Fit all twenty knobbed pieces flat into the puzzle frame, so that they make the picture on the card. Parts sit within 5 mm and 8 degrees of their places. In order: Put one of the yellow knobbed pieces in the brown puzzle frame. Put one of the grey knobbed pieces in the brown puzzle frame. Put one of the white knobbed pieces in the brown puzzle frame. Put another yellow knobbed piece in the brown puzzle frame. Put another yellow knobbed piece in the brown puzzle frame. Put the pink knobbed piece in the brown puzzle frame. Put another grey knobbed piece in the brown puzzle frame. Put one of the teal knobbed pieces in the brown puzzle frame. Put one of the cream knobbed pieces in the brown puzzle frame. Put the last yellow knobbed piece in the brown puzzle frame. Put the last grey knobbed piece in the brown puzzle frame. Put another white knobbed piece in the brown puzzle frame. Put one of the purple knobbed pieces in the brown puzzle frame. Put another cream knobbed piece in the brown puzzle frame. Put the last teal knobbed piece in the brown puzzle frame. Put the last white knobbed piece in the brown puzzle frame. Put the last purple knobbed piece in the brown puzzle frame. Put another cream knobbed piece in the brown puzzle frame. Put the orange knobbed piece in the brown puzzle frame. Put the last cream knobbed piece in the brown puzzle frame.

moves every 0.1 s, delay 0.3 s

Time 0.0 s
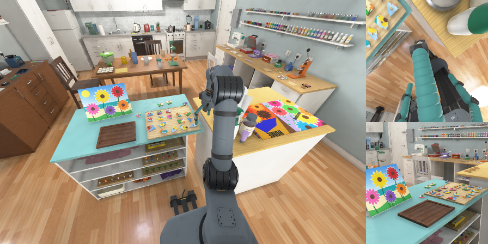C542 R539642404500600499596500528128e536555347

hold
B503500501
B510500502
B520500505
B530499507
B539499509
B547499511
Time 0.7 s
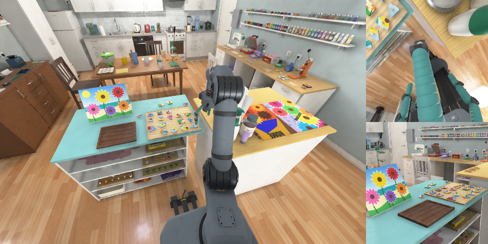C542 R539642405500600500596500528128e536555348

B553498513
B559498514
B564497515
B566495516
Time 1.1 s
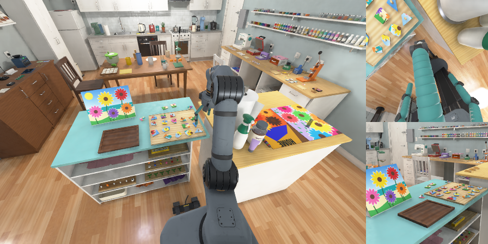C542 R539642404500600500596500528128e536555347

B567495517
B567495516
B566493516
B563492515
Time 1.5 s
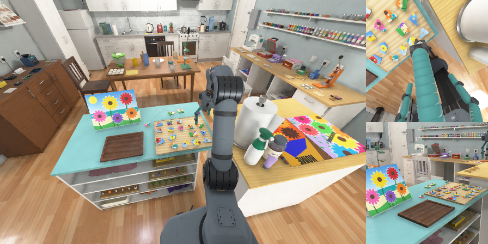C543 R539642404500600499596500528128e536556347

B559493514
B553493513
B545493512
B527496509
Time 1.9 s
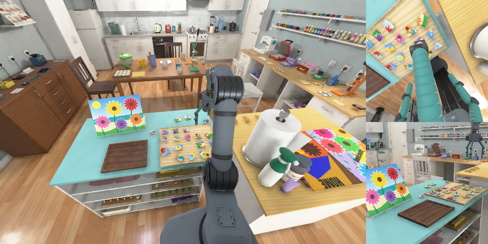C543 R539642404500600499596500528128e536556346

B508499507
B498500505
hold
hold
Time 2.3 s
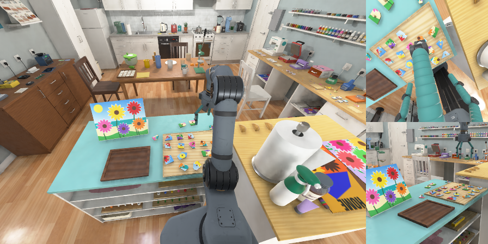C543 R539643403501600498596500528128e536556345

hold
hold
hold
hold
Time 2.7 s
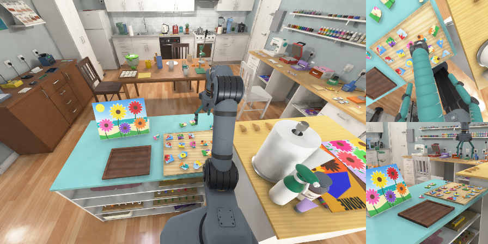C543 R539642404500600499596500528128e536555346

hold
hold
hold
hold
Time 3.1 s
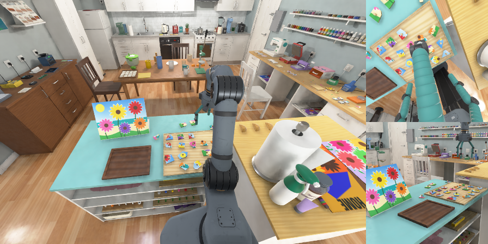C542 R539642404500600499596500528128e536555347

R500502500
R500509500e500509500
R500517500e500518500
R500523500e500522500
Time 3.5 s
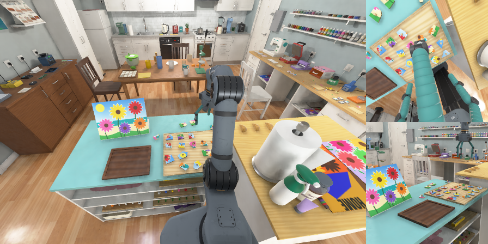C542 R539642404500600499596500528128e536556347

R500527500e500522501
R500525500e500522501
R500522500e500521500
R500520500e500520500
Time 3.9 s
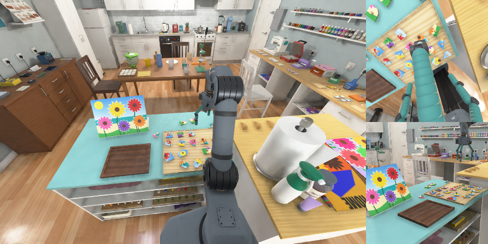C542 R539644404500600499596500528128e536556347

R500519500e500520500
R500514500e500520499
R500507500e500513498
hold
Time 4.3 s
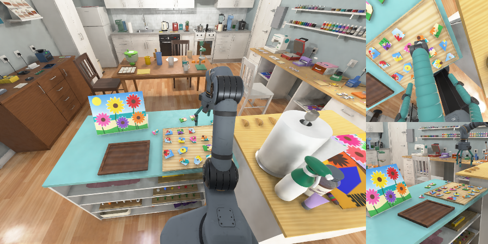C542 R539644404500600499596500528128e536556347

hold
hold
hold
R496504499500497498460
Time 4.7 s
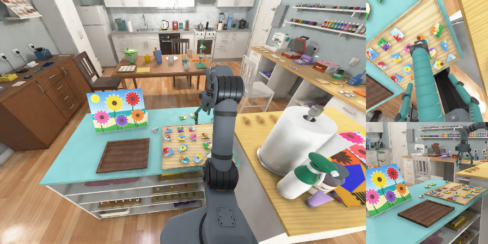C542 R539642404500600500596500528128e536555347

R491508497500494496460
R483514495500489493460
R476521493500484489460
R468528491499478485460
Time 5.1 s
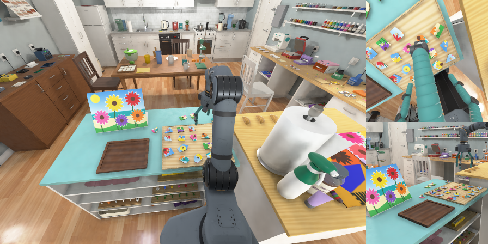C542 R537644404503600499595497532122e534555347

R462532489497475482460
R460534488495474481460
R460535488494474481460
R463533489493475483460
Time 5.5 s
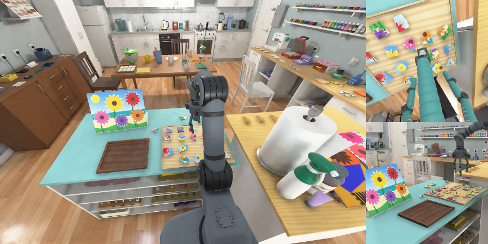C542 R525655400523597501578480559088e519557347

R466530490492478484460
R474523492493484487464
R482516495495489491500
R491508497497494496500
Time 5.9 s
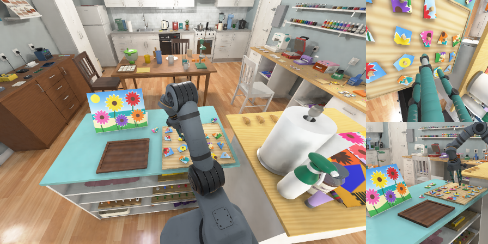C542 R509669395547588505544472585051e496566352

R496503498499498499500
R499501500
hold
hold
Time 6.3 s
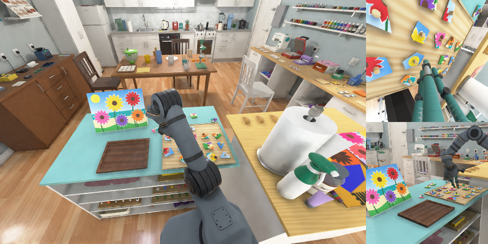C542 R503674393554584505533473591024e488572353

hold
R499504498
R498509496500499500500
R497510496
R497510497
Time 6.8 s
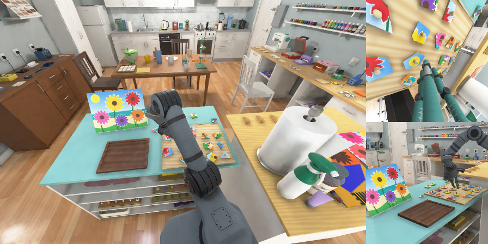C542 R503674394554584506533473590024e487572353

R498513498
R500515499
R500514500
R500511500
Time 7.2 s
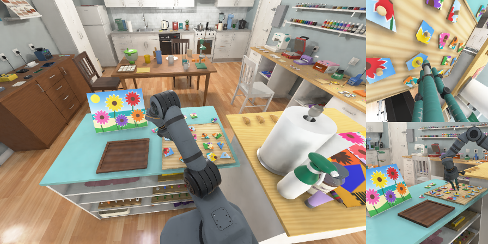C542 R502678392554584506532473591024e485574354

R500506500
R500503500
hold
hold
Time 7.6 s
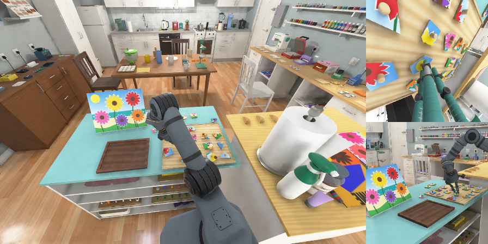C542 R502684392554584506532473591024e484577356

R500500500500500500475
hold
hold
hold
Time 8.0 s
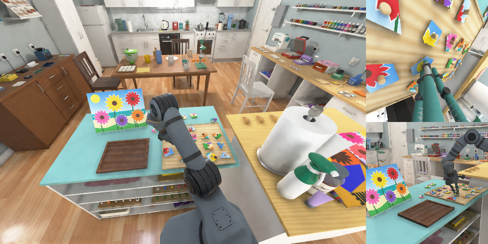C542 R502684392554584506532473591024e484577356

hold
hold
hold
hold
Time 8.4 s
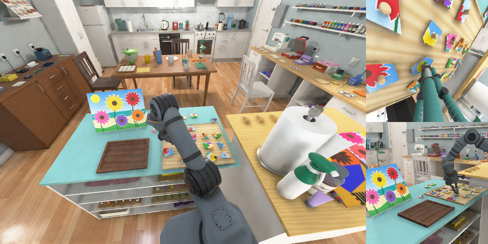C542 R502684392554584506532473591014e484577356

R500489500
R498480500500499500500
R491480500500495500500
R481485501500490500500
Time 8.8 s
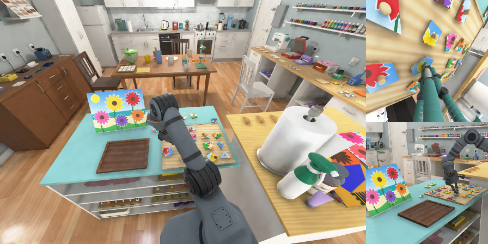C542 R502684392554584506532473591014e485576355

R467490502500483499500
R457495503500477499500
R447498504500471500500
R442500504500467501500
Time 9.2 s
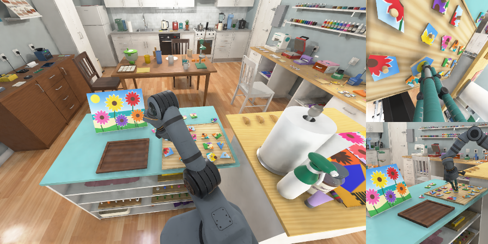C542 R496676392553584512522473594014e482572349

R440500504501466501500
R439500504501466501500
R439500505500467501500
R439500505500467501500
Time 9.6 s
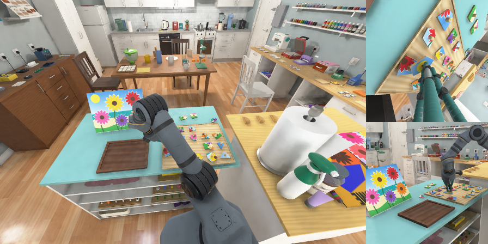C542 R473675394543584534479473594014e472571340

R439499506500466501500
R440499506500466501500
R440499506500466501500
R440499506500467501500
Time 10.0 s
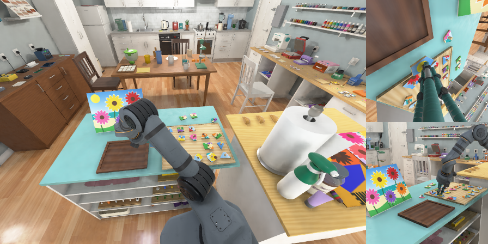C542 R447676396521584550436473572014e466572334

R443500506500468501500
R449500506500471501500
R461499506500478502500
R473498505500484502500
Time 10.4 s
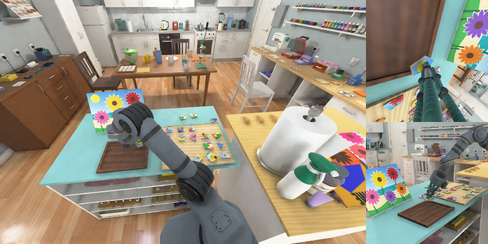C542 R420676398495585553409474533014e462575334

R485499503500491501500
R494499502
R499500501500499500500
hold
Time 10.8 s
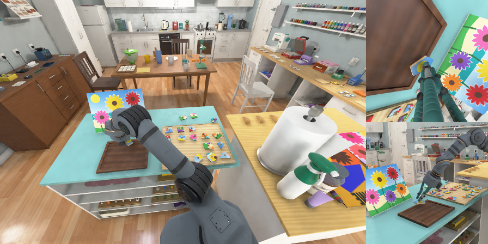C542 R405676399478585549404473504014e461578336

R501500500
hold
R499500500
R495501499
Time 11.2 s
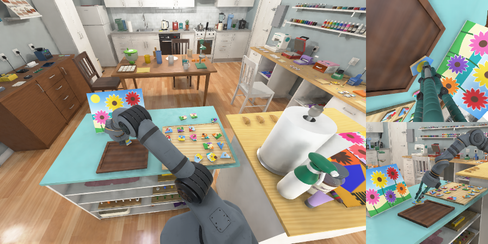C542 R404675400477585548404473502014e461578337

R490502498
R479503496
R470503495
R462503494501500501500
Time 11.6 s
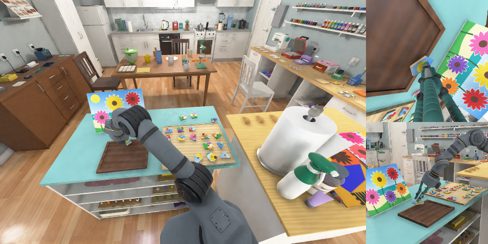C542 R403676399477585548404473502014e459580336

R460503494
R467506494
R477509496
R487508499
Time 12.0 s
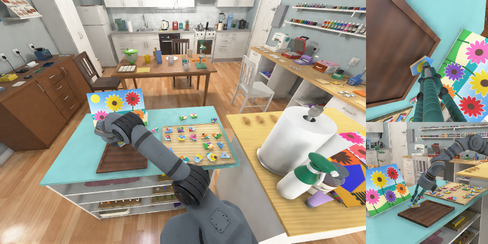C542 R389677397477585548404473502014e450590333

R495506500501500500500
R499503500
hold
hold
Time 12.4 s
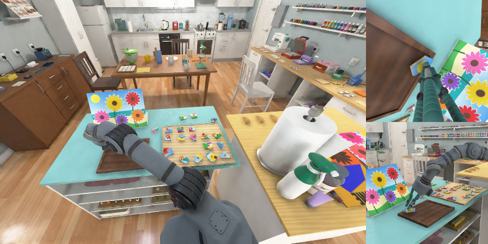C542 R381681395477584549404472502014e445597332

hold
R500501500
R500503500
R500504500
R499505500
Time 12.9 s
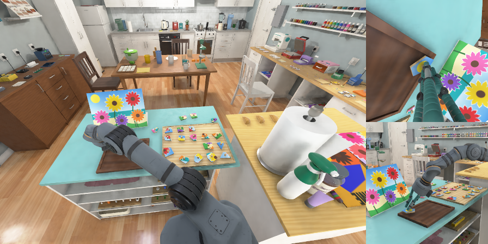C542 R381681395477584549404473502014e445597331

R500505499
R500505500500500501500
R499503501
R499502501
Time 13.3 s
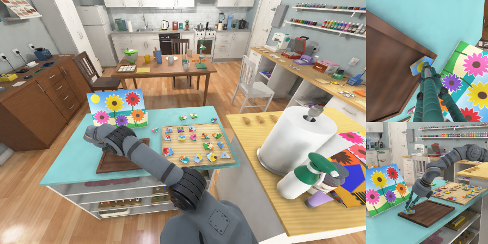C542 R381683395477584549404473502014e445599332

R499502501
hold
R500501500
hold
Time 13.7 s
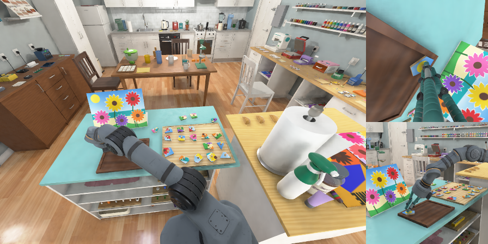C542 R380685395477584549404472502014e445599332

hold
R500500500500500500514
R500500500500500500508
hold
hold
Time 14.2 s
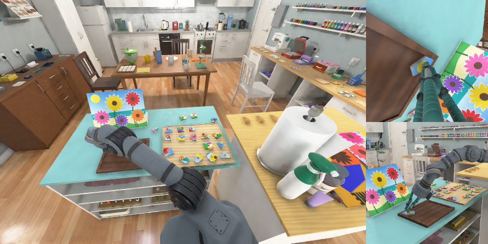C542 R380685395477584549404472502015e445600332

hold
hold
R500492500
R500485500
R503484499499500500500
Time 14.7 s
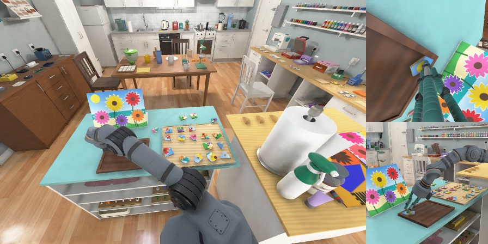C542 R380685395477584549404472502022e445600332

R509488500498501500503
R520493501496504501500
R531496501493506502500
R544498501491508502500
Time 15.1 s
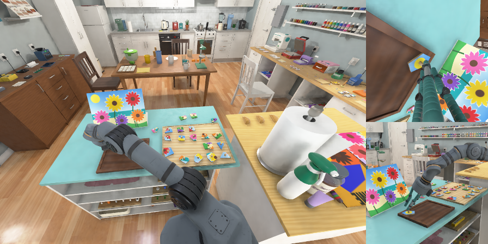C542 R382679395477584548404472503022e447595332

R555499501489510503500
R561500500487511503500
R563500500486512502500
R563500500486512501500
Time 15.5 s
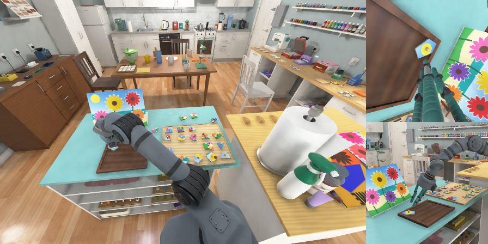C542 R399678396479589541406469518025e458582337

R563501500487512501500
R563501500487512501500
R563501501487513500500
R563502501487513499500
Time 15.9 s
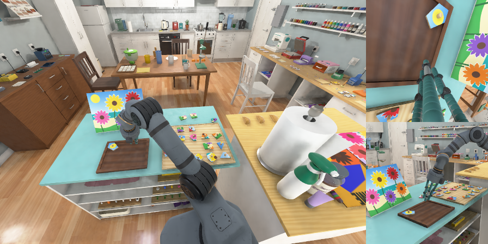C542 R427677396482594527413472539025e475572343

R562502500487513499500
R562501500487513499500
R563502501487513498500
R563502501488513498500
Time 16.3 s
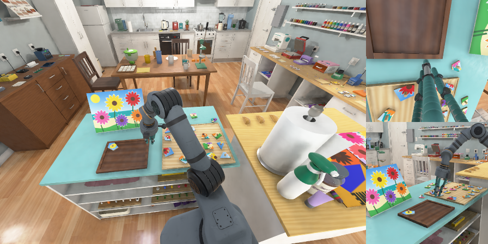C542 R453678396486598513422480560025e492568350

R563501501489513497500
R562500501489513497500
R562500500488513496500
R562500501489513496500
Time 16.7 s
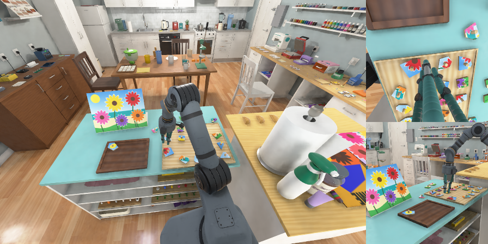C542 R481678396489599499436494576025e508567356

R562500501489512495500
R563500500489512495500
R562500500489513494500
R562500501490513493500
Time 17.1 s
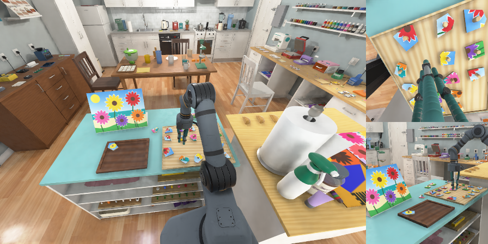C542 R508678397493598484452511587025e523569362

R562500501490512493500
R562500500490512493500
R561501500490512492500
R557502501491511492500
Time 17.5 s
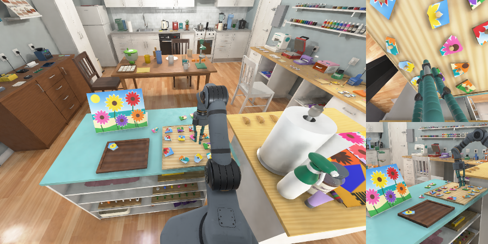C542 R535677397497595469471528591025e537577369

R551502501492510493500
R541502500494508494500
R528501500496505495500
R515501500498502497500
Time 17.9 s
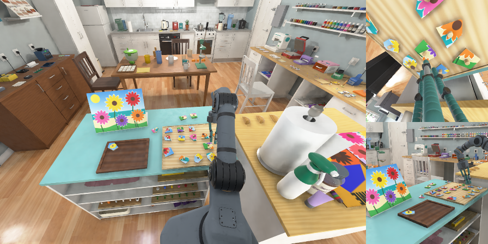C542 R560678397500590457491543590025e551589374

R506501501
hold
hold
hold
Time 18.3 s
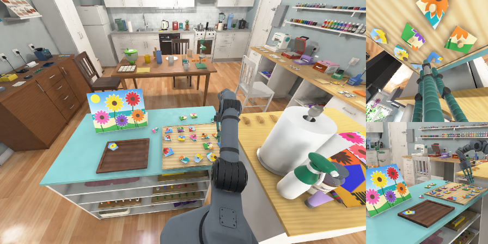C542 R568678397501588453497547588025e556596376

hold
hold
R500507501
R501513502
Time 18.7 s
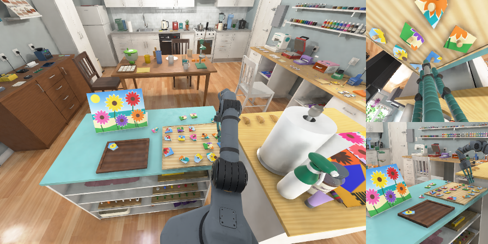C542 R568678397502588453497547588025e556596376

R501515502
R500512501
R500507500
R500503500
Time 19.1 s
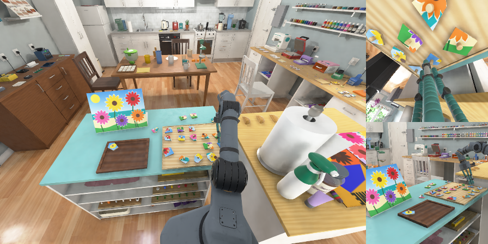C542 R568683398502588453497547588025e556599377

hold
hold
R500500500500500500488
hold
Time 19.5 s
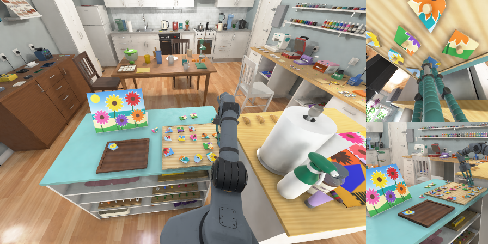C542 R568684398502588453497547588025e556600377

hold
hold
hold
hold
R500490500
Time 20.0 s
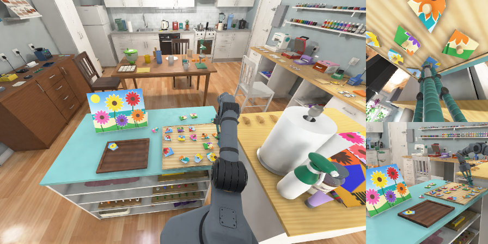C542 R568684398502588453497547588015e556600377

R498480500
R491479500500502500500
R481485500499505500500
R468491500499510500500
R457495501500513500500
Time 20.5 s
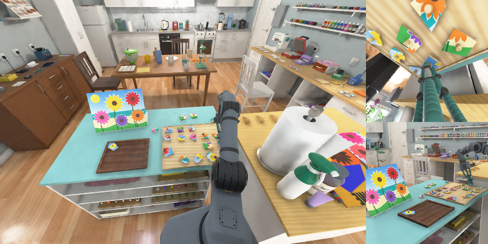C542 R567679398502589454497546589015e555596376

R447498500500515500500
R441499500500517500500
R440500501500518501500
R440500501500518501500
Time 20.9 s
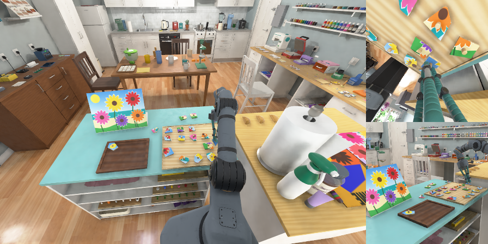C542 R552676398495589454511546588015e547592376

R440500501500518501500
R439499501500518501500
R440499501500518501500
R440500501500518501500
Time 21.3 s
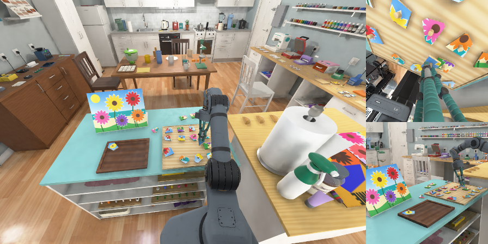C542 R526676398483588456534547582015e535588375

R440500502500519501500
R439499501501519500500
R439499501501518500500
R439499501500518501500
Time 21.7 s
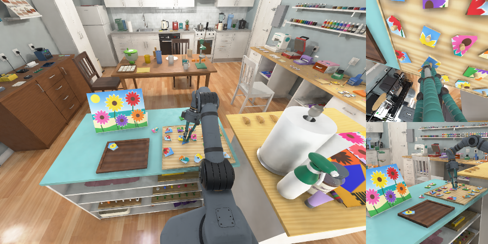C542 R499676398471588462554547569015e523584373

R440500501500518501500e465495488
R440500501501518501500
R438499501501518500500
R440499501501518500500
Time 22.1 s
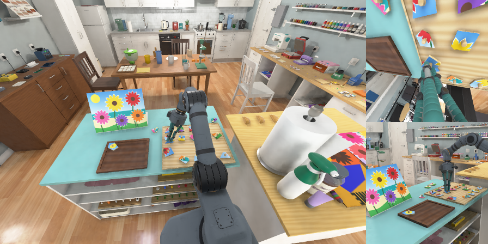C542 R473676398462588471571547552015e509581368

R440500501501518501500
R440500501501518501500
R439499501501518500500
R439499501501518500500
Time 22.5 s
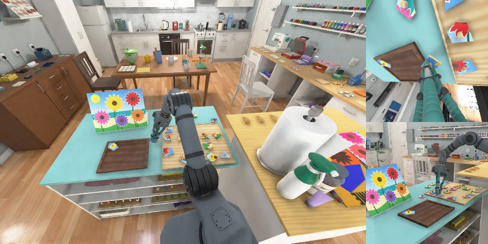C542 R446676398456588483583547531015e493580362

R438499501501518501500
R439500501501518501500
R442502501501517501500
R448503501501515500500
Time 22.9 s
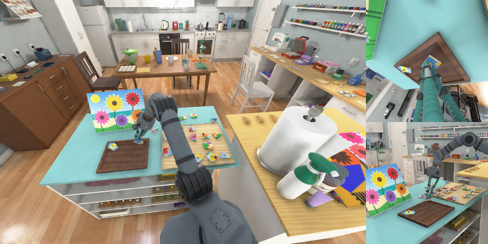C542 R420676398454588495588547508015e477583355

R459507502501511500500
R471510502501508501500
R485509502501505501500
R494507502
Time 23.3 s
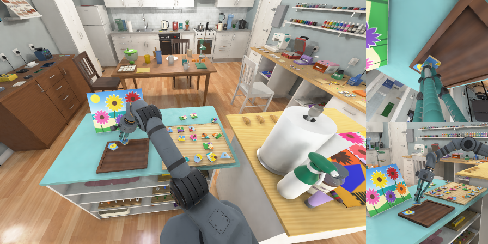C542 R397677398454589506588546487015e464592350

hold
hold
hold
R500500500
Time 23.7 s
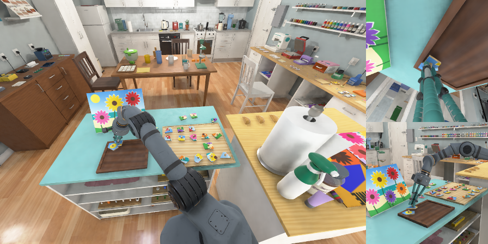C542 R391680399454588509586547482015e461596349

hold
R500502501
R501504501499500500500
R501506501
R500506500
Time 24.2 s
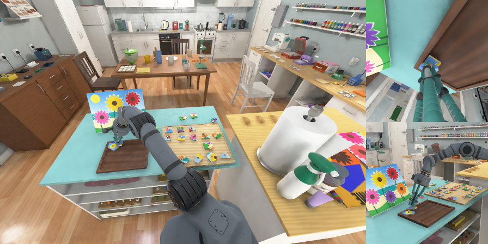C542 R391681399454588509586547482015e461596349

R499506500
R499505500
R499504500
R498502500
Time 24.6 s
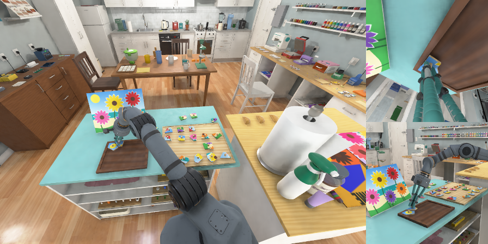C542 R391683399454588509586547481015e461598350

R498502500
hold
hold
hold
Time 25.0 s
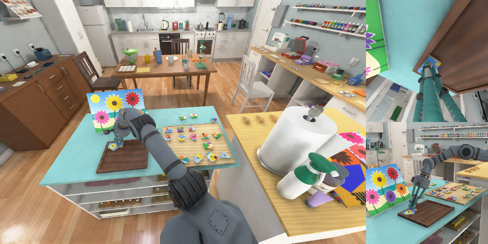C542 R390684399454588509586547482015e460599350

R500501500500500500507
hold
hold
hold
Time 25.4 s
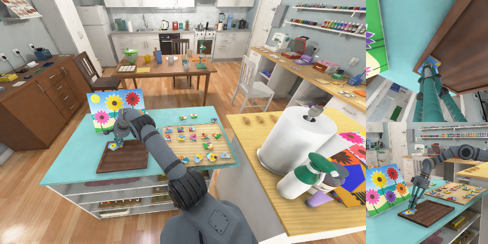C542 R390685399454588509586547482015e460600350

hold
hold
R500492500
R501484500
R504483499
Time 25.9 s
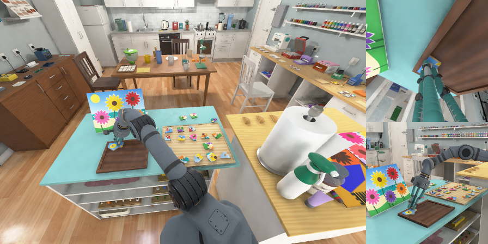C542 R390685399454588509586547482022e460600350

R508488499499500500503
R519493498497500498500
R532496497495500497500
R547498494494500496500
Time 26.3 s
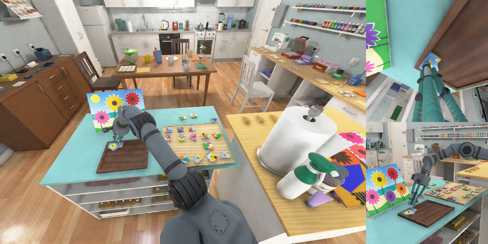C542 R392679399454588508586547481023e462595350

R557499493493500495500
R562499492491500494500
R564500491490500494500
R566501491491500493500
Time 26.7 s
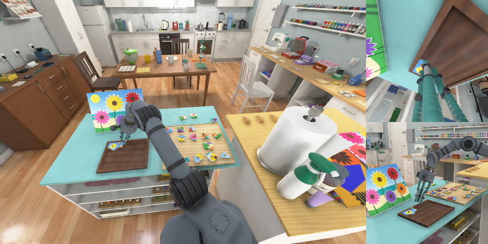C542 R410678397458591502589541478025e471584352

R565500491491500493500
R565500491491500493500
R565501492490500493500
R565501491490500493500
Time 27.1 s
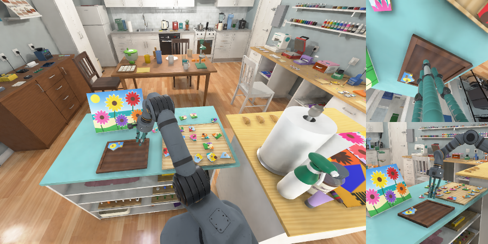C542 R438677393466594490591530473025e484577355

R565501491491500493500
R565500491491500493500
R566501492491500493500
R566501492491500493500
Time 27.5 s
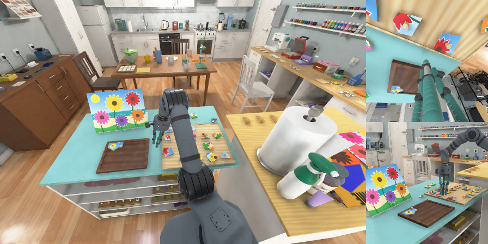C542 R466677389475594479593518469025e498573359

R565501491491500493500
R565501491491500493500
R566501492491500493500
R566501492492500493500
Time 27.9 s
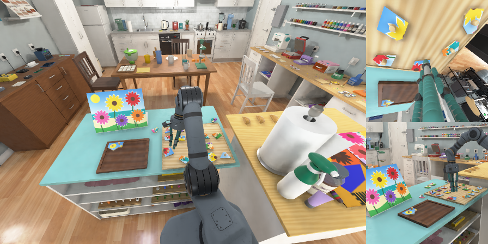C542 R494677386483593467594506467025e512573363

R565501492492500492500
R565501492492500492500
R565502492491500493500
R566502492491500493500
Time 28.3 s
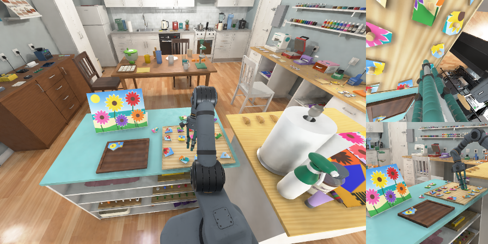C542 R521677382492590456594493467025e526575367

R564502492492500492500
R560501492493500493500
R554501492494500494500
R543501494495500495500
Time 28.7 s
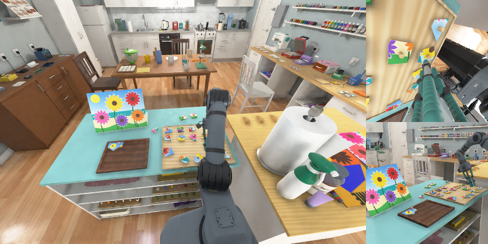C542 R549678378500584446592479468025e541582371

R530501496496500496500
R515500498
R506500499499499498500
hold
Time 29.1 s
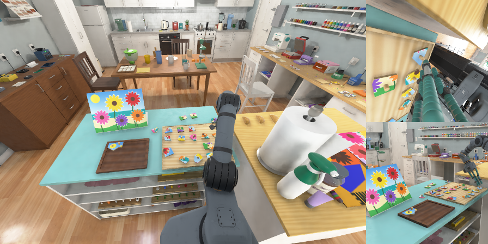C542 R568678376505579439591471469025e552587373

hold
R500507501
R501513502
R501515501
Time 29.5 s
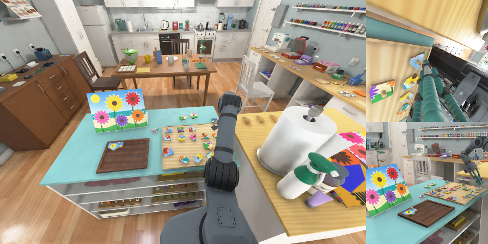C542 R570678376507579439590469470025e553588373

R501512501
R500507500
R500503500
hold
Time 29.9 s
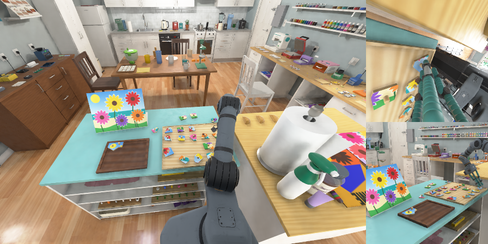C542 R570683376507579438590469470025e553592374

hold
R500500500500500500475
hold
hold
hold
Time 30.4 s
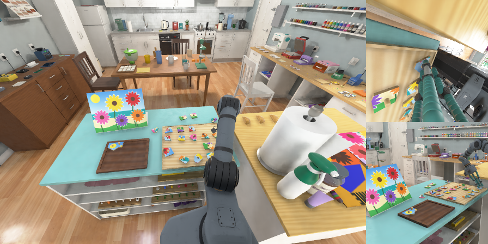C542 R570684376507579439590469470024e553592375

hold
hold
hold
hold
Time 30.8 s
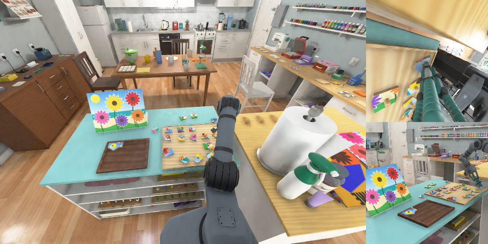C542 R570684376507579439590469470014e553592375

hold
hold
R499490500
R498480500
R491479500500502500500
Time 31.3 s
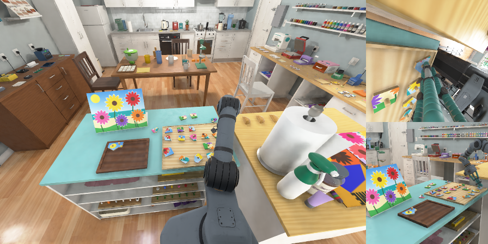C542 R570684376507579439590469470014e553592375

R481485500500504500500
R468491501499507500500
R457496502499510500500
R447499503500512501500
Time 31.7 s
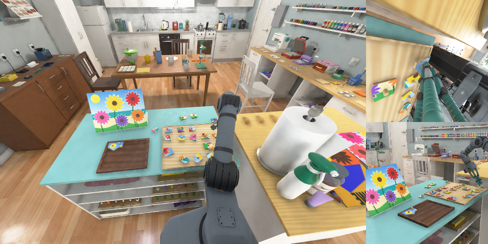C542 R566677376505579439589469467014e550586373

R441500502500513501500
R439499502500513501500
R439499503500514501500e470499498
R439500503500514501500
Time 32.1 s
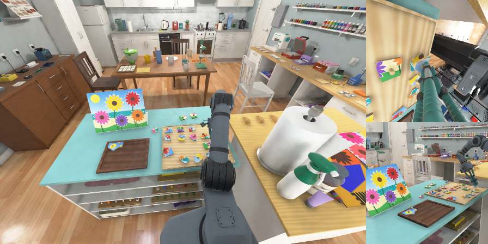C542 R545676377495579439583469453014e541585373

R439500502500514500500
R440500502500513500500
R440500503501514501500
R439500503501514501500
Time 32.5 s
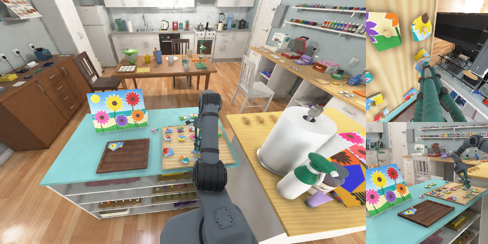C542 R518676378483579441572469438014e528585372

R439499503501514501500
R439499502500513500500
R439500502500514500500
R438500503501514501500
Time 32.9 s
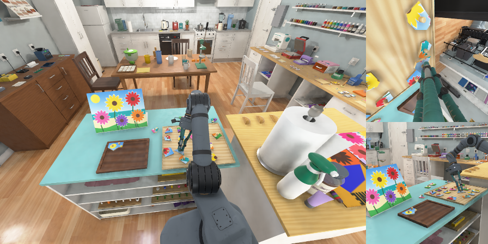C542 R491676379471579446558469424014e515584370

R439500503501514501500
R439500503501514500500
R439500503501514501500
R439499503501513501500
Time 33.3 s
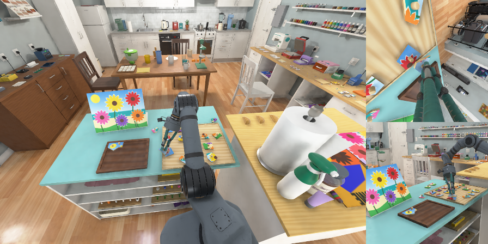C542 R465676380461579452541469414014e502585366

R439499503501514501500
R438500503501514500500
R439500503501514500500
R439500503501514501500
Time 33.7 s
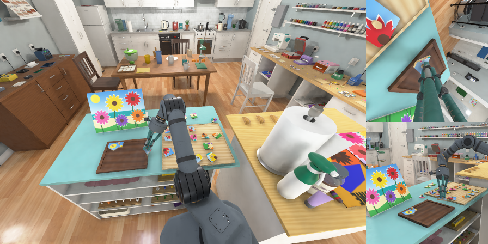C542 R438676380452579461523469408014e488586361

R438499503501514501500
R438499503501514501500
R439500503501514500500
R443502503502513500500
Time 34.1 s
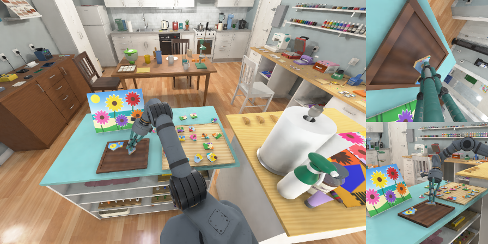C542 R411676381446579471504468405014e475590356

R447503503502512501500
R458506503501510501500
R471510502501507501500
R484510503
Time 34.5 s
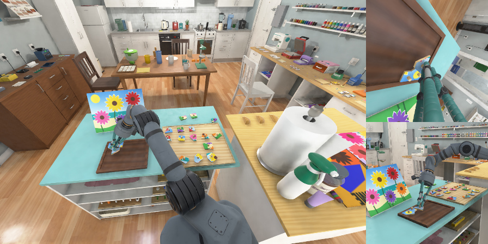C542 R387677382442580482486469406014e462597350

R493507502
R499504503
hold
hold
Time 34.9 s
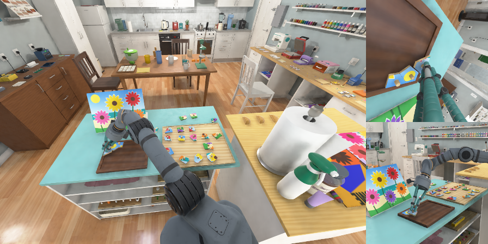C542 R378680382441579486481470407014e458604349

R500500500500501500500
hold
R501500500500500500500
R501500500
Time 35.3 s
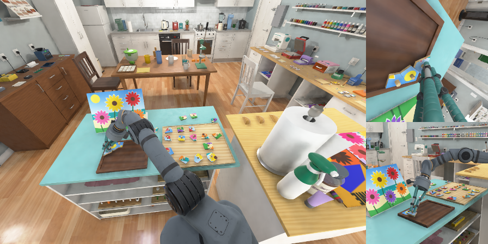C542 R378681383440579487480470407014e458604349

hold
hold
R500502500500498500500
R501504501500496500500
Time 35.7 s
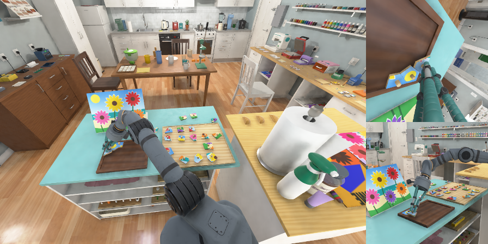C542 R378681382440579487480470407014e458603349

R501506501
R500506500
R500506499
R499505500
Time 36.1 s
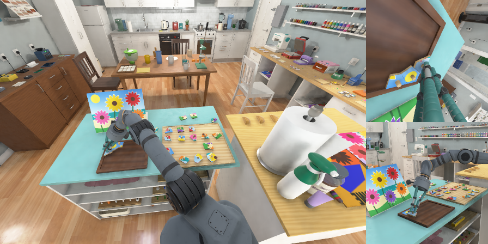C543 R379682383441579485483470406014e458607350

R499503502
R499502502
R499502501
R499502501
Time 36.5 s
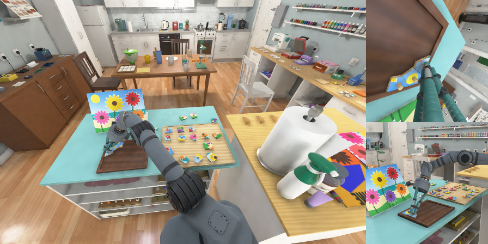C542 R378684383441579485483470406014e458609351

hold
hold
hold
hold
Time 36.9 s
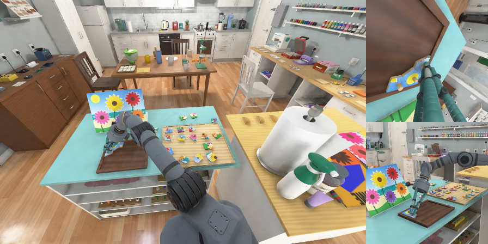C542 R378685383441579485483469406014e458610351

R500501501500500500515
R500501501500500500508
hold
hold
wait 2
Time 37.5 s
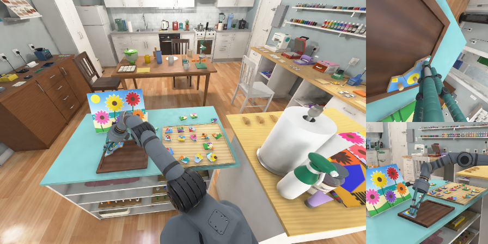C542 R378685383441579485483469406022e458611351

R500492500
R500484500
R504483500501499500500
R509488501502498499503
R519492505504496499500
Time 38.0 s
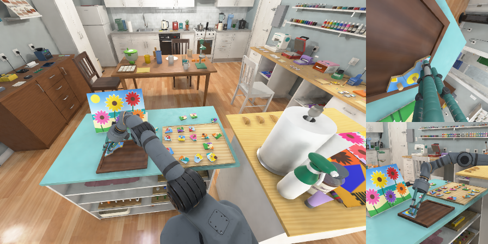C542 R378683383441579485483470406022e459608351

R530496508507493498500
R544497512511491497500e516471497
R554498514513488496500e521470498
R560499514514487495500
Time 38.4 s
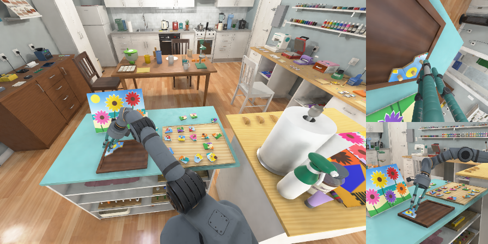C542 R384678385442580486487474404025e462599351

R562500516514486495500
R563500517514485494500
R563500516513485493500
R563500516513485493500
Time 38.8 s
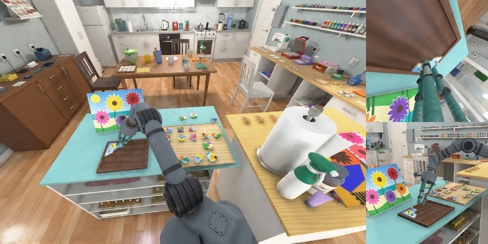C542 R407677391448585493504494400025e472585350

R563501517513485493500
R563501517512485493500
R563501517512485493500
R563501517512485492500
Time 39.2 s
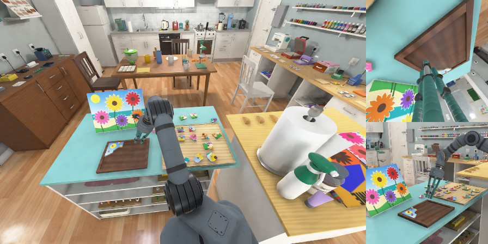C542 R434677398456590501526514404025e485577351

R562501516511485492500
R562501516510485492500
R562502517510485491500
R558502515510486492500
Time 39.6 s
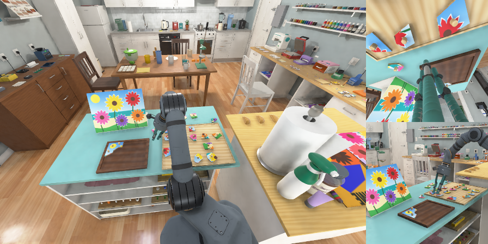C542 R461677405464593508549527417025e497573352

R551502513509487492500
R540502510506490494500e516503501
R528501508504493495500e511502502
R515501504e506500501
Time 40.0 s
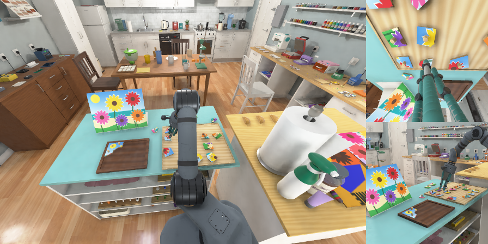C542 R487678412471594516568532434025e509571354

R506501502501499498500e501500500
R501501500e499501500
hold
hold
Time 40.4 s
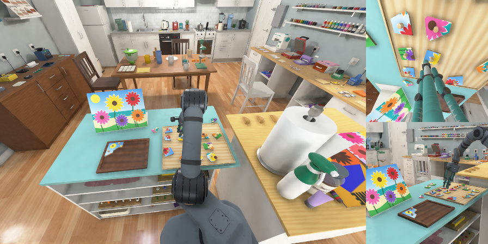C542 R498678415475595518576531442025e512572355

hold
R500505499
R501510497
R501511497
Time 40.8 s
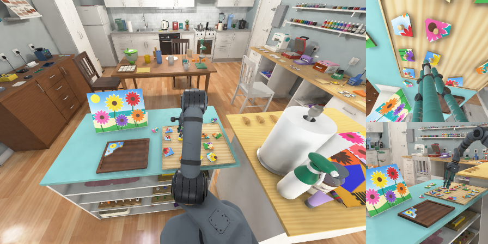C542 R498678415476595518576530442025e512572355

R501510499
R500509500
R500508501
R500505501
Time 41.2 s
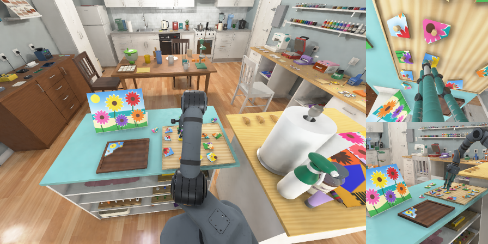C542 R498683414476595518576531442025e512574356

R500503500
hold
hold
hold
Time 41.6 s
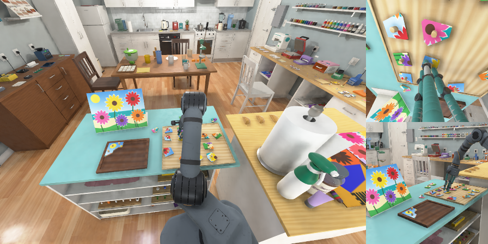C542 R498685414476595518576530442025e512575357

R500500500500499500488
hold
hold
hold
hold
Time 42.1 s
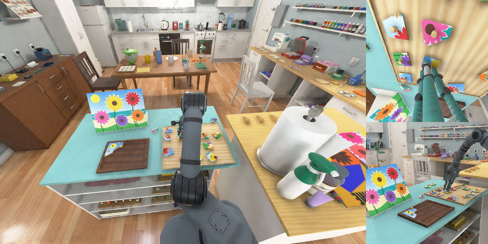C542 R498685414476595518576530443019e512575357

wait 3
R500489500
R498480499
R491479498
R482485497500499500500
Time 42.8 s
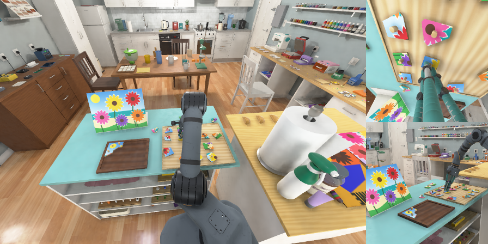C542 R498685414476595518576530443015e512574356

R468491496500498500500
R457496494500497500500
R447498492500496500500
R443499491500496500500
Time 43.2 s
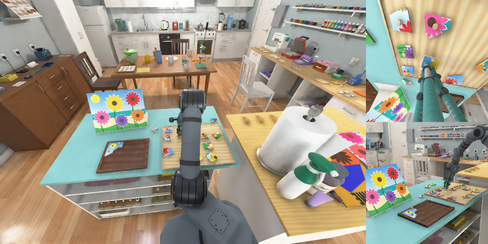C542 R493677413475595518577531444015e507570353

R441500491500496500500
R440500491500495501500
R440500491500495501500
R441500491500496500500
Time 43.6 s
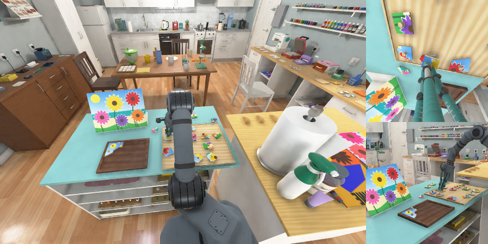C542 R470676410475595517580530448015e494571350

R440500490500496500500
R440500491501496501500
R441500491501496501500
R442500491500495501500
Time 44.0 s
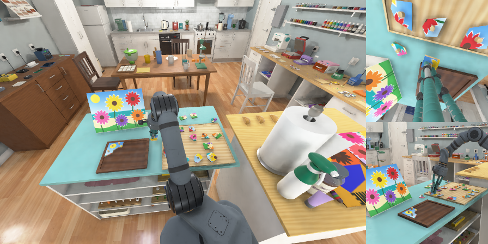C542 R444676406474595514583530453015e480576348

R444501492500496501500
R450504493500497500500
R461507494501497501500
R473510496501498501500
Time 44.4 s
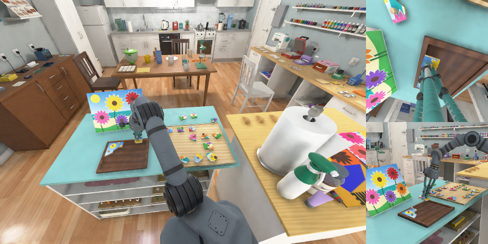C542 R418676402473595513586530459015e466584347

R485509499
R494507501500499501500
R499504502
hold
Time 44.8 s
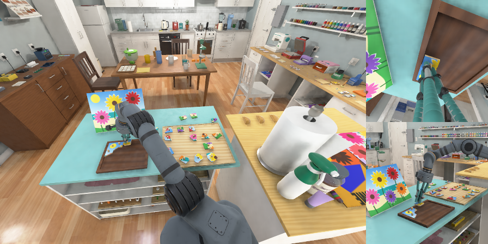C542 R403680399473596512588530462015e459594346

hold
hold
hold
hold
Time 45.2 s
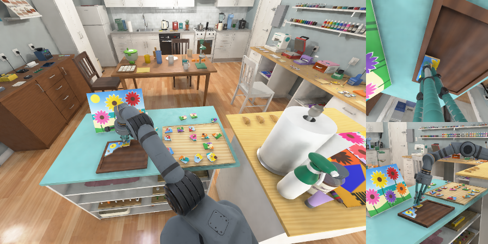C542 R402681400472595512588530463015e459595347

R499501500500499501500
R498502499
R499504500500499500500
R500505500
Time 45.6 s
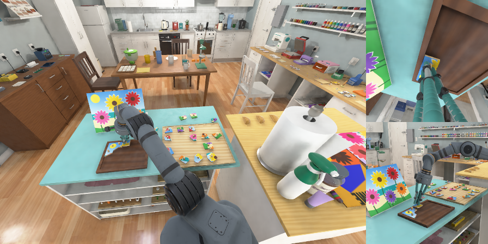C542 R402681399471595512588531463015e459595347

R500505500
R500505500
R499503501
R498502501
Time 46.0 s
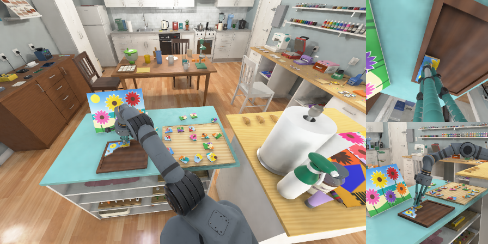C542 R402683399471595511588531464015e459596347

R498502501
hold
R500501500
hold
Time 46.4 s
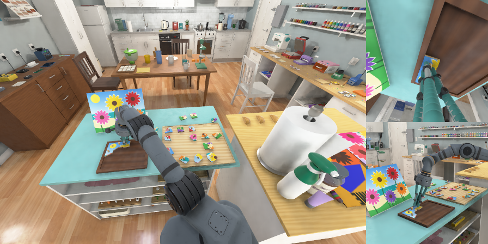C542 R401685400471595511588531464015e459598348

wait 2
R500500500500500501507
hold
R500500500500500500500
hold
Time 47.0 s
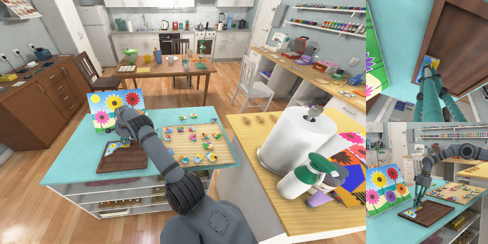C542 R401685400471595511588531464015e459597348

hold
hold
R500492500
R501484500
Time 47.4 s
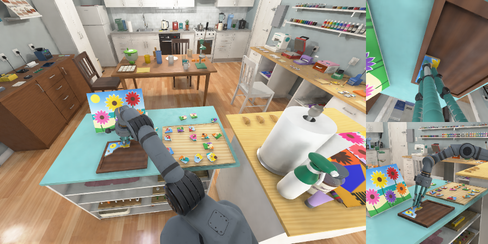C542 R401685400471595512588531464022e459597348

R504483499500499500500
R509488498500498500503
R519493496500496499500
R531497493500494499500
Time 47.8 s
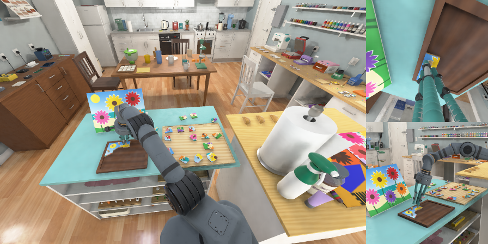C542 R402680400471595512588532464022e460594347

R546499489500492499500e522469494
R557499487500490498500
R561500485499488498500
R563501485499487498500
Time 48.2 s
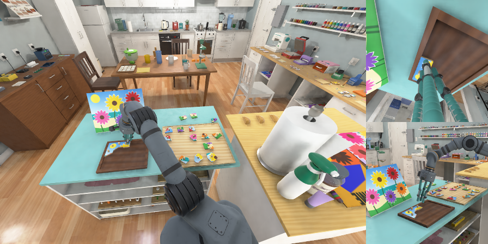C542 R415678397470595509591531472025e467583345

R565501486499487498500
R564500485499487498500
R564501485499488499500
R564501485498488499500
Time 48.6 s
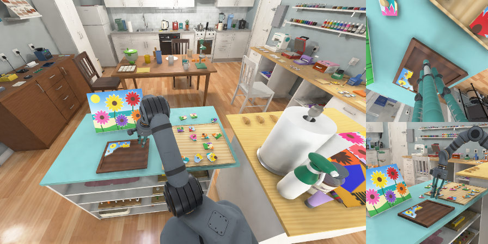C542 R442678390471595505595530490025e481571344

R564501486498487499500
R564501486499487499500
R564501485499487499500
R564501485499487499500
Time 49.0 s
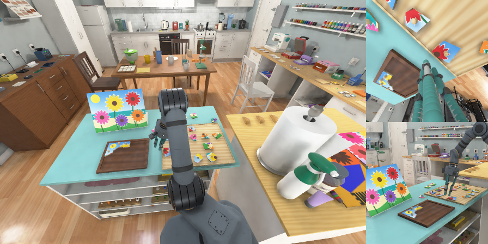C542 R469678384471596499595529507025e497564345

R564501485499487500500
R565501486498487500500
R561500487498488500500
R555501488499490500500
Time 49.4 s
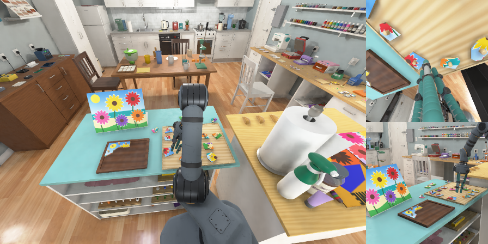C542 R497678377471595494592530525025e514561346

R543502490499492500500e525503501
R531501493499494499500
R516501496499496499500
R507501499
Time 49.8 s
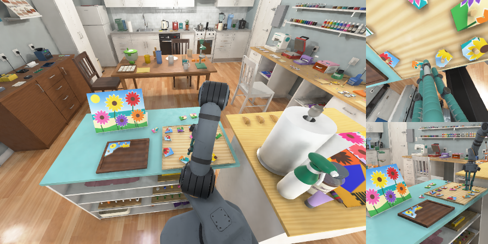C542 R519678372471595488587531538025e529561347

hold
hold
hold
R501507500
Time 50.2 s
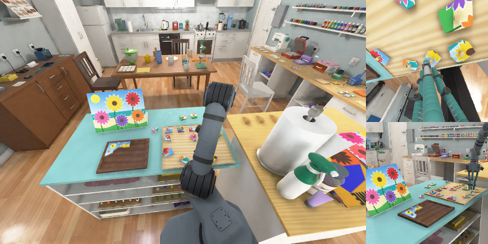C542 R524678371472595487586531541025e532561347

R503513499
R502514499
R501512500
R500507500
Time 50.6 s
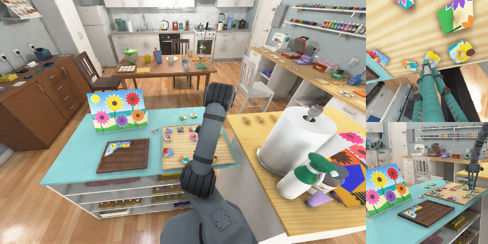C542 R524681371472595486586531541025e533563349

R500503501
hold
R500500500
R500500500500500500488
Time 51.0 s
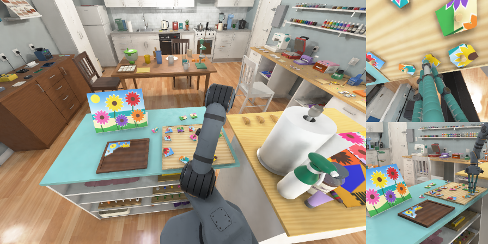C542 R525685371472595486586531541025e533565350

hold
hold
hold
hold
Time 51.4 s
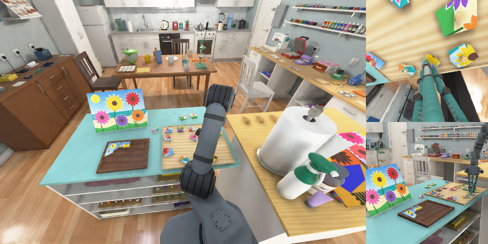C542 R525685371472595486586531541017e533565351

hold
R500489500
R498479500
R490479500500501500500
R480485502500502500500
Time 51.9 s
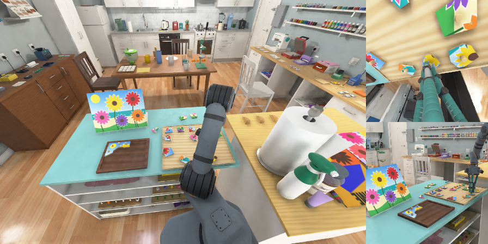C542 R525684371472595486586531541015e533564350

R466491504500504500500
R453496506500505500500
R443498506500506500500
R438499507500507500500
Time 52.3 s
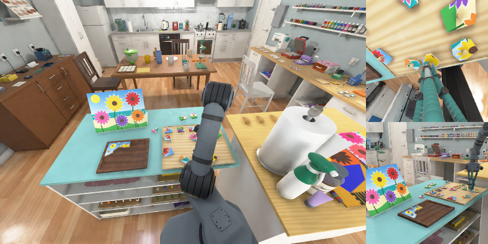C542 R519676372472595488587531539015e526560345

R436500508500508500500
R435500508501508501500
R435500508501508501500
R435499508501508501500
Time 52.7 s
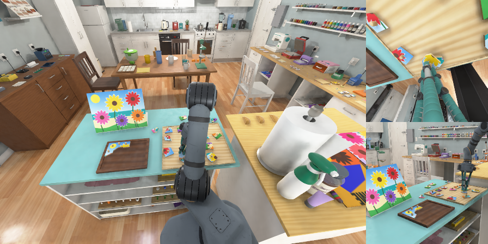C542 R494676374472595490590530530015e510560344

R435499508500508501500
R435500508500508501500
R435500508501508500500
R434499508501508501500
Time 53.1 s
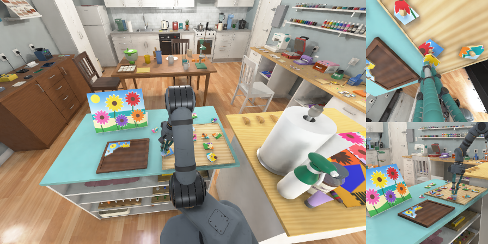C542 R466676378471595493593530519015e493563342

R434499508501507501500
R436499508501507501500
R436500508501508501500
R435500508501508501500
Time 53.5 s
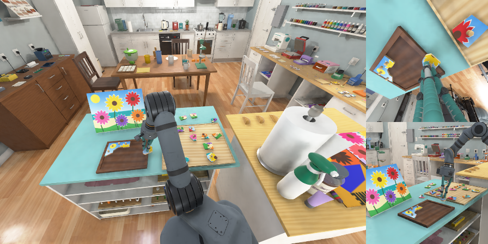C542 R437676381471596497595530508015e477570341

R439501508501507501500
R445504508501507501500
R458508508501505501500
R470510506501504501500
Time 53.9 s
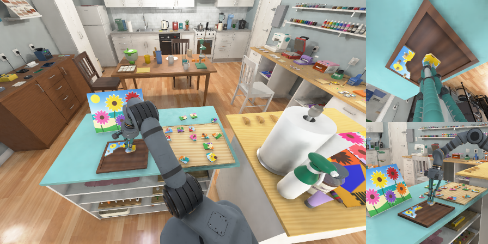C542 R409676384471596500596529498015e462582341

R484509506
R494507504
R499504503
hold
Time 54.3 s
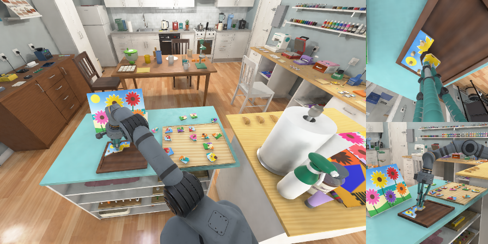C542 R393679385472596502595529491015e454596342

hold
hold
R500501501
R500503501
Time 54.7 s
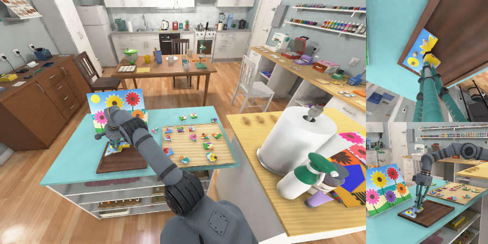C542 R392681386471596503595529491015e454597343

R500506500499500500500
R500507500
R500507500
R500505500
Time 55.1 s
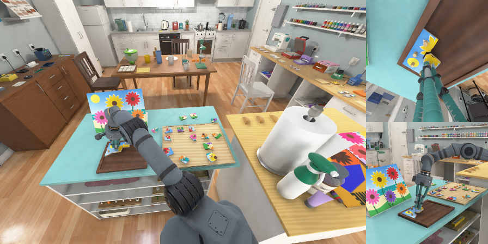C542 R392682386471596502595529491015e454598343

R499504501
R499502503
R499502502
R500502501
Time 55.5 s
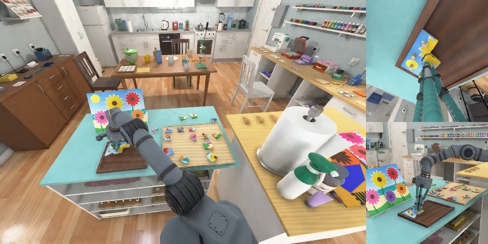C542 R392684386471596502595529491015e454600344

hold
hold
hold
R500500500500500500507
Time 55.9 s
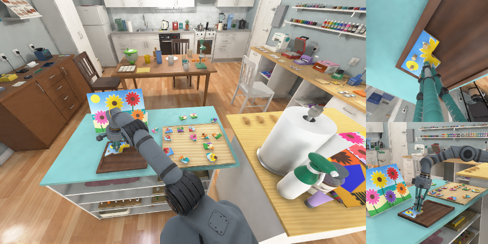C542 R392685387471596502595529491015e454601344

hold
hold
hold
hold
hold
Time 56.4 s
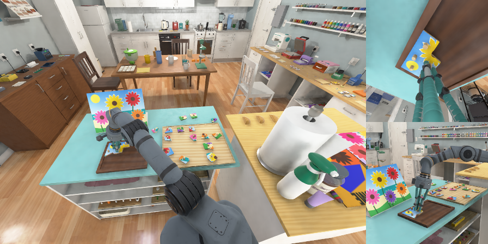C542 R392685387471596502595529491022e454601344

R500492500
R500484500
R503483501
R508488501500499500503
R519493504500497500500
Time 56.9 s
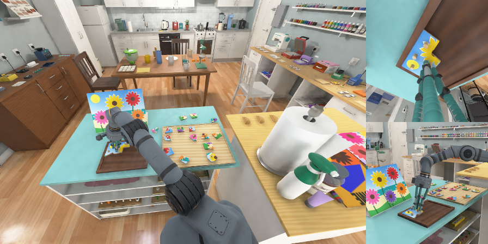C542 R392682387471596502595530491022e454599344

R530497506500495500500
R543499510500493499500
R553500511500492499500e527478509
R558500513500491499500
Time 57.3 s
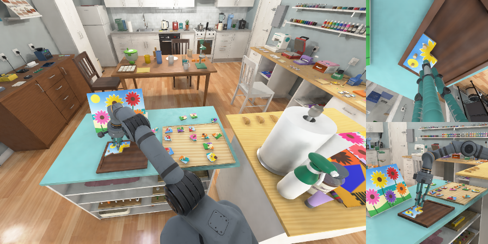C542 R399678389470595501595530495025e459591345

R559500512500490499500
R560500513499490499500
R561501513499491499500
R560501513499491499500
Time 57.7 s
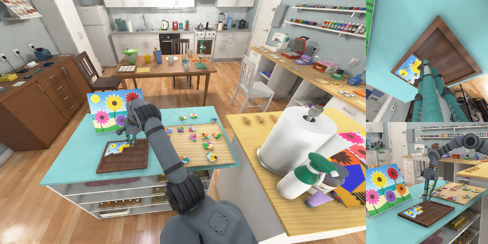C542 R423678394471596498595529508025e472582349

R559500512499490499500
R560500513500490499500
R560500513500490499500
R560500513499490500500
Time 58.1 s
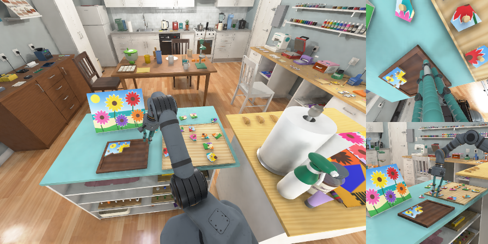C542 R449678400472596493593529521025e487578356

R560501513499490500500
R560501513499491500500
R559500513500491500500
R559500513500490500500
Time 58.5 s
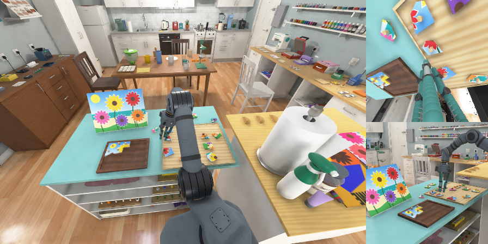C542 R475678405473596489589529535025e504577363

R559500512500490500500
R556501512500491500500
R550501511500492500500
R538501508499494500500
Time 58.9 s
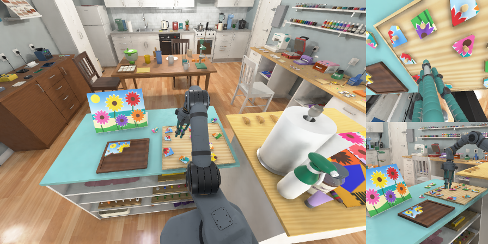C542 R501678411474595485583530547025e521580369

R526501506499496500500
R514501503500498500500
R506501501
hold
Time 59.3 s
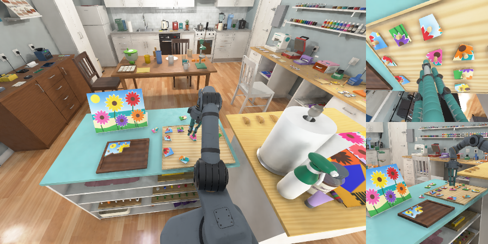C542 R518678415475595482578531555025e532586373

hold
hold
R500507501
R501514501
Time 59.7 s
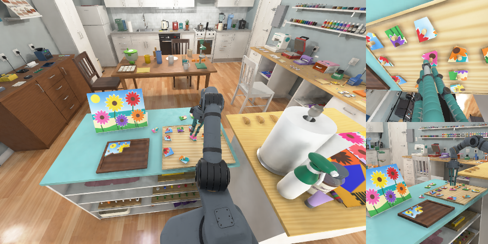C542 R520678415475595482577531555025e534586374

R501515501
R501512500
R500507500
R500504500
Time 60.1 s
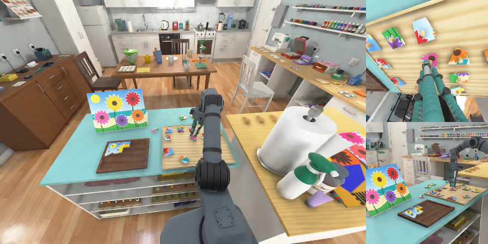C542 R520683415475595482577531555025e534589375

hold
hold
hold
R499499500500499500488
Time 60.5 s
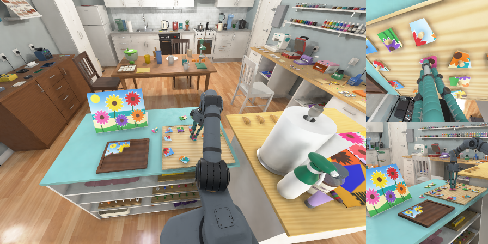C542 R521685415475595482577531555025e534590375

hold
R500500500
hold
hold
hold
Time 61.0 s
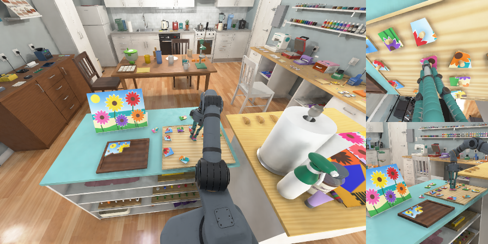C542 R520685415475595482577531556016e534590375

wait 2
R500489500
R498479499500501500500
R491478497500503500500
R482483494500506500500e485485490
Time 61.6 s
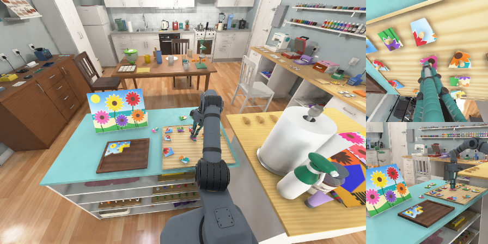C542 R520685415475595481577531556015e534589375

R468490491500510500500
R455495487500514500500
R447498484500517500500
R443499483500519500500
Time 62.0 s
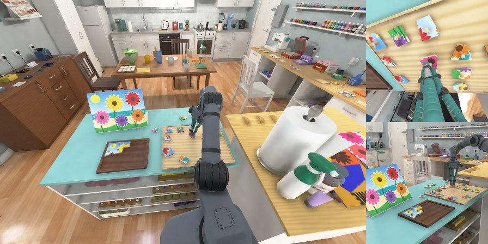C542 R515676413474595484581531550015e528582370

R440500482499519500500
R439500482499519500500
R440500482500520500500
R440499482500520500500
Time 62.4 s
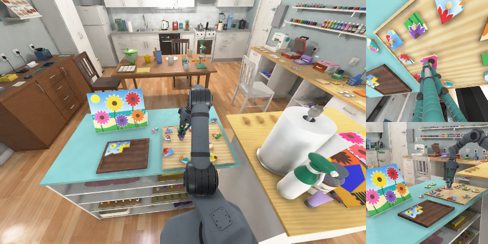C542 R491676407471595492591531528015e512574361

R440499482500520500500
R440500482500520500500
R440500482500519500500
R439499481500519500500
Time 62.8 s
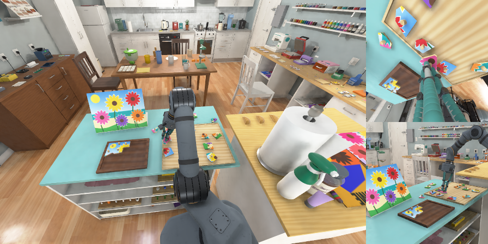C542 R465675399470595500595530499015e494570350

R439499482500520500500
R438500482500520500500
R438500482500520500500
R439500482500520500500
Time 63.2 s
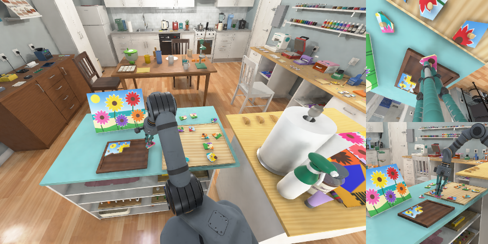C542 R439676391472595509591530472015e477570340

R439500482500520500500
R440500482500520501500
R443502483500519501500
R449504485500517500500
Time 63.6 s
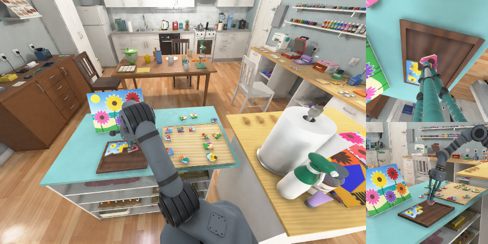C542 R412676383476596516579529446015e459576330

R460507488501513500500
R471510493501510501500
R484509497
R494507500500502501500
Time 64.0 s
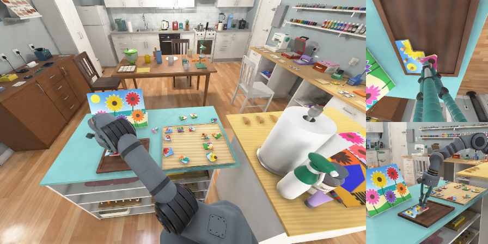C542 R389677376482596522563528427015e445589324

hold
R500501500
hold
hold
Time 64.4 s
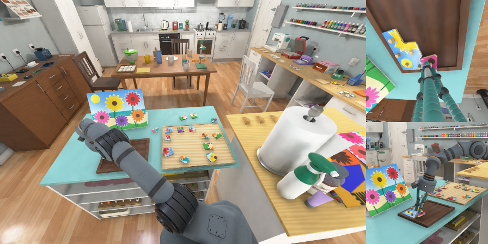C542 R383681374483596523557529423015e442594323

hold
R500502500
R499504500
R499506500
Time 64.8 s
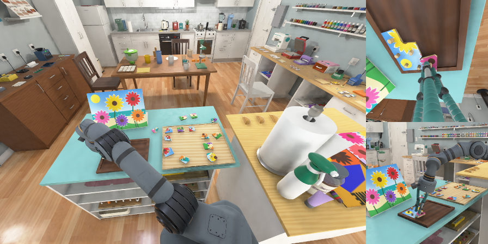C542 R383681374483596524557529423015e442594323

R500506500
R501506500
R500505500
R499504502
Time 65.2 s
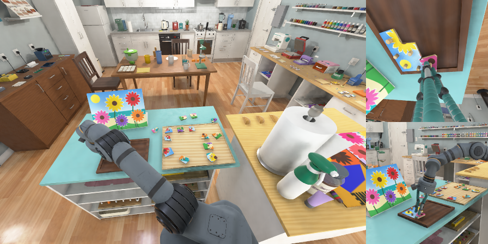C542 R383683374483596524557529423015e441595323

R498502503
R499502502
hold
R499501500
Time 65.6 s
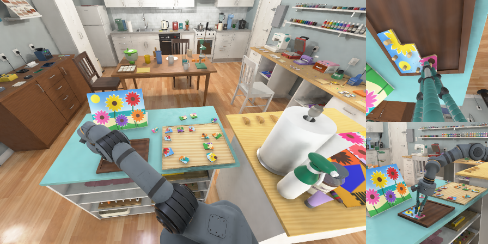C542 R383685375483596524557529423015e441597324

hold
hold
R500501500500500500507
hold
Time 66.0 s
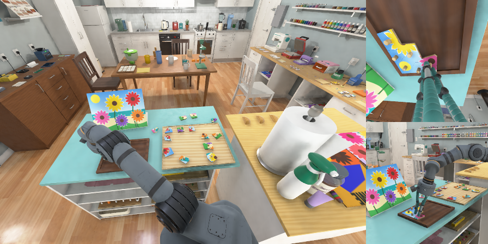C542 R382685375483596524557529423015e441597324

hold
hold
hold
hold
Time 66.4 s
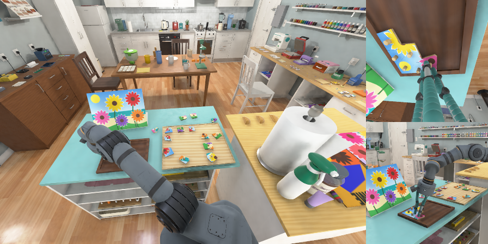C542 R383685375483596524557529423022e441597324

R500492500
R500485500
R503484502
R507488504500500500503
R517494511499501499500
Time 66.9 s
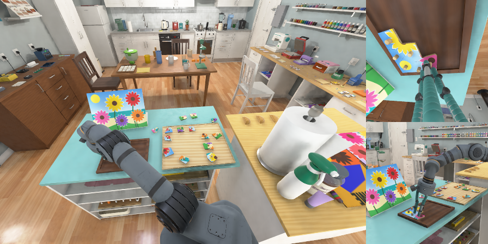C542 R383682375483596524557529423022e441596324

R526497518499502499500
R539499527498504499500
R547499531497504499500e524489519
R553500534497505499500e527491521
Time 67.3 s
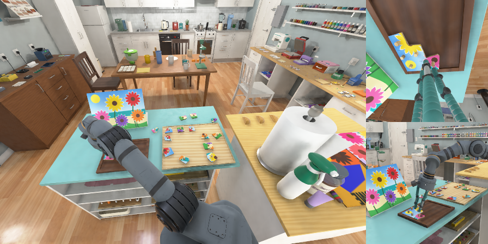C542 R389679380484596523556528422025e445591327

R553500534498505499500
R553500535498505499500
R553500535497505498500
R554501535497505498500
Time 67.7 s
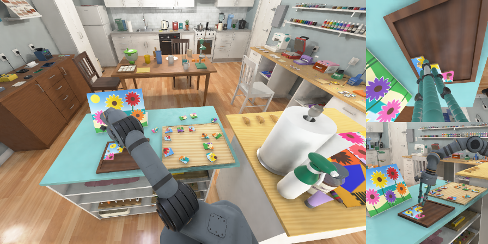C542 R411678394486597521551525418025e456586336

R554501535497504499500
R554500535498504499500
R553500535498505498500
R553500534498505498500
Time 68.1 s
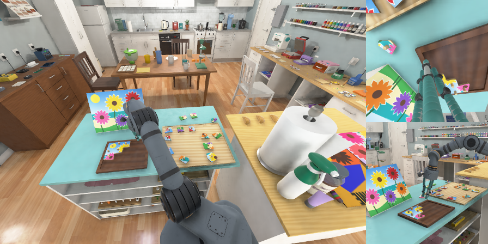C542 R434678409489598517545520413025e469586348

R552501535498505499500
R550501533498505499500
R545501529498504499500
R535501523499503499500
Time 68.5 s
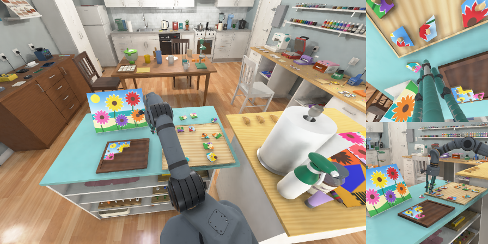C542 R457678424493599515539517410025e483589360

R524501517
R512500509500501500500
R505500503
R501500501
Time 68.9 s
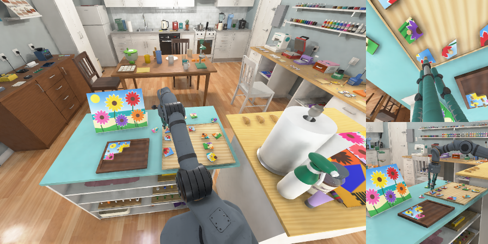C542 R473679434495599513535514407025e493596369

hold
hold
R500505500
R500510499
R500511500
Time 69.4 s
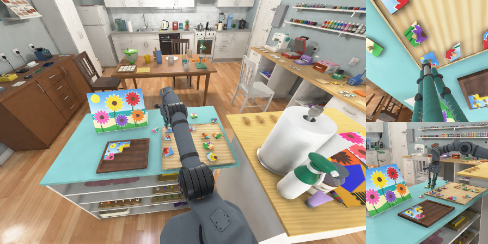C542 R474679435495599513535514407025e494596370

R500510500
R500509500
R500508500
R500505500
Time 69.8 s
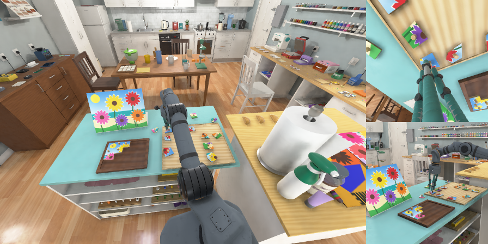C542 R474682435495599513535514407025e494598370

hold
hold
R499500500
R499500500500500500488
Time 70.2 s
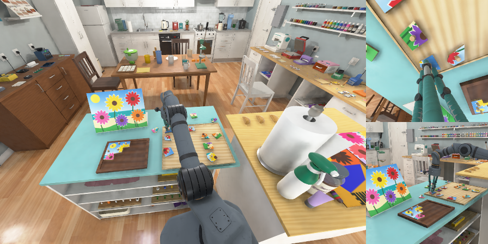C542 R474685435495599513535514407025e494599370

hold
hold
hold
hold
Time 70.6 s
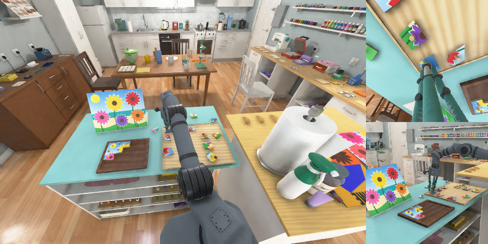C542 R474685435495599513535514407017e493599370

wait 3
R500490500
R499480498500499500500
R495478493500495499500
R490484486500489499500
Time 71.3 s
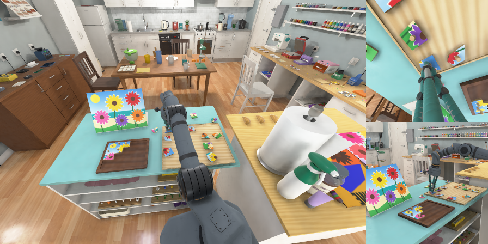C542 R474685435495599513535514407015e494598370

R482490478500482500500
R476495469500476500500
R470498462500470500500
R466499458500466499500
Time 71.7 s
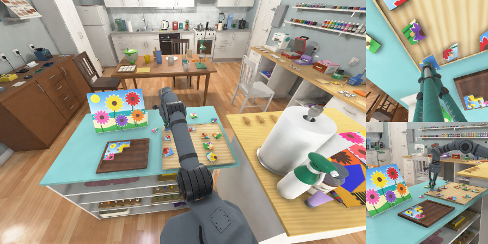C542 R471677431494599513545514412015e491590365

R465500456499465499500e481483476
R466500456499465500500e481487478
R466500456499465500500e482489481
R466500456499465500500
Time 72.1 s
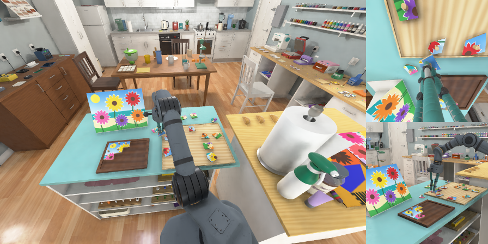C542 R458676414489599509580514442015e484580355

R465500456499464500500
R465501457500465500500
R467502460500467500500
R471504463499470500500
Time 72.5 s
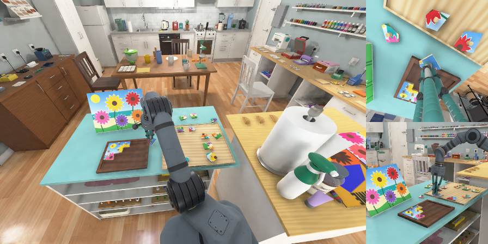C542 R443676395486599501598514490015e476575346

R478508471499477500500
R484510480500484500500
R491509490500491500500
R497507496
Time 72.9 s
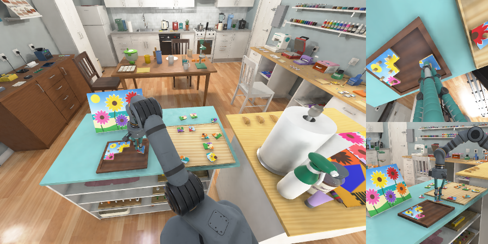C542 R429677378487599495592514537015e468574340

R500504500
R500501500
hold
hold
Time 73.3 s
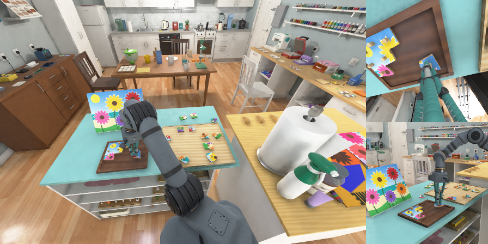C542 R426681374488599493587514547015e466576340

hold
R500502500
R500505500
R500507500
R500507500
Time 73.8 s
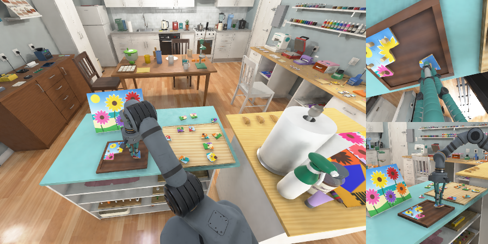C542 R426681374487599493587514547015e466576340

R500506500
R500504500
R500502500
R500502500
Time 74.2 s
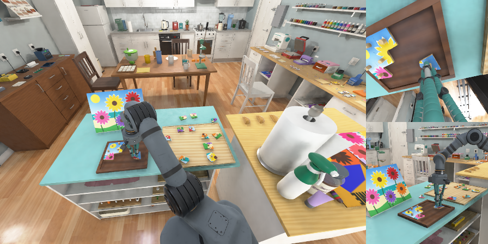C542 R426684374488599493587514547015e465578341

hold
hold
R500500500500500500507
hold
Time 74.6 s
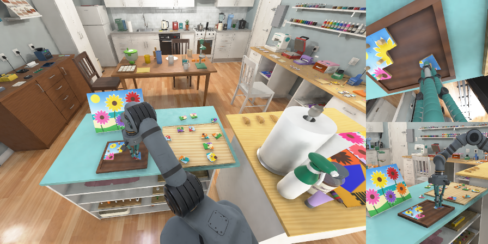C542 R426685374487599493587514547015e465578341

hold
hold
hold
hold
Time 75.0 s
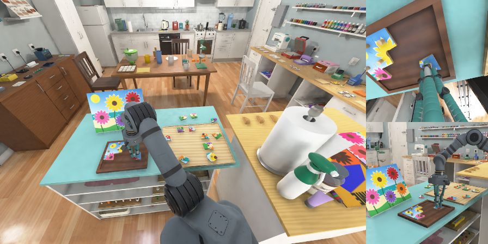C542 R426685374487599493587514547022e465578341

R500492500
R500485500
R501484500500499499500
R501489500500497497503
R501494500501492494500
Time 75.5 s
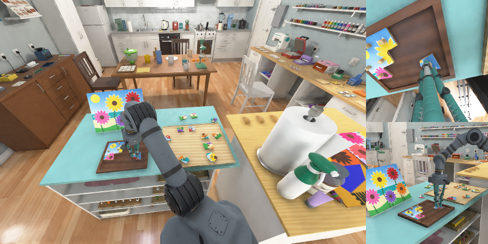C542 R426682374487599494587514547022e466576340

R502497500502487491500
R503499501502483487500
R504500501502479483500
R504501501500478482500
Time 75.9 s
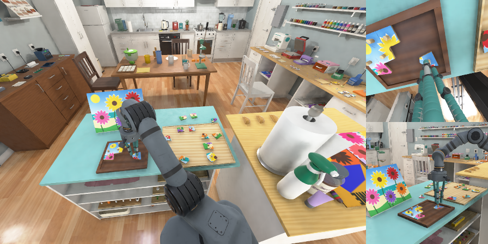C542 R427678374496600494582506557025e464577339

R504501500499480484500
R504501501499484487500
R503500500499489491500
R502501500499494495500
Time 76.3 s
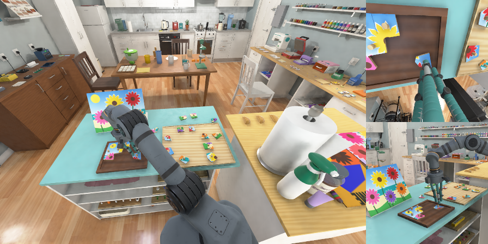C542 R429678375522598497560489579025e455588339

R501501500
R500500500500499499500
hold
hold
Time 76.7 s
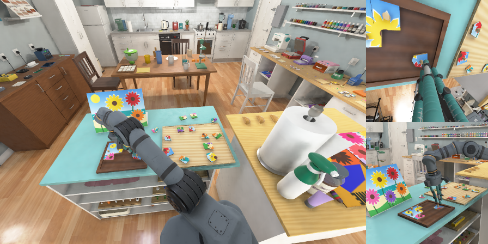C542 R430678375530595499550485585025e451594339

hold
R500508500500501500500
R499514501
R499515501
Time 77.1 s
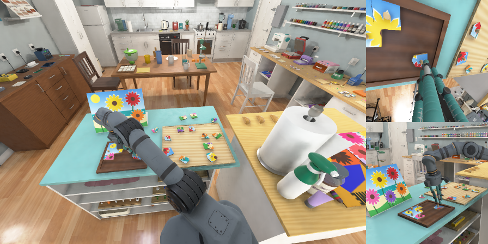C542 R429678375531595499549485586025e451595339

R499512501
R500507500
R500503500500500500500
hold
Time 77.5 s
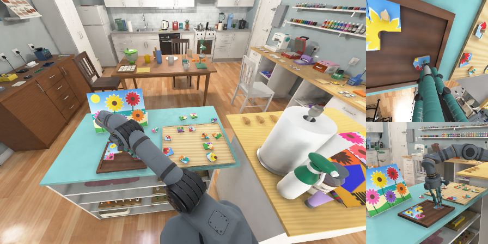C542 R429684375531595499550485585025e450598340

hold
R499499501500500500475
hold
R500500500
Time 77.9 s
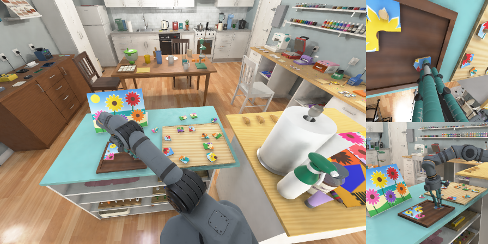C542 R429685375531595499550485585025e450599340

hold
hold
hold
hold
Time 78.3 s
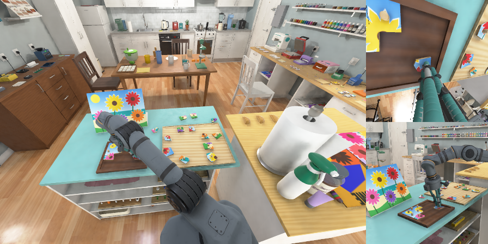C542 R429685375531595499550485585015e450599340

hold
R500490500
R500481501500499500500
R499480503500495500500
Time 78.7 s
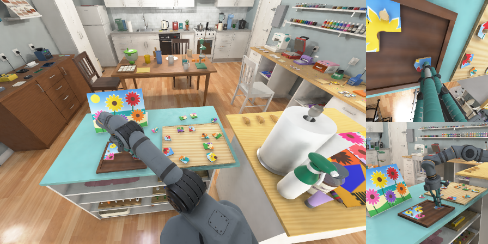C542 R429685375531595499550485585014e450599340

R497485506500490500500
R494491511500482500500
R492495516500475500500
R490498520501470500500
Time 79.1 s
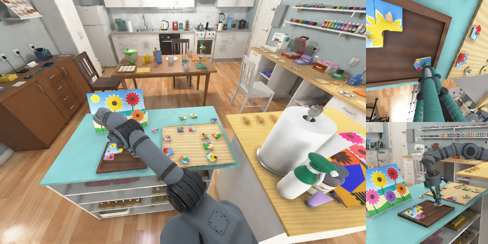C542 R428677377531595501543485589014e450596339

R489500522501467500500
R488500522501466500500
R488499522501466500500
R488499523501465501500
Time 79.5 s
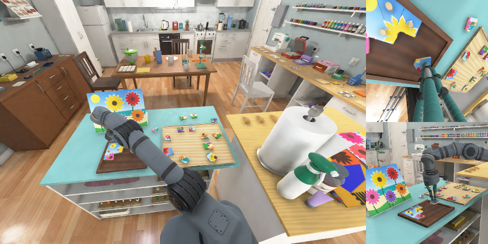C542 R424676385528595514502485599014e450597339

R489500523500466501500
R490502522500468501500
R490504519500471501500
R492507515500477501500
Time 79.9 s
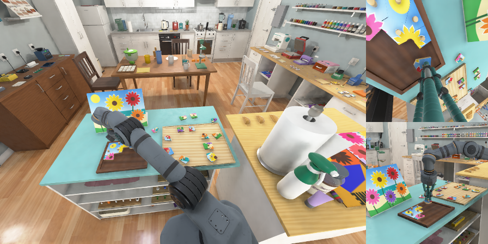C542 R419676395517595526452485587014e453594340

R494509511500484500500
R497509506500492500500
R499507503500497501500
R500504501
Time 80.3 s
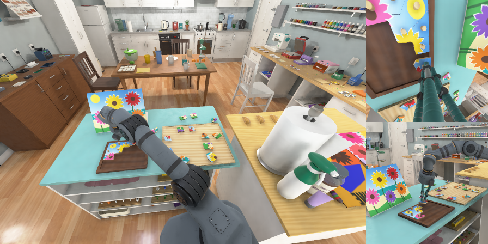C542 R416679401507595530425485565014e455594343

hold
hold
R499502499501500499500
R499504499
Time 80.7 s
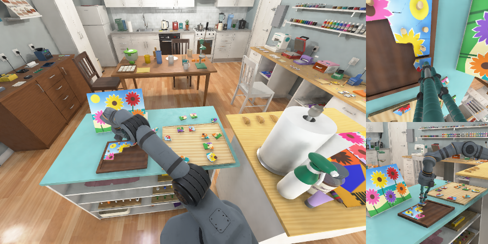C542 R416681402505595530424484563014e456594344

R499505500500500499500
R500505500
R500505500
R500505500
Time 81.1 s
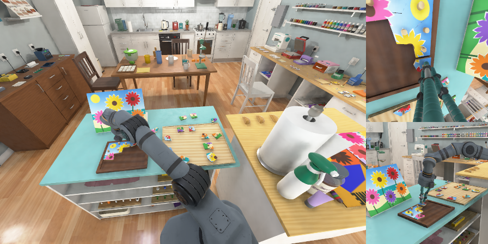C542 R415682402506595530423485562014e455596343

R499504501
R499502502
R499502501
hold
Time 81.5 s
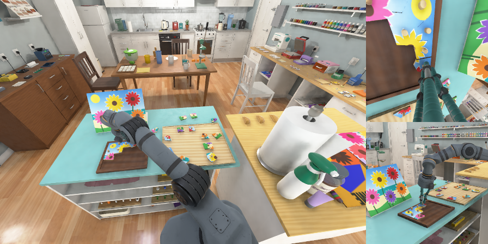C542 R415684402506595530423485563014e455598344

hold
R500501500500500500514
R500501500500500500508
hold
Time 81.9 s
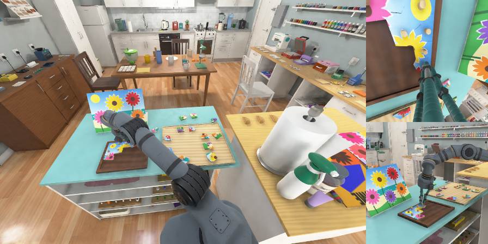C542 R415685402506595530423485563014e454598344

hold
hold
hold
R500492500
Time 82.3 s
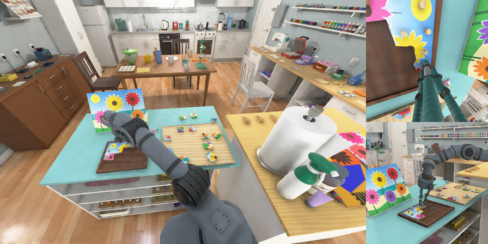C542 R415685402506595530423485563022e454598344

R500485501
R502485502
R505490505501499500503
R512494513502496500500
R520496521503494500500
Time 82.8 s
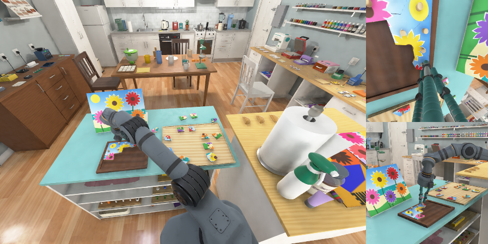C542 R415680403506595530423485562022e455596344

R528498531504493501500
R533499537505491501500
R537500540505490500500
R537499541506489500500
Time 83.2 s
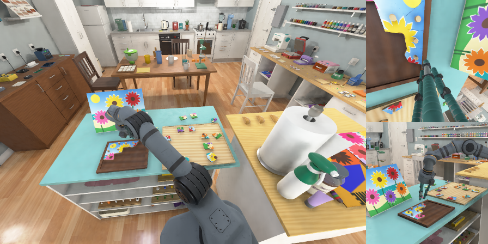C542 R423678411503594535419482555025e462590347

R535500539506490500500
R532501535505491500500
R526503528504493500500
R518505519503495500500
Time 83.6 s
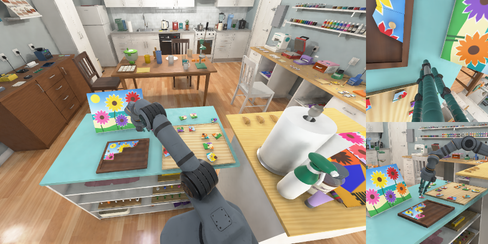C542 R438678428497590543411478540025e475587356

R509504510
R503503504
R500501501501500500500
hold
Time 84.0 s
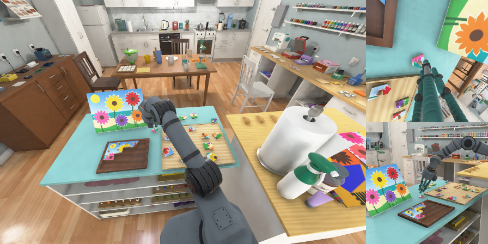C542 R447680437494589546408477532025e482587360

R500500500
hold
R500501500
R500507499
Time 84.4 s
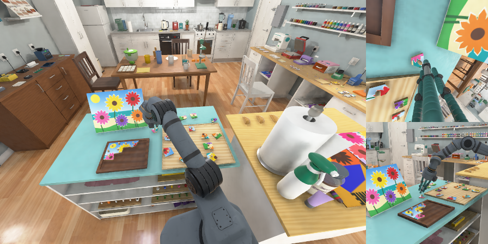C542 R447680438494588547408476532025e482587361

R500513497500501500500
R499514498
R499511500
R500507500
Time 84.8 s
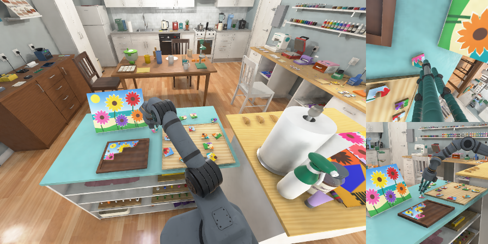C542 R447683437494588547409476533025e481589361

R501503500
hold
R500500500
R500500500500500500475
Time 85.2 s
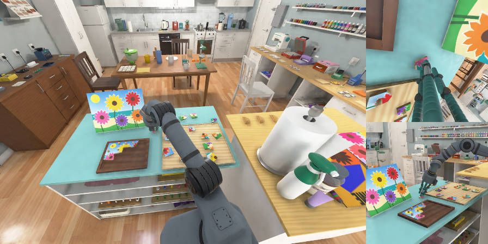C542 R447687437494588547409476533025e481591361

R500500500
hold
hold
hold
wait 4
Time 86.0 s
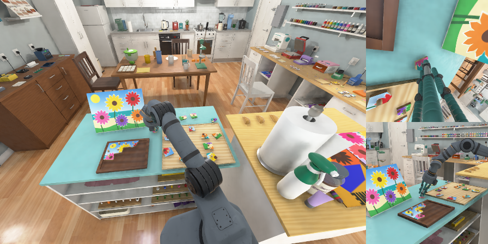C542 R447687437494588547409476533023e481591361

hold
hold
hold
hold
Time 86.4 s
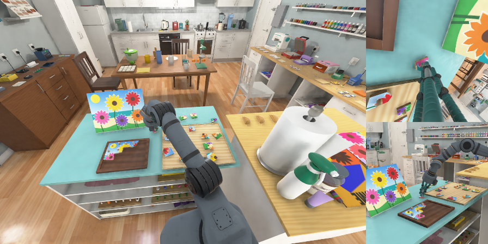C542 R447687437494588547409476533014e481591361

hold
R500487500
R498475498
R494474491500501500500
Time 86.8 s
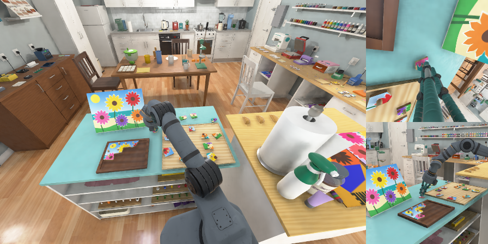C542 R447687437494588547409476533014e481591361

R487481484500503500500
R476489474500505499500
R468495463500506499500
R461498455500507500500
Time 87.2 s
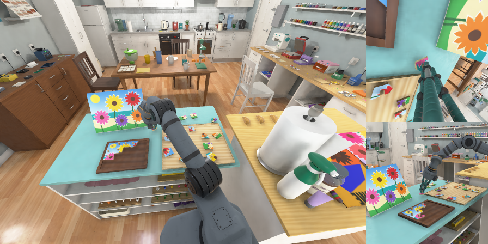C542 R444677434494588547409475534014e480584357

R458500450500508500500
R457501449500508499500
R456501448500508499500
R456500449500508500500
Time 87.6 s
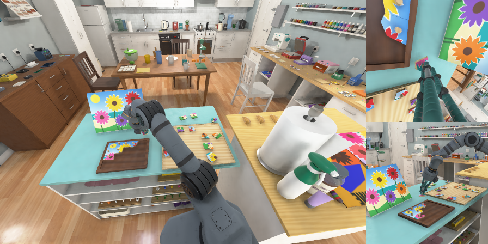C542 R429675416499588548413475544014e467581346

R457500449501508500500
R459503452501507500500
R463505457500506500500
R471508467500505500500
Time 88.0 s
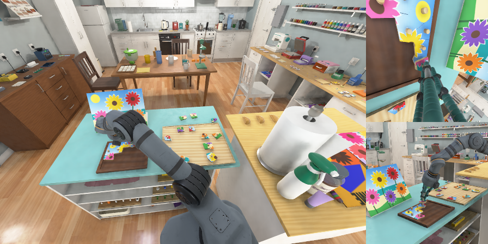C542 R410675393505588548419476554014e452584331

R480510477500504500500
R489510488
R496508496500500501500
R500504500
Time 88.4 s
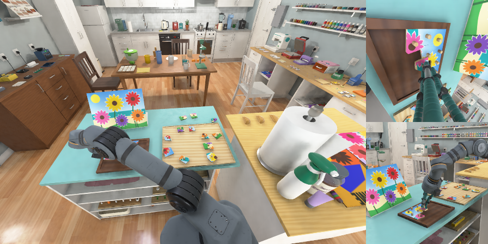C542 R397679378510587548424476560014e441593321

R500501500
hold
hold
R500501500501500499500
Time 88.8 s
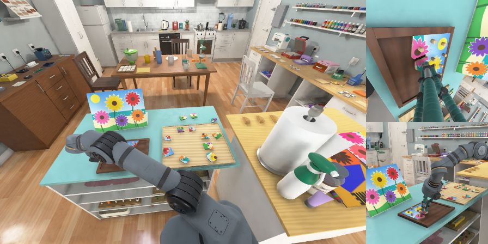C542 R396681377509587548424475560014e440594321

R499503500
R499504499501499499500
R500505499
R500505500
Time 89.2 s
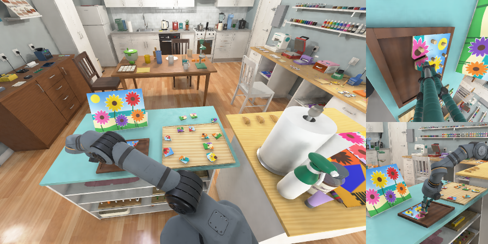C542 R396681377510587548424475560014e439595320

R500505500
R499504501
R498503501
R498503500
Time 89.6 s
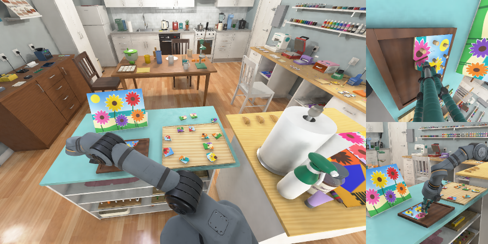C542 R396683377510587549423475559014e439596320

hold
R498502499
hold
hold
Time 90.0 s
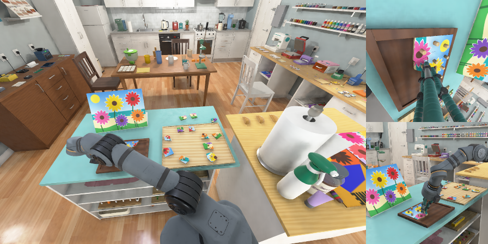C542 R395684377510587549423475559013e438598320

R498502499500500500514
R498502499500500500508
hold
hold
hold
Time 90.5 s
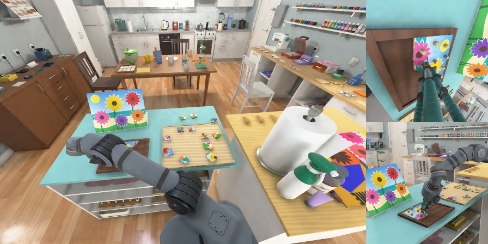C542 R395684377510587549423476559017e438598320

hold
hold
R500492500
R501485500
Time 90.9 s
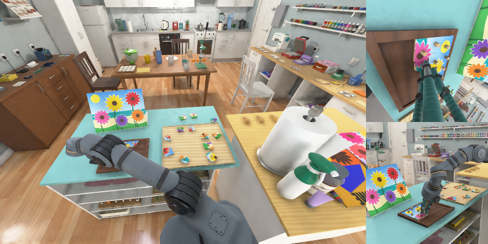C542 R395685377510587549423475559021e438598320

R504484502
R507488505499500500503
R515493513
R525497521498499499500
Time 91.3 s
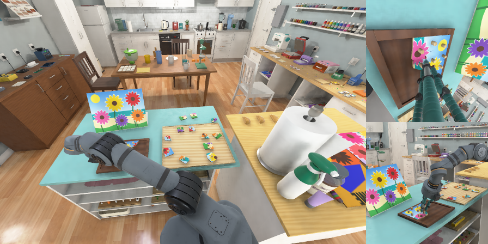C542 R396680377510587549423475559021e439595320

R537499530498499499500
R545499536498499499500
R549499539498499498500
R550500540498498498500
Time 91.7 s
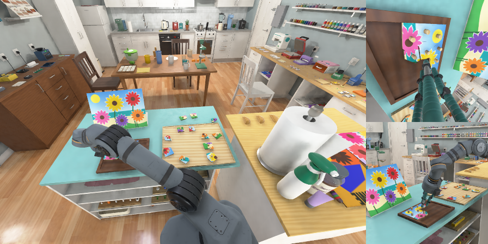C542 R406678386510588547422477559024e447588327

R551500540498498499500
R551500541499498499500
R551500541
R550500540500498499500
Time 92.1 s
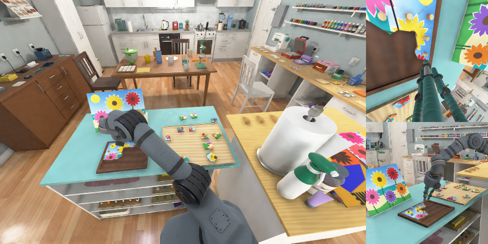C542 R428678403511589545420480557024e461582339

R550499540
R551499541501498500500
R552500541501498500500
R551500540502498500500
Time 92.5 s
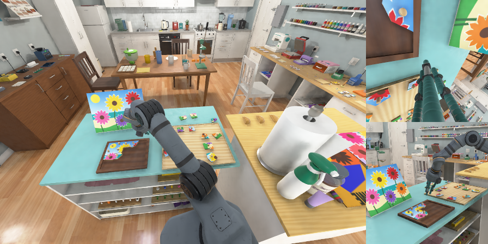C542 R449678421511589545419482555024e475580351

R550499540503498500500
R550499540503498501500
R551500541503498501500
R551500541503497501500
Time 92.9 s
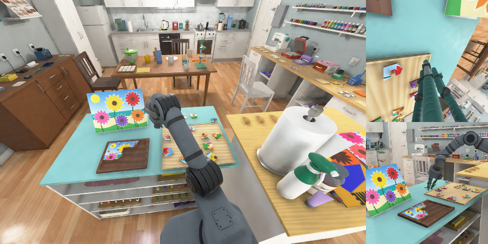C542 R471678438509588547417481552024e490580361

R550500540504497501500
R551499540505498501500
R551499540506498501500
R550500540506497501500
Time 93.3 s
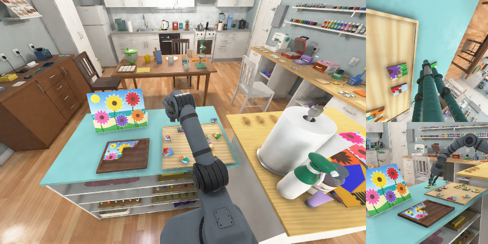C542 R494678456506586551415477548024e506585370

R547501538506497501500
R543501534505498502500
R532503527505498502500
R522505519504498501500
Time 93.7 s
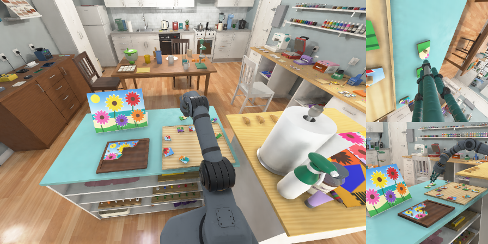C542 R515678473503582557414473543024e522594377

R510505511
R504503505
R500502501501500500500
R500501500
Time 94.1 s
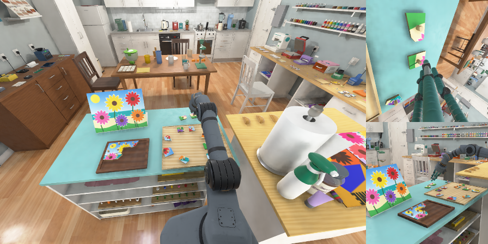C542 R526680481501579561414470540024e531604380

hold
hold
R497501499
R495503499
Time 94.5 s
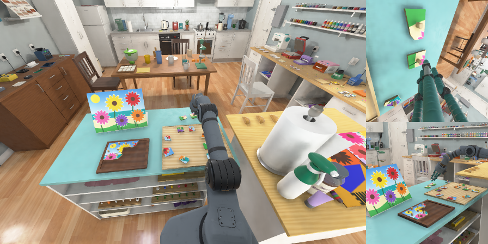C542 R526680482500579562414469540024e531604380

R496508499
R499513500
R500514500
R500511500
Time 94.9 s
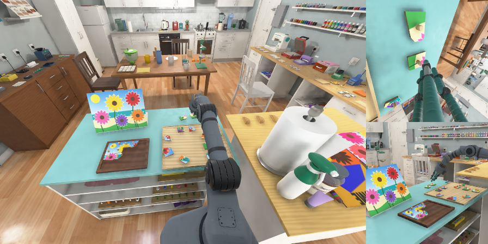C542 R525682481500579562414469540024e530605380

R500507500
R500503500
R500501500
hold
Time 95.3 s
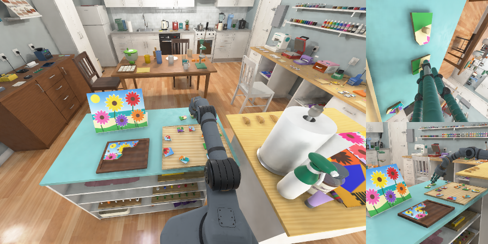C542 R525687481500579562414469540024e530608380

hold
R500500500500501500476
hold
R500500500500500500500
hold
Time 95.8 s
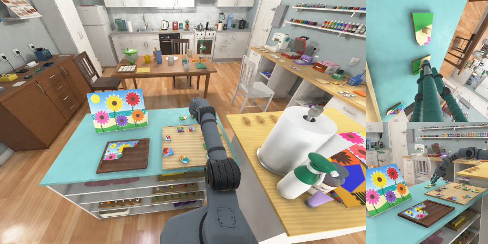C542 R525687481501579562414469540024e530608381

hold
hold
hold
hold
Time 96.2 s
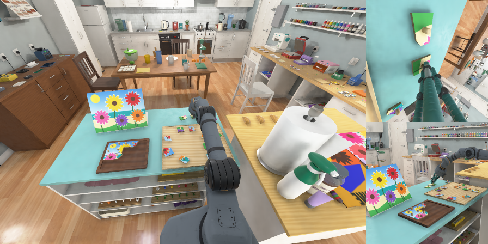C542 R525687481501579562414469540014e530608381

hold
hold
R500487500
R498474498
R493472493499500500500
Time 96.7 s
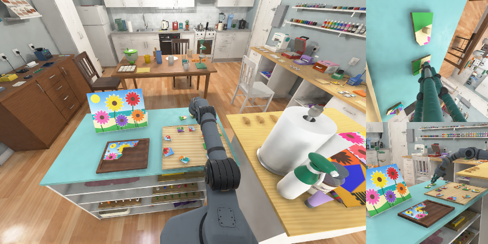C542 R525687481501579562414469540014e530608381

R485479487498501500500
R474488479497502499500
R464493471497502498500
R457497464497502498500
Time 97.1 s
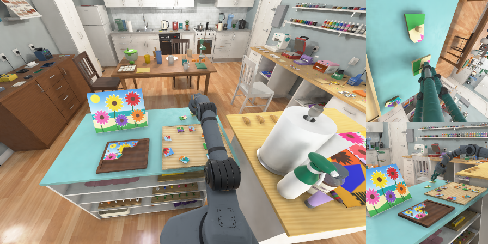C542 R523678480501579561414469541014e528598378

R453499460496503498500
R451500459496503498500e455478480
R450500458496503498500
R450500457497503498500
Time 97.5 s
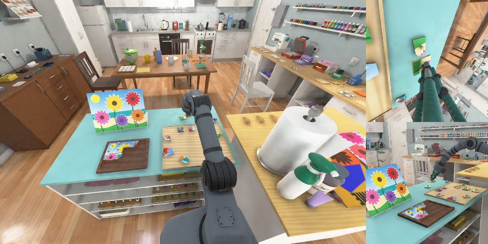C542 R507675467504581559414472544014e514585372

R451500458497503498500
R452501458498503498500
R451501459498503499500
R450500458499503499500
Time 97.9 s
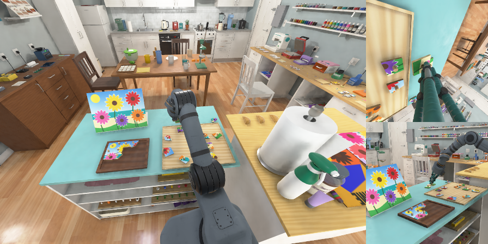C542 R486674449508583555416476548014e496577362

R450500458499502499500
R451501459499502499500
R451501459499502500500
R452501459500502500500
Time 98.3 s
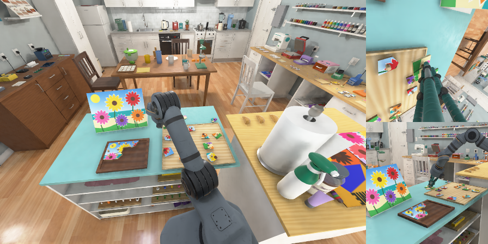C542 R465674430511584553417478552014e480574351

R451500458500502500500
R451500459501502500500
R451501459501502500500
R452501459502502500500
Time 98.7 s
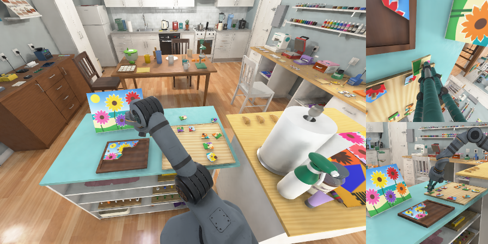C542 R444674413513584553419478554014e466575340

R451501458502501501500
R451501459502501501500
R451501459502501501500
R451501459503501501500
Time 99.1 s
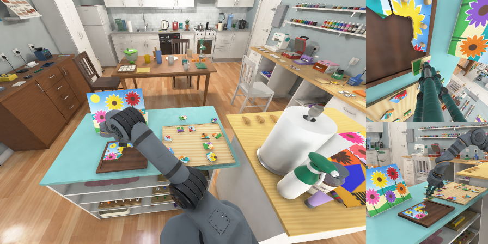C542 R423674395514583554421477556014e452579327

R452501459504501502500
R455503462504501502500
R459506466503501502500
R468510474502500501500
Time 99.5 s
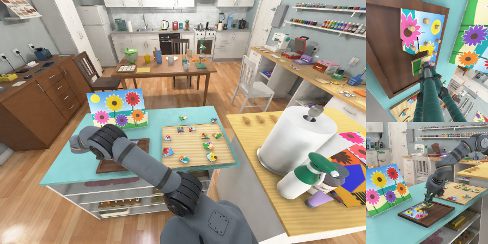C542 R401674376514581557422474557014e438589313

R477512482502500501500
R487510491
R495508497501500501500
R499504500
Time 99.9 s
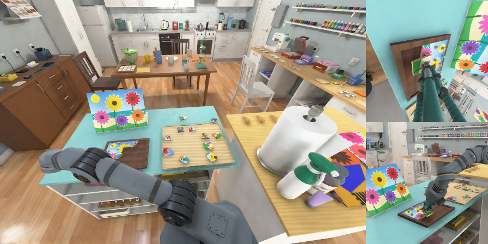C542 R386678363514579560423471557014e429603304

R499501500
hold
hold
R500502500500499500500
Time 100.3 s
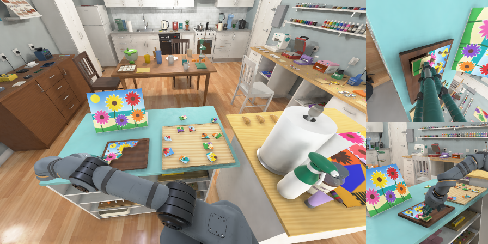C542 R384680361513578561424469557014e428606302

R499503500501498499500
R499504500
R500505500
R500506500
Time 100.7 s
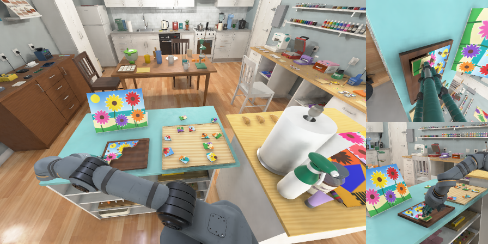C542 R383681361513578561423469556014e428606302

R500505500
R499503500
R498502501
hold
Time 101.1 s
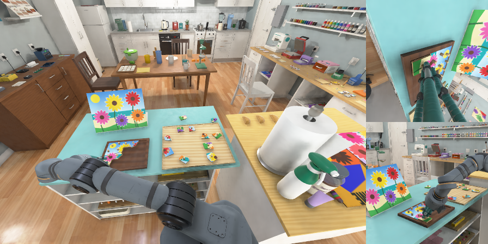C542 R383683361513578562423469555014e428608302

R499502500
hold
hold
R499501499500500500515
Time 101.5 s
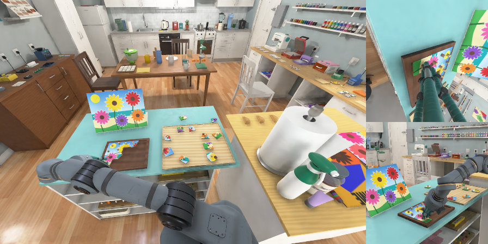C542 R383684362513578562423469555014e428609302

R499501499500500500508
hold
hold
hold
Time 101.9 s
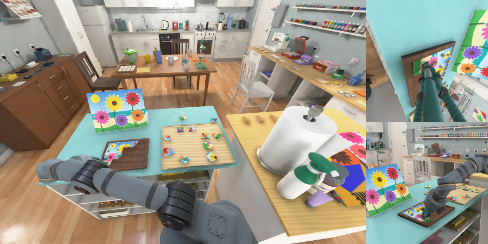C542 R383684362513578562423469555016e428610302

hold
hold
R500492500
R501485500
R504484500499501501500
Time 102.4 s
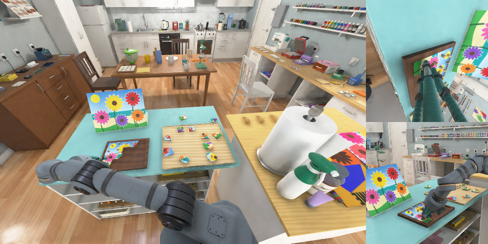C542 R383684361513578562423469555022e428610302

R509488501499503502503
R520493502497507504500
R532496503495511506500
R546497504493517509500
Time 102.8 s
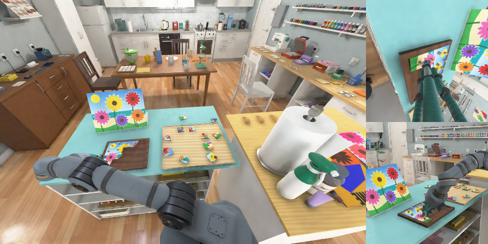C542 R384678362513578561424468557023e429602303

R557499504492521511500
R563500504492523511500
R565500504492524510500
R565500504492524509500
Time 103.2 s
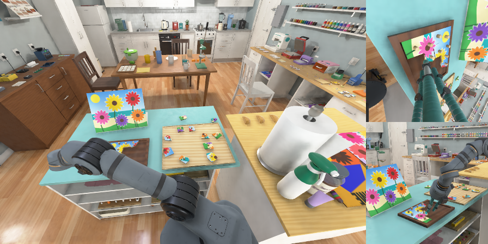C542 R403677363515585551444465575025e440584311

R566500505492525509500
R565500505492526508500
R565501505493526507500
R565501504494526506500
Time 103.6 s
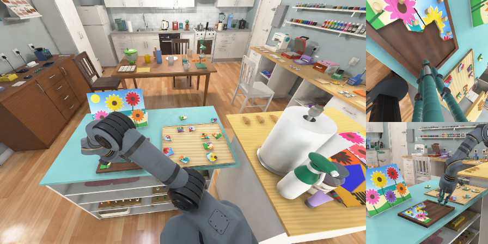C542 R431677365516592536479467592025e458568320

R565501504494526505500
R565501505494526505500
R564501505495526505500e539488517
R564501505496526504500
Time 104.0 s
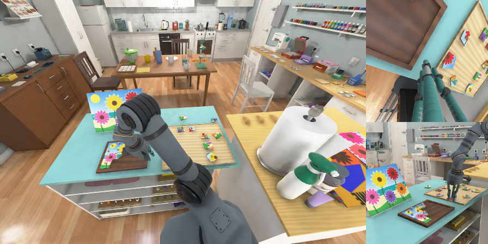C542 R459677367517596521519475595025e476560329

R564501504496525503500
R565501504496526503500
R565501504496526503500
R564500504497526502500
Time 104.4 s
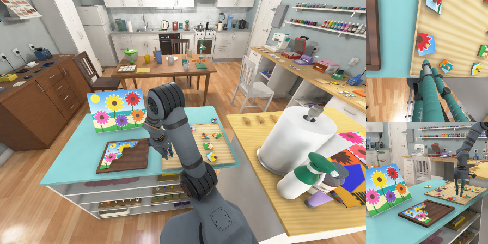C542 R487678369516598509556484581025e495556336

R564500505497525501500
R565501504497525501500
R564501504498525501500
R560500504498524500500
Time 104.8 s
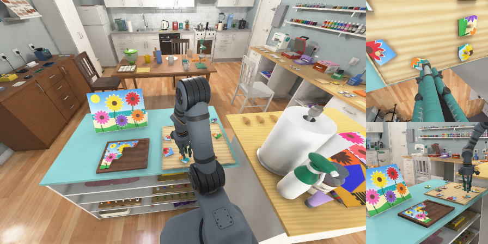C542 R515678371513599498583490554025e514554342

R554500503498522500500
R542501503498517500500
R530501502499512500500
R516501501500506499500
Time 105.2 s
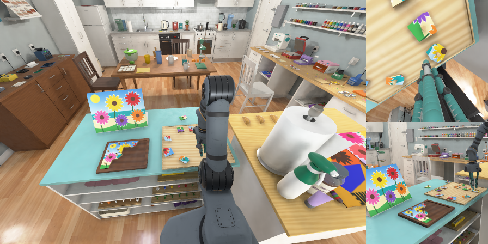C542 R541678372509599490597493521025e533555347

R506501500500502499500
hold
hold
hold
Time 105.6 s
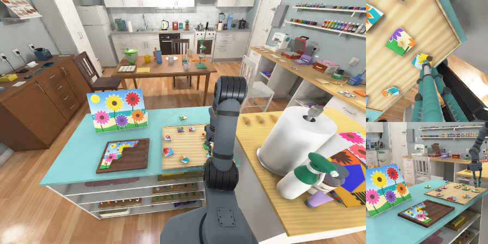C542 R549679373508599488599494510025e540557348

R499506500
R499513500
R499515500
R499512500
R500507500
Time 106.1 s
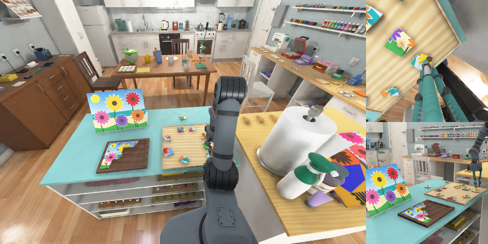C542 R549681373508599488599493510025e540558351

hold
hold
R500500500500500500475
hold
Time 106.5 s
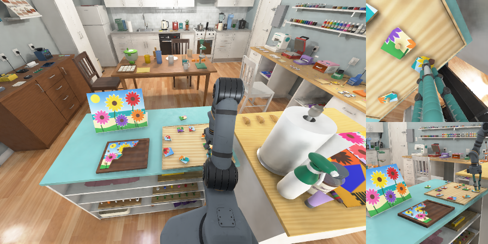C542 R549685372508599488599493510025e540560353

hold
hold
hold
hold
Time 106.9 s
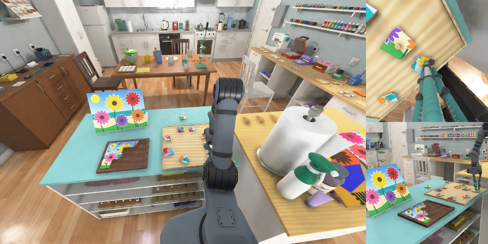C542 R549685372508599488599493510016e540560353

hold
hold
R499490500
R497480500500499500500
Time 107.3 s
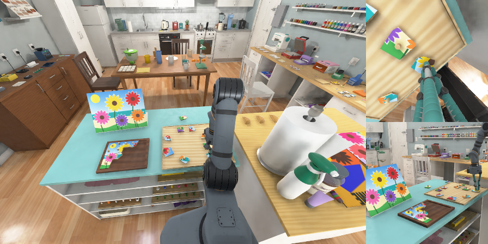C542 R549685372508599488599493510014e540560353

R490479500500495500500
R481485502500490500500
R468492504500483500500
R455496505500477500500
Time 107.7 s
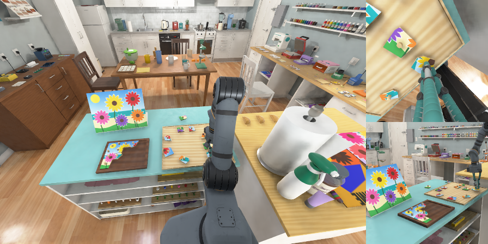C542 R548680373508599489599493511014e538556348

R445498505500471500500
R439499506500468500500
R437500506500467500500
R437501506500467500500
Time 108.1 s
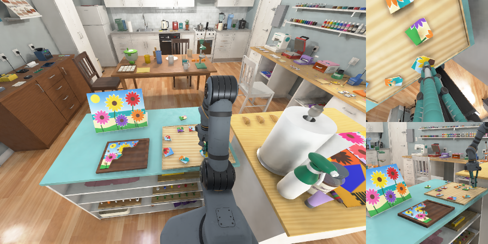C542 R532676374511599492592493539014e525555345

R437500506500467501500
R437500507500466501500
R438500507500466501500
R438500506500467501500
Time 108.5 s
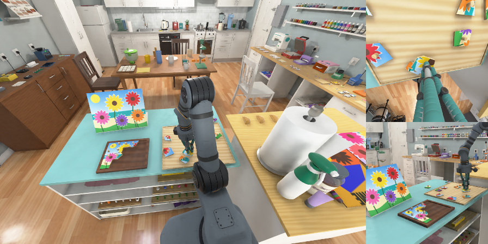C542 R505676377515599498561493579014e507557344

R437500506501467501500
R437500506501467501500
R437499507501466501500
R438499507501466501500
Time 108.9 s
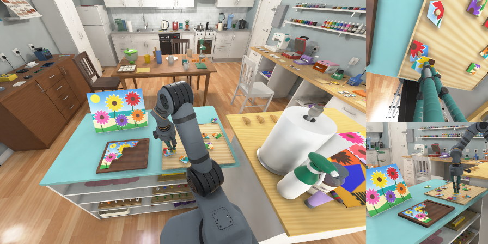C542 R478676380514599504516494599014e491561343

R438500507500467501500
R438500507500467501500
R437500507501466501500
R438500507501467501500
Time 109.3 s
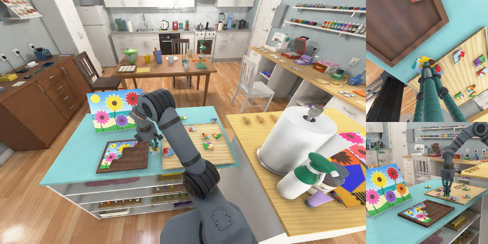C542 R451676382510599510465493594014e476569342

R442502507501469501500
R448504507501472502500
R459507506501477502500
R472509505501484501500
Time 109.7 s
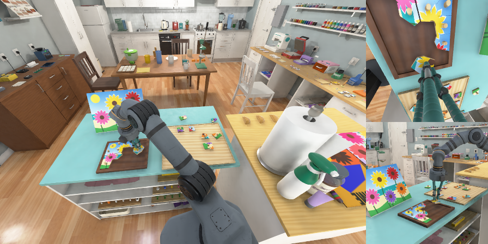C542 R424676385504599513425494566014e462582342

R485509504501491501500
R494507502
R499504501
R500501501
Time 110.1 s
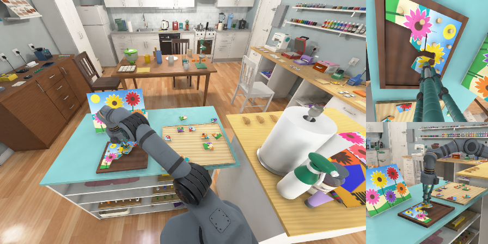C542 R408680387499599514409493540014e455594342

hold
hold
R500502501
R500504502501500499500
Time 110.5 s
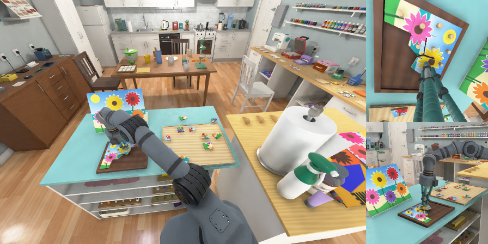C542 R407681387498599514408493539014e455594342

R500506502
R500506500
R500506500
R500505500
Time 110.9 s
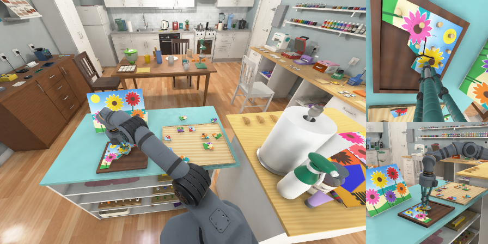C542 R408683388499599515408493539014e454596342

R499503501
R498502502
hold
R500502500
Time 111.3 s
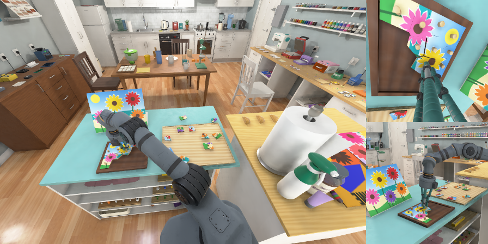C542 R407685388499599515408493539014e454597342

hold
hold
hold
R500501500500500500514
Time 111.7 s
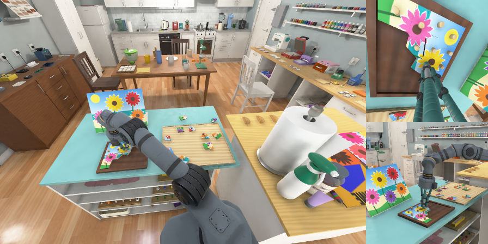C542 R407685388499599515408493539014e454598342

R500501500500500500508
hold
hold
hold
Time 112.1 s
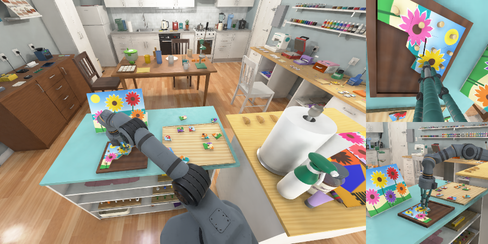C542 R407686388499599515408493539021e454598343

hold
R500491500
R500484500
R503484500500502500500
R507488500500505500503
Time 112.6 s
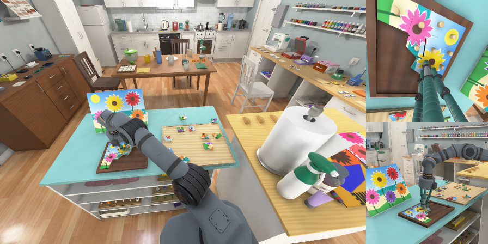C542 R407684388499599515408493539022e454597342

R517493499499510501500
R527496498498516502500
R540498498497524503500
R548499498496530503500
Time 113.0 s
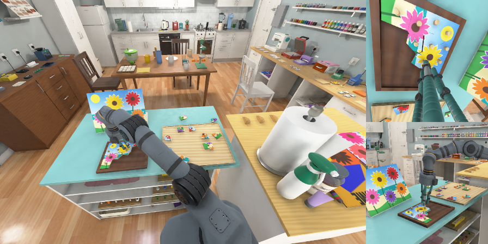C542 R411679388499599515412492546025e457591342

R553500497495533503500
R554500496495534503500
R554500496496534502500
R555501497496534502500
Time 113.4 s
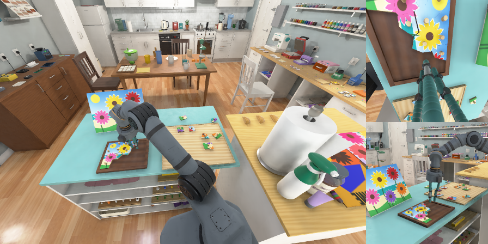C542 R430678387499599511439491579025e470577344

R555501497495534501500
R554501497495533501500
R550501497496531500500
R546502497497528500500
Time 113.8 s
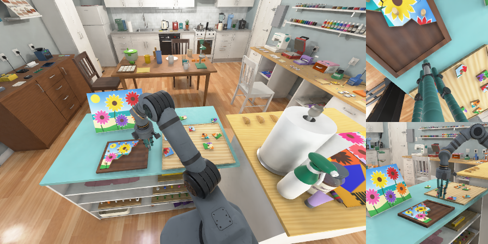C542 R454678386499600505486494599025e485568346

R535502497497522500500
R525502498497516499500
R513501499498509499500
R505501500
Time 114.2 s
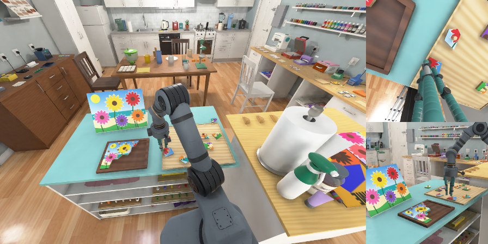C542 R473679384499600501528499596025e496563348

hold
hold
hold
hold
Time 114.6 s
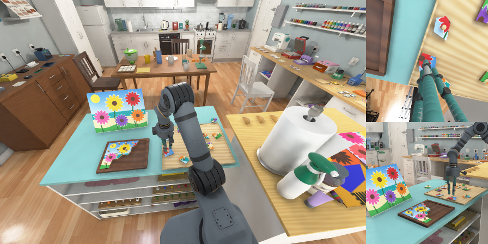C542 R477679384500600500535500594025e498563349

R501507499
R502514498
R502515499
R501511500
R501507500
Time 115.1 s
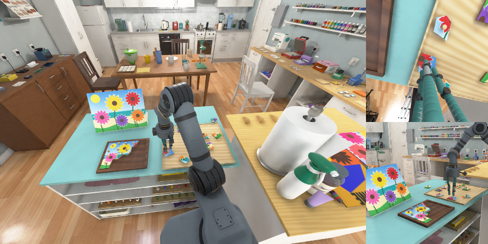C542 R477682384500600499535500594025e497565350

hold
hold
R500500500501500500475
hold
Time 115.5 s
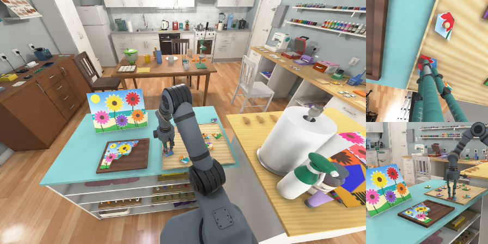C542 R477686384500600500535500594025e497566352

R499500499500500500500
hold
hold
hold
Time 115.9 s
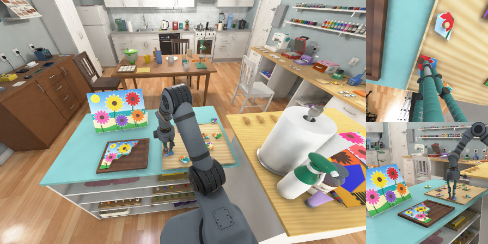C542 R477686384500600500535500594013e496566351

hold
hold
hold
hold
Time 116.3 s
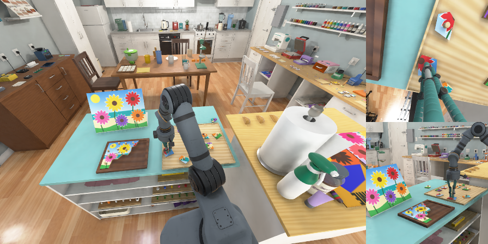C542 R477686384500600500535500594010e496566351

R500490500
R499480501500499500500
R493479503500494500500
R485484505500489500500
R474491509500482500500
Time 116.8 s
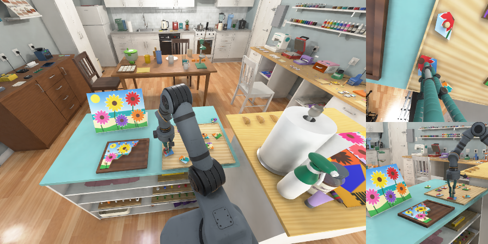C543 R477683384500600500535500594010e498564349

R464496512500475500500
R456499515500469500500
R452500517500466500500
R450501518501464501500
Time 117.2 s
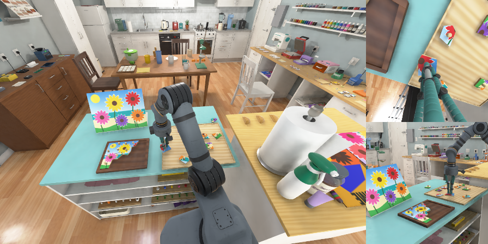C542 R469677387500600500514500599010e493566349

R450501518502464502500
R453501517501466502500
R457503516501470501500
R466507514502476501500
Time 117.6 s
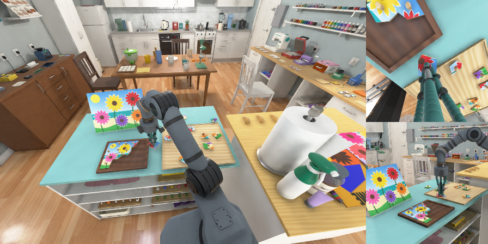C542 R448677394500600499464501593010e480579353

R476509510502483501500
R488508506501491501500
R495506503
R498504502
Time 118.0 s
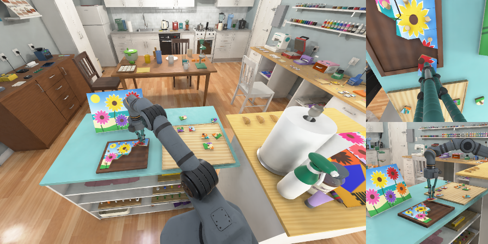C542 R432679399500600499429501571010e470596356

hold
hold
R501499500
hold
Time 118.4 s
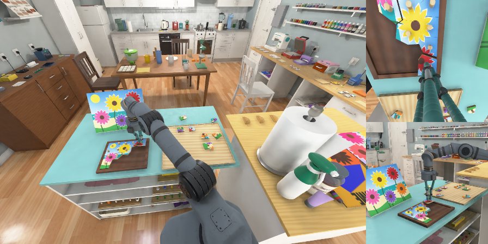C542 R430682400500600500426500567010e468599356

hold
R499502500500499500500
R499504501
R500506501500500499500
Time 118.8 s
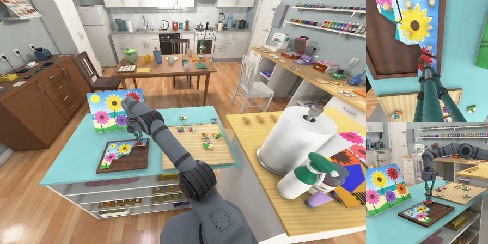C542 R430681401499600500426500567010e468598356

R500506500
R500506500
R500505500
R500503501
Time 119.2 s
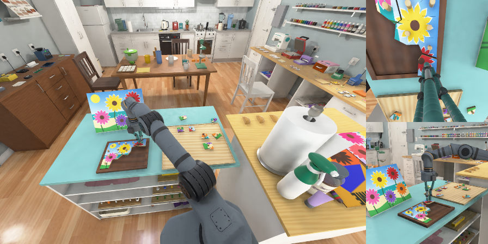C542 R430683401500600500426500567010e468601357

R501502502
R501502502
R501502501
hold
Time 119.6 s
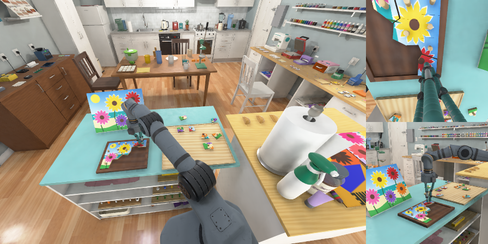C542 R430685401500600500426500567010e468602357

hold
R500501501500500500514
R500501501500500500507
hold
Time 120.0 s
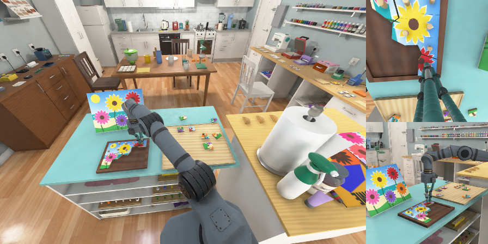C542 R430686401500600500426500567010e468602357

hold
hold
hold
R500492499
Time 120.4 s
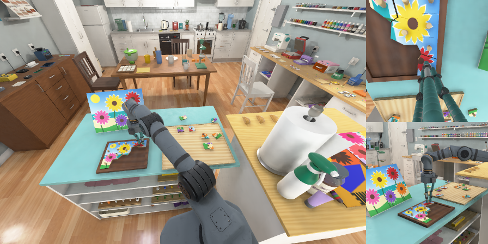C542 R430686401500600500426500567017e468603357

R501484500
R503484500
R507489501500501500507
R516493504500502500500
R527496508500502500500
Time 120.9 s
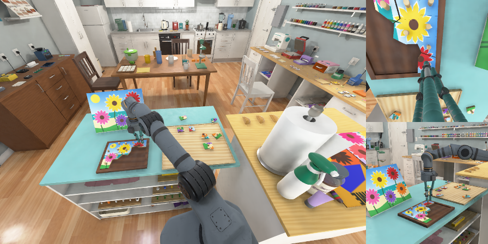C542 R430681402500600500426500567017e468600357

R538498510500503500500
R546500512500505500500
R550500514499505500500
R551500514499505500500
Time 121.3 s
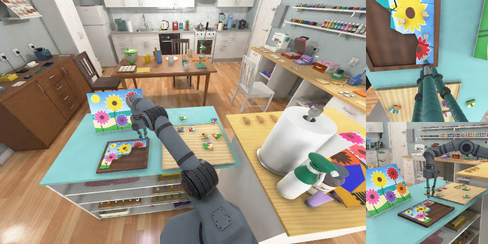C542 R441679404500600500428500569024e476591359

R549500513500505500500
R543500511500504500500
R534501509500503499500
R524502507500502499500
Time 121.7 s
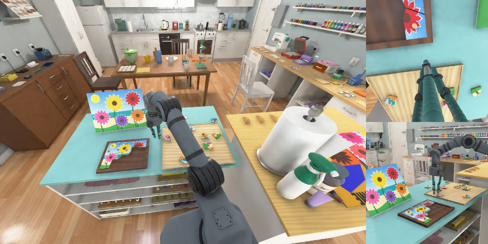C542 R463679410499600500433500575024e491583363

R513501504
R505500501
hold
hold
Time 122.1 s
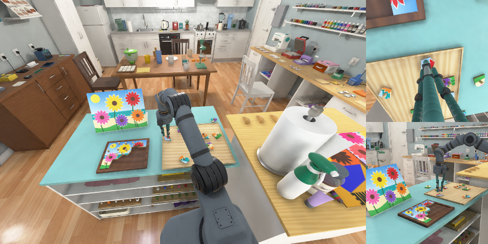C542 R474679413500600500436500577024e497581365

hold
R500507500
R501514500500501500500
R501515500
R500512500
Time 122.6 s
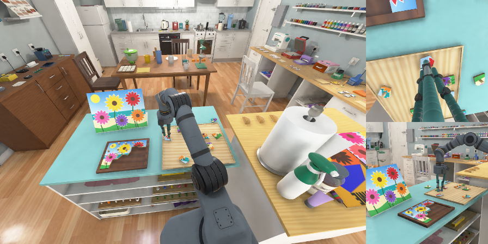C542 R474680414500600500436500577024e497582365

R500507500
R500503500
hold
hold
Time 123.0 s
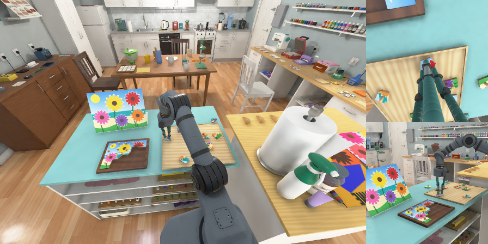C542 R474686413500600500436500577024e497584366

R500500500500500500475
hold
hold
hold
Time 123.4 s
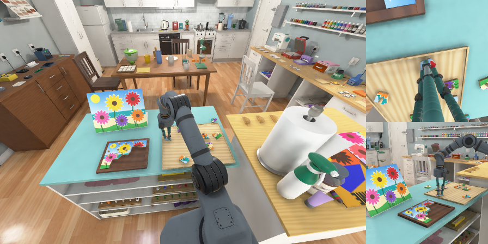C542 R474686413500600500436500577023e497584366

hold
hold
hold
hold
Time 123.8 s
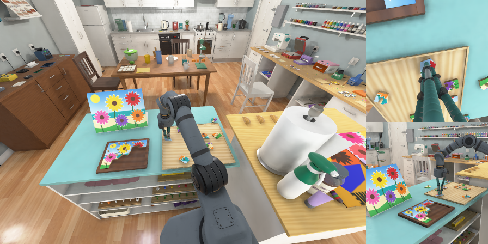C542 R474686413500600500436500577011e497584366

hold
hold
R499490500
R498481499
R492479496
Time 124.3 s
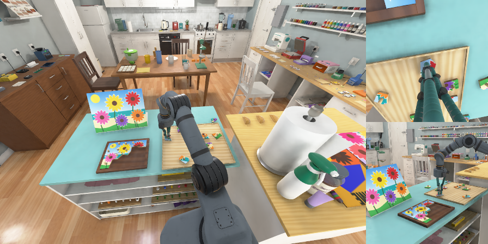C542 R474686413500600500436500577010e497584366

R483485492500501500500
R470491487500503500500
R459496482499504500500
R451499477499505500500
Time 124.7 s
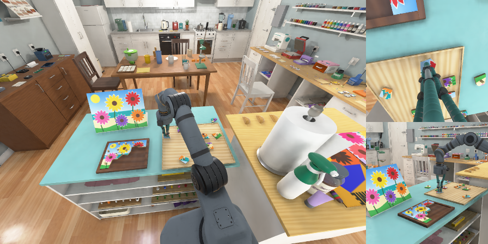C542 R470678412500600500437499578010e495581363

R446500475500505500500
R444500475501505500500
R444500475500505500500
R447502476500505501500
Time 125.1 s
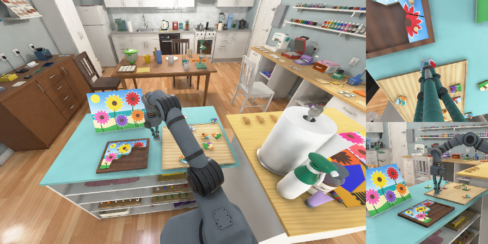C542 R450677402500600500443500582010e483582358

R453504479500504501500
R463507484500503501500
R474510489500502500500
R486509495
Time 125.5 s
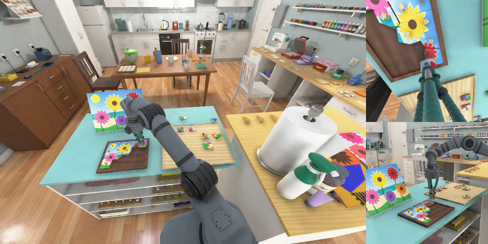C542 R428678392500600500449500586010e468589351

R494507499500501501500
hold
hold
hold
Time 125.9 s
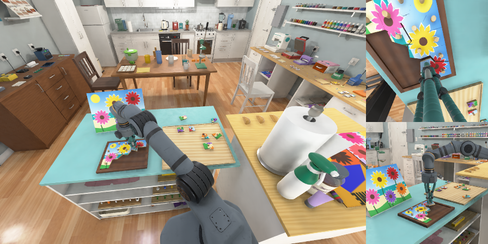C542 R420682389500600500451500587010e462594350

R500500499
hold
hold
R500502500500500499500
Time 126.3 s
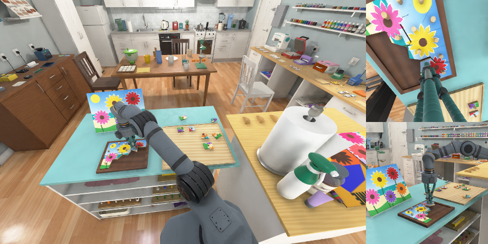C542 R420682389500600500451500587010e462594350

R500504500
R500505500500501499500
R500505501
R500505501
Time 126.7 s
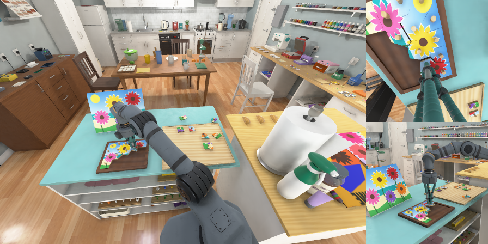C542 R420683389501600500451500587010e462595350

R500505500
R500504500
hold
R500502501
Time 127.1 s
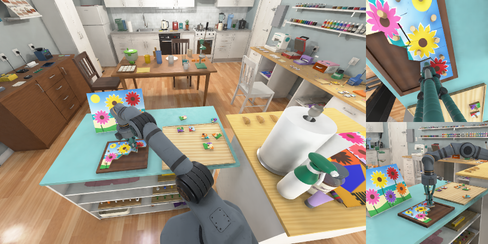C542 R420685389501600500452501588010e461597350

hold
hold
R500501500
hold
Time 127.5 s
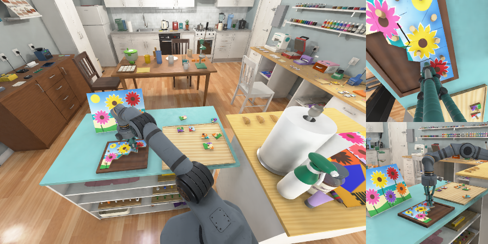C542 R420686389501600500452501588010e461597350

hold
R500501500500499500514
R500501500500499500507
hold
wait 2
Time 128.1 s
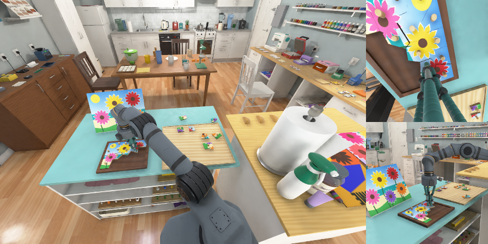C542 R420686389501600500451500587012e461597350

hold
R500491500
R500483500
R503483501
R508488504500501499507
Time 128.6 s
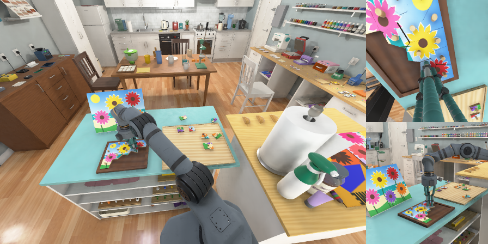C542 R420686389501600500451501587017e461597350

R518493510501501498500
R528496516503501497500
R541498521504502497500
R550498526505502496500
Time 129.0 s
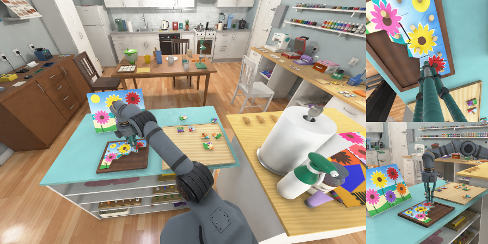C542 R423679391502600501452500588018e464592350

R556499529505502495500
R557500529506502495500
R557500530506502495500
R558499530506502495500
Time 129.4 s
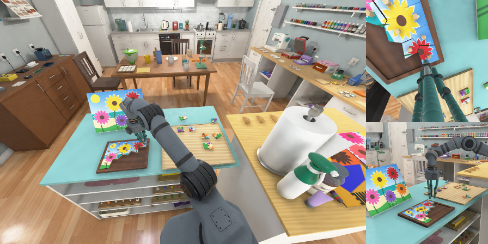C542 R441678401507600507454497589024e474584354

R558499530506502495500
R558499530506502495500
R557499530506502495500
R557500530506502495500
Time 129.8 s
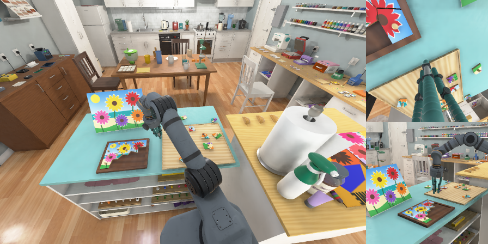C542 R466678414514598515456492589024e487579359

R557500530506503495500
R557499530506503495500
R557499530506502495500
R558500530506502495500
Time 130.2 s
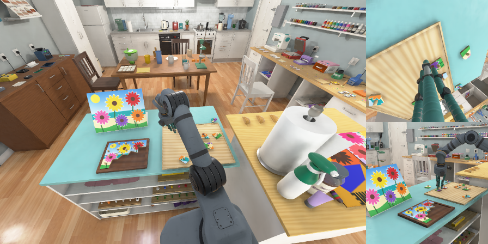C542 R491678427521595523458487590024e499579364

R558500530507502496500
R557499530507502496500
R557499530507502496500
R557499531507501495500
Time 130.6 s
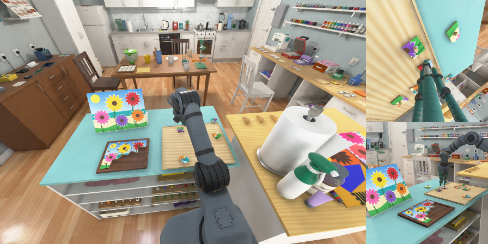C542 R516678440528591530460483590024e512581369

R557500531507501495500
R556500531507502496500
R553500528507502496500
R548501526506501496500
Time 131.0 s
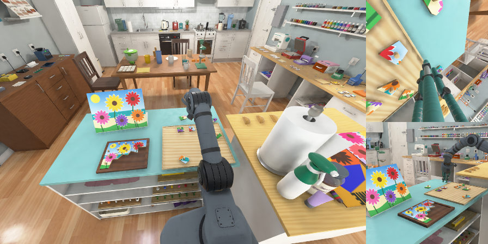C542 R541678453535586538461477589024e524587374

R537503521505501497500
R527504515504501498500
R513504509
R504503504
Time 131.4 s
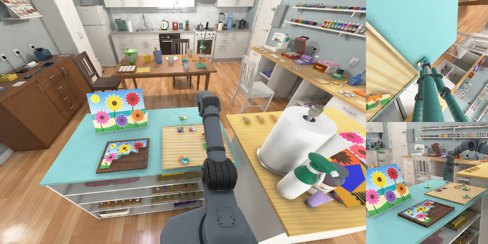C542 R563679464540581544462471588024e535596378

hold
hold
hold
R500500500
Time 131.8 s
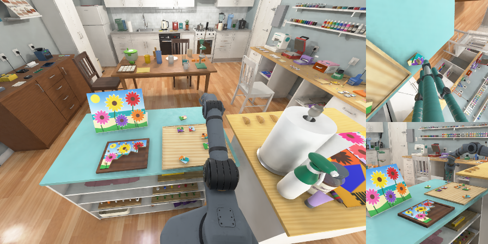C542 R569680467541579545462470587024e537599379

hold
R498501500
R496503500
R497508501
R499513501
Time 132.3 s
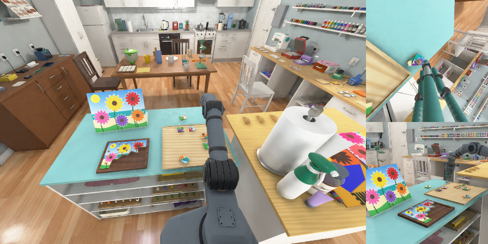C542 R568680467541579546462469587024e537599379

R500514500
R500511500
R500507499
R500503500
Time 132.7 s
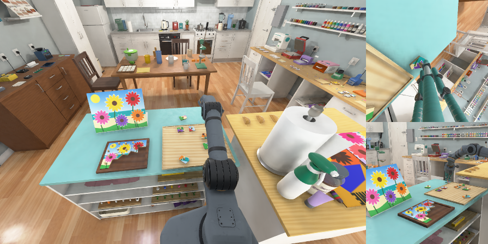C542 R567685468541579546462470587024e536602380

hold
hold
R500500500500500500475
hold
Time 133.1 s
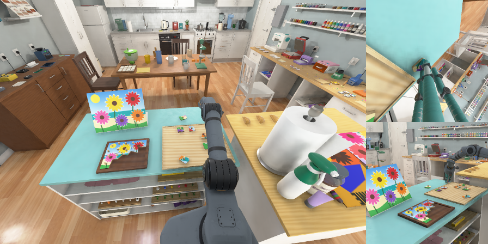C542 R567687467541579546462469587024e536604380

hold
hold
hold
hold
hold
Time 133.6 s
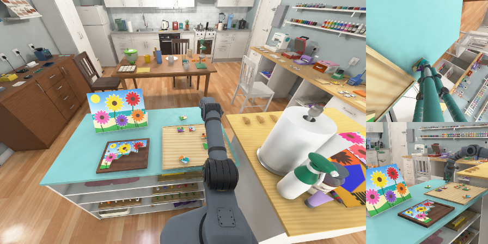C542 R567687468541579546462469587015e536604380

hold
hold
hold
R500487500
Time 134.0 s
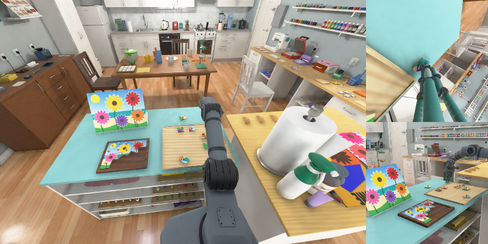C542 R567687467541579546462469587014e536604380

R498475499
R492473494500501500500
R484481488500504500500
R471489482500506500500
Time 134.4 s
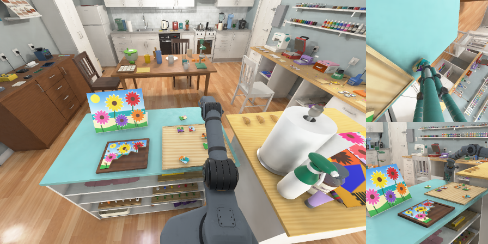C542 R567682467541579546462469587014e536600379

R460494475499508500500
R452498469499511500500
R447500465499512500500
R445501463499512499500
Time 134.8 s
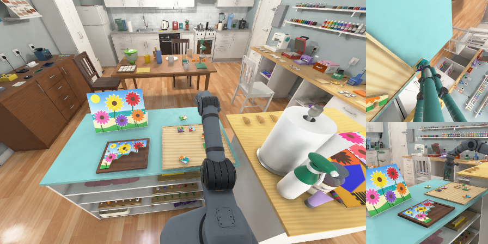C542 R556676460544579543469469590014e527590376

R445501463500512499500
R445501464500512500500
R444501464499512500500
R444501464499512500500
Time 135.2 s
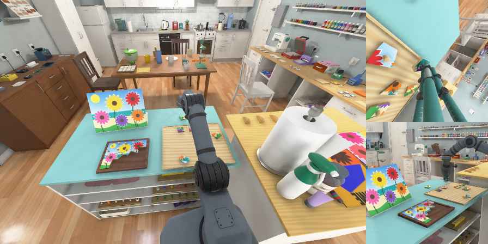C542 R533675445551578535484468593015e508585371

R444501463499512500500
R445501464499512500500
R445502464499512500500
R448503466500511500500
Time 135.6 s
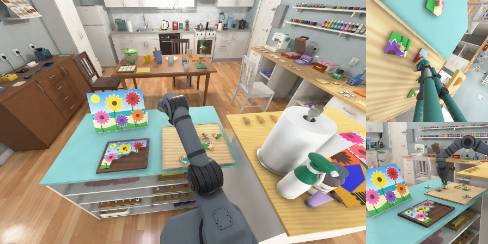C542 R509675429556579526500468595014e490586365

R454505470500510500500
R465509477500507500500
R476511484500505501500
R487510491500503501500
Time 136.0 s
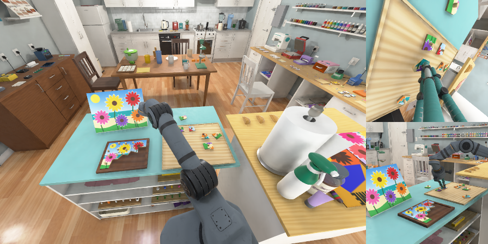C542 R487676415560579516516468593014e475593359

R494508497
hold
hold
hold
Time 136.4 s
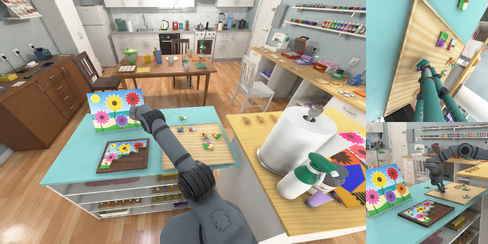C542 R480680410560579513521468593014e469599358

R500502500
R499505501
R499507501
R500507500
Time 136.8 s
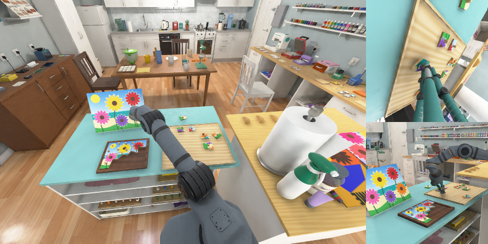C542 R480681410560579513521468593014e469599358

R500505500
R500504500
R500503501
R500502500
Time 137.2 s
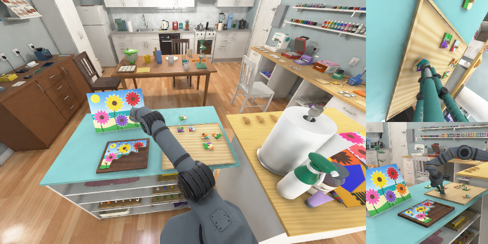C542 R480684410560579513521468593014e469601358

R500501500
hold
hold
R500501500500500500514
R500501500500500500508
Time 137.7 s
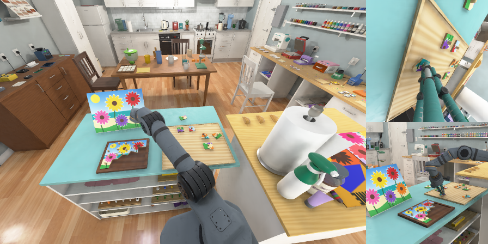C542 R480685411560579514521468593014e469602358

hold
hold
hold
hold
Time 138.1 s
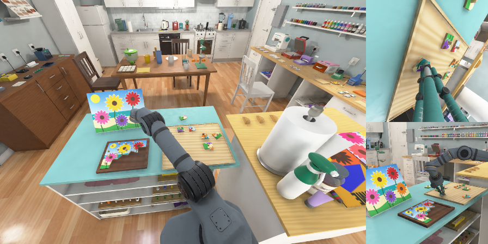C542 R480685410560579514521468593022e469602358

R500492500
R500485500
R500484500499500501500
R500488500499500503503
R500493500499500507500
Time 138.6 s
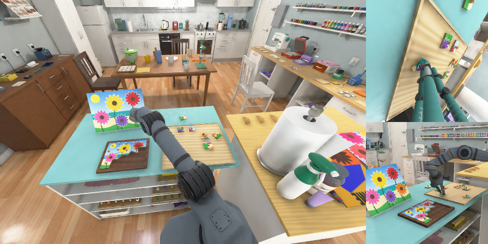C542 R480682410560579514521468593022e469600358

R500497499498500511500
R500498500496500515500
R499499500495500519500
R499501500495500522500
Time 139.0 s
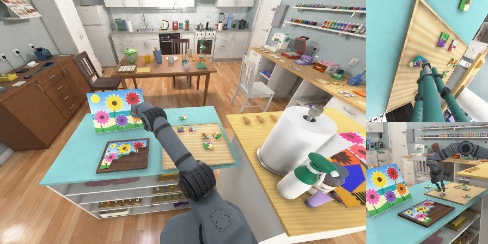C542 R480678410552585512523472593025e474592358

R500501500495500522500
R500501501495500521500
R499501501496500519500
R499502501497500516500
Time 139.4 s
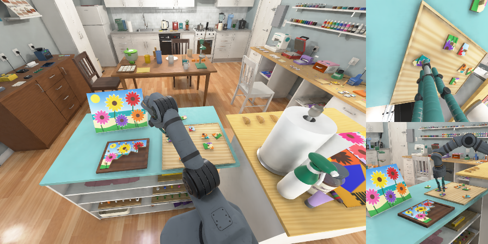C542 R479678410525597506529487595025e487581360

R500502500497500511500
R500501500498500506500
R500501500
R500501500500500501500
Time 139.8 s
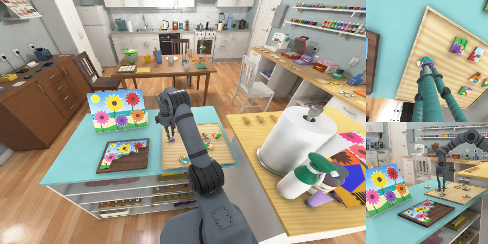C542 R479679410503600501531499595025e498577362

hold
hold
hold
R501507500500499500500
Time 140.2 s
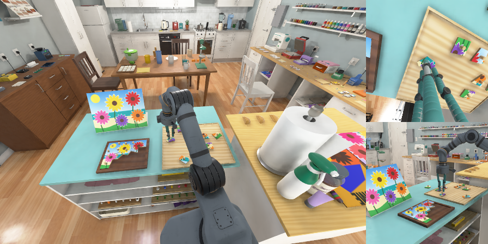C542 R479679410500600500531500595025e499577363

R502514499
R502515499
R500511500
R500507500
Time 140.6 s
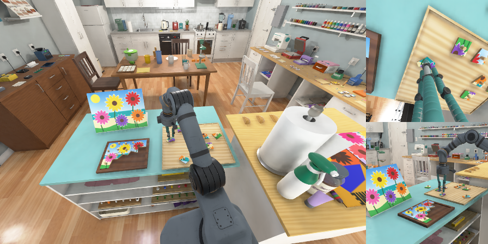C542 R480683410500600500530500595025e499578364

R500504500
hold
hold
R500499500500500500475
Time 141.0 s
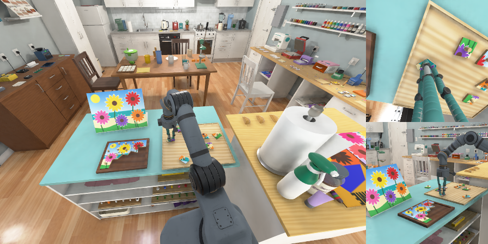C542 R480686410500600500530500595025e499580365

hold
hold
hold
hold
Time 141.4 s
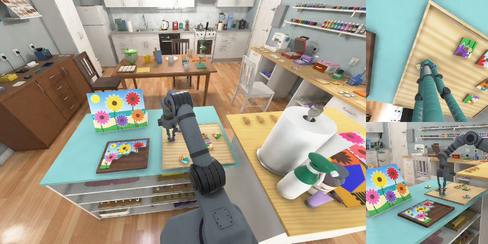C542 R480686410500600500530500595018e499580365

hold
hold
hold
hold
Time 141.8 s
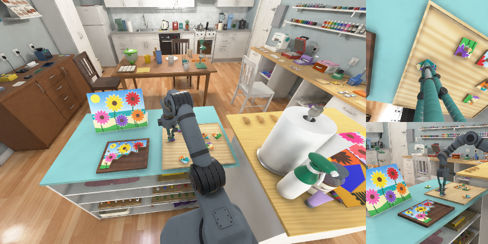C542 R480686410500600500530500595010e499580364

hold
R500490500
R498480499
R492479495
R484484491
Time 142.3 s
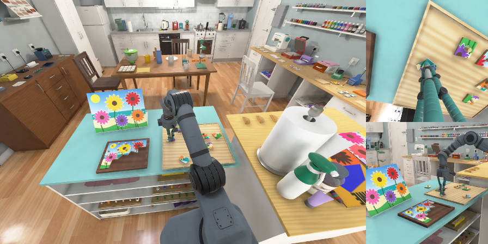C542 R480686410500600500530500595010e499579364

R472491486e480494488
R462496481
R453499476
R449500474
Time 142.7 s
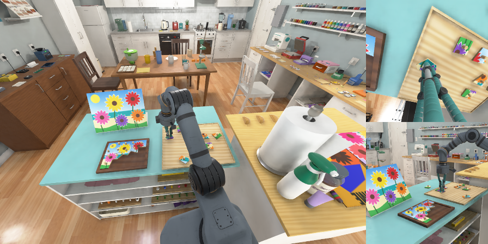C542 R475677408500600500530500595010e495575360

R448500473
R447500473500500501500
R447500474
R447500474
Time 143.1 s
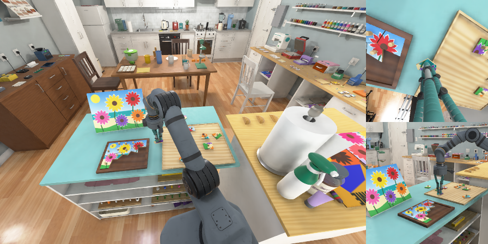C542 R455677397501600500530500595010e481576353

R447500473
R448500473
R451502475
R455504478
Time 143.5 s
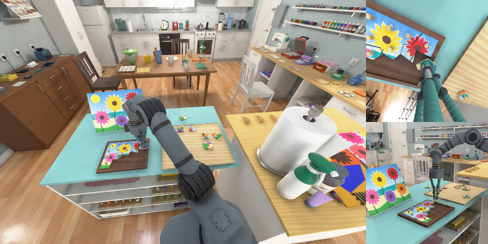C542 R432677386500600500530500595010e467580346

R465507483
R476510488
R487510494
R495507499
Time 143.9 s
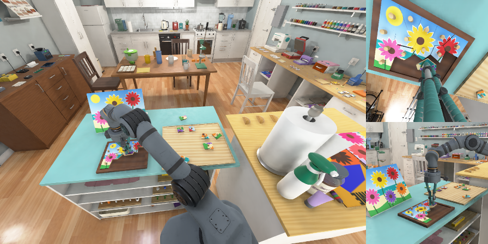C542 R411678375501600500530500595010e455589339

R499504500
hold
hold
hold
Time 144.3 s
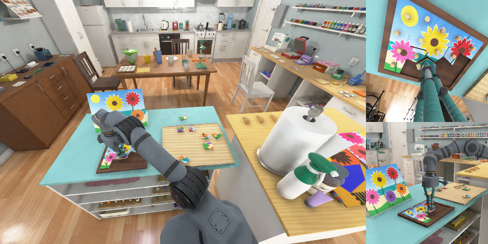C542 R406682373500600500530500595010e452592338

R500502500
R500504500
R500505500499500499500
R500505500
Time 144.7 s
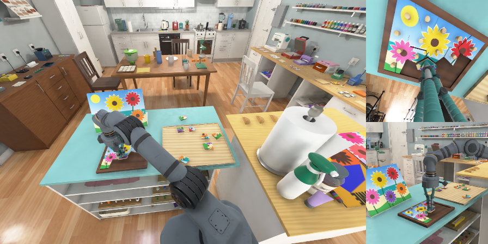C542 R406682373500600500530500595010e452592339

R500505500500500500500
R500504500
R499503501
R497503501
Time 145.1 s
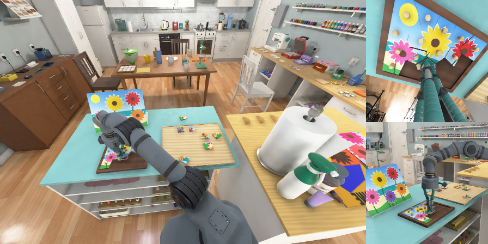C542 R406685372501600499530500595010e452594339

R497502501
R499502501
hold
hold
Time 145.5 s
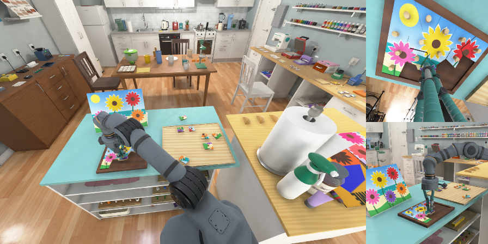C542 R406686373501600500530500595010e451596339

R500501500500500500514
R500501500500500500507
hold
hold
hold
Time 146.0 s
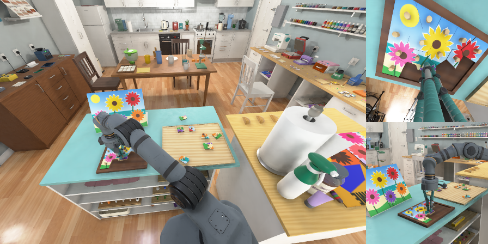C542 R406686373500600500530500595013e451596339

hold
R500491500
R501483500
R503483502500502500500
R506488506501504500507
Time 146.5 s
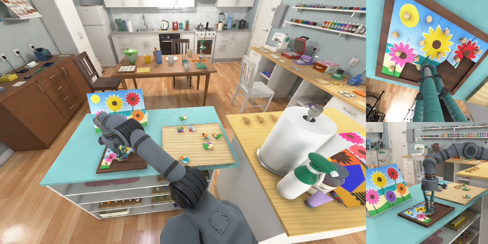C542 R406686373500600500530500595017e451595339

R514493515502510501500
R523496524504516502500
R533497534505522504500
R539498541506527506500
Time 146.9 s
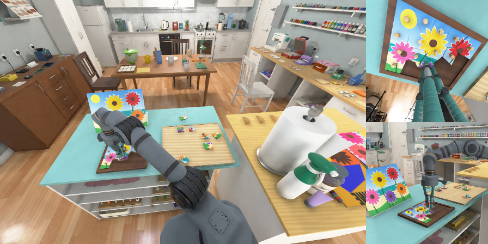C542 R407679375500600501534499594021e454590340

R543499546506530507500
R544498546505531508500
R545498547505531508500
R545498548505530509500
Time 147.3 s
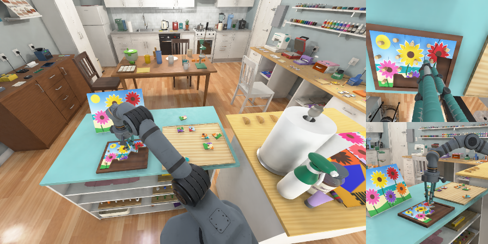C542 R422679390495599510565496576024e466581346

R544498547505530510500
R545498547504530511500
R545499546503529513500
R546499547503529513500
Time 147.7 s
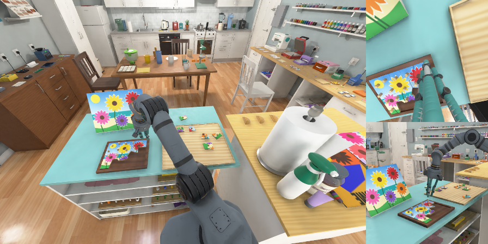C542 R441678411489597521592502538024e480577353

R545499547503529514500
R544499547503529515500
R544499548503528516500
R544499547502527517500
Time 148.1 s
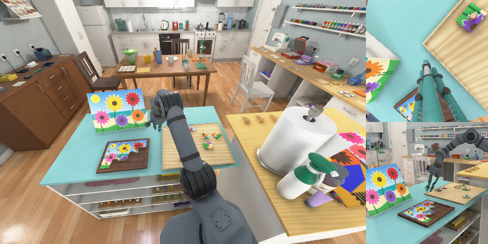C542 R461677431483593532598520495024e494578362

R545500548501527518500
R544500547501526518500
R540502544501524518500
R536503540501521517500
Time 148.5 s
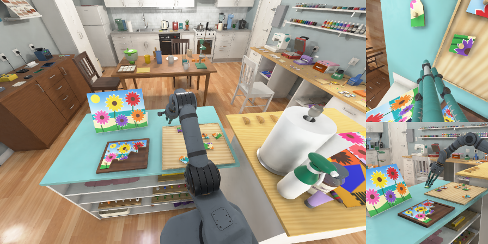C542 R480677452477587543580542457024e509585371

R528505532501516514500
R519505523501511510500
R508504513501506505500
R501503505
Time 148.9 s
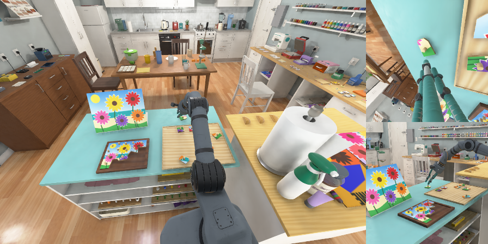C542 R498679470472581551547558434024e522597377

hold
R499501501500500500500
hold
hold
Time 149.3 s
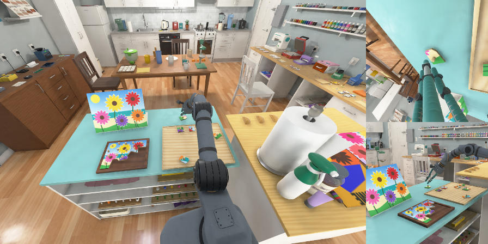C542 R501680474471579554538561431024e524602379

R500505499
R500510498
R500512499
R500511500
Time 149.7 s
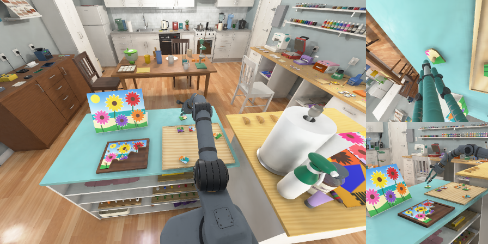C542 R501681475471579554537561430024e524602379

R500509500
R500508500
R500505500
R500503500
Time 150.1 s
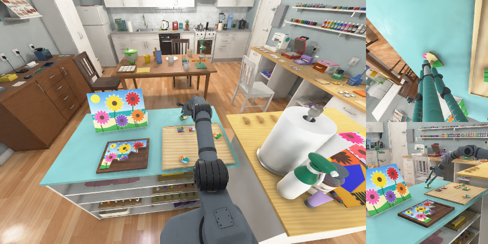C542 R501686474471579554538561430024e524605379

hold
hold
R500500500500500500488
hold
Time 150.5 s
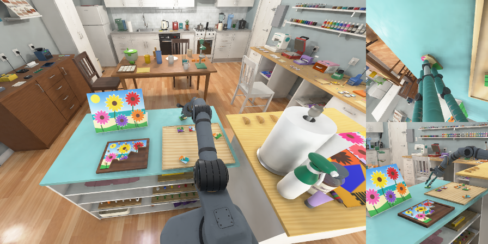C542 R501688474471579554538561430024e524606380

hold
hold
hold
hold
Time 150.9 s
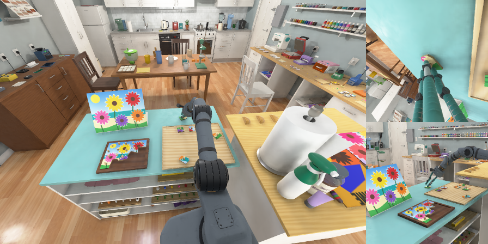C542 R501688474471579554538561430015e524606380

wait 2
R499486500
R498473499
R494472492500498500500
R487480485500495500500
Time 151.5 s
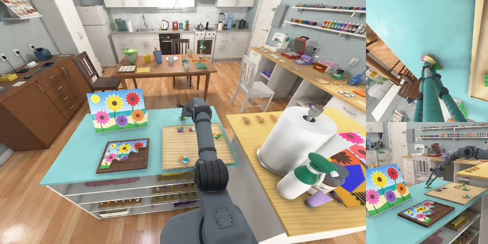C543 R501686474471579554538561430015e524605379

R478488477500492500500e488475488
R470494468500489500500
R461498460500487500500
R459500456499486500500
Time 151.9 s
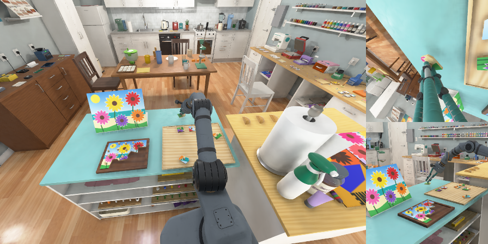C542 R496676468467579552542562433015e521593376

R458501455499485500500
R457501454499484500500
R456501453499484500500
R456501454499484500500
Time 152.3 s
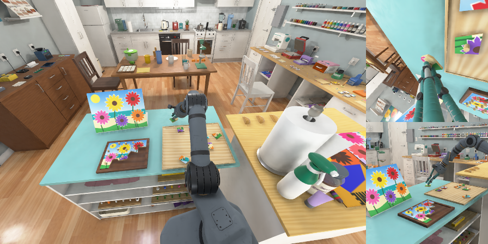C542 R479675450457578545554562443015e513583369

R456501454499484499500
R456501454499485499500
R456501454499485500500
R456501454499484500500
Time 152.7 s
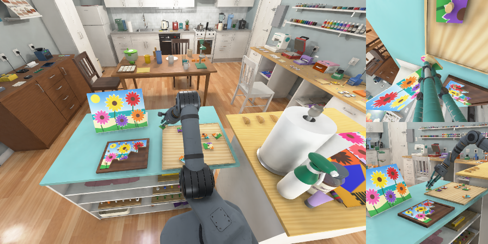C542 R460675430449579534566562457015e504577362

R457501455499484500500
R457500454500485500500
R456500454500485500500
R456500454499485500500
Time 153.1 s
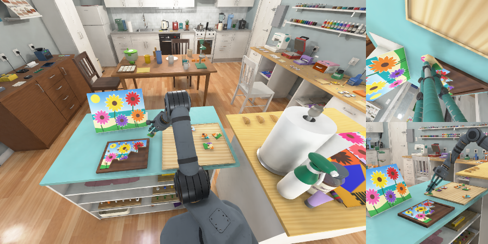C542 R441676410443579521574561473015e494574356

R457501455499485500500
R457500455499485500500
R456500455500484501500
R457500456500485501500
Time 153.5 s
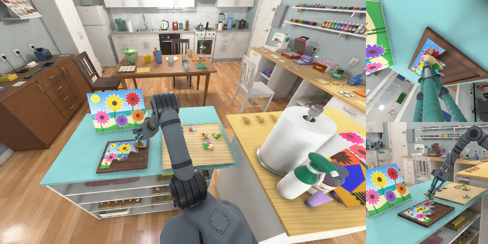C542 R422676391439579508579561490015e483572349

R460502458500486500500
R464504462500487500500
R471507470499490500500
R480509479499493500500
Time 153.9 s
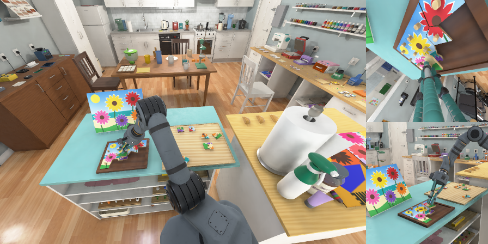C542 R404676371439579494579561508015e471574342

R490509489
R496507496500499501500
R499504499
hold
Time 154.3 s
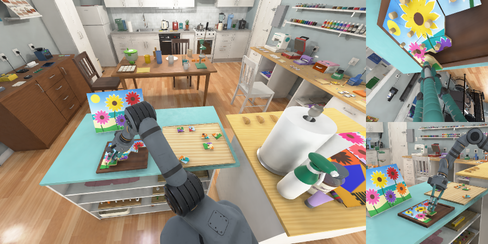C542 R395679362441579487578561516015e465577340

hold
R501502500499499500500
R502504499
R502506500
R501506500
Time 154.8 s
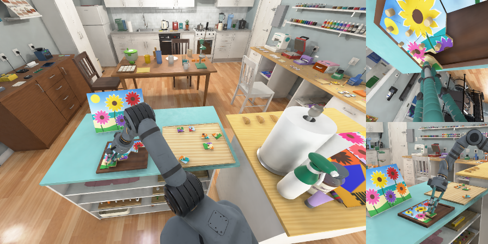C542 R395681361440579486577562517015e464579341

R500506500
R500505500
R500505500
R500504500
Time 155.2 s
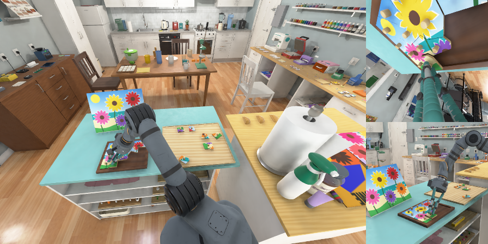C542 R395683361440579485577562517015e464580342

R500502500
hold
hold
R500500500500500500507
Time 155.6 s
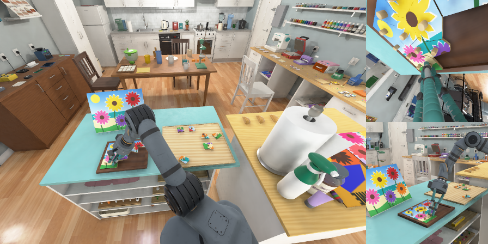C542 R395685361440579485577562517015e463581342

hold
hold
hold
hold
hold
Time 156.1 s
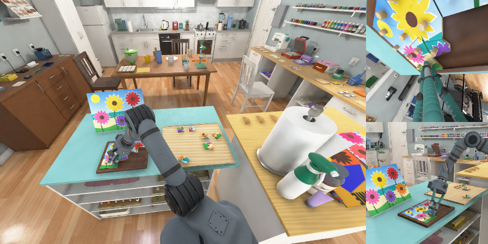C542 R395685361440579485577562517022e463581342

R500492500
R501484500
R504484500500499499500
R508488500501498498503
R519493502505495496500
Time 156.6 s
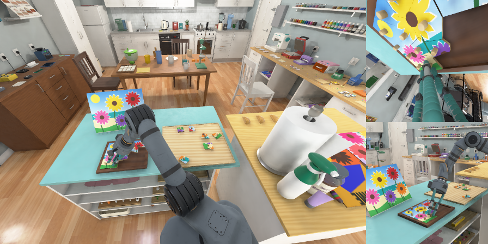C542 R395683361440579486577562517022e464579341

R532496502508492494500
R546498504510488491500
R556499504512485488500
R561501505512483486500
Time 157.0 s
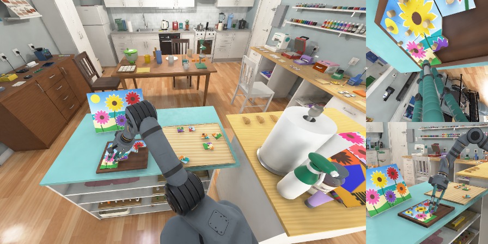C542 R402678362444582487578557524025e469573339

R563501504512482485500
R565502505511481484500
R565502505510481483500
R565503506509481483500
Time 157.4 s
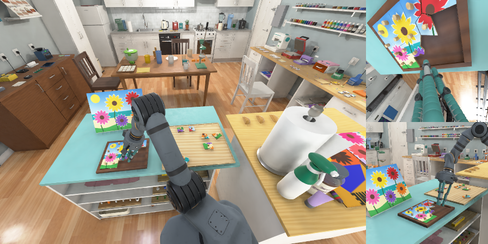C542 R425677364461592492578538550025e477564337

R565503505508480483500
R565503505506480482500
R565502505505481482500
R565501506504480482500
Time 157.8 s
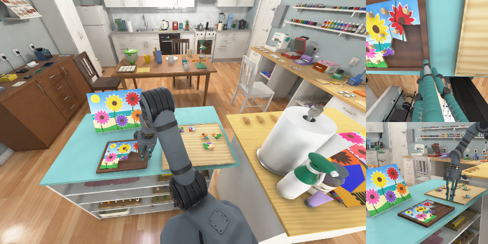C542 R453678366484599498565512575025e485559335

R565499505503480482500
R561499505503482482500
R555500505502484483500
R542500504500487486500
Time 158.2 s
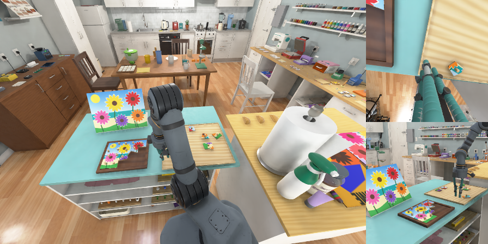C542 R481678368507600504541493591025e491556334

R530500503500491490500
R517500501500495494500
R507500500
R502500500500500498500
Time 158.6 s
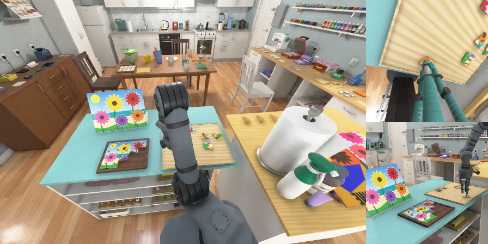C542 R502678370525596510517486597025e494556335

hold
hold
hold
R501507499
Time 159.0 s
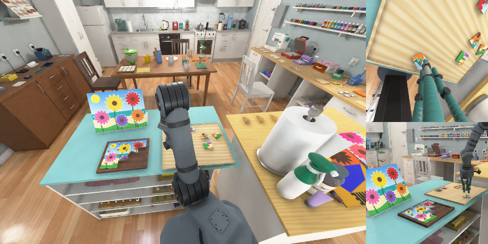C542 R505678370529595511514485598025e494556335

R501513499
R500514499
R500512500
R500507500
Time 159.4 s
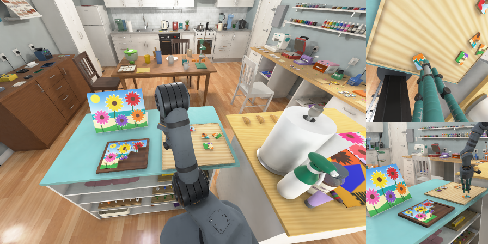C542 R505680370529595511514485598025e493558338

R500503500
hold
hold
hold
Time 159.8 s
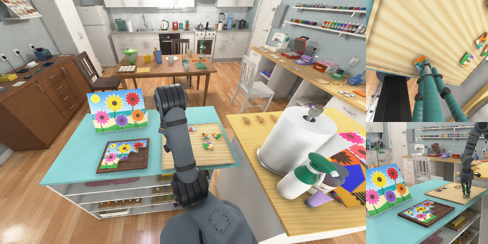C542 R505685370529595511514485598025e492560340

R500500500500500500475
hold
hold
hold
hold
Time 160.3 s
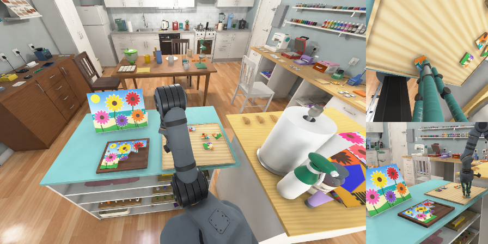C542 R505685370529595511514485598022e492560340

hold
hold
hold
hold
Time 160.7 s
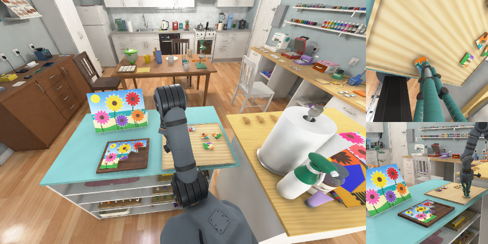C542 R505685370529595511514485598014e492560340

hold
R500490500
R499481500500501500500
R494481500500505500500
R488487501500510500500
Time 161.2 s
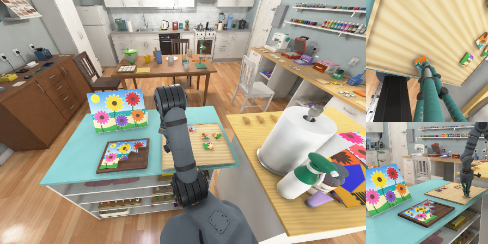C542 R505684370529595511514485598014e492559339

R479492503500518500500
R472496503499525500500
R466499503499530501500
R463501503500533501500
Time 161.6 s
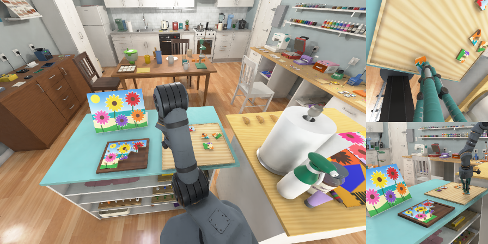C542 R502677370530595508525484596014e491557336

R462501503500534501500
R462500504500534501500
R462500504501535501500
R462501504501535501500
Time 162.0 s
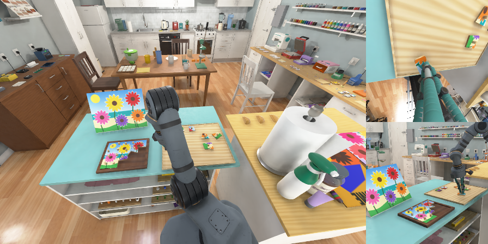C542 R487676371531595493565485574014e483565341

R462501504501535501500
R463500504500535501500
R463500504500534501500
R463500504501535501500
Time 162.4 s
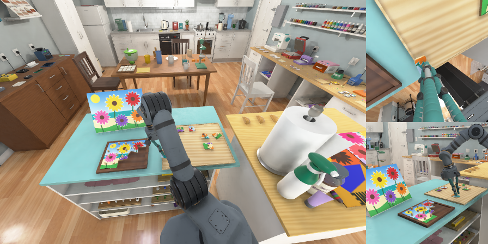C542 R470676373523595479594484531014e477573347

R463500504501535501500
R463500504501535501500
R463500504501535501500
R464500504501535501500
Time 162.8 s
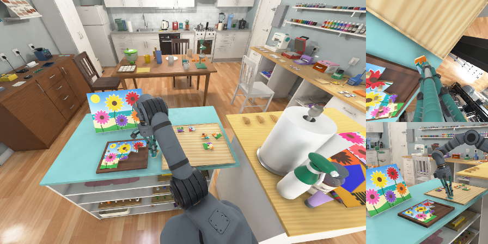C542 R453676374509595471597484479014e474581351

R464500504501535500500
R464500504500535500500e490507491
R465502504501533501500
R469505503501529500500
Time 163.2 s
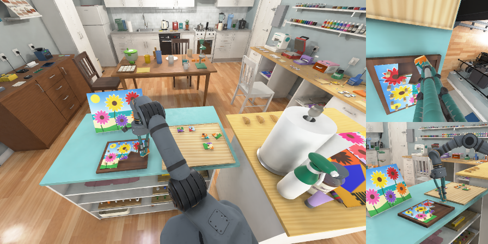C542 R437676375494595470573484434014e470584350

R477507503501523500500
R484510502501516500500
R491509501501509501500
R496507501
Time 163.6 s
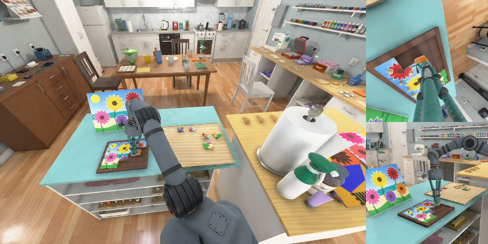C542 R423678376482595476536484408014e466587347

R500504501500501500500
hold
hold
hold
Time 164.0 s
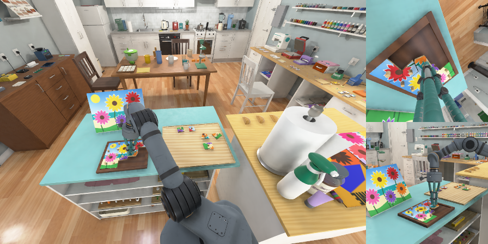C542 R419681377478595480525485404014e465589346

R499501500
R499503500
R499504500
R500505500
R500505500
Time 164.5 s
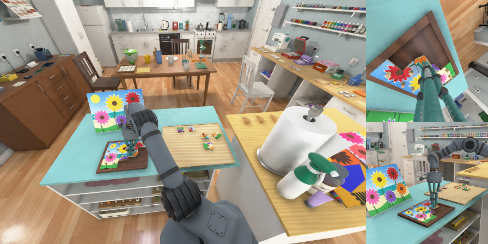C542 R419682377479596480524485404014e464589346

R500505500500501500500
R499503501
R499502502
R499502502
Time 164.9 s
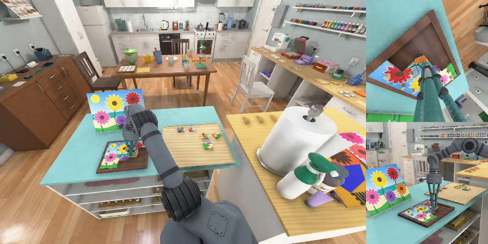C542 R419684377479596480524485404014e464590346

R499502501
hold
hold
R500501500500500500514
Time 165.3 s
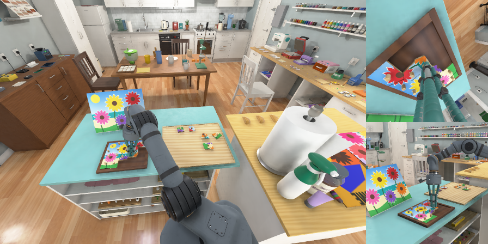C542 R419685378479596480523485404014e464591347

R500501500500500500508
hold
hold
hold
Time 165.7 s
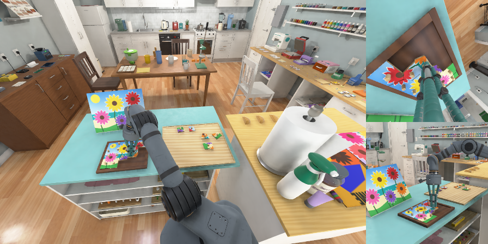C542 R419685378479595480524485404017e464591347

hold
R500492500
R500485500
R503484501501498500500
R507488504501496500503
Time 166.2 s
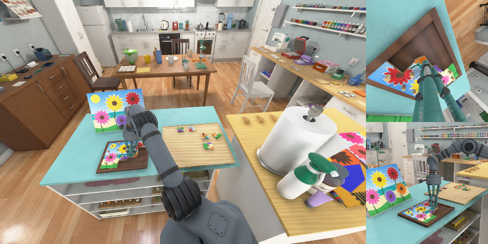C542 R419684378479596480523485404022e464591347

R516493510502493500500
R526496517504488501500
R538498524507483501500
R547500528508479501500
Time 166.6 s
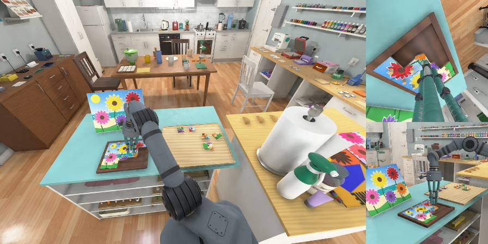C542 R422679380480596480529487405025e466587347

R550500530508476500500
R552500532508475499500
R552500532508475499500
R552501532508475499500
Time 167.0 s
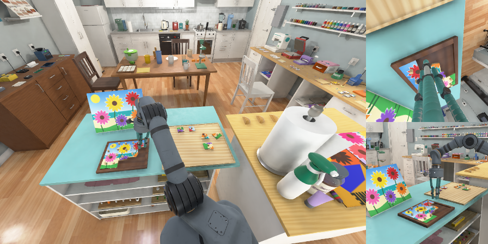C542 R441678391483597485557498418025e476584352

R553501532507475499500
R553501532507475498500
R552501532507475498500
R551501531507475498500
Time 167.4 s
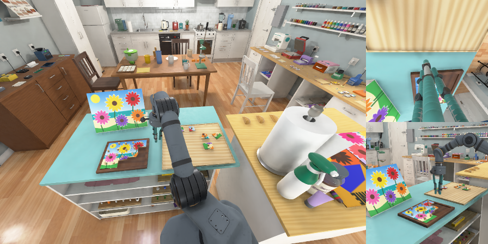C542 R463678405488599491583505445025e489583360

R552501532506475497500
R552500533506475497500
R552500532506475496500
R552500532506475496500
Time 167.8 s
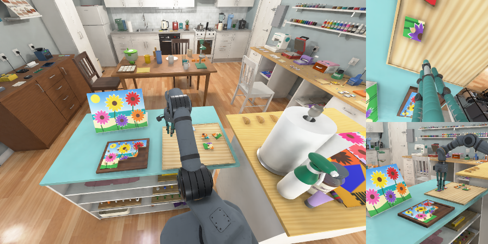C542 R486679419493600497598506480025e501585367

R548500530505476496500
R544501527504479496500
R534501521503483497500
R524501515502488498500
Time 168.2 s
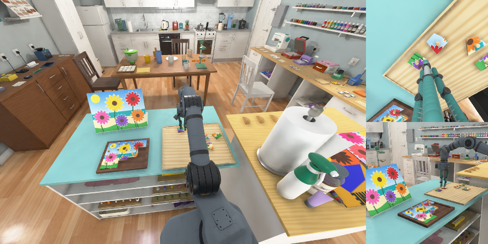C542 R508679433499600503598501518025e515590373

R512501508502494499500
R504501504501498499500
hold
hold
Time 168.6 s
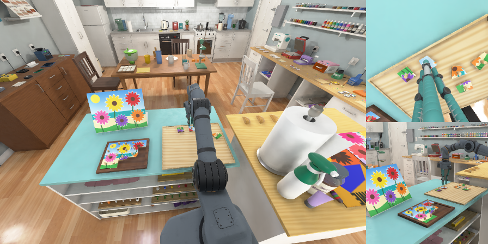C542 R519679439501600506593497536025e522595377

R501500500
hold
R500501500
R499507500
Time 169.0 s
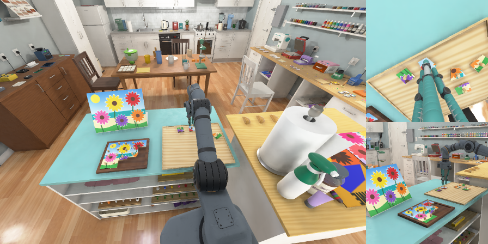C542 R520679440501600506593496536025e522595377

R499513500
R500514500
R500512500
R500507500
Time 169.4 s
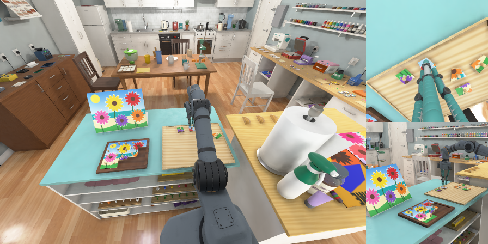C542 R519682440502600506593496536025e522597377

R500503500
hold
R500500500500500500475
hold
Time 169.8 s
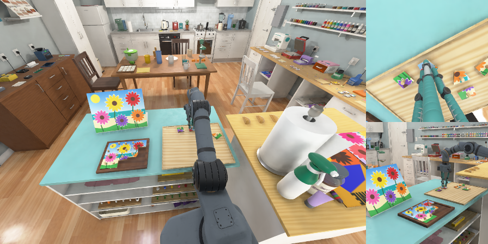C542 R519686440501600506593496536025e521598378

hold
hold
hold
hold
hold
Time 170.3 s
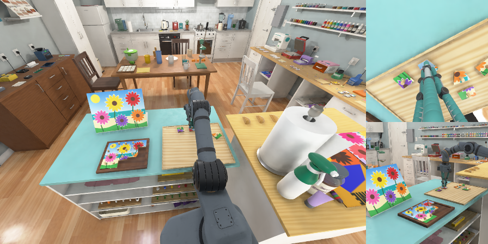C542 R519686440501600506593496536015e521598378

hold
hold
hold
R500490500
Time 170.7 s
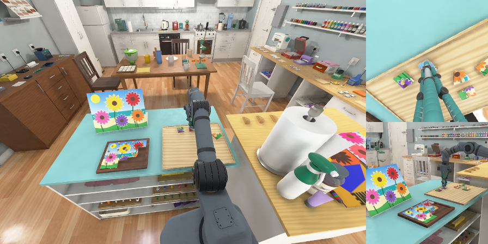C542 R519686440501600506593496536014e521598378

R498480499500501500500
R492479494500504501500
R484484489500509501500e485485491
R472490483499515500500e475485488
R461495477498521499500
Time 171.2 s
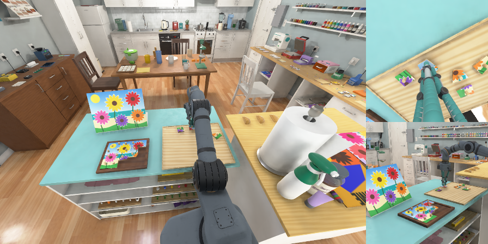C542 R519680440501600507594496535014e521593376

R453498472498525499500
R449500469499528500500
R446500467499529500500
R446500467499529500500
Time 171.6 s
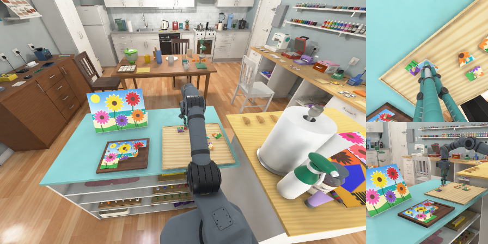C542 R505676431502600505599497510014e508586370

R447500468499530500500
R447500468499530500500
R447500468499529500500
R447500468499529500500
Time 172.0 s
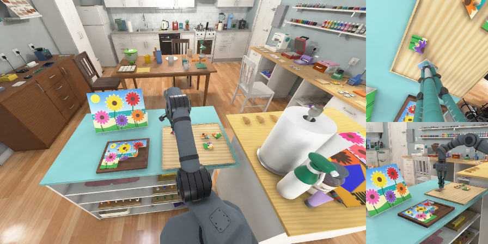C542 R482676417504600504594497467014e491582360

R446500467499529499500
R446501468500529499500
R450503470500527499500
R456504473500525499500
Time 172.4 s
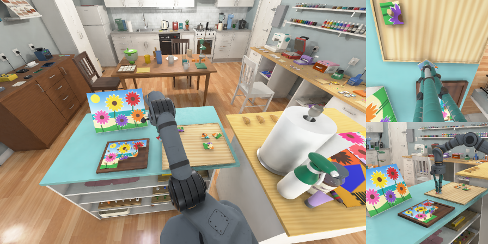C542 R459676404506600501571496430014e476583351

R465507480500519500500
R476511486501513500500
R487510492500508500500
R494507497
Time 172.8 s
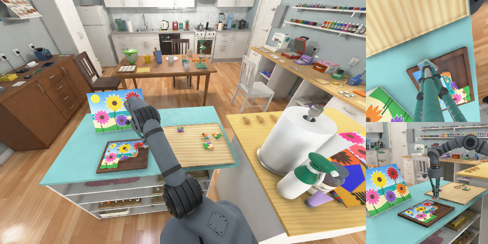C542 R439678391508600498539495408014e464587345

R499504500
hold
hold
hold
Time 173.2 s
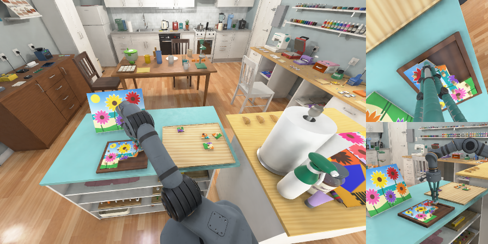C542 R433681388508600498530495405014e461590344

R499501501501500500500
R499503501
R499505500
R500505500
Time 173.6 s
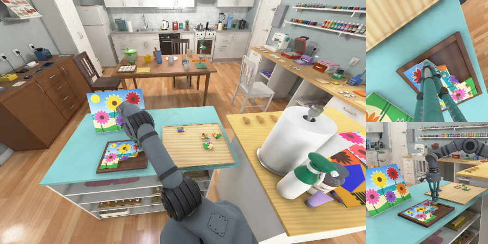C542 R434682388508600498530496405014e461590344

R500505500
R500505500
R499504500
R499502501
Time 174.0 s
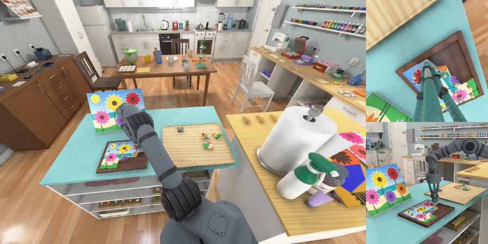C542 R433683388508600499530496405014e461591344

R499501501
R500502501
hold
hold
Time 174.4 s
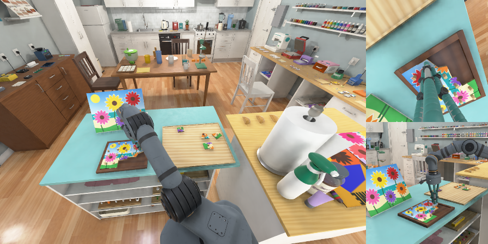C542 R433685388508600499530496405014e460592344

R500501500500500500514
R500501500500500500508
hold
hold
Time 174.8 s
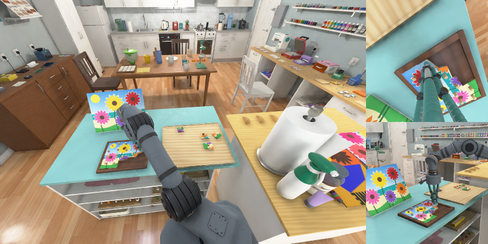C542 R433685388508600498530496405014e460592345

hold
hold
R500492500
R501484500
R503483502500501501500
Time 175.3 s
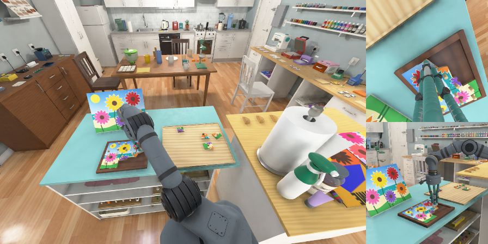C542 R433685388508600498530496405022e460592345

R506488505500503501503
R515493512501508501500e509498503
R525497519501513502500
R535499526501518503500
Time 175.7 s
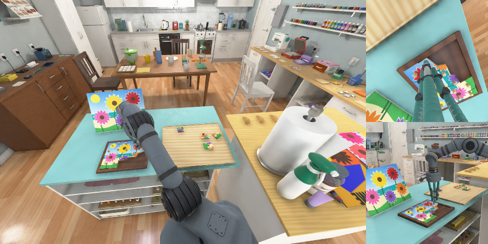C542 R434680389507600499529497404022e462588344

R543500533502522504500
R548500537502524504500
R548500537501525505500
R549500537501525505500
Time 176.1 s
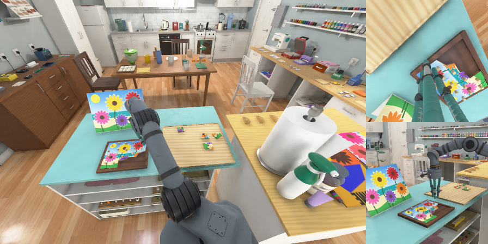C542 R446678398503600499507499400025e472588350

R549500538501525505500
R548499537501525505500
R548499537500525505500
R545500534499523505500
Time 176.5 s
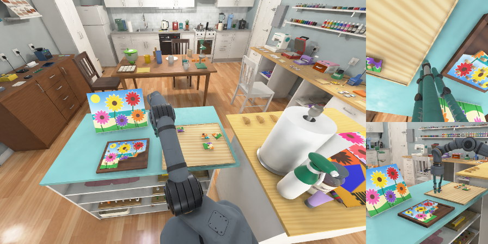C542 R467678414496600501470500405025e487590360

R541501532499521505500
R531502525500516504500
R522501517500511503500
R510501509500506502500
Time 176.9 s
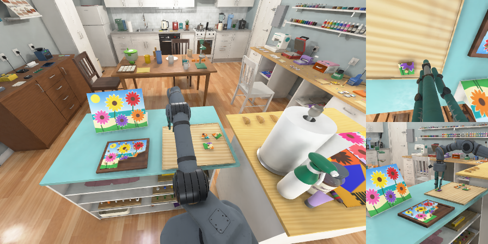C542 R487678429490599503438496422025e504597371

R504501504501503501500
R500500502501501500500
hold
R501500500
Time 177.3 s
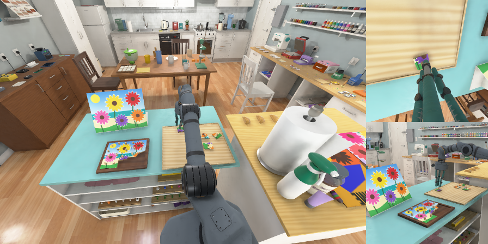C542 R495679436486599504427492432025e510601374

hold
hold
R500505500
R501510500
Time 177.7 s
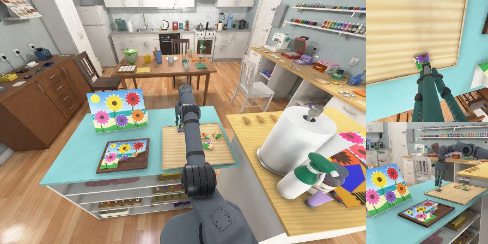C542 R495679436487599504427493432025e510601374

R501512500
R500510500
R499509500
R499507501
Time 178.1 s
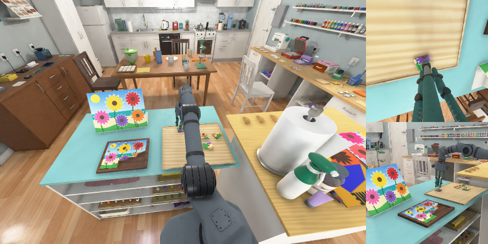C542 R495682436487599504427493432025e510602374

R500505501
hold
hold
hold
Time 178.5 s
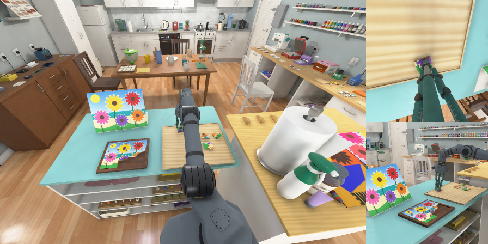C542 R495685436487599504427493432025e509604375

R500500500500500500475
hold
hold
hold
hold
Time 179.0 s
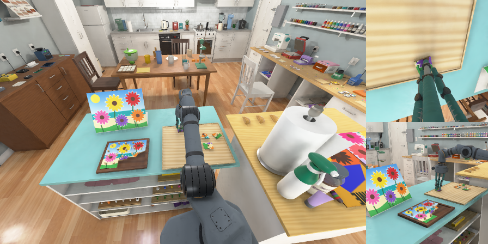C542 R495686436487599504427493432022e509604375

hold
hold
hold
hold
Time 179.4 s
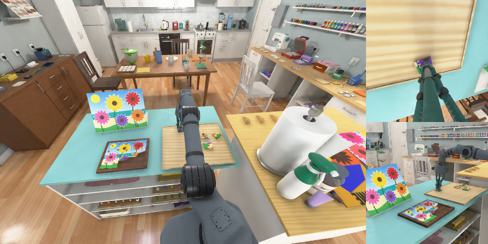C542 R495686436487599504427493432014e509604375

hold
R499489499
R498479499500499500500
R495478495500495500500
R491484491500489500500
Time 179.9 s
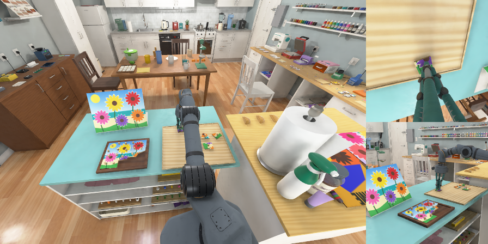C542 R495685436487599504427493432014e509603374

R483491484500482500500
R475495479500475500500
R470498474500470500500
R467500471499467499500
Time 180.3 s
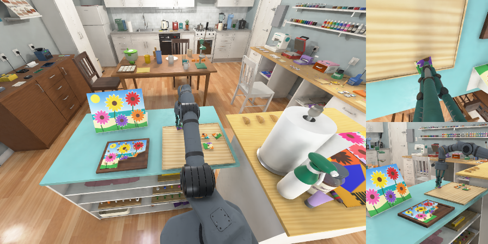C542 R492677433486599503435493424014e507596372

R466500470499466499500e476492488
R465500470500465500500e475493488
R466500470500465500500
R466500470499465500500
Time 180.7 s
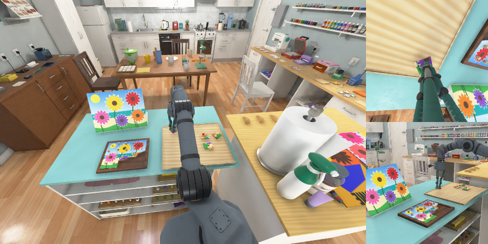C542 R479676422486599497476493403014e497591367

R466501470499465500500
R465501470499465500500
R465500470500465500500
R466500469500465500500
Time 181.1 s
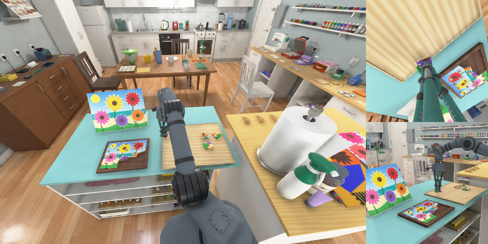C542 R464676409490599490528493404014e487588361

R466500470499466500500
R465500470499465500500
R465500470499465500500
R465500469499465501500
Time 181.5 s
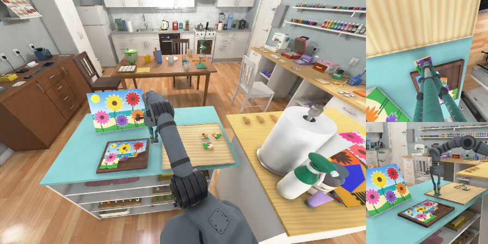C542 R449676396497599486573493432014e476586355

R466500470500466500500
R466501470500466500500
R465500470500465500500
R465500469499465500500
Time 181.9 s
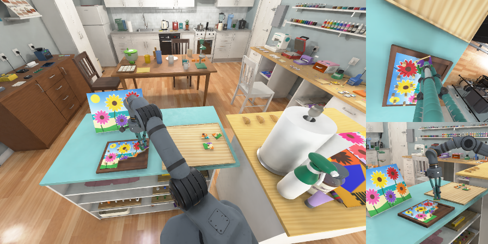C542 R434676383504599485597492479014e464587348

R467502471499468500500
R471505475500471500500
R478508480500477500500
R484510486500484500500
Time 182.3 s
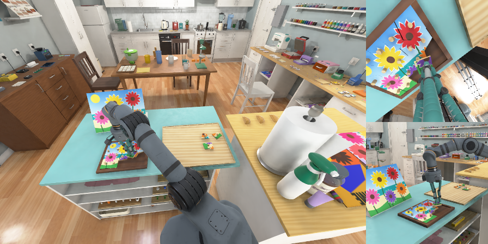C542 R419676370512599488595492530014e453592339

R491509493500491501500
R496507498
R499503500
hold
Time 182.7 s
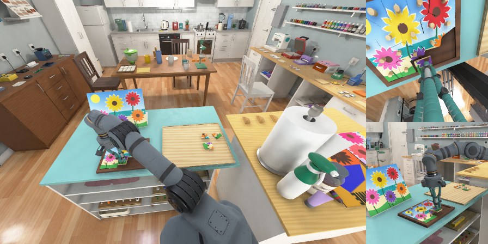C542 R410680362515599493581492558014e447596334

R500500500500500500500
hold
hold
R500502501499500499500
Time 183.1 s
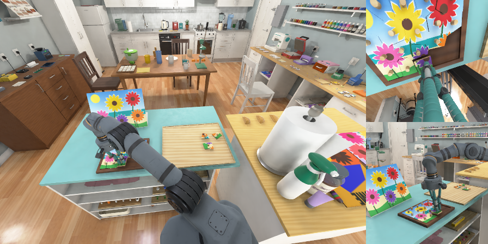C542 R410681362515599493580492559014e447596334

R500504501
R500505500
R500505500
R500505500
R500505500
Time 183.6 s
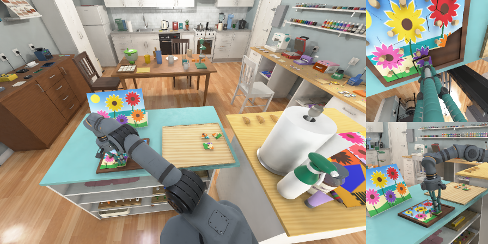C542 R410683362516598492580492559014e446599335

R498504499
R496502499
R496502500
hold
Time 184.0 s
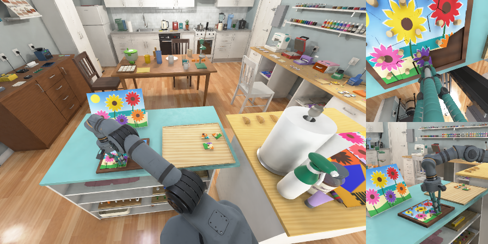C542 R410685362516598492580492559014e446600335

hold
R500501500
hold
hold
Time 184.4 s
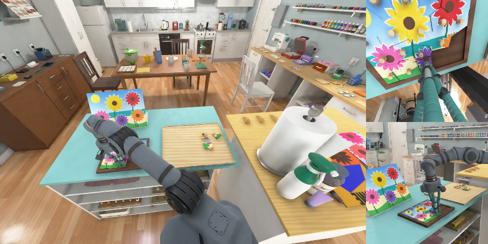C542 R409685362515598492580492559014e445602335

R500501500500500500514
R500501500500500500508
hold
hold
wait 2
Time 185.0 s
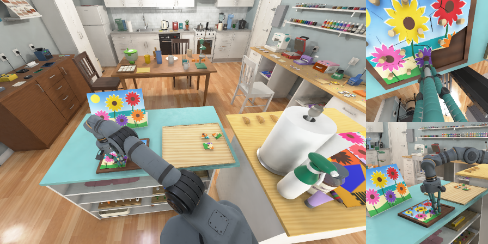C542 R409686361516598492580492559022e445602335

R500491500
R500484500
R503483500
R509488502500499500503
R520493505500498500500
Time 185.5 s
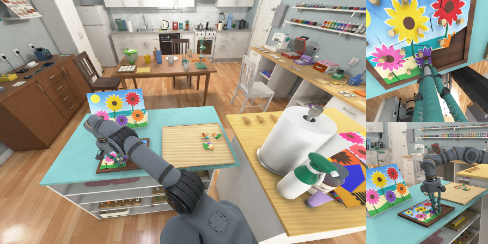C542 R409683362515599492580492559022e446601334

R532496509500498501500
R545498511500497502500
R554499513500496502500
R560500514500495502500
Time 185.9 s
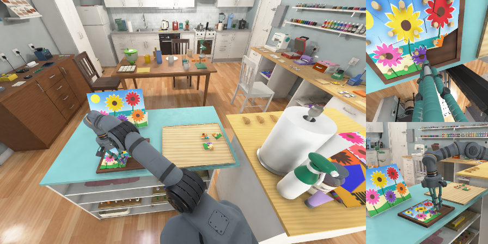C542 R415679363515599493579492561025e452589336

R563500515500495502500
R565500515500495501500e539475509
R565500515500495501500e538480509
R564501515500494501500e539483510
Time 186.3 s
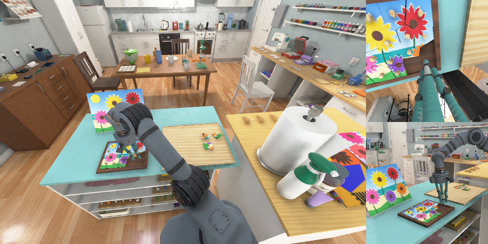C542 R438678369511599494575495566025e469572340

R564501516500495501500
R564500516500495501500
R564500516500495501500
R564500516500495501500
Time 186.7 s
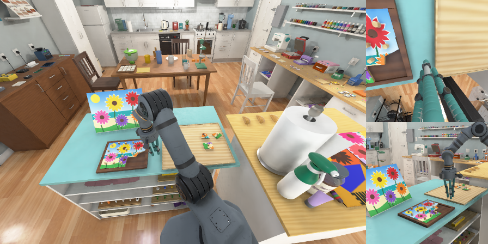C542 R466678376508600496570497572025e487564344

R564500516501495501500
R564500516501495502500
R564500516501495502500
R564500517501495501500
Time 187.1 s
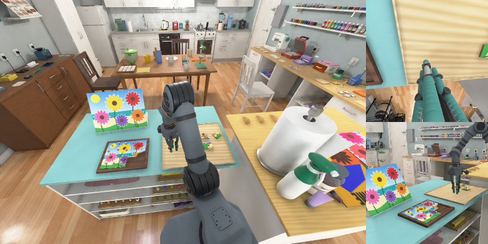C542 R494678383506600497564499577025e506560349

R563500516501495501500
R560501515501495501500
R555501513501495501500
R543501510501496501500
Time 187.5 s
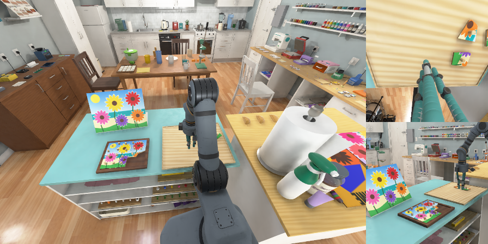C542 R521678390503600498558500582025e526560353

R530501508
R516501505501499500500
R507501502
hold
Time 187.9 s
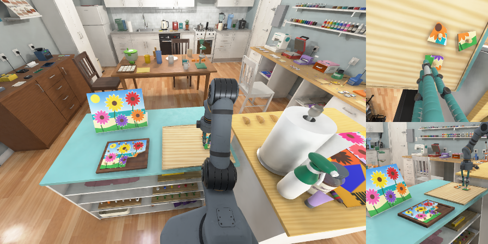C542 R542679395500600500552500585025e539562355

hold
hold
R500507500
R500514499
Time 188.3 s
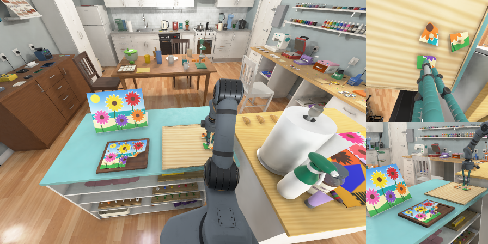C542 R546679396500600500552500585025e541562356

R500515499
R500512500
R500507500
R500504500
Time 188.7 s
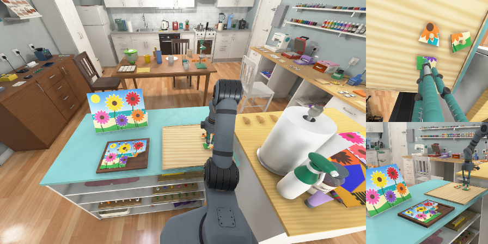C542 R546683396500600500552500585025e541564358

hold
hold
R500499500500500500475
hold
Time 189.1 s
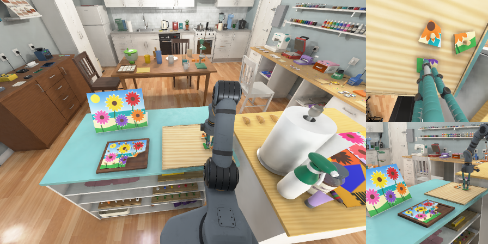C542 R546686396500600500552500585025e541566359

R500500500
hold
hold
hold
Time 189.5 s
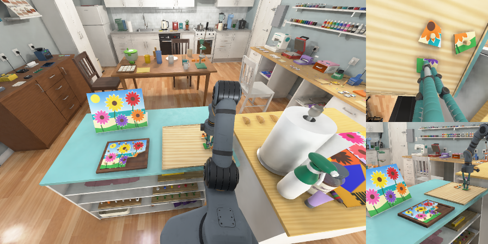C542 R546686396500600500552500585012e541565359

hold
hold
hold
hold
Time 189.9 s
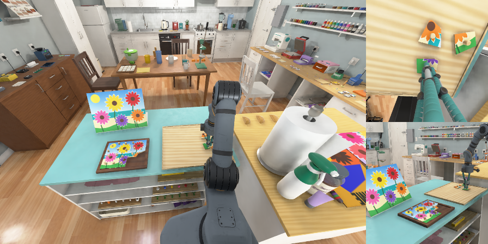C542 R546686396500600500552500585010e541565359

R499490500
R498480499500499500500
R491479497499497500500
R481485495499494500500
R467491493500489500500
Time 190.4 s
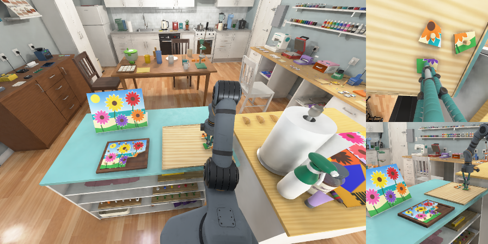C543 R545683396500600500552500586010e541563356

R456496490500485500500
R446498487500483500500
R441499485499481500500
R438500485499480500500
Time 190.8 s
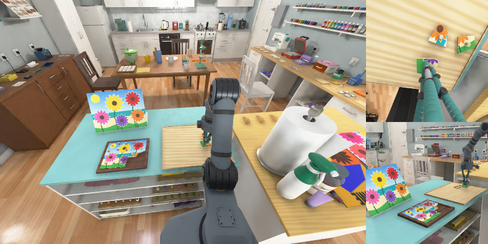C542 R535677393500600500541500591010e532559352

R438500485500480501500
R438500485500480501500
R438500485500480501500
R439500486500480500500
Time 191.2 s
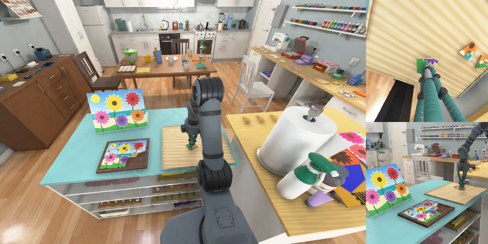C542 R510677387501600500513500599010e516558349

R438500486500479501500
R438500485500480501500
R438500485500480501500
R438500484500480501500
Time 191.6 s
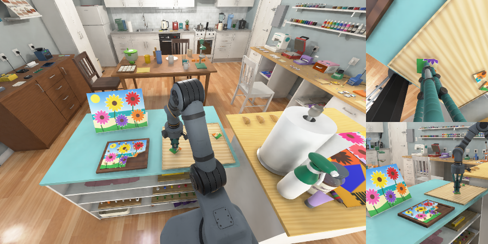C542 R483677381501600500482500598010e500560345

R438500485500480501500
R439500485500480501500
R440500485500480501500
R443502486500481501500
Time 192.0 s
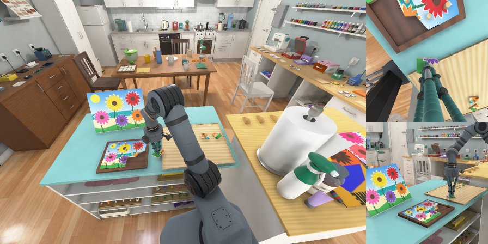C542 R456677374500600500454500589010e483564341

R448504488501483501500
R459507491501487501500
R472509494501491501500
R485509497500495501500
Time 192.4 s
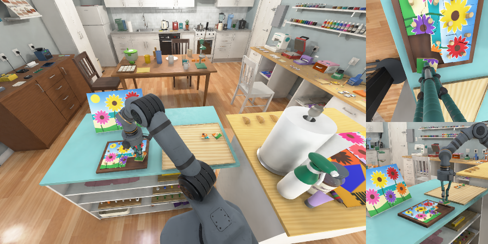C542 R431677368501600499430501571010e467572337

R494507499
hold
hold
hold
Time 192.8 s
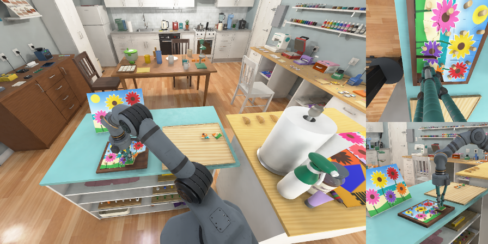C542 R420681366500600500422500562010e462577336

R501502500
R502505500501499499500
R501506500
R500506500
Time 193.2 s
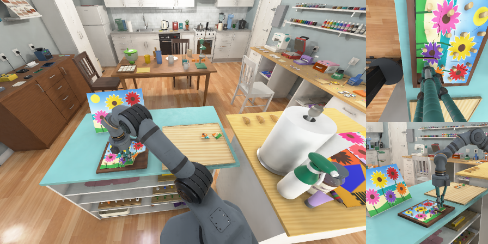C542 R420682366500600500422500563010e462577336

R500506500
R500505500
R500503500
R499502499
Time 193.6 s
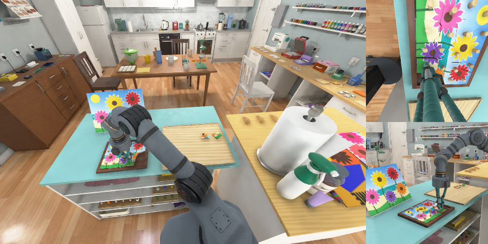C542 R420684366501600501421500562010e461579337

R499502499
R500502500
hold
R500501500
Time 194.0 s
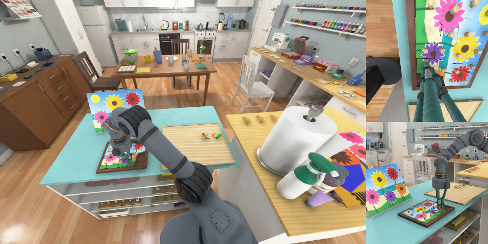C542 R420686365501600501421500562010e460579337

hold
hold
R500501500500500500514
R500501500500500500507
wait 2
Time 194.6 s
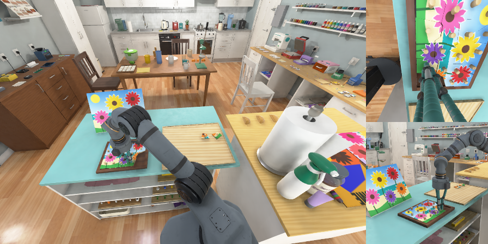C542 R420686365501600501421500562011e460579337

hold
hold
R500492500
R501483500
R503483501500501500500
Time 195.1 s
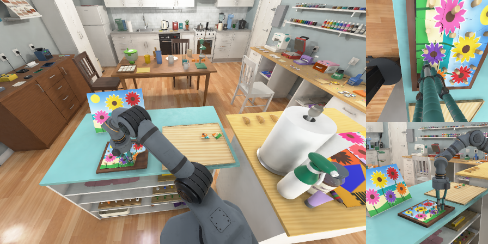C542 R420686365501600501421500562017e460579337

R507487503500503500507
R518493508500506500500
R529496513500510500500
R542499518499515500500
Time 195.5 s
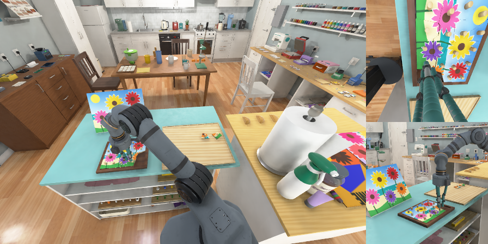C542 R421680366500600501423500563017e463575336

R550500521499518500500
R555500524500519500500
R557500525500520500500
R557500525500520499500
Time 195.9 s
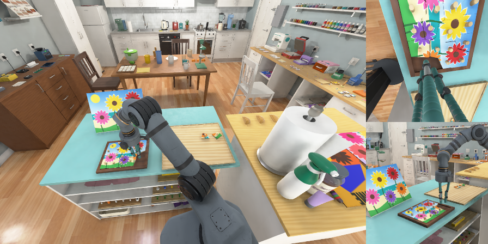C542 R438679373500600501437500578024e474570341

R557500525499520499500
R557500524499520500500
R558500525500521500500e532495514
R557500524500520500500
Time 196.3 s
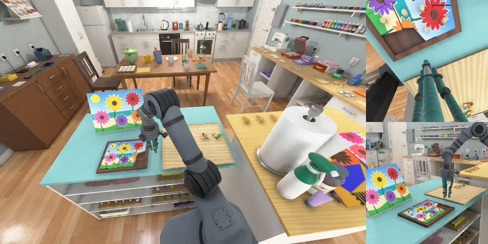C542 R463679384500600500463500593024e489566347

R556500524500520499500
R557500525500520499500
R557500525500520499500
R557500524500520500500
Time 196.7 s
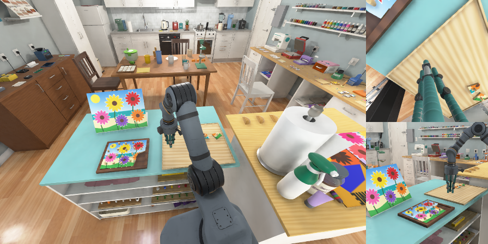C542 R488679394500600500493500600024e504565354

R557500525500520500500
R557500525500520500500
R556500524500520499500
R553500522501519499500
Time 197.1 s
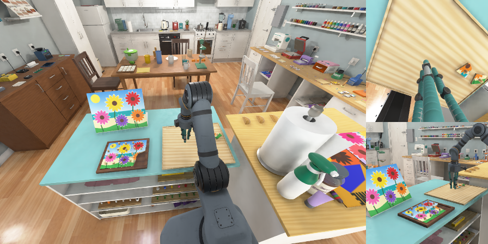C542 R512679405500600500524501597024e520567360

R548501521501517500500
R537501516501513500500
R526502512500509499500
R513501507500505499500
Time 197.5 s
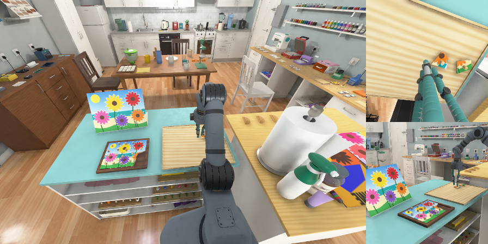C542 R535679415500600499550501586024e534572366

R505501503
hold
R500500500501500500500
hold
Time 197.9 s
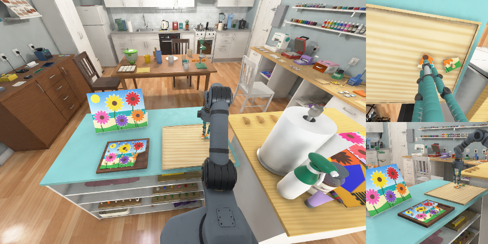C542 R543680418500600499558501582024e538576368

hold
R499507500
R499513500
R499515500
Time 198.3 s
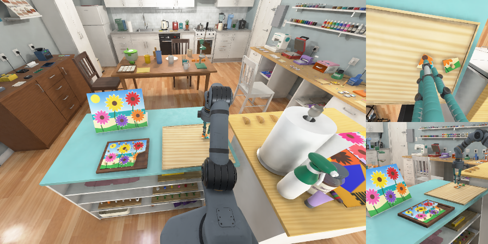C542 R543679418500600500558500581024e538575368

R500512500
R500507500
R500502500
hold
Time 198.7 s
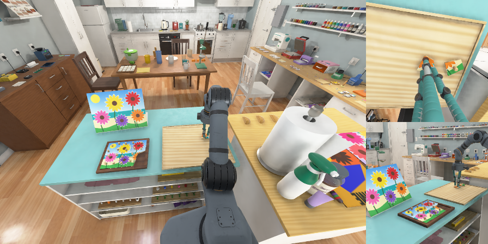C542 R542685418500600500558500582024e538578370

R500500500
hold
R500500500500500500476
hold
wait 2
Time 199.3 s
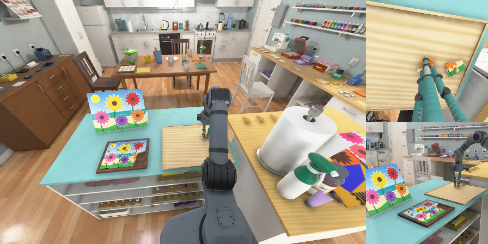C542 R542686418500600500558500582024e538578370

hold
hold
hold
hold
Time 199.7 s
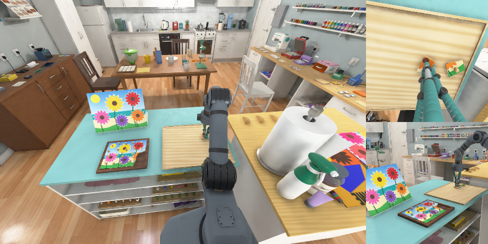C542 R542686418500600500558500582011e538578370

hold
hold
R499490500
R498480499500499500500
R491479496500496500500
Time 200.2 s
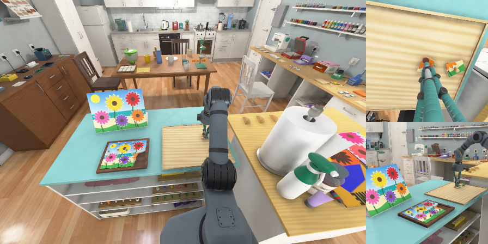C542 R542686418500600500558500582010e538578370

R482485493499492500500
R469491488499487500500
R458495484500482500500
R449498480500478500500
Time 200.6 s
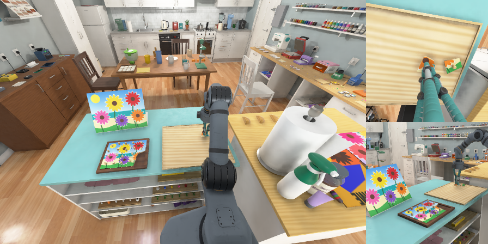C542 R540679417500600500554500584010e536573366

R443500478499475500500
R440500478499474500500
R441500478499474500500
R441500477500474500500
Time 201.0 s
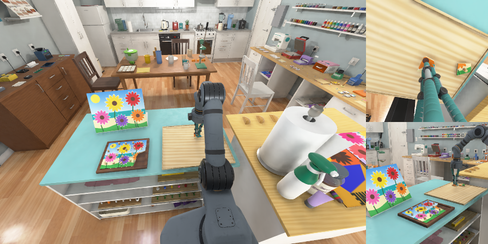C542 R521677410500600500528500596010e523568361

R441500477500474500500
R441500478500474500500
R442500478499474501500
R442500477499474501500
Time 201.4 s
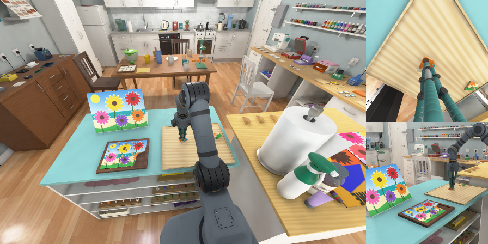C542 R495677400501600500488500599010e507566356

R441500477500475501500
R440500477500475501500
R441500478500474501500
R445502480500476501500
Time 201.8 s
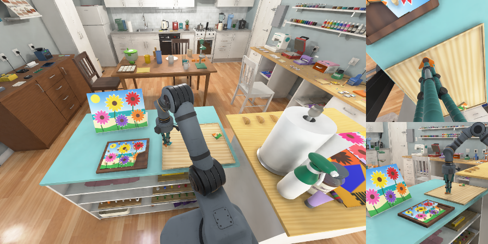C542 R469677390500600499451501587010e492567350

R451504481500478501500
R461507485500483501500
R473509490501488501500
R486509495500494501500
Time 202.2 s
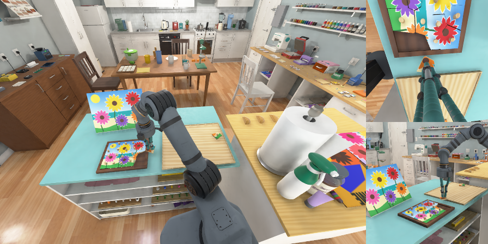C542 R445677381500600499423501563010e477572345

R494506499500498500500
R499503500
R500501500
hold
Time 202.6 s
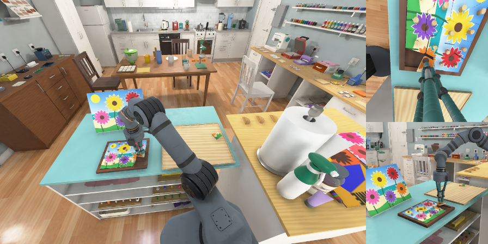C542 R435681377500600499414501551010e472576344

hold
R500502501
R500504500
R500505500501500499500
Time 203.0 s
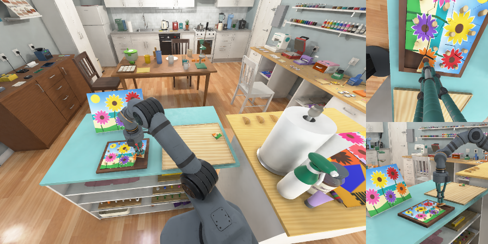C542 R434681377500600500414501551010e471576344

R500506500
R500506500500500500500
R500505500
R501504501
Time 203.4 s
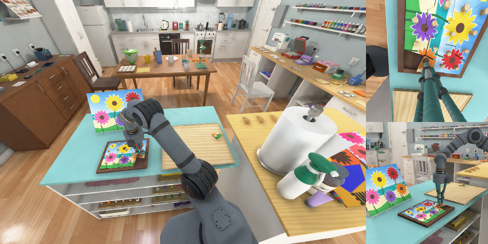C542 R434683377501600500414501551010e471577344

hold
R500502501
hold
R500501500
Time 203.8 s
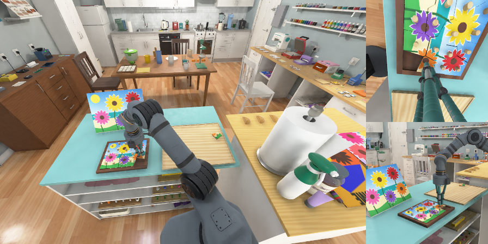C542 R435685377501600500414501551010e470578345

hold
hold
R500501500500500500514
R500501500500500500507
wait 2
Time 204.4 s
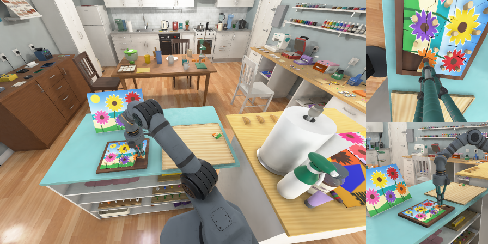C542 R434686377501600500414501551010e470578345

hold
hold
R500492500
R501484500
R504484501500501500500
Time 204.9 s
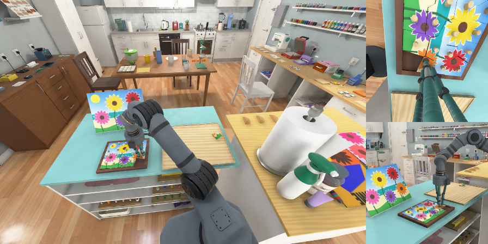C542 R435686377501600500414501551017e470578345

R508489503500502500507
R519493507500504499500
R531496510500506499500
R544499514500509500500
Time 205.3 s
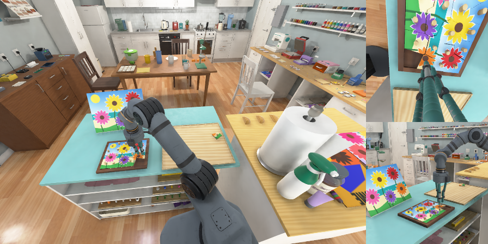C542 R436680378500600500414500552017e473574344

R553500518500511500500
R559500520500512500500
R560500520500513500500
R561500520500513500500
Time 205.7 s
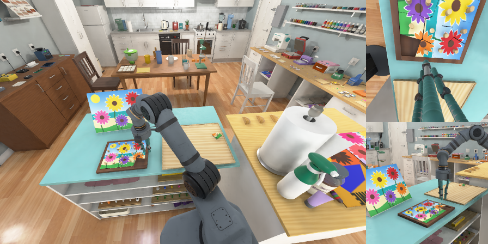C542 R451679383501600500421501561024e484569348

R561500520499513500500
R561500520499513500500
R561500520500513499500
R561500520500512499500
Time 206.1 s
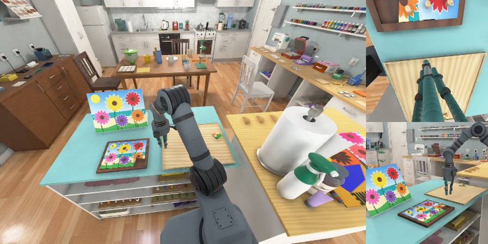C542 R477679391500600500434500575024e502566353

R561500520500512500500
R561500520500513500500
R561500520500513499500
R560500520501513499500
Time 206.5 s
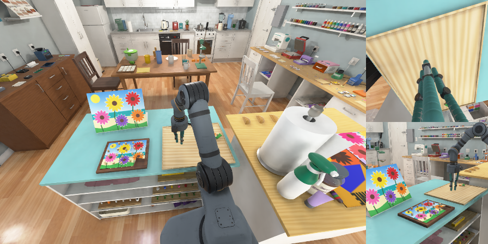C542 R503679400500600500449501586024e518566358

R561500520501513500500
R562500520500513500500
R561500520500512500500
R556500519501511500500
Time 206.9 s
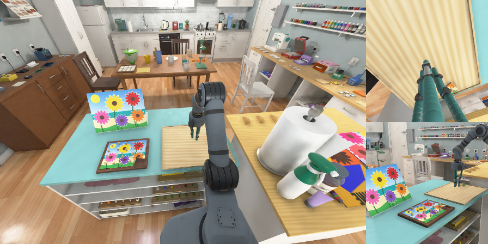C542 R530679409500600500467500594024e535569363

R551501517501511499500
R540501513500509499500
R527501509500506500500
R515501506
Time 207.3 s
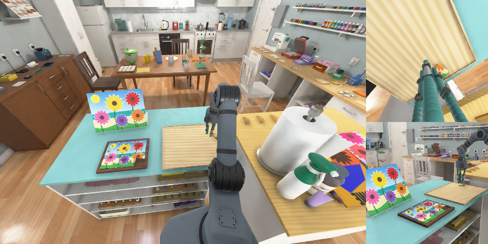C542 R555679417500600500484500599024e550576367

R506501503501501499500
R501500501
hold
hold
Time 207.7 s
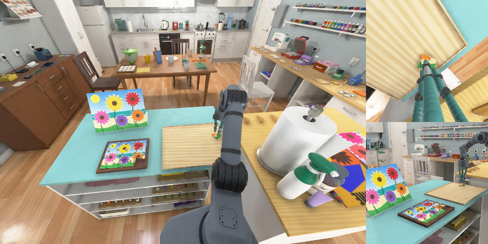C542 R566679421500600499492501600024e555580369

hold
R499507500
R499514499
R499515499
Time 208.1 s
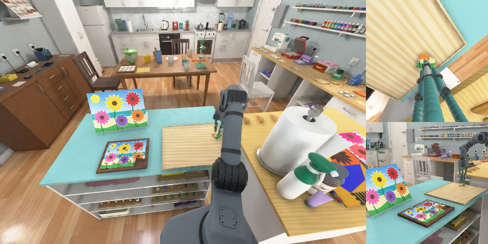C542 R566679421500600500492500600024e555580369

R500512500
R500507500
R500503500
R500501500
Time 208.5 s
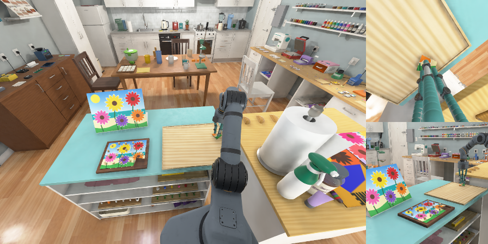C542 R565685420500600500492500600024e555582370

hold
R500500500500500500476
hold
hold
hold
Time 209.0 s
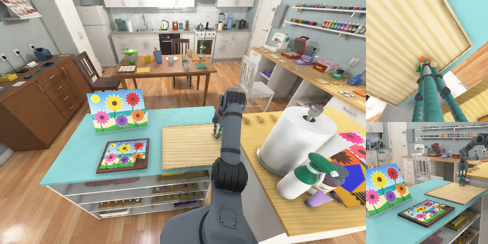C542 R565686421500600500492500600024e555582370

hold
hold
hold
hold
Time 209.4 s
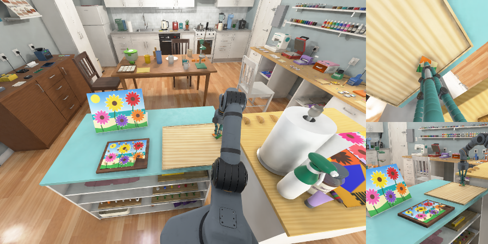C542 R565686421500600500492500600011e555582370

hold
hold
R500490500
R498480499
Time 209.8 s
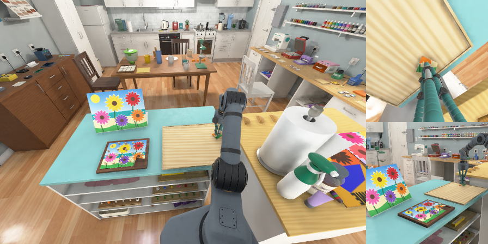C542 R565686421500600500492500600010e555582370

R491479496500501500500
R482485492500503500500
R470491488500504500500
R458495483499505500500
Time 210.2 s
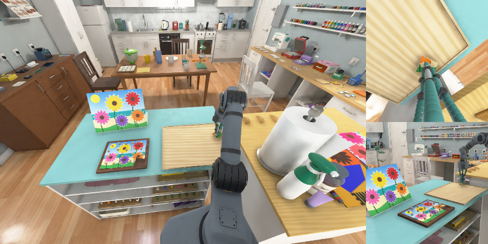C542 R565680420500600500492500600010e554578368

R449498478499506500500
R444500476499507500500e460483488
R442500475499507500500
R441500475499507500500
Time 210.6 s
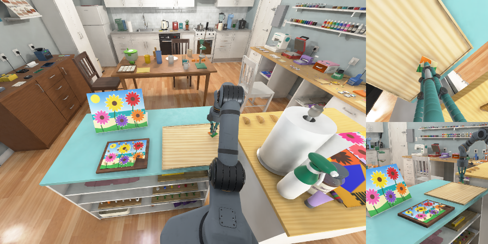C542 R550677414500600501499499600010e543570363

R442500476499507500500
R442500476499508501500
R441500475500508501500
R441500475500507500500
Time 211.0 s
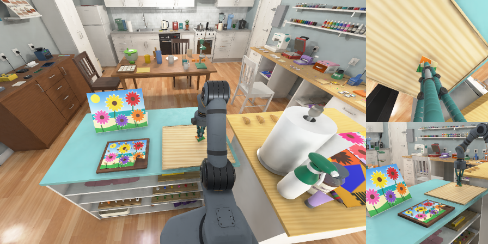C542 R525677403501600500510500600010e525564358

R442500475499507500500
R442500476499507501500
R442500476500507501500
R442500475500507501500
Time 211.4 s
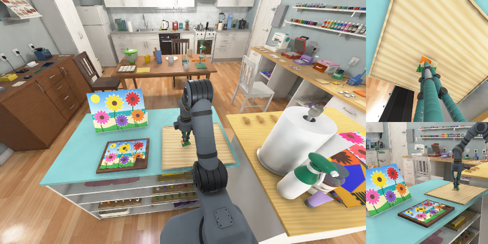C542 R500677393501600501521499598010e509561351

R441500475500507501500
R441500476499507500500
R442500476499507500500
R443500476500507501500
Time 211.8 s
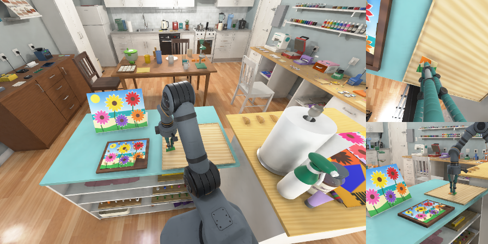C542 R475677382500600500532500595010e492561344

R446501477500507501500
R451503479500506501500
R461507484500504501500
R473510489500503501500
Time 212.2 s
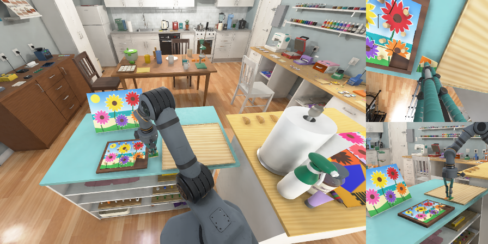C542 R449677371501600500542500591010e477565337

R486509495
R495506498
R499503500
hold
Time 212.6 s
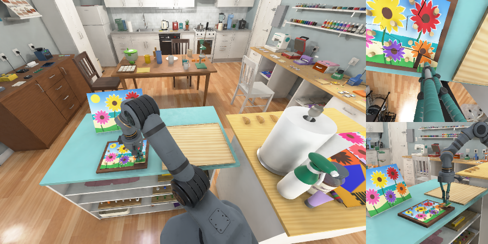C542 R435680365501600499548500588010e468569335

hold
R501502500
R501504500
R500506500
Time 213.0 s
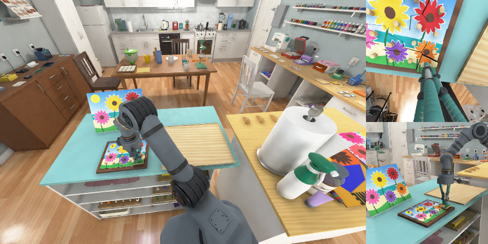C542 R434681365500600500548500588010e467569335

R500506500
R500506500
R500505500
R500504500
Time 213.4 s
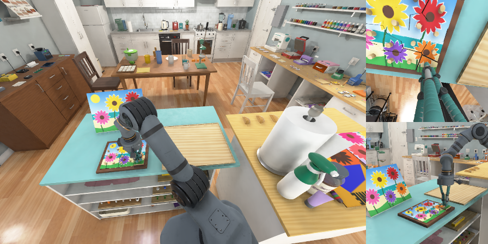C542 R434684365500600500548500588010e467570336

R500503500
R500502500
hold
hold
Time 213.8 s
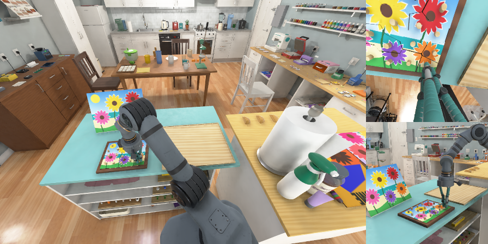C542 R434685365500600500548500588010e466571336

R500502500500500500514
R500502500500500500507
hold
hold
hold
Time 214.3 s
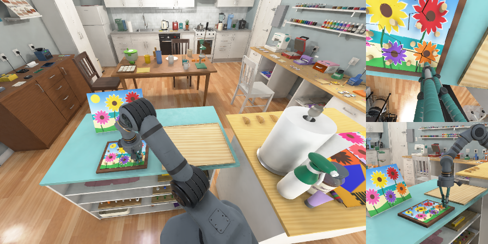C542 R434686365500600500548500588015e466571336

hold
R500488500
R500477499
R501477497
R501484492499500499522
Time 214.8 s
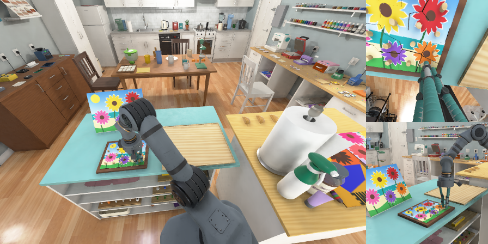C542 R434686365500600500548500588017e467570336

R502491482
R503494470500500500500
R504490457
R506483448
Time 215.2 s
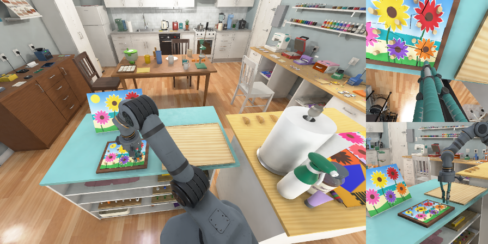C542 R434677362501600499548500588018e469565331

R506475447
R506471451
R505475461
R504482472
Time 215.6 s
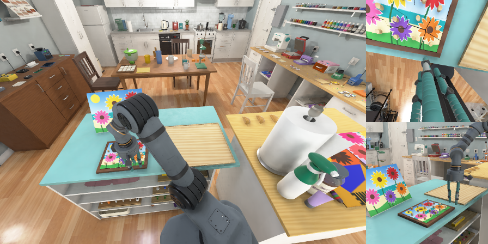C542 R437671343500600500548500588039e474555317

R502490485
R500496494
hold
hold
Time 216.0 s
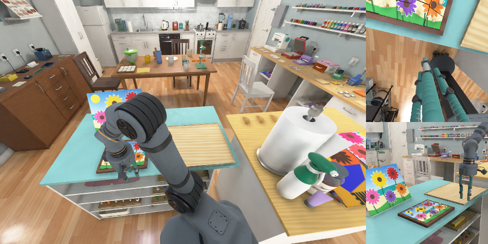C542 R438661328500600501548500588039e480550307

hold
hold
hold
hold
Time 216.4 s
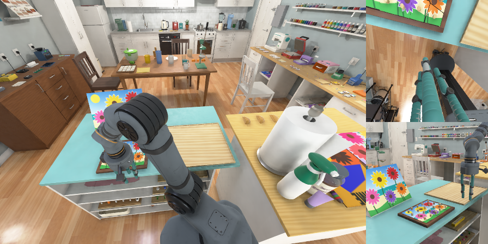C542 R438661328500600500548500588039e479550307

hold
hold
hold
hold
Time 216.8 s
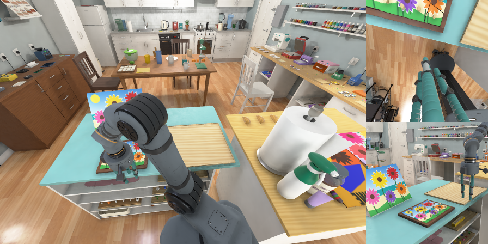C542 R438661328500600500548500588039e479550307

hold
hold
hold
hold
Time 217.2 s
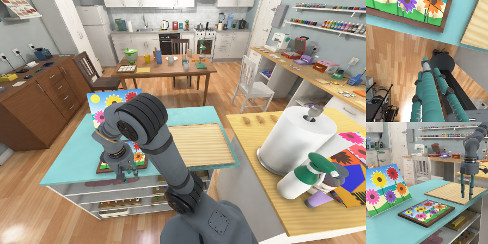C542 R438661328500600500548500588039e479550307

done
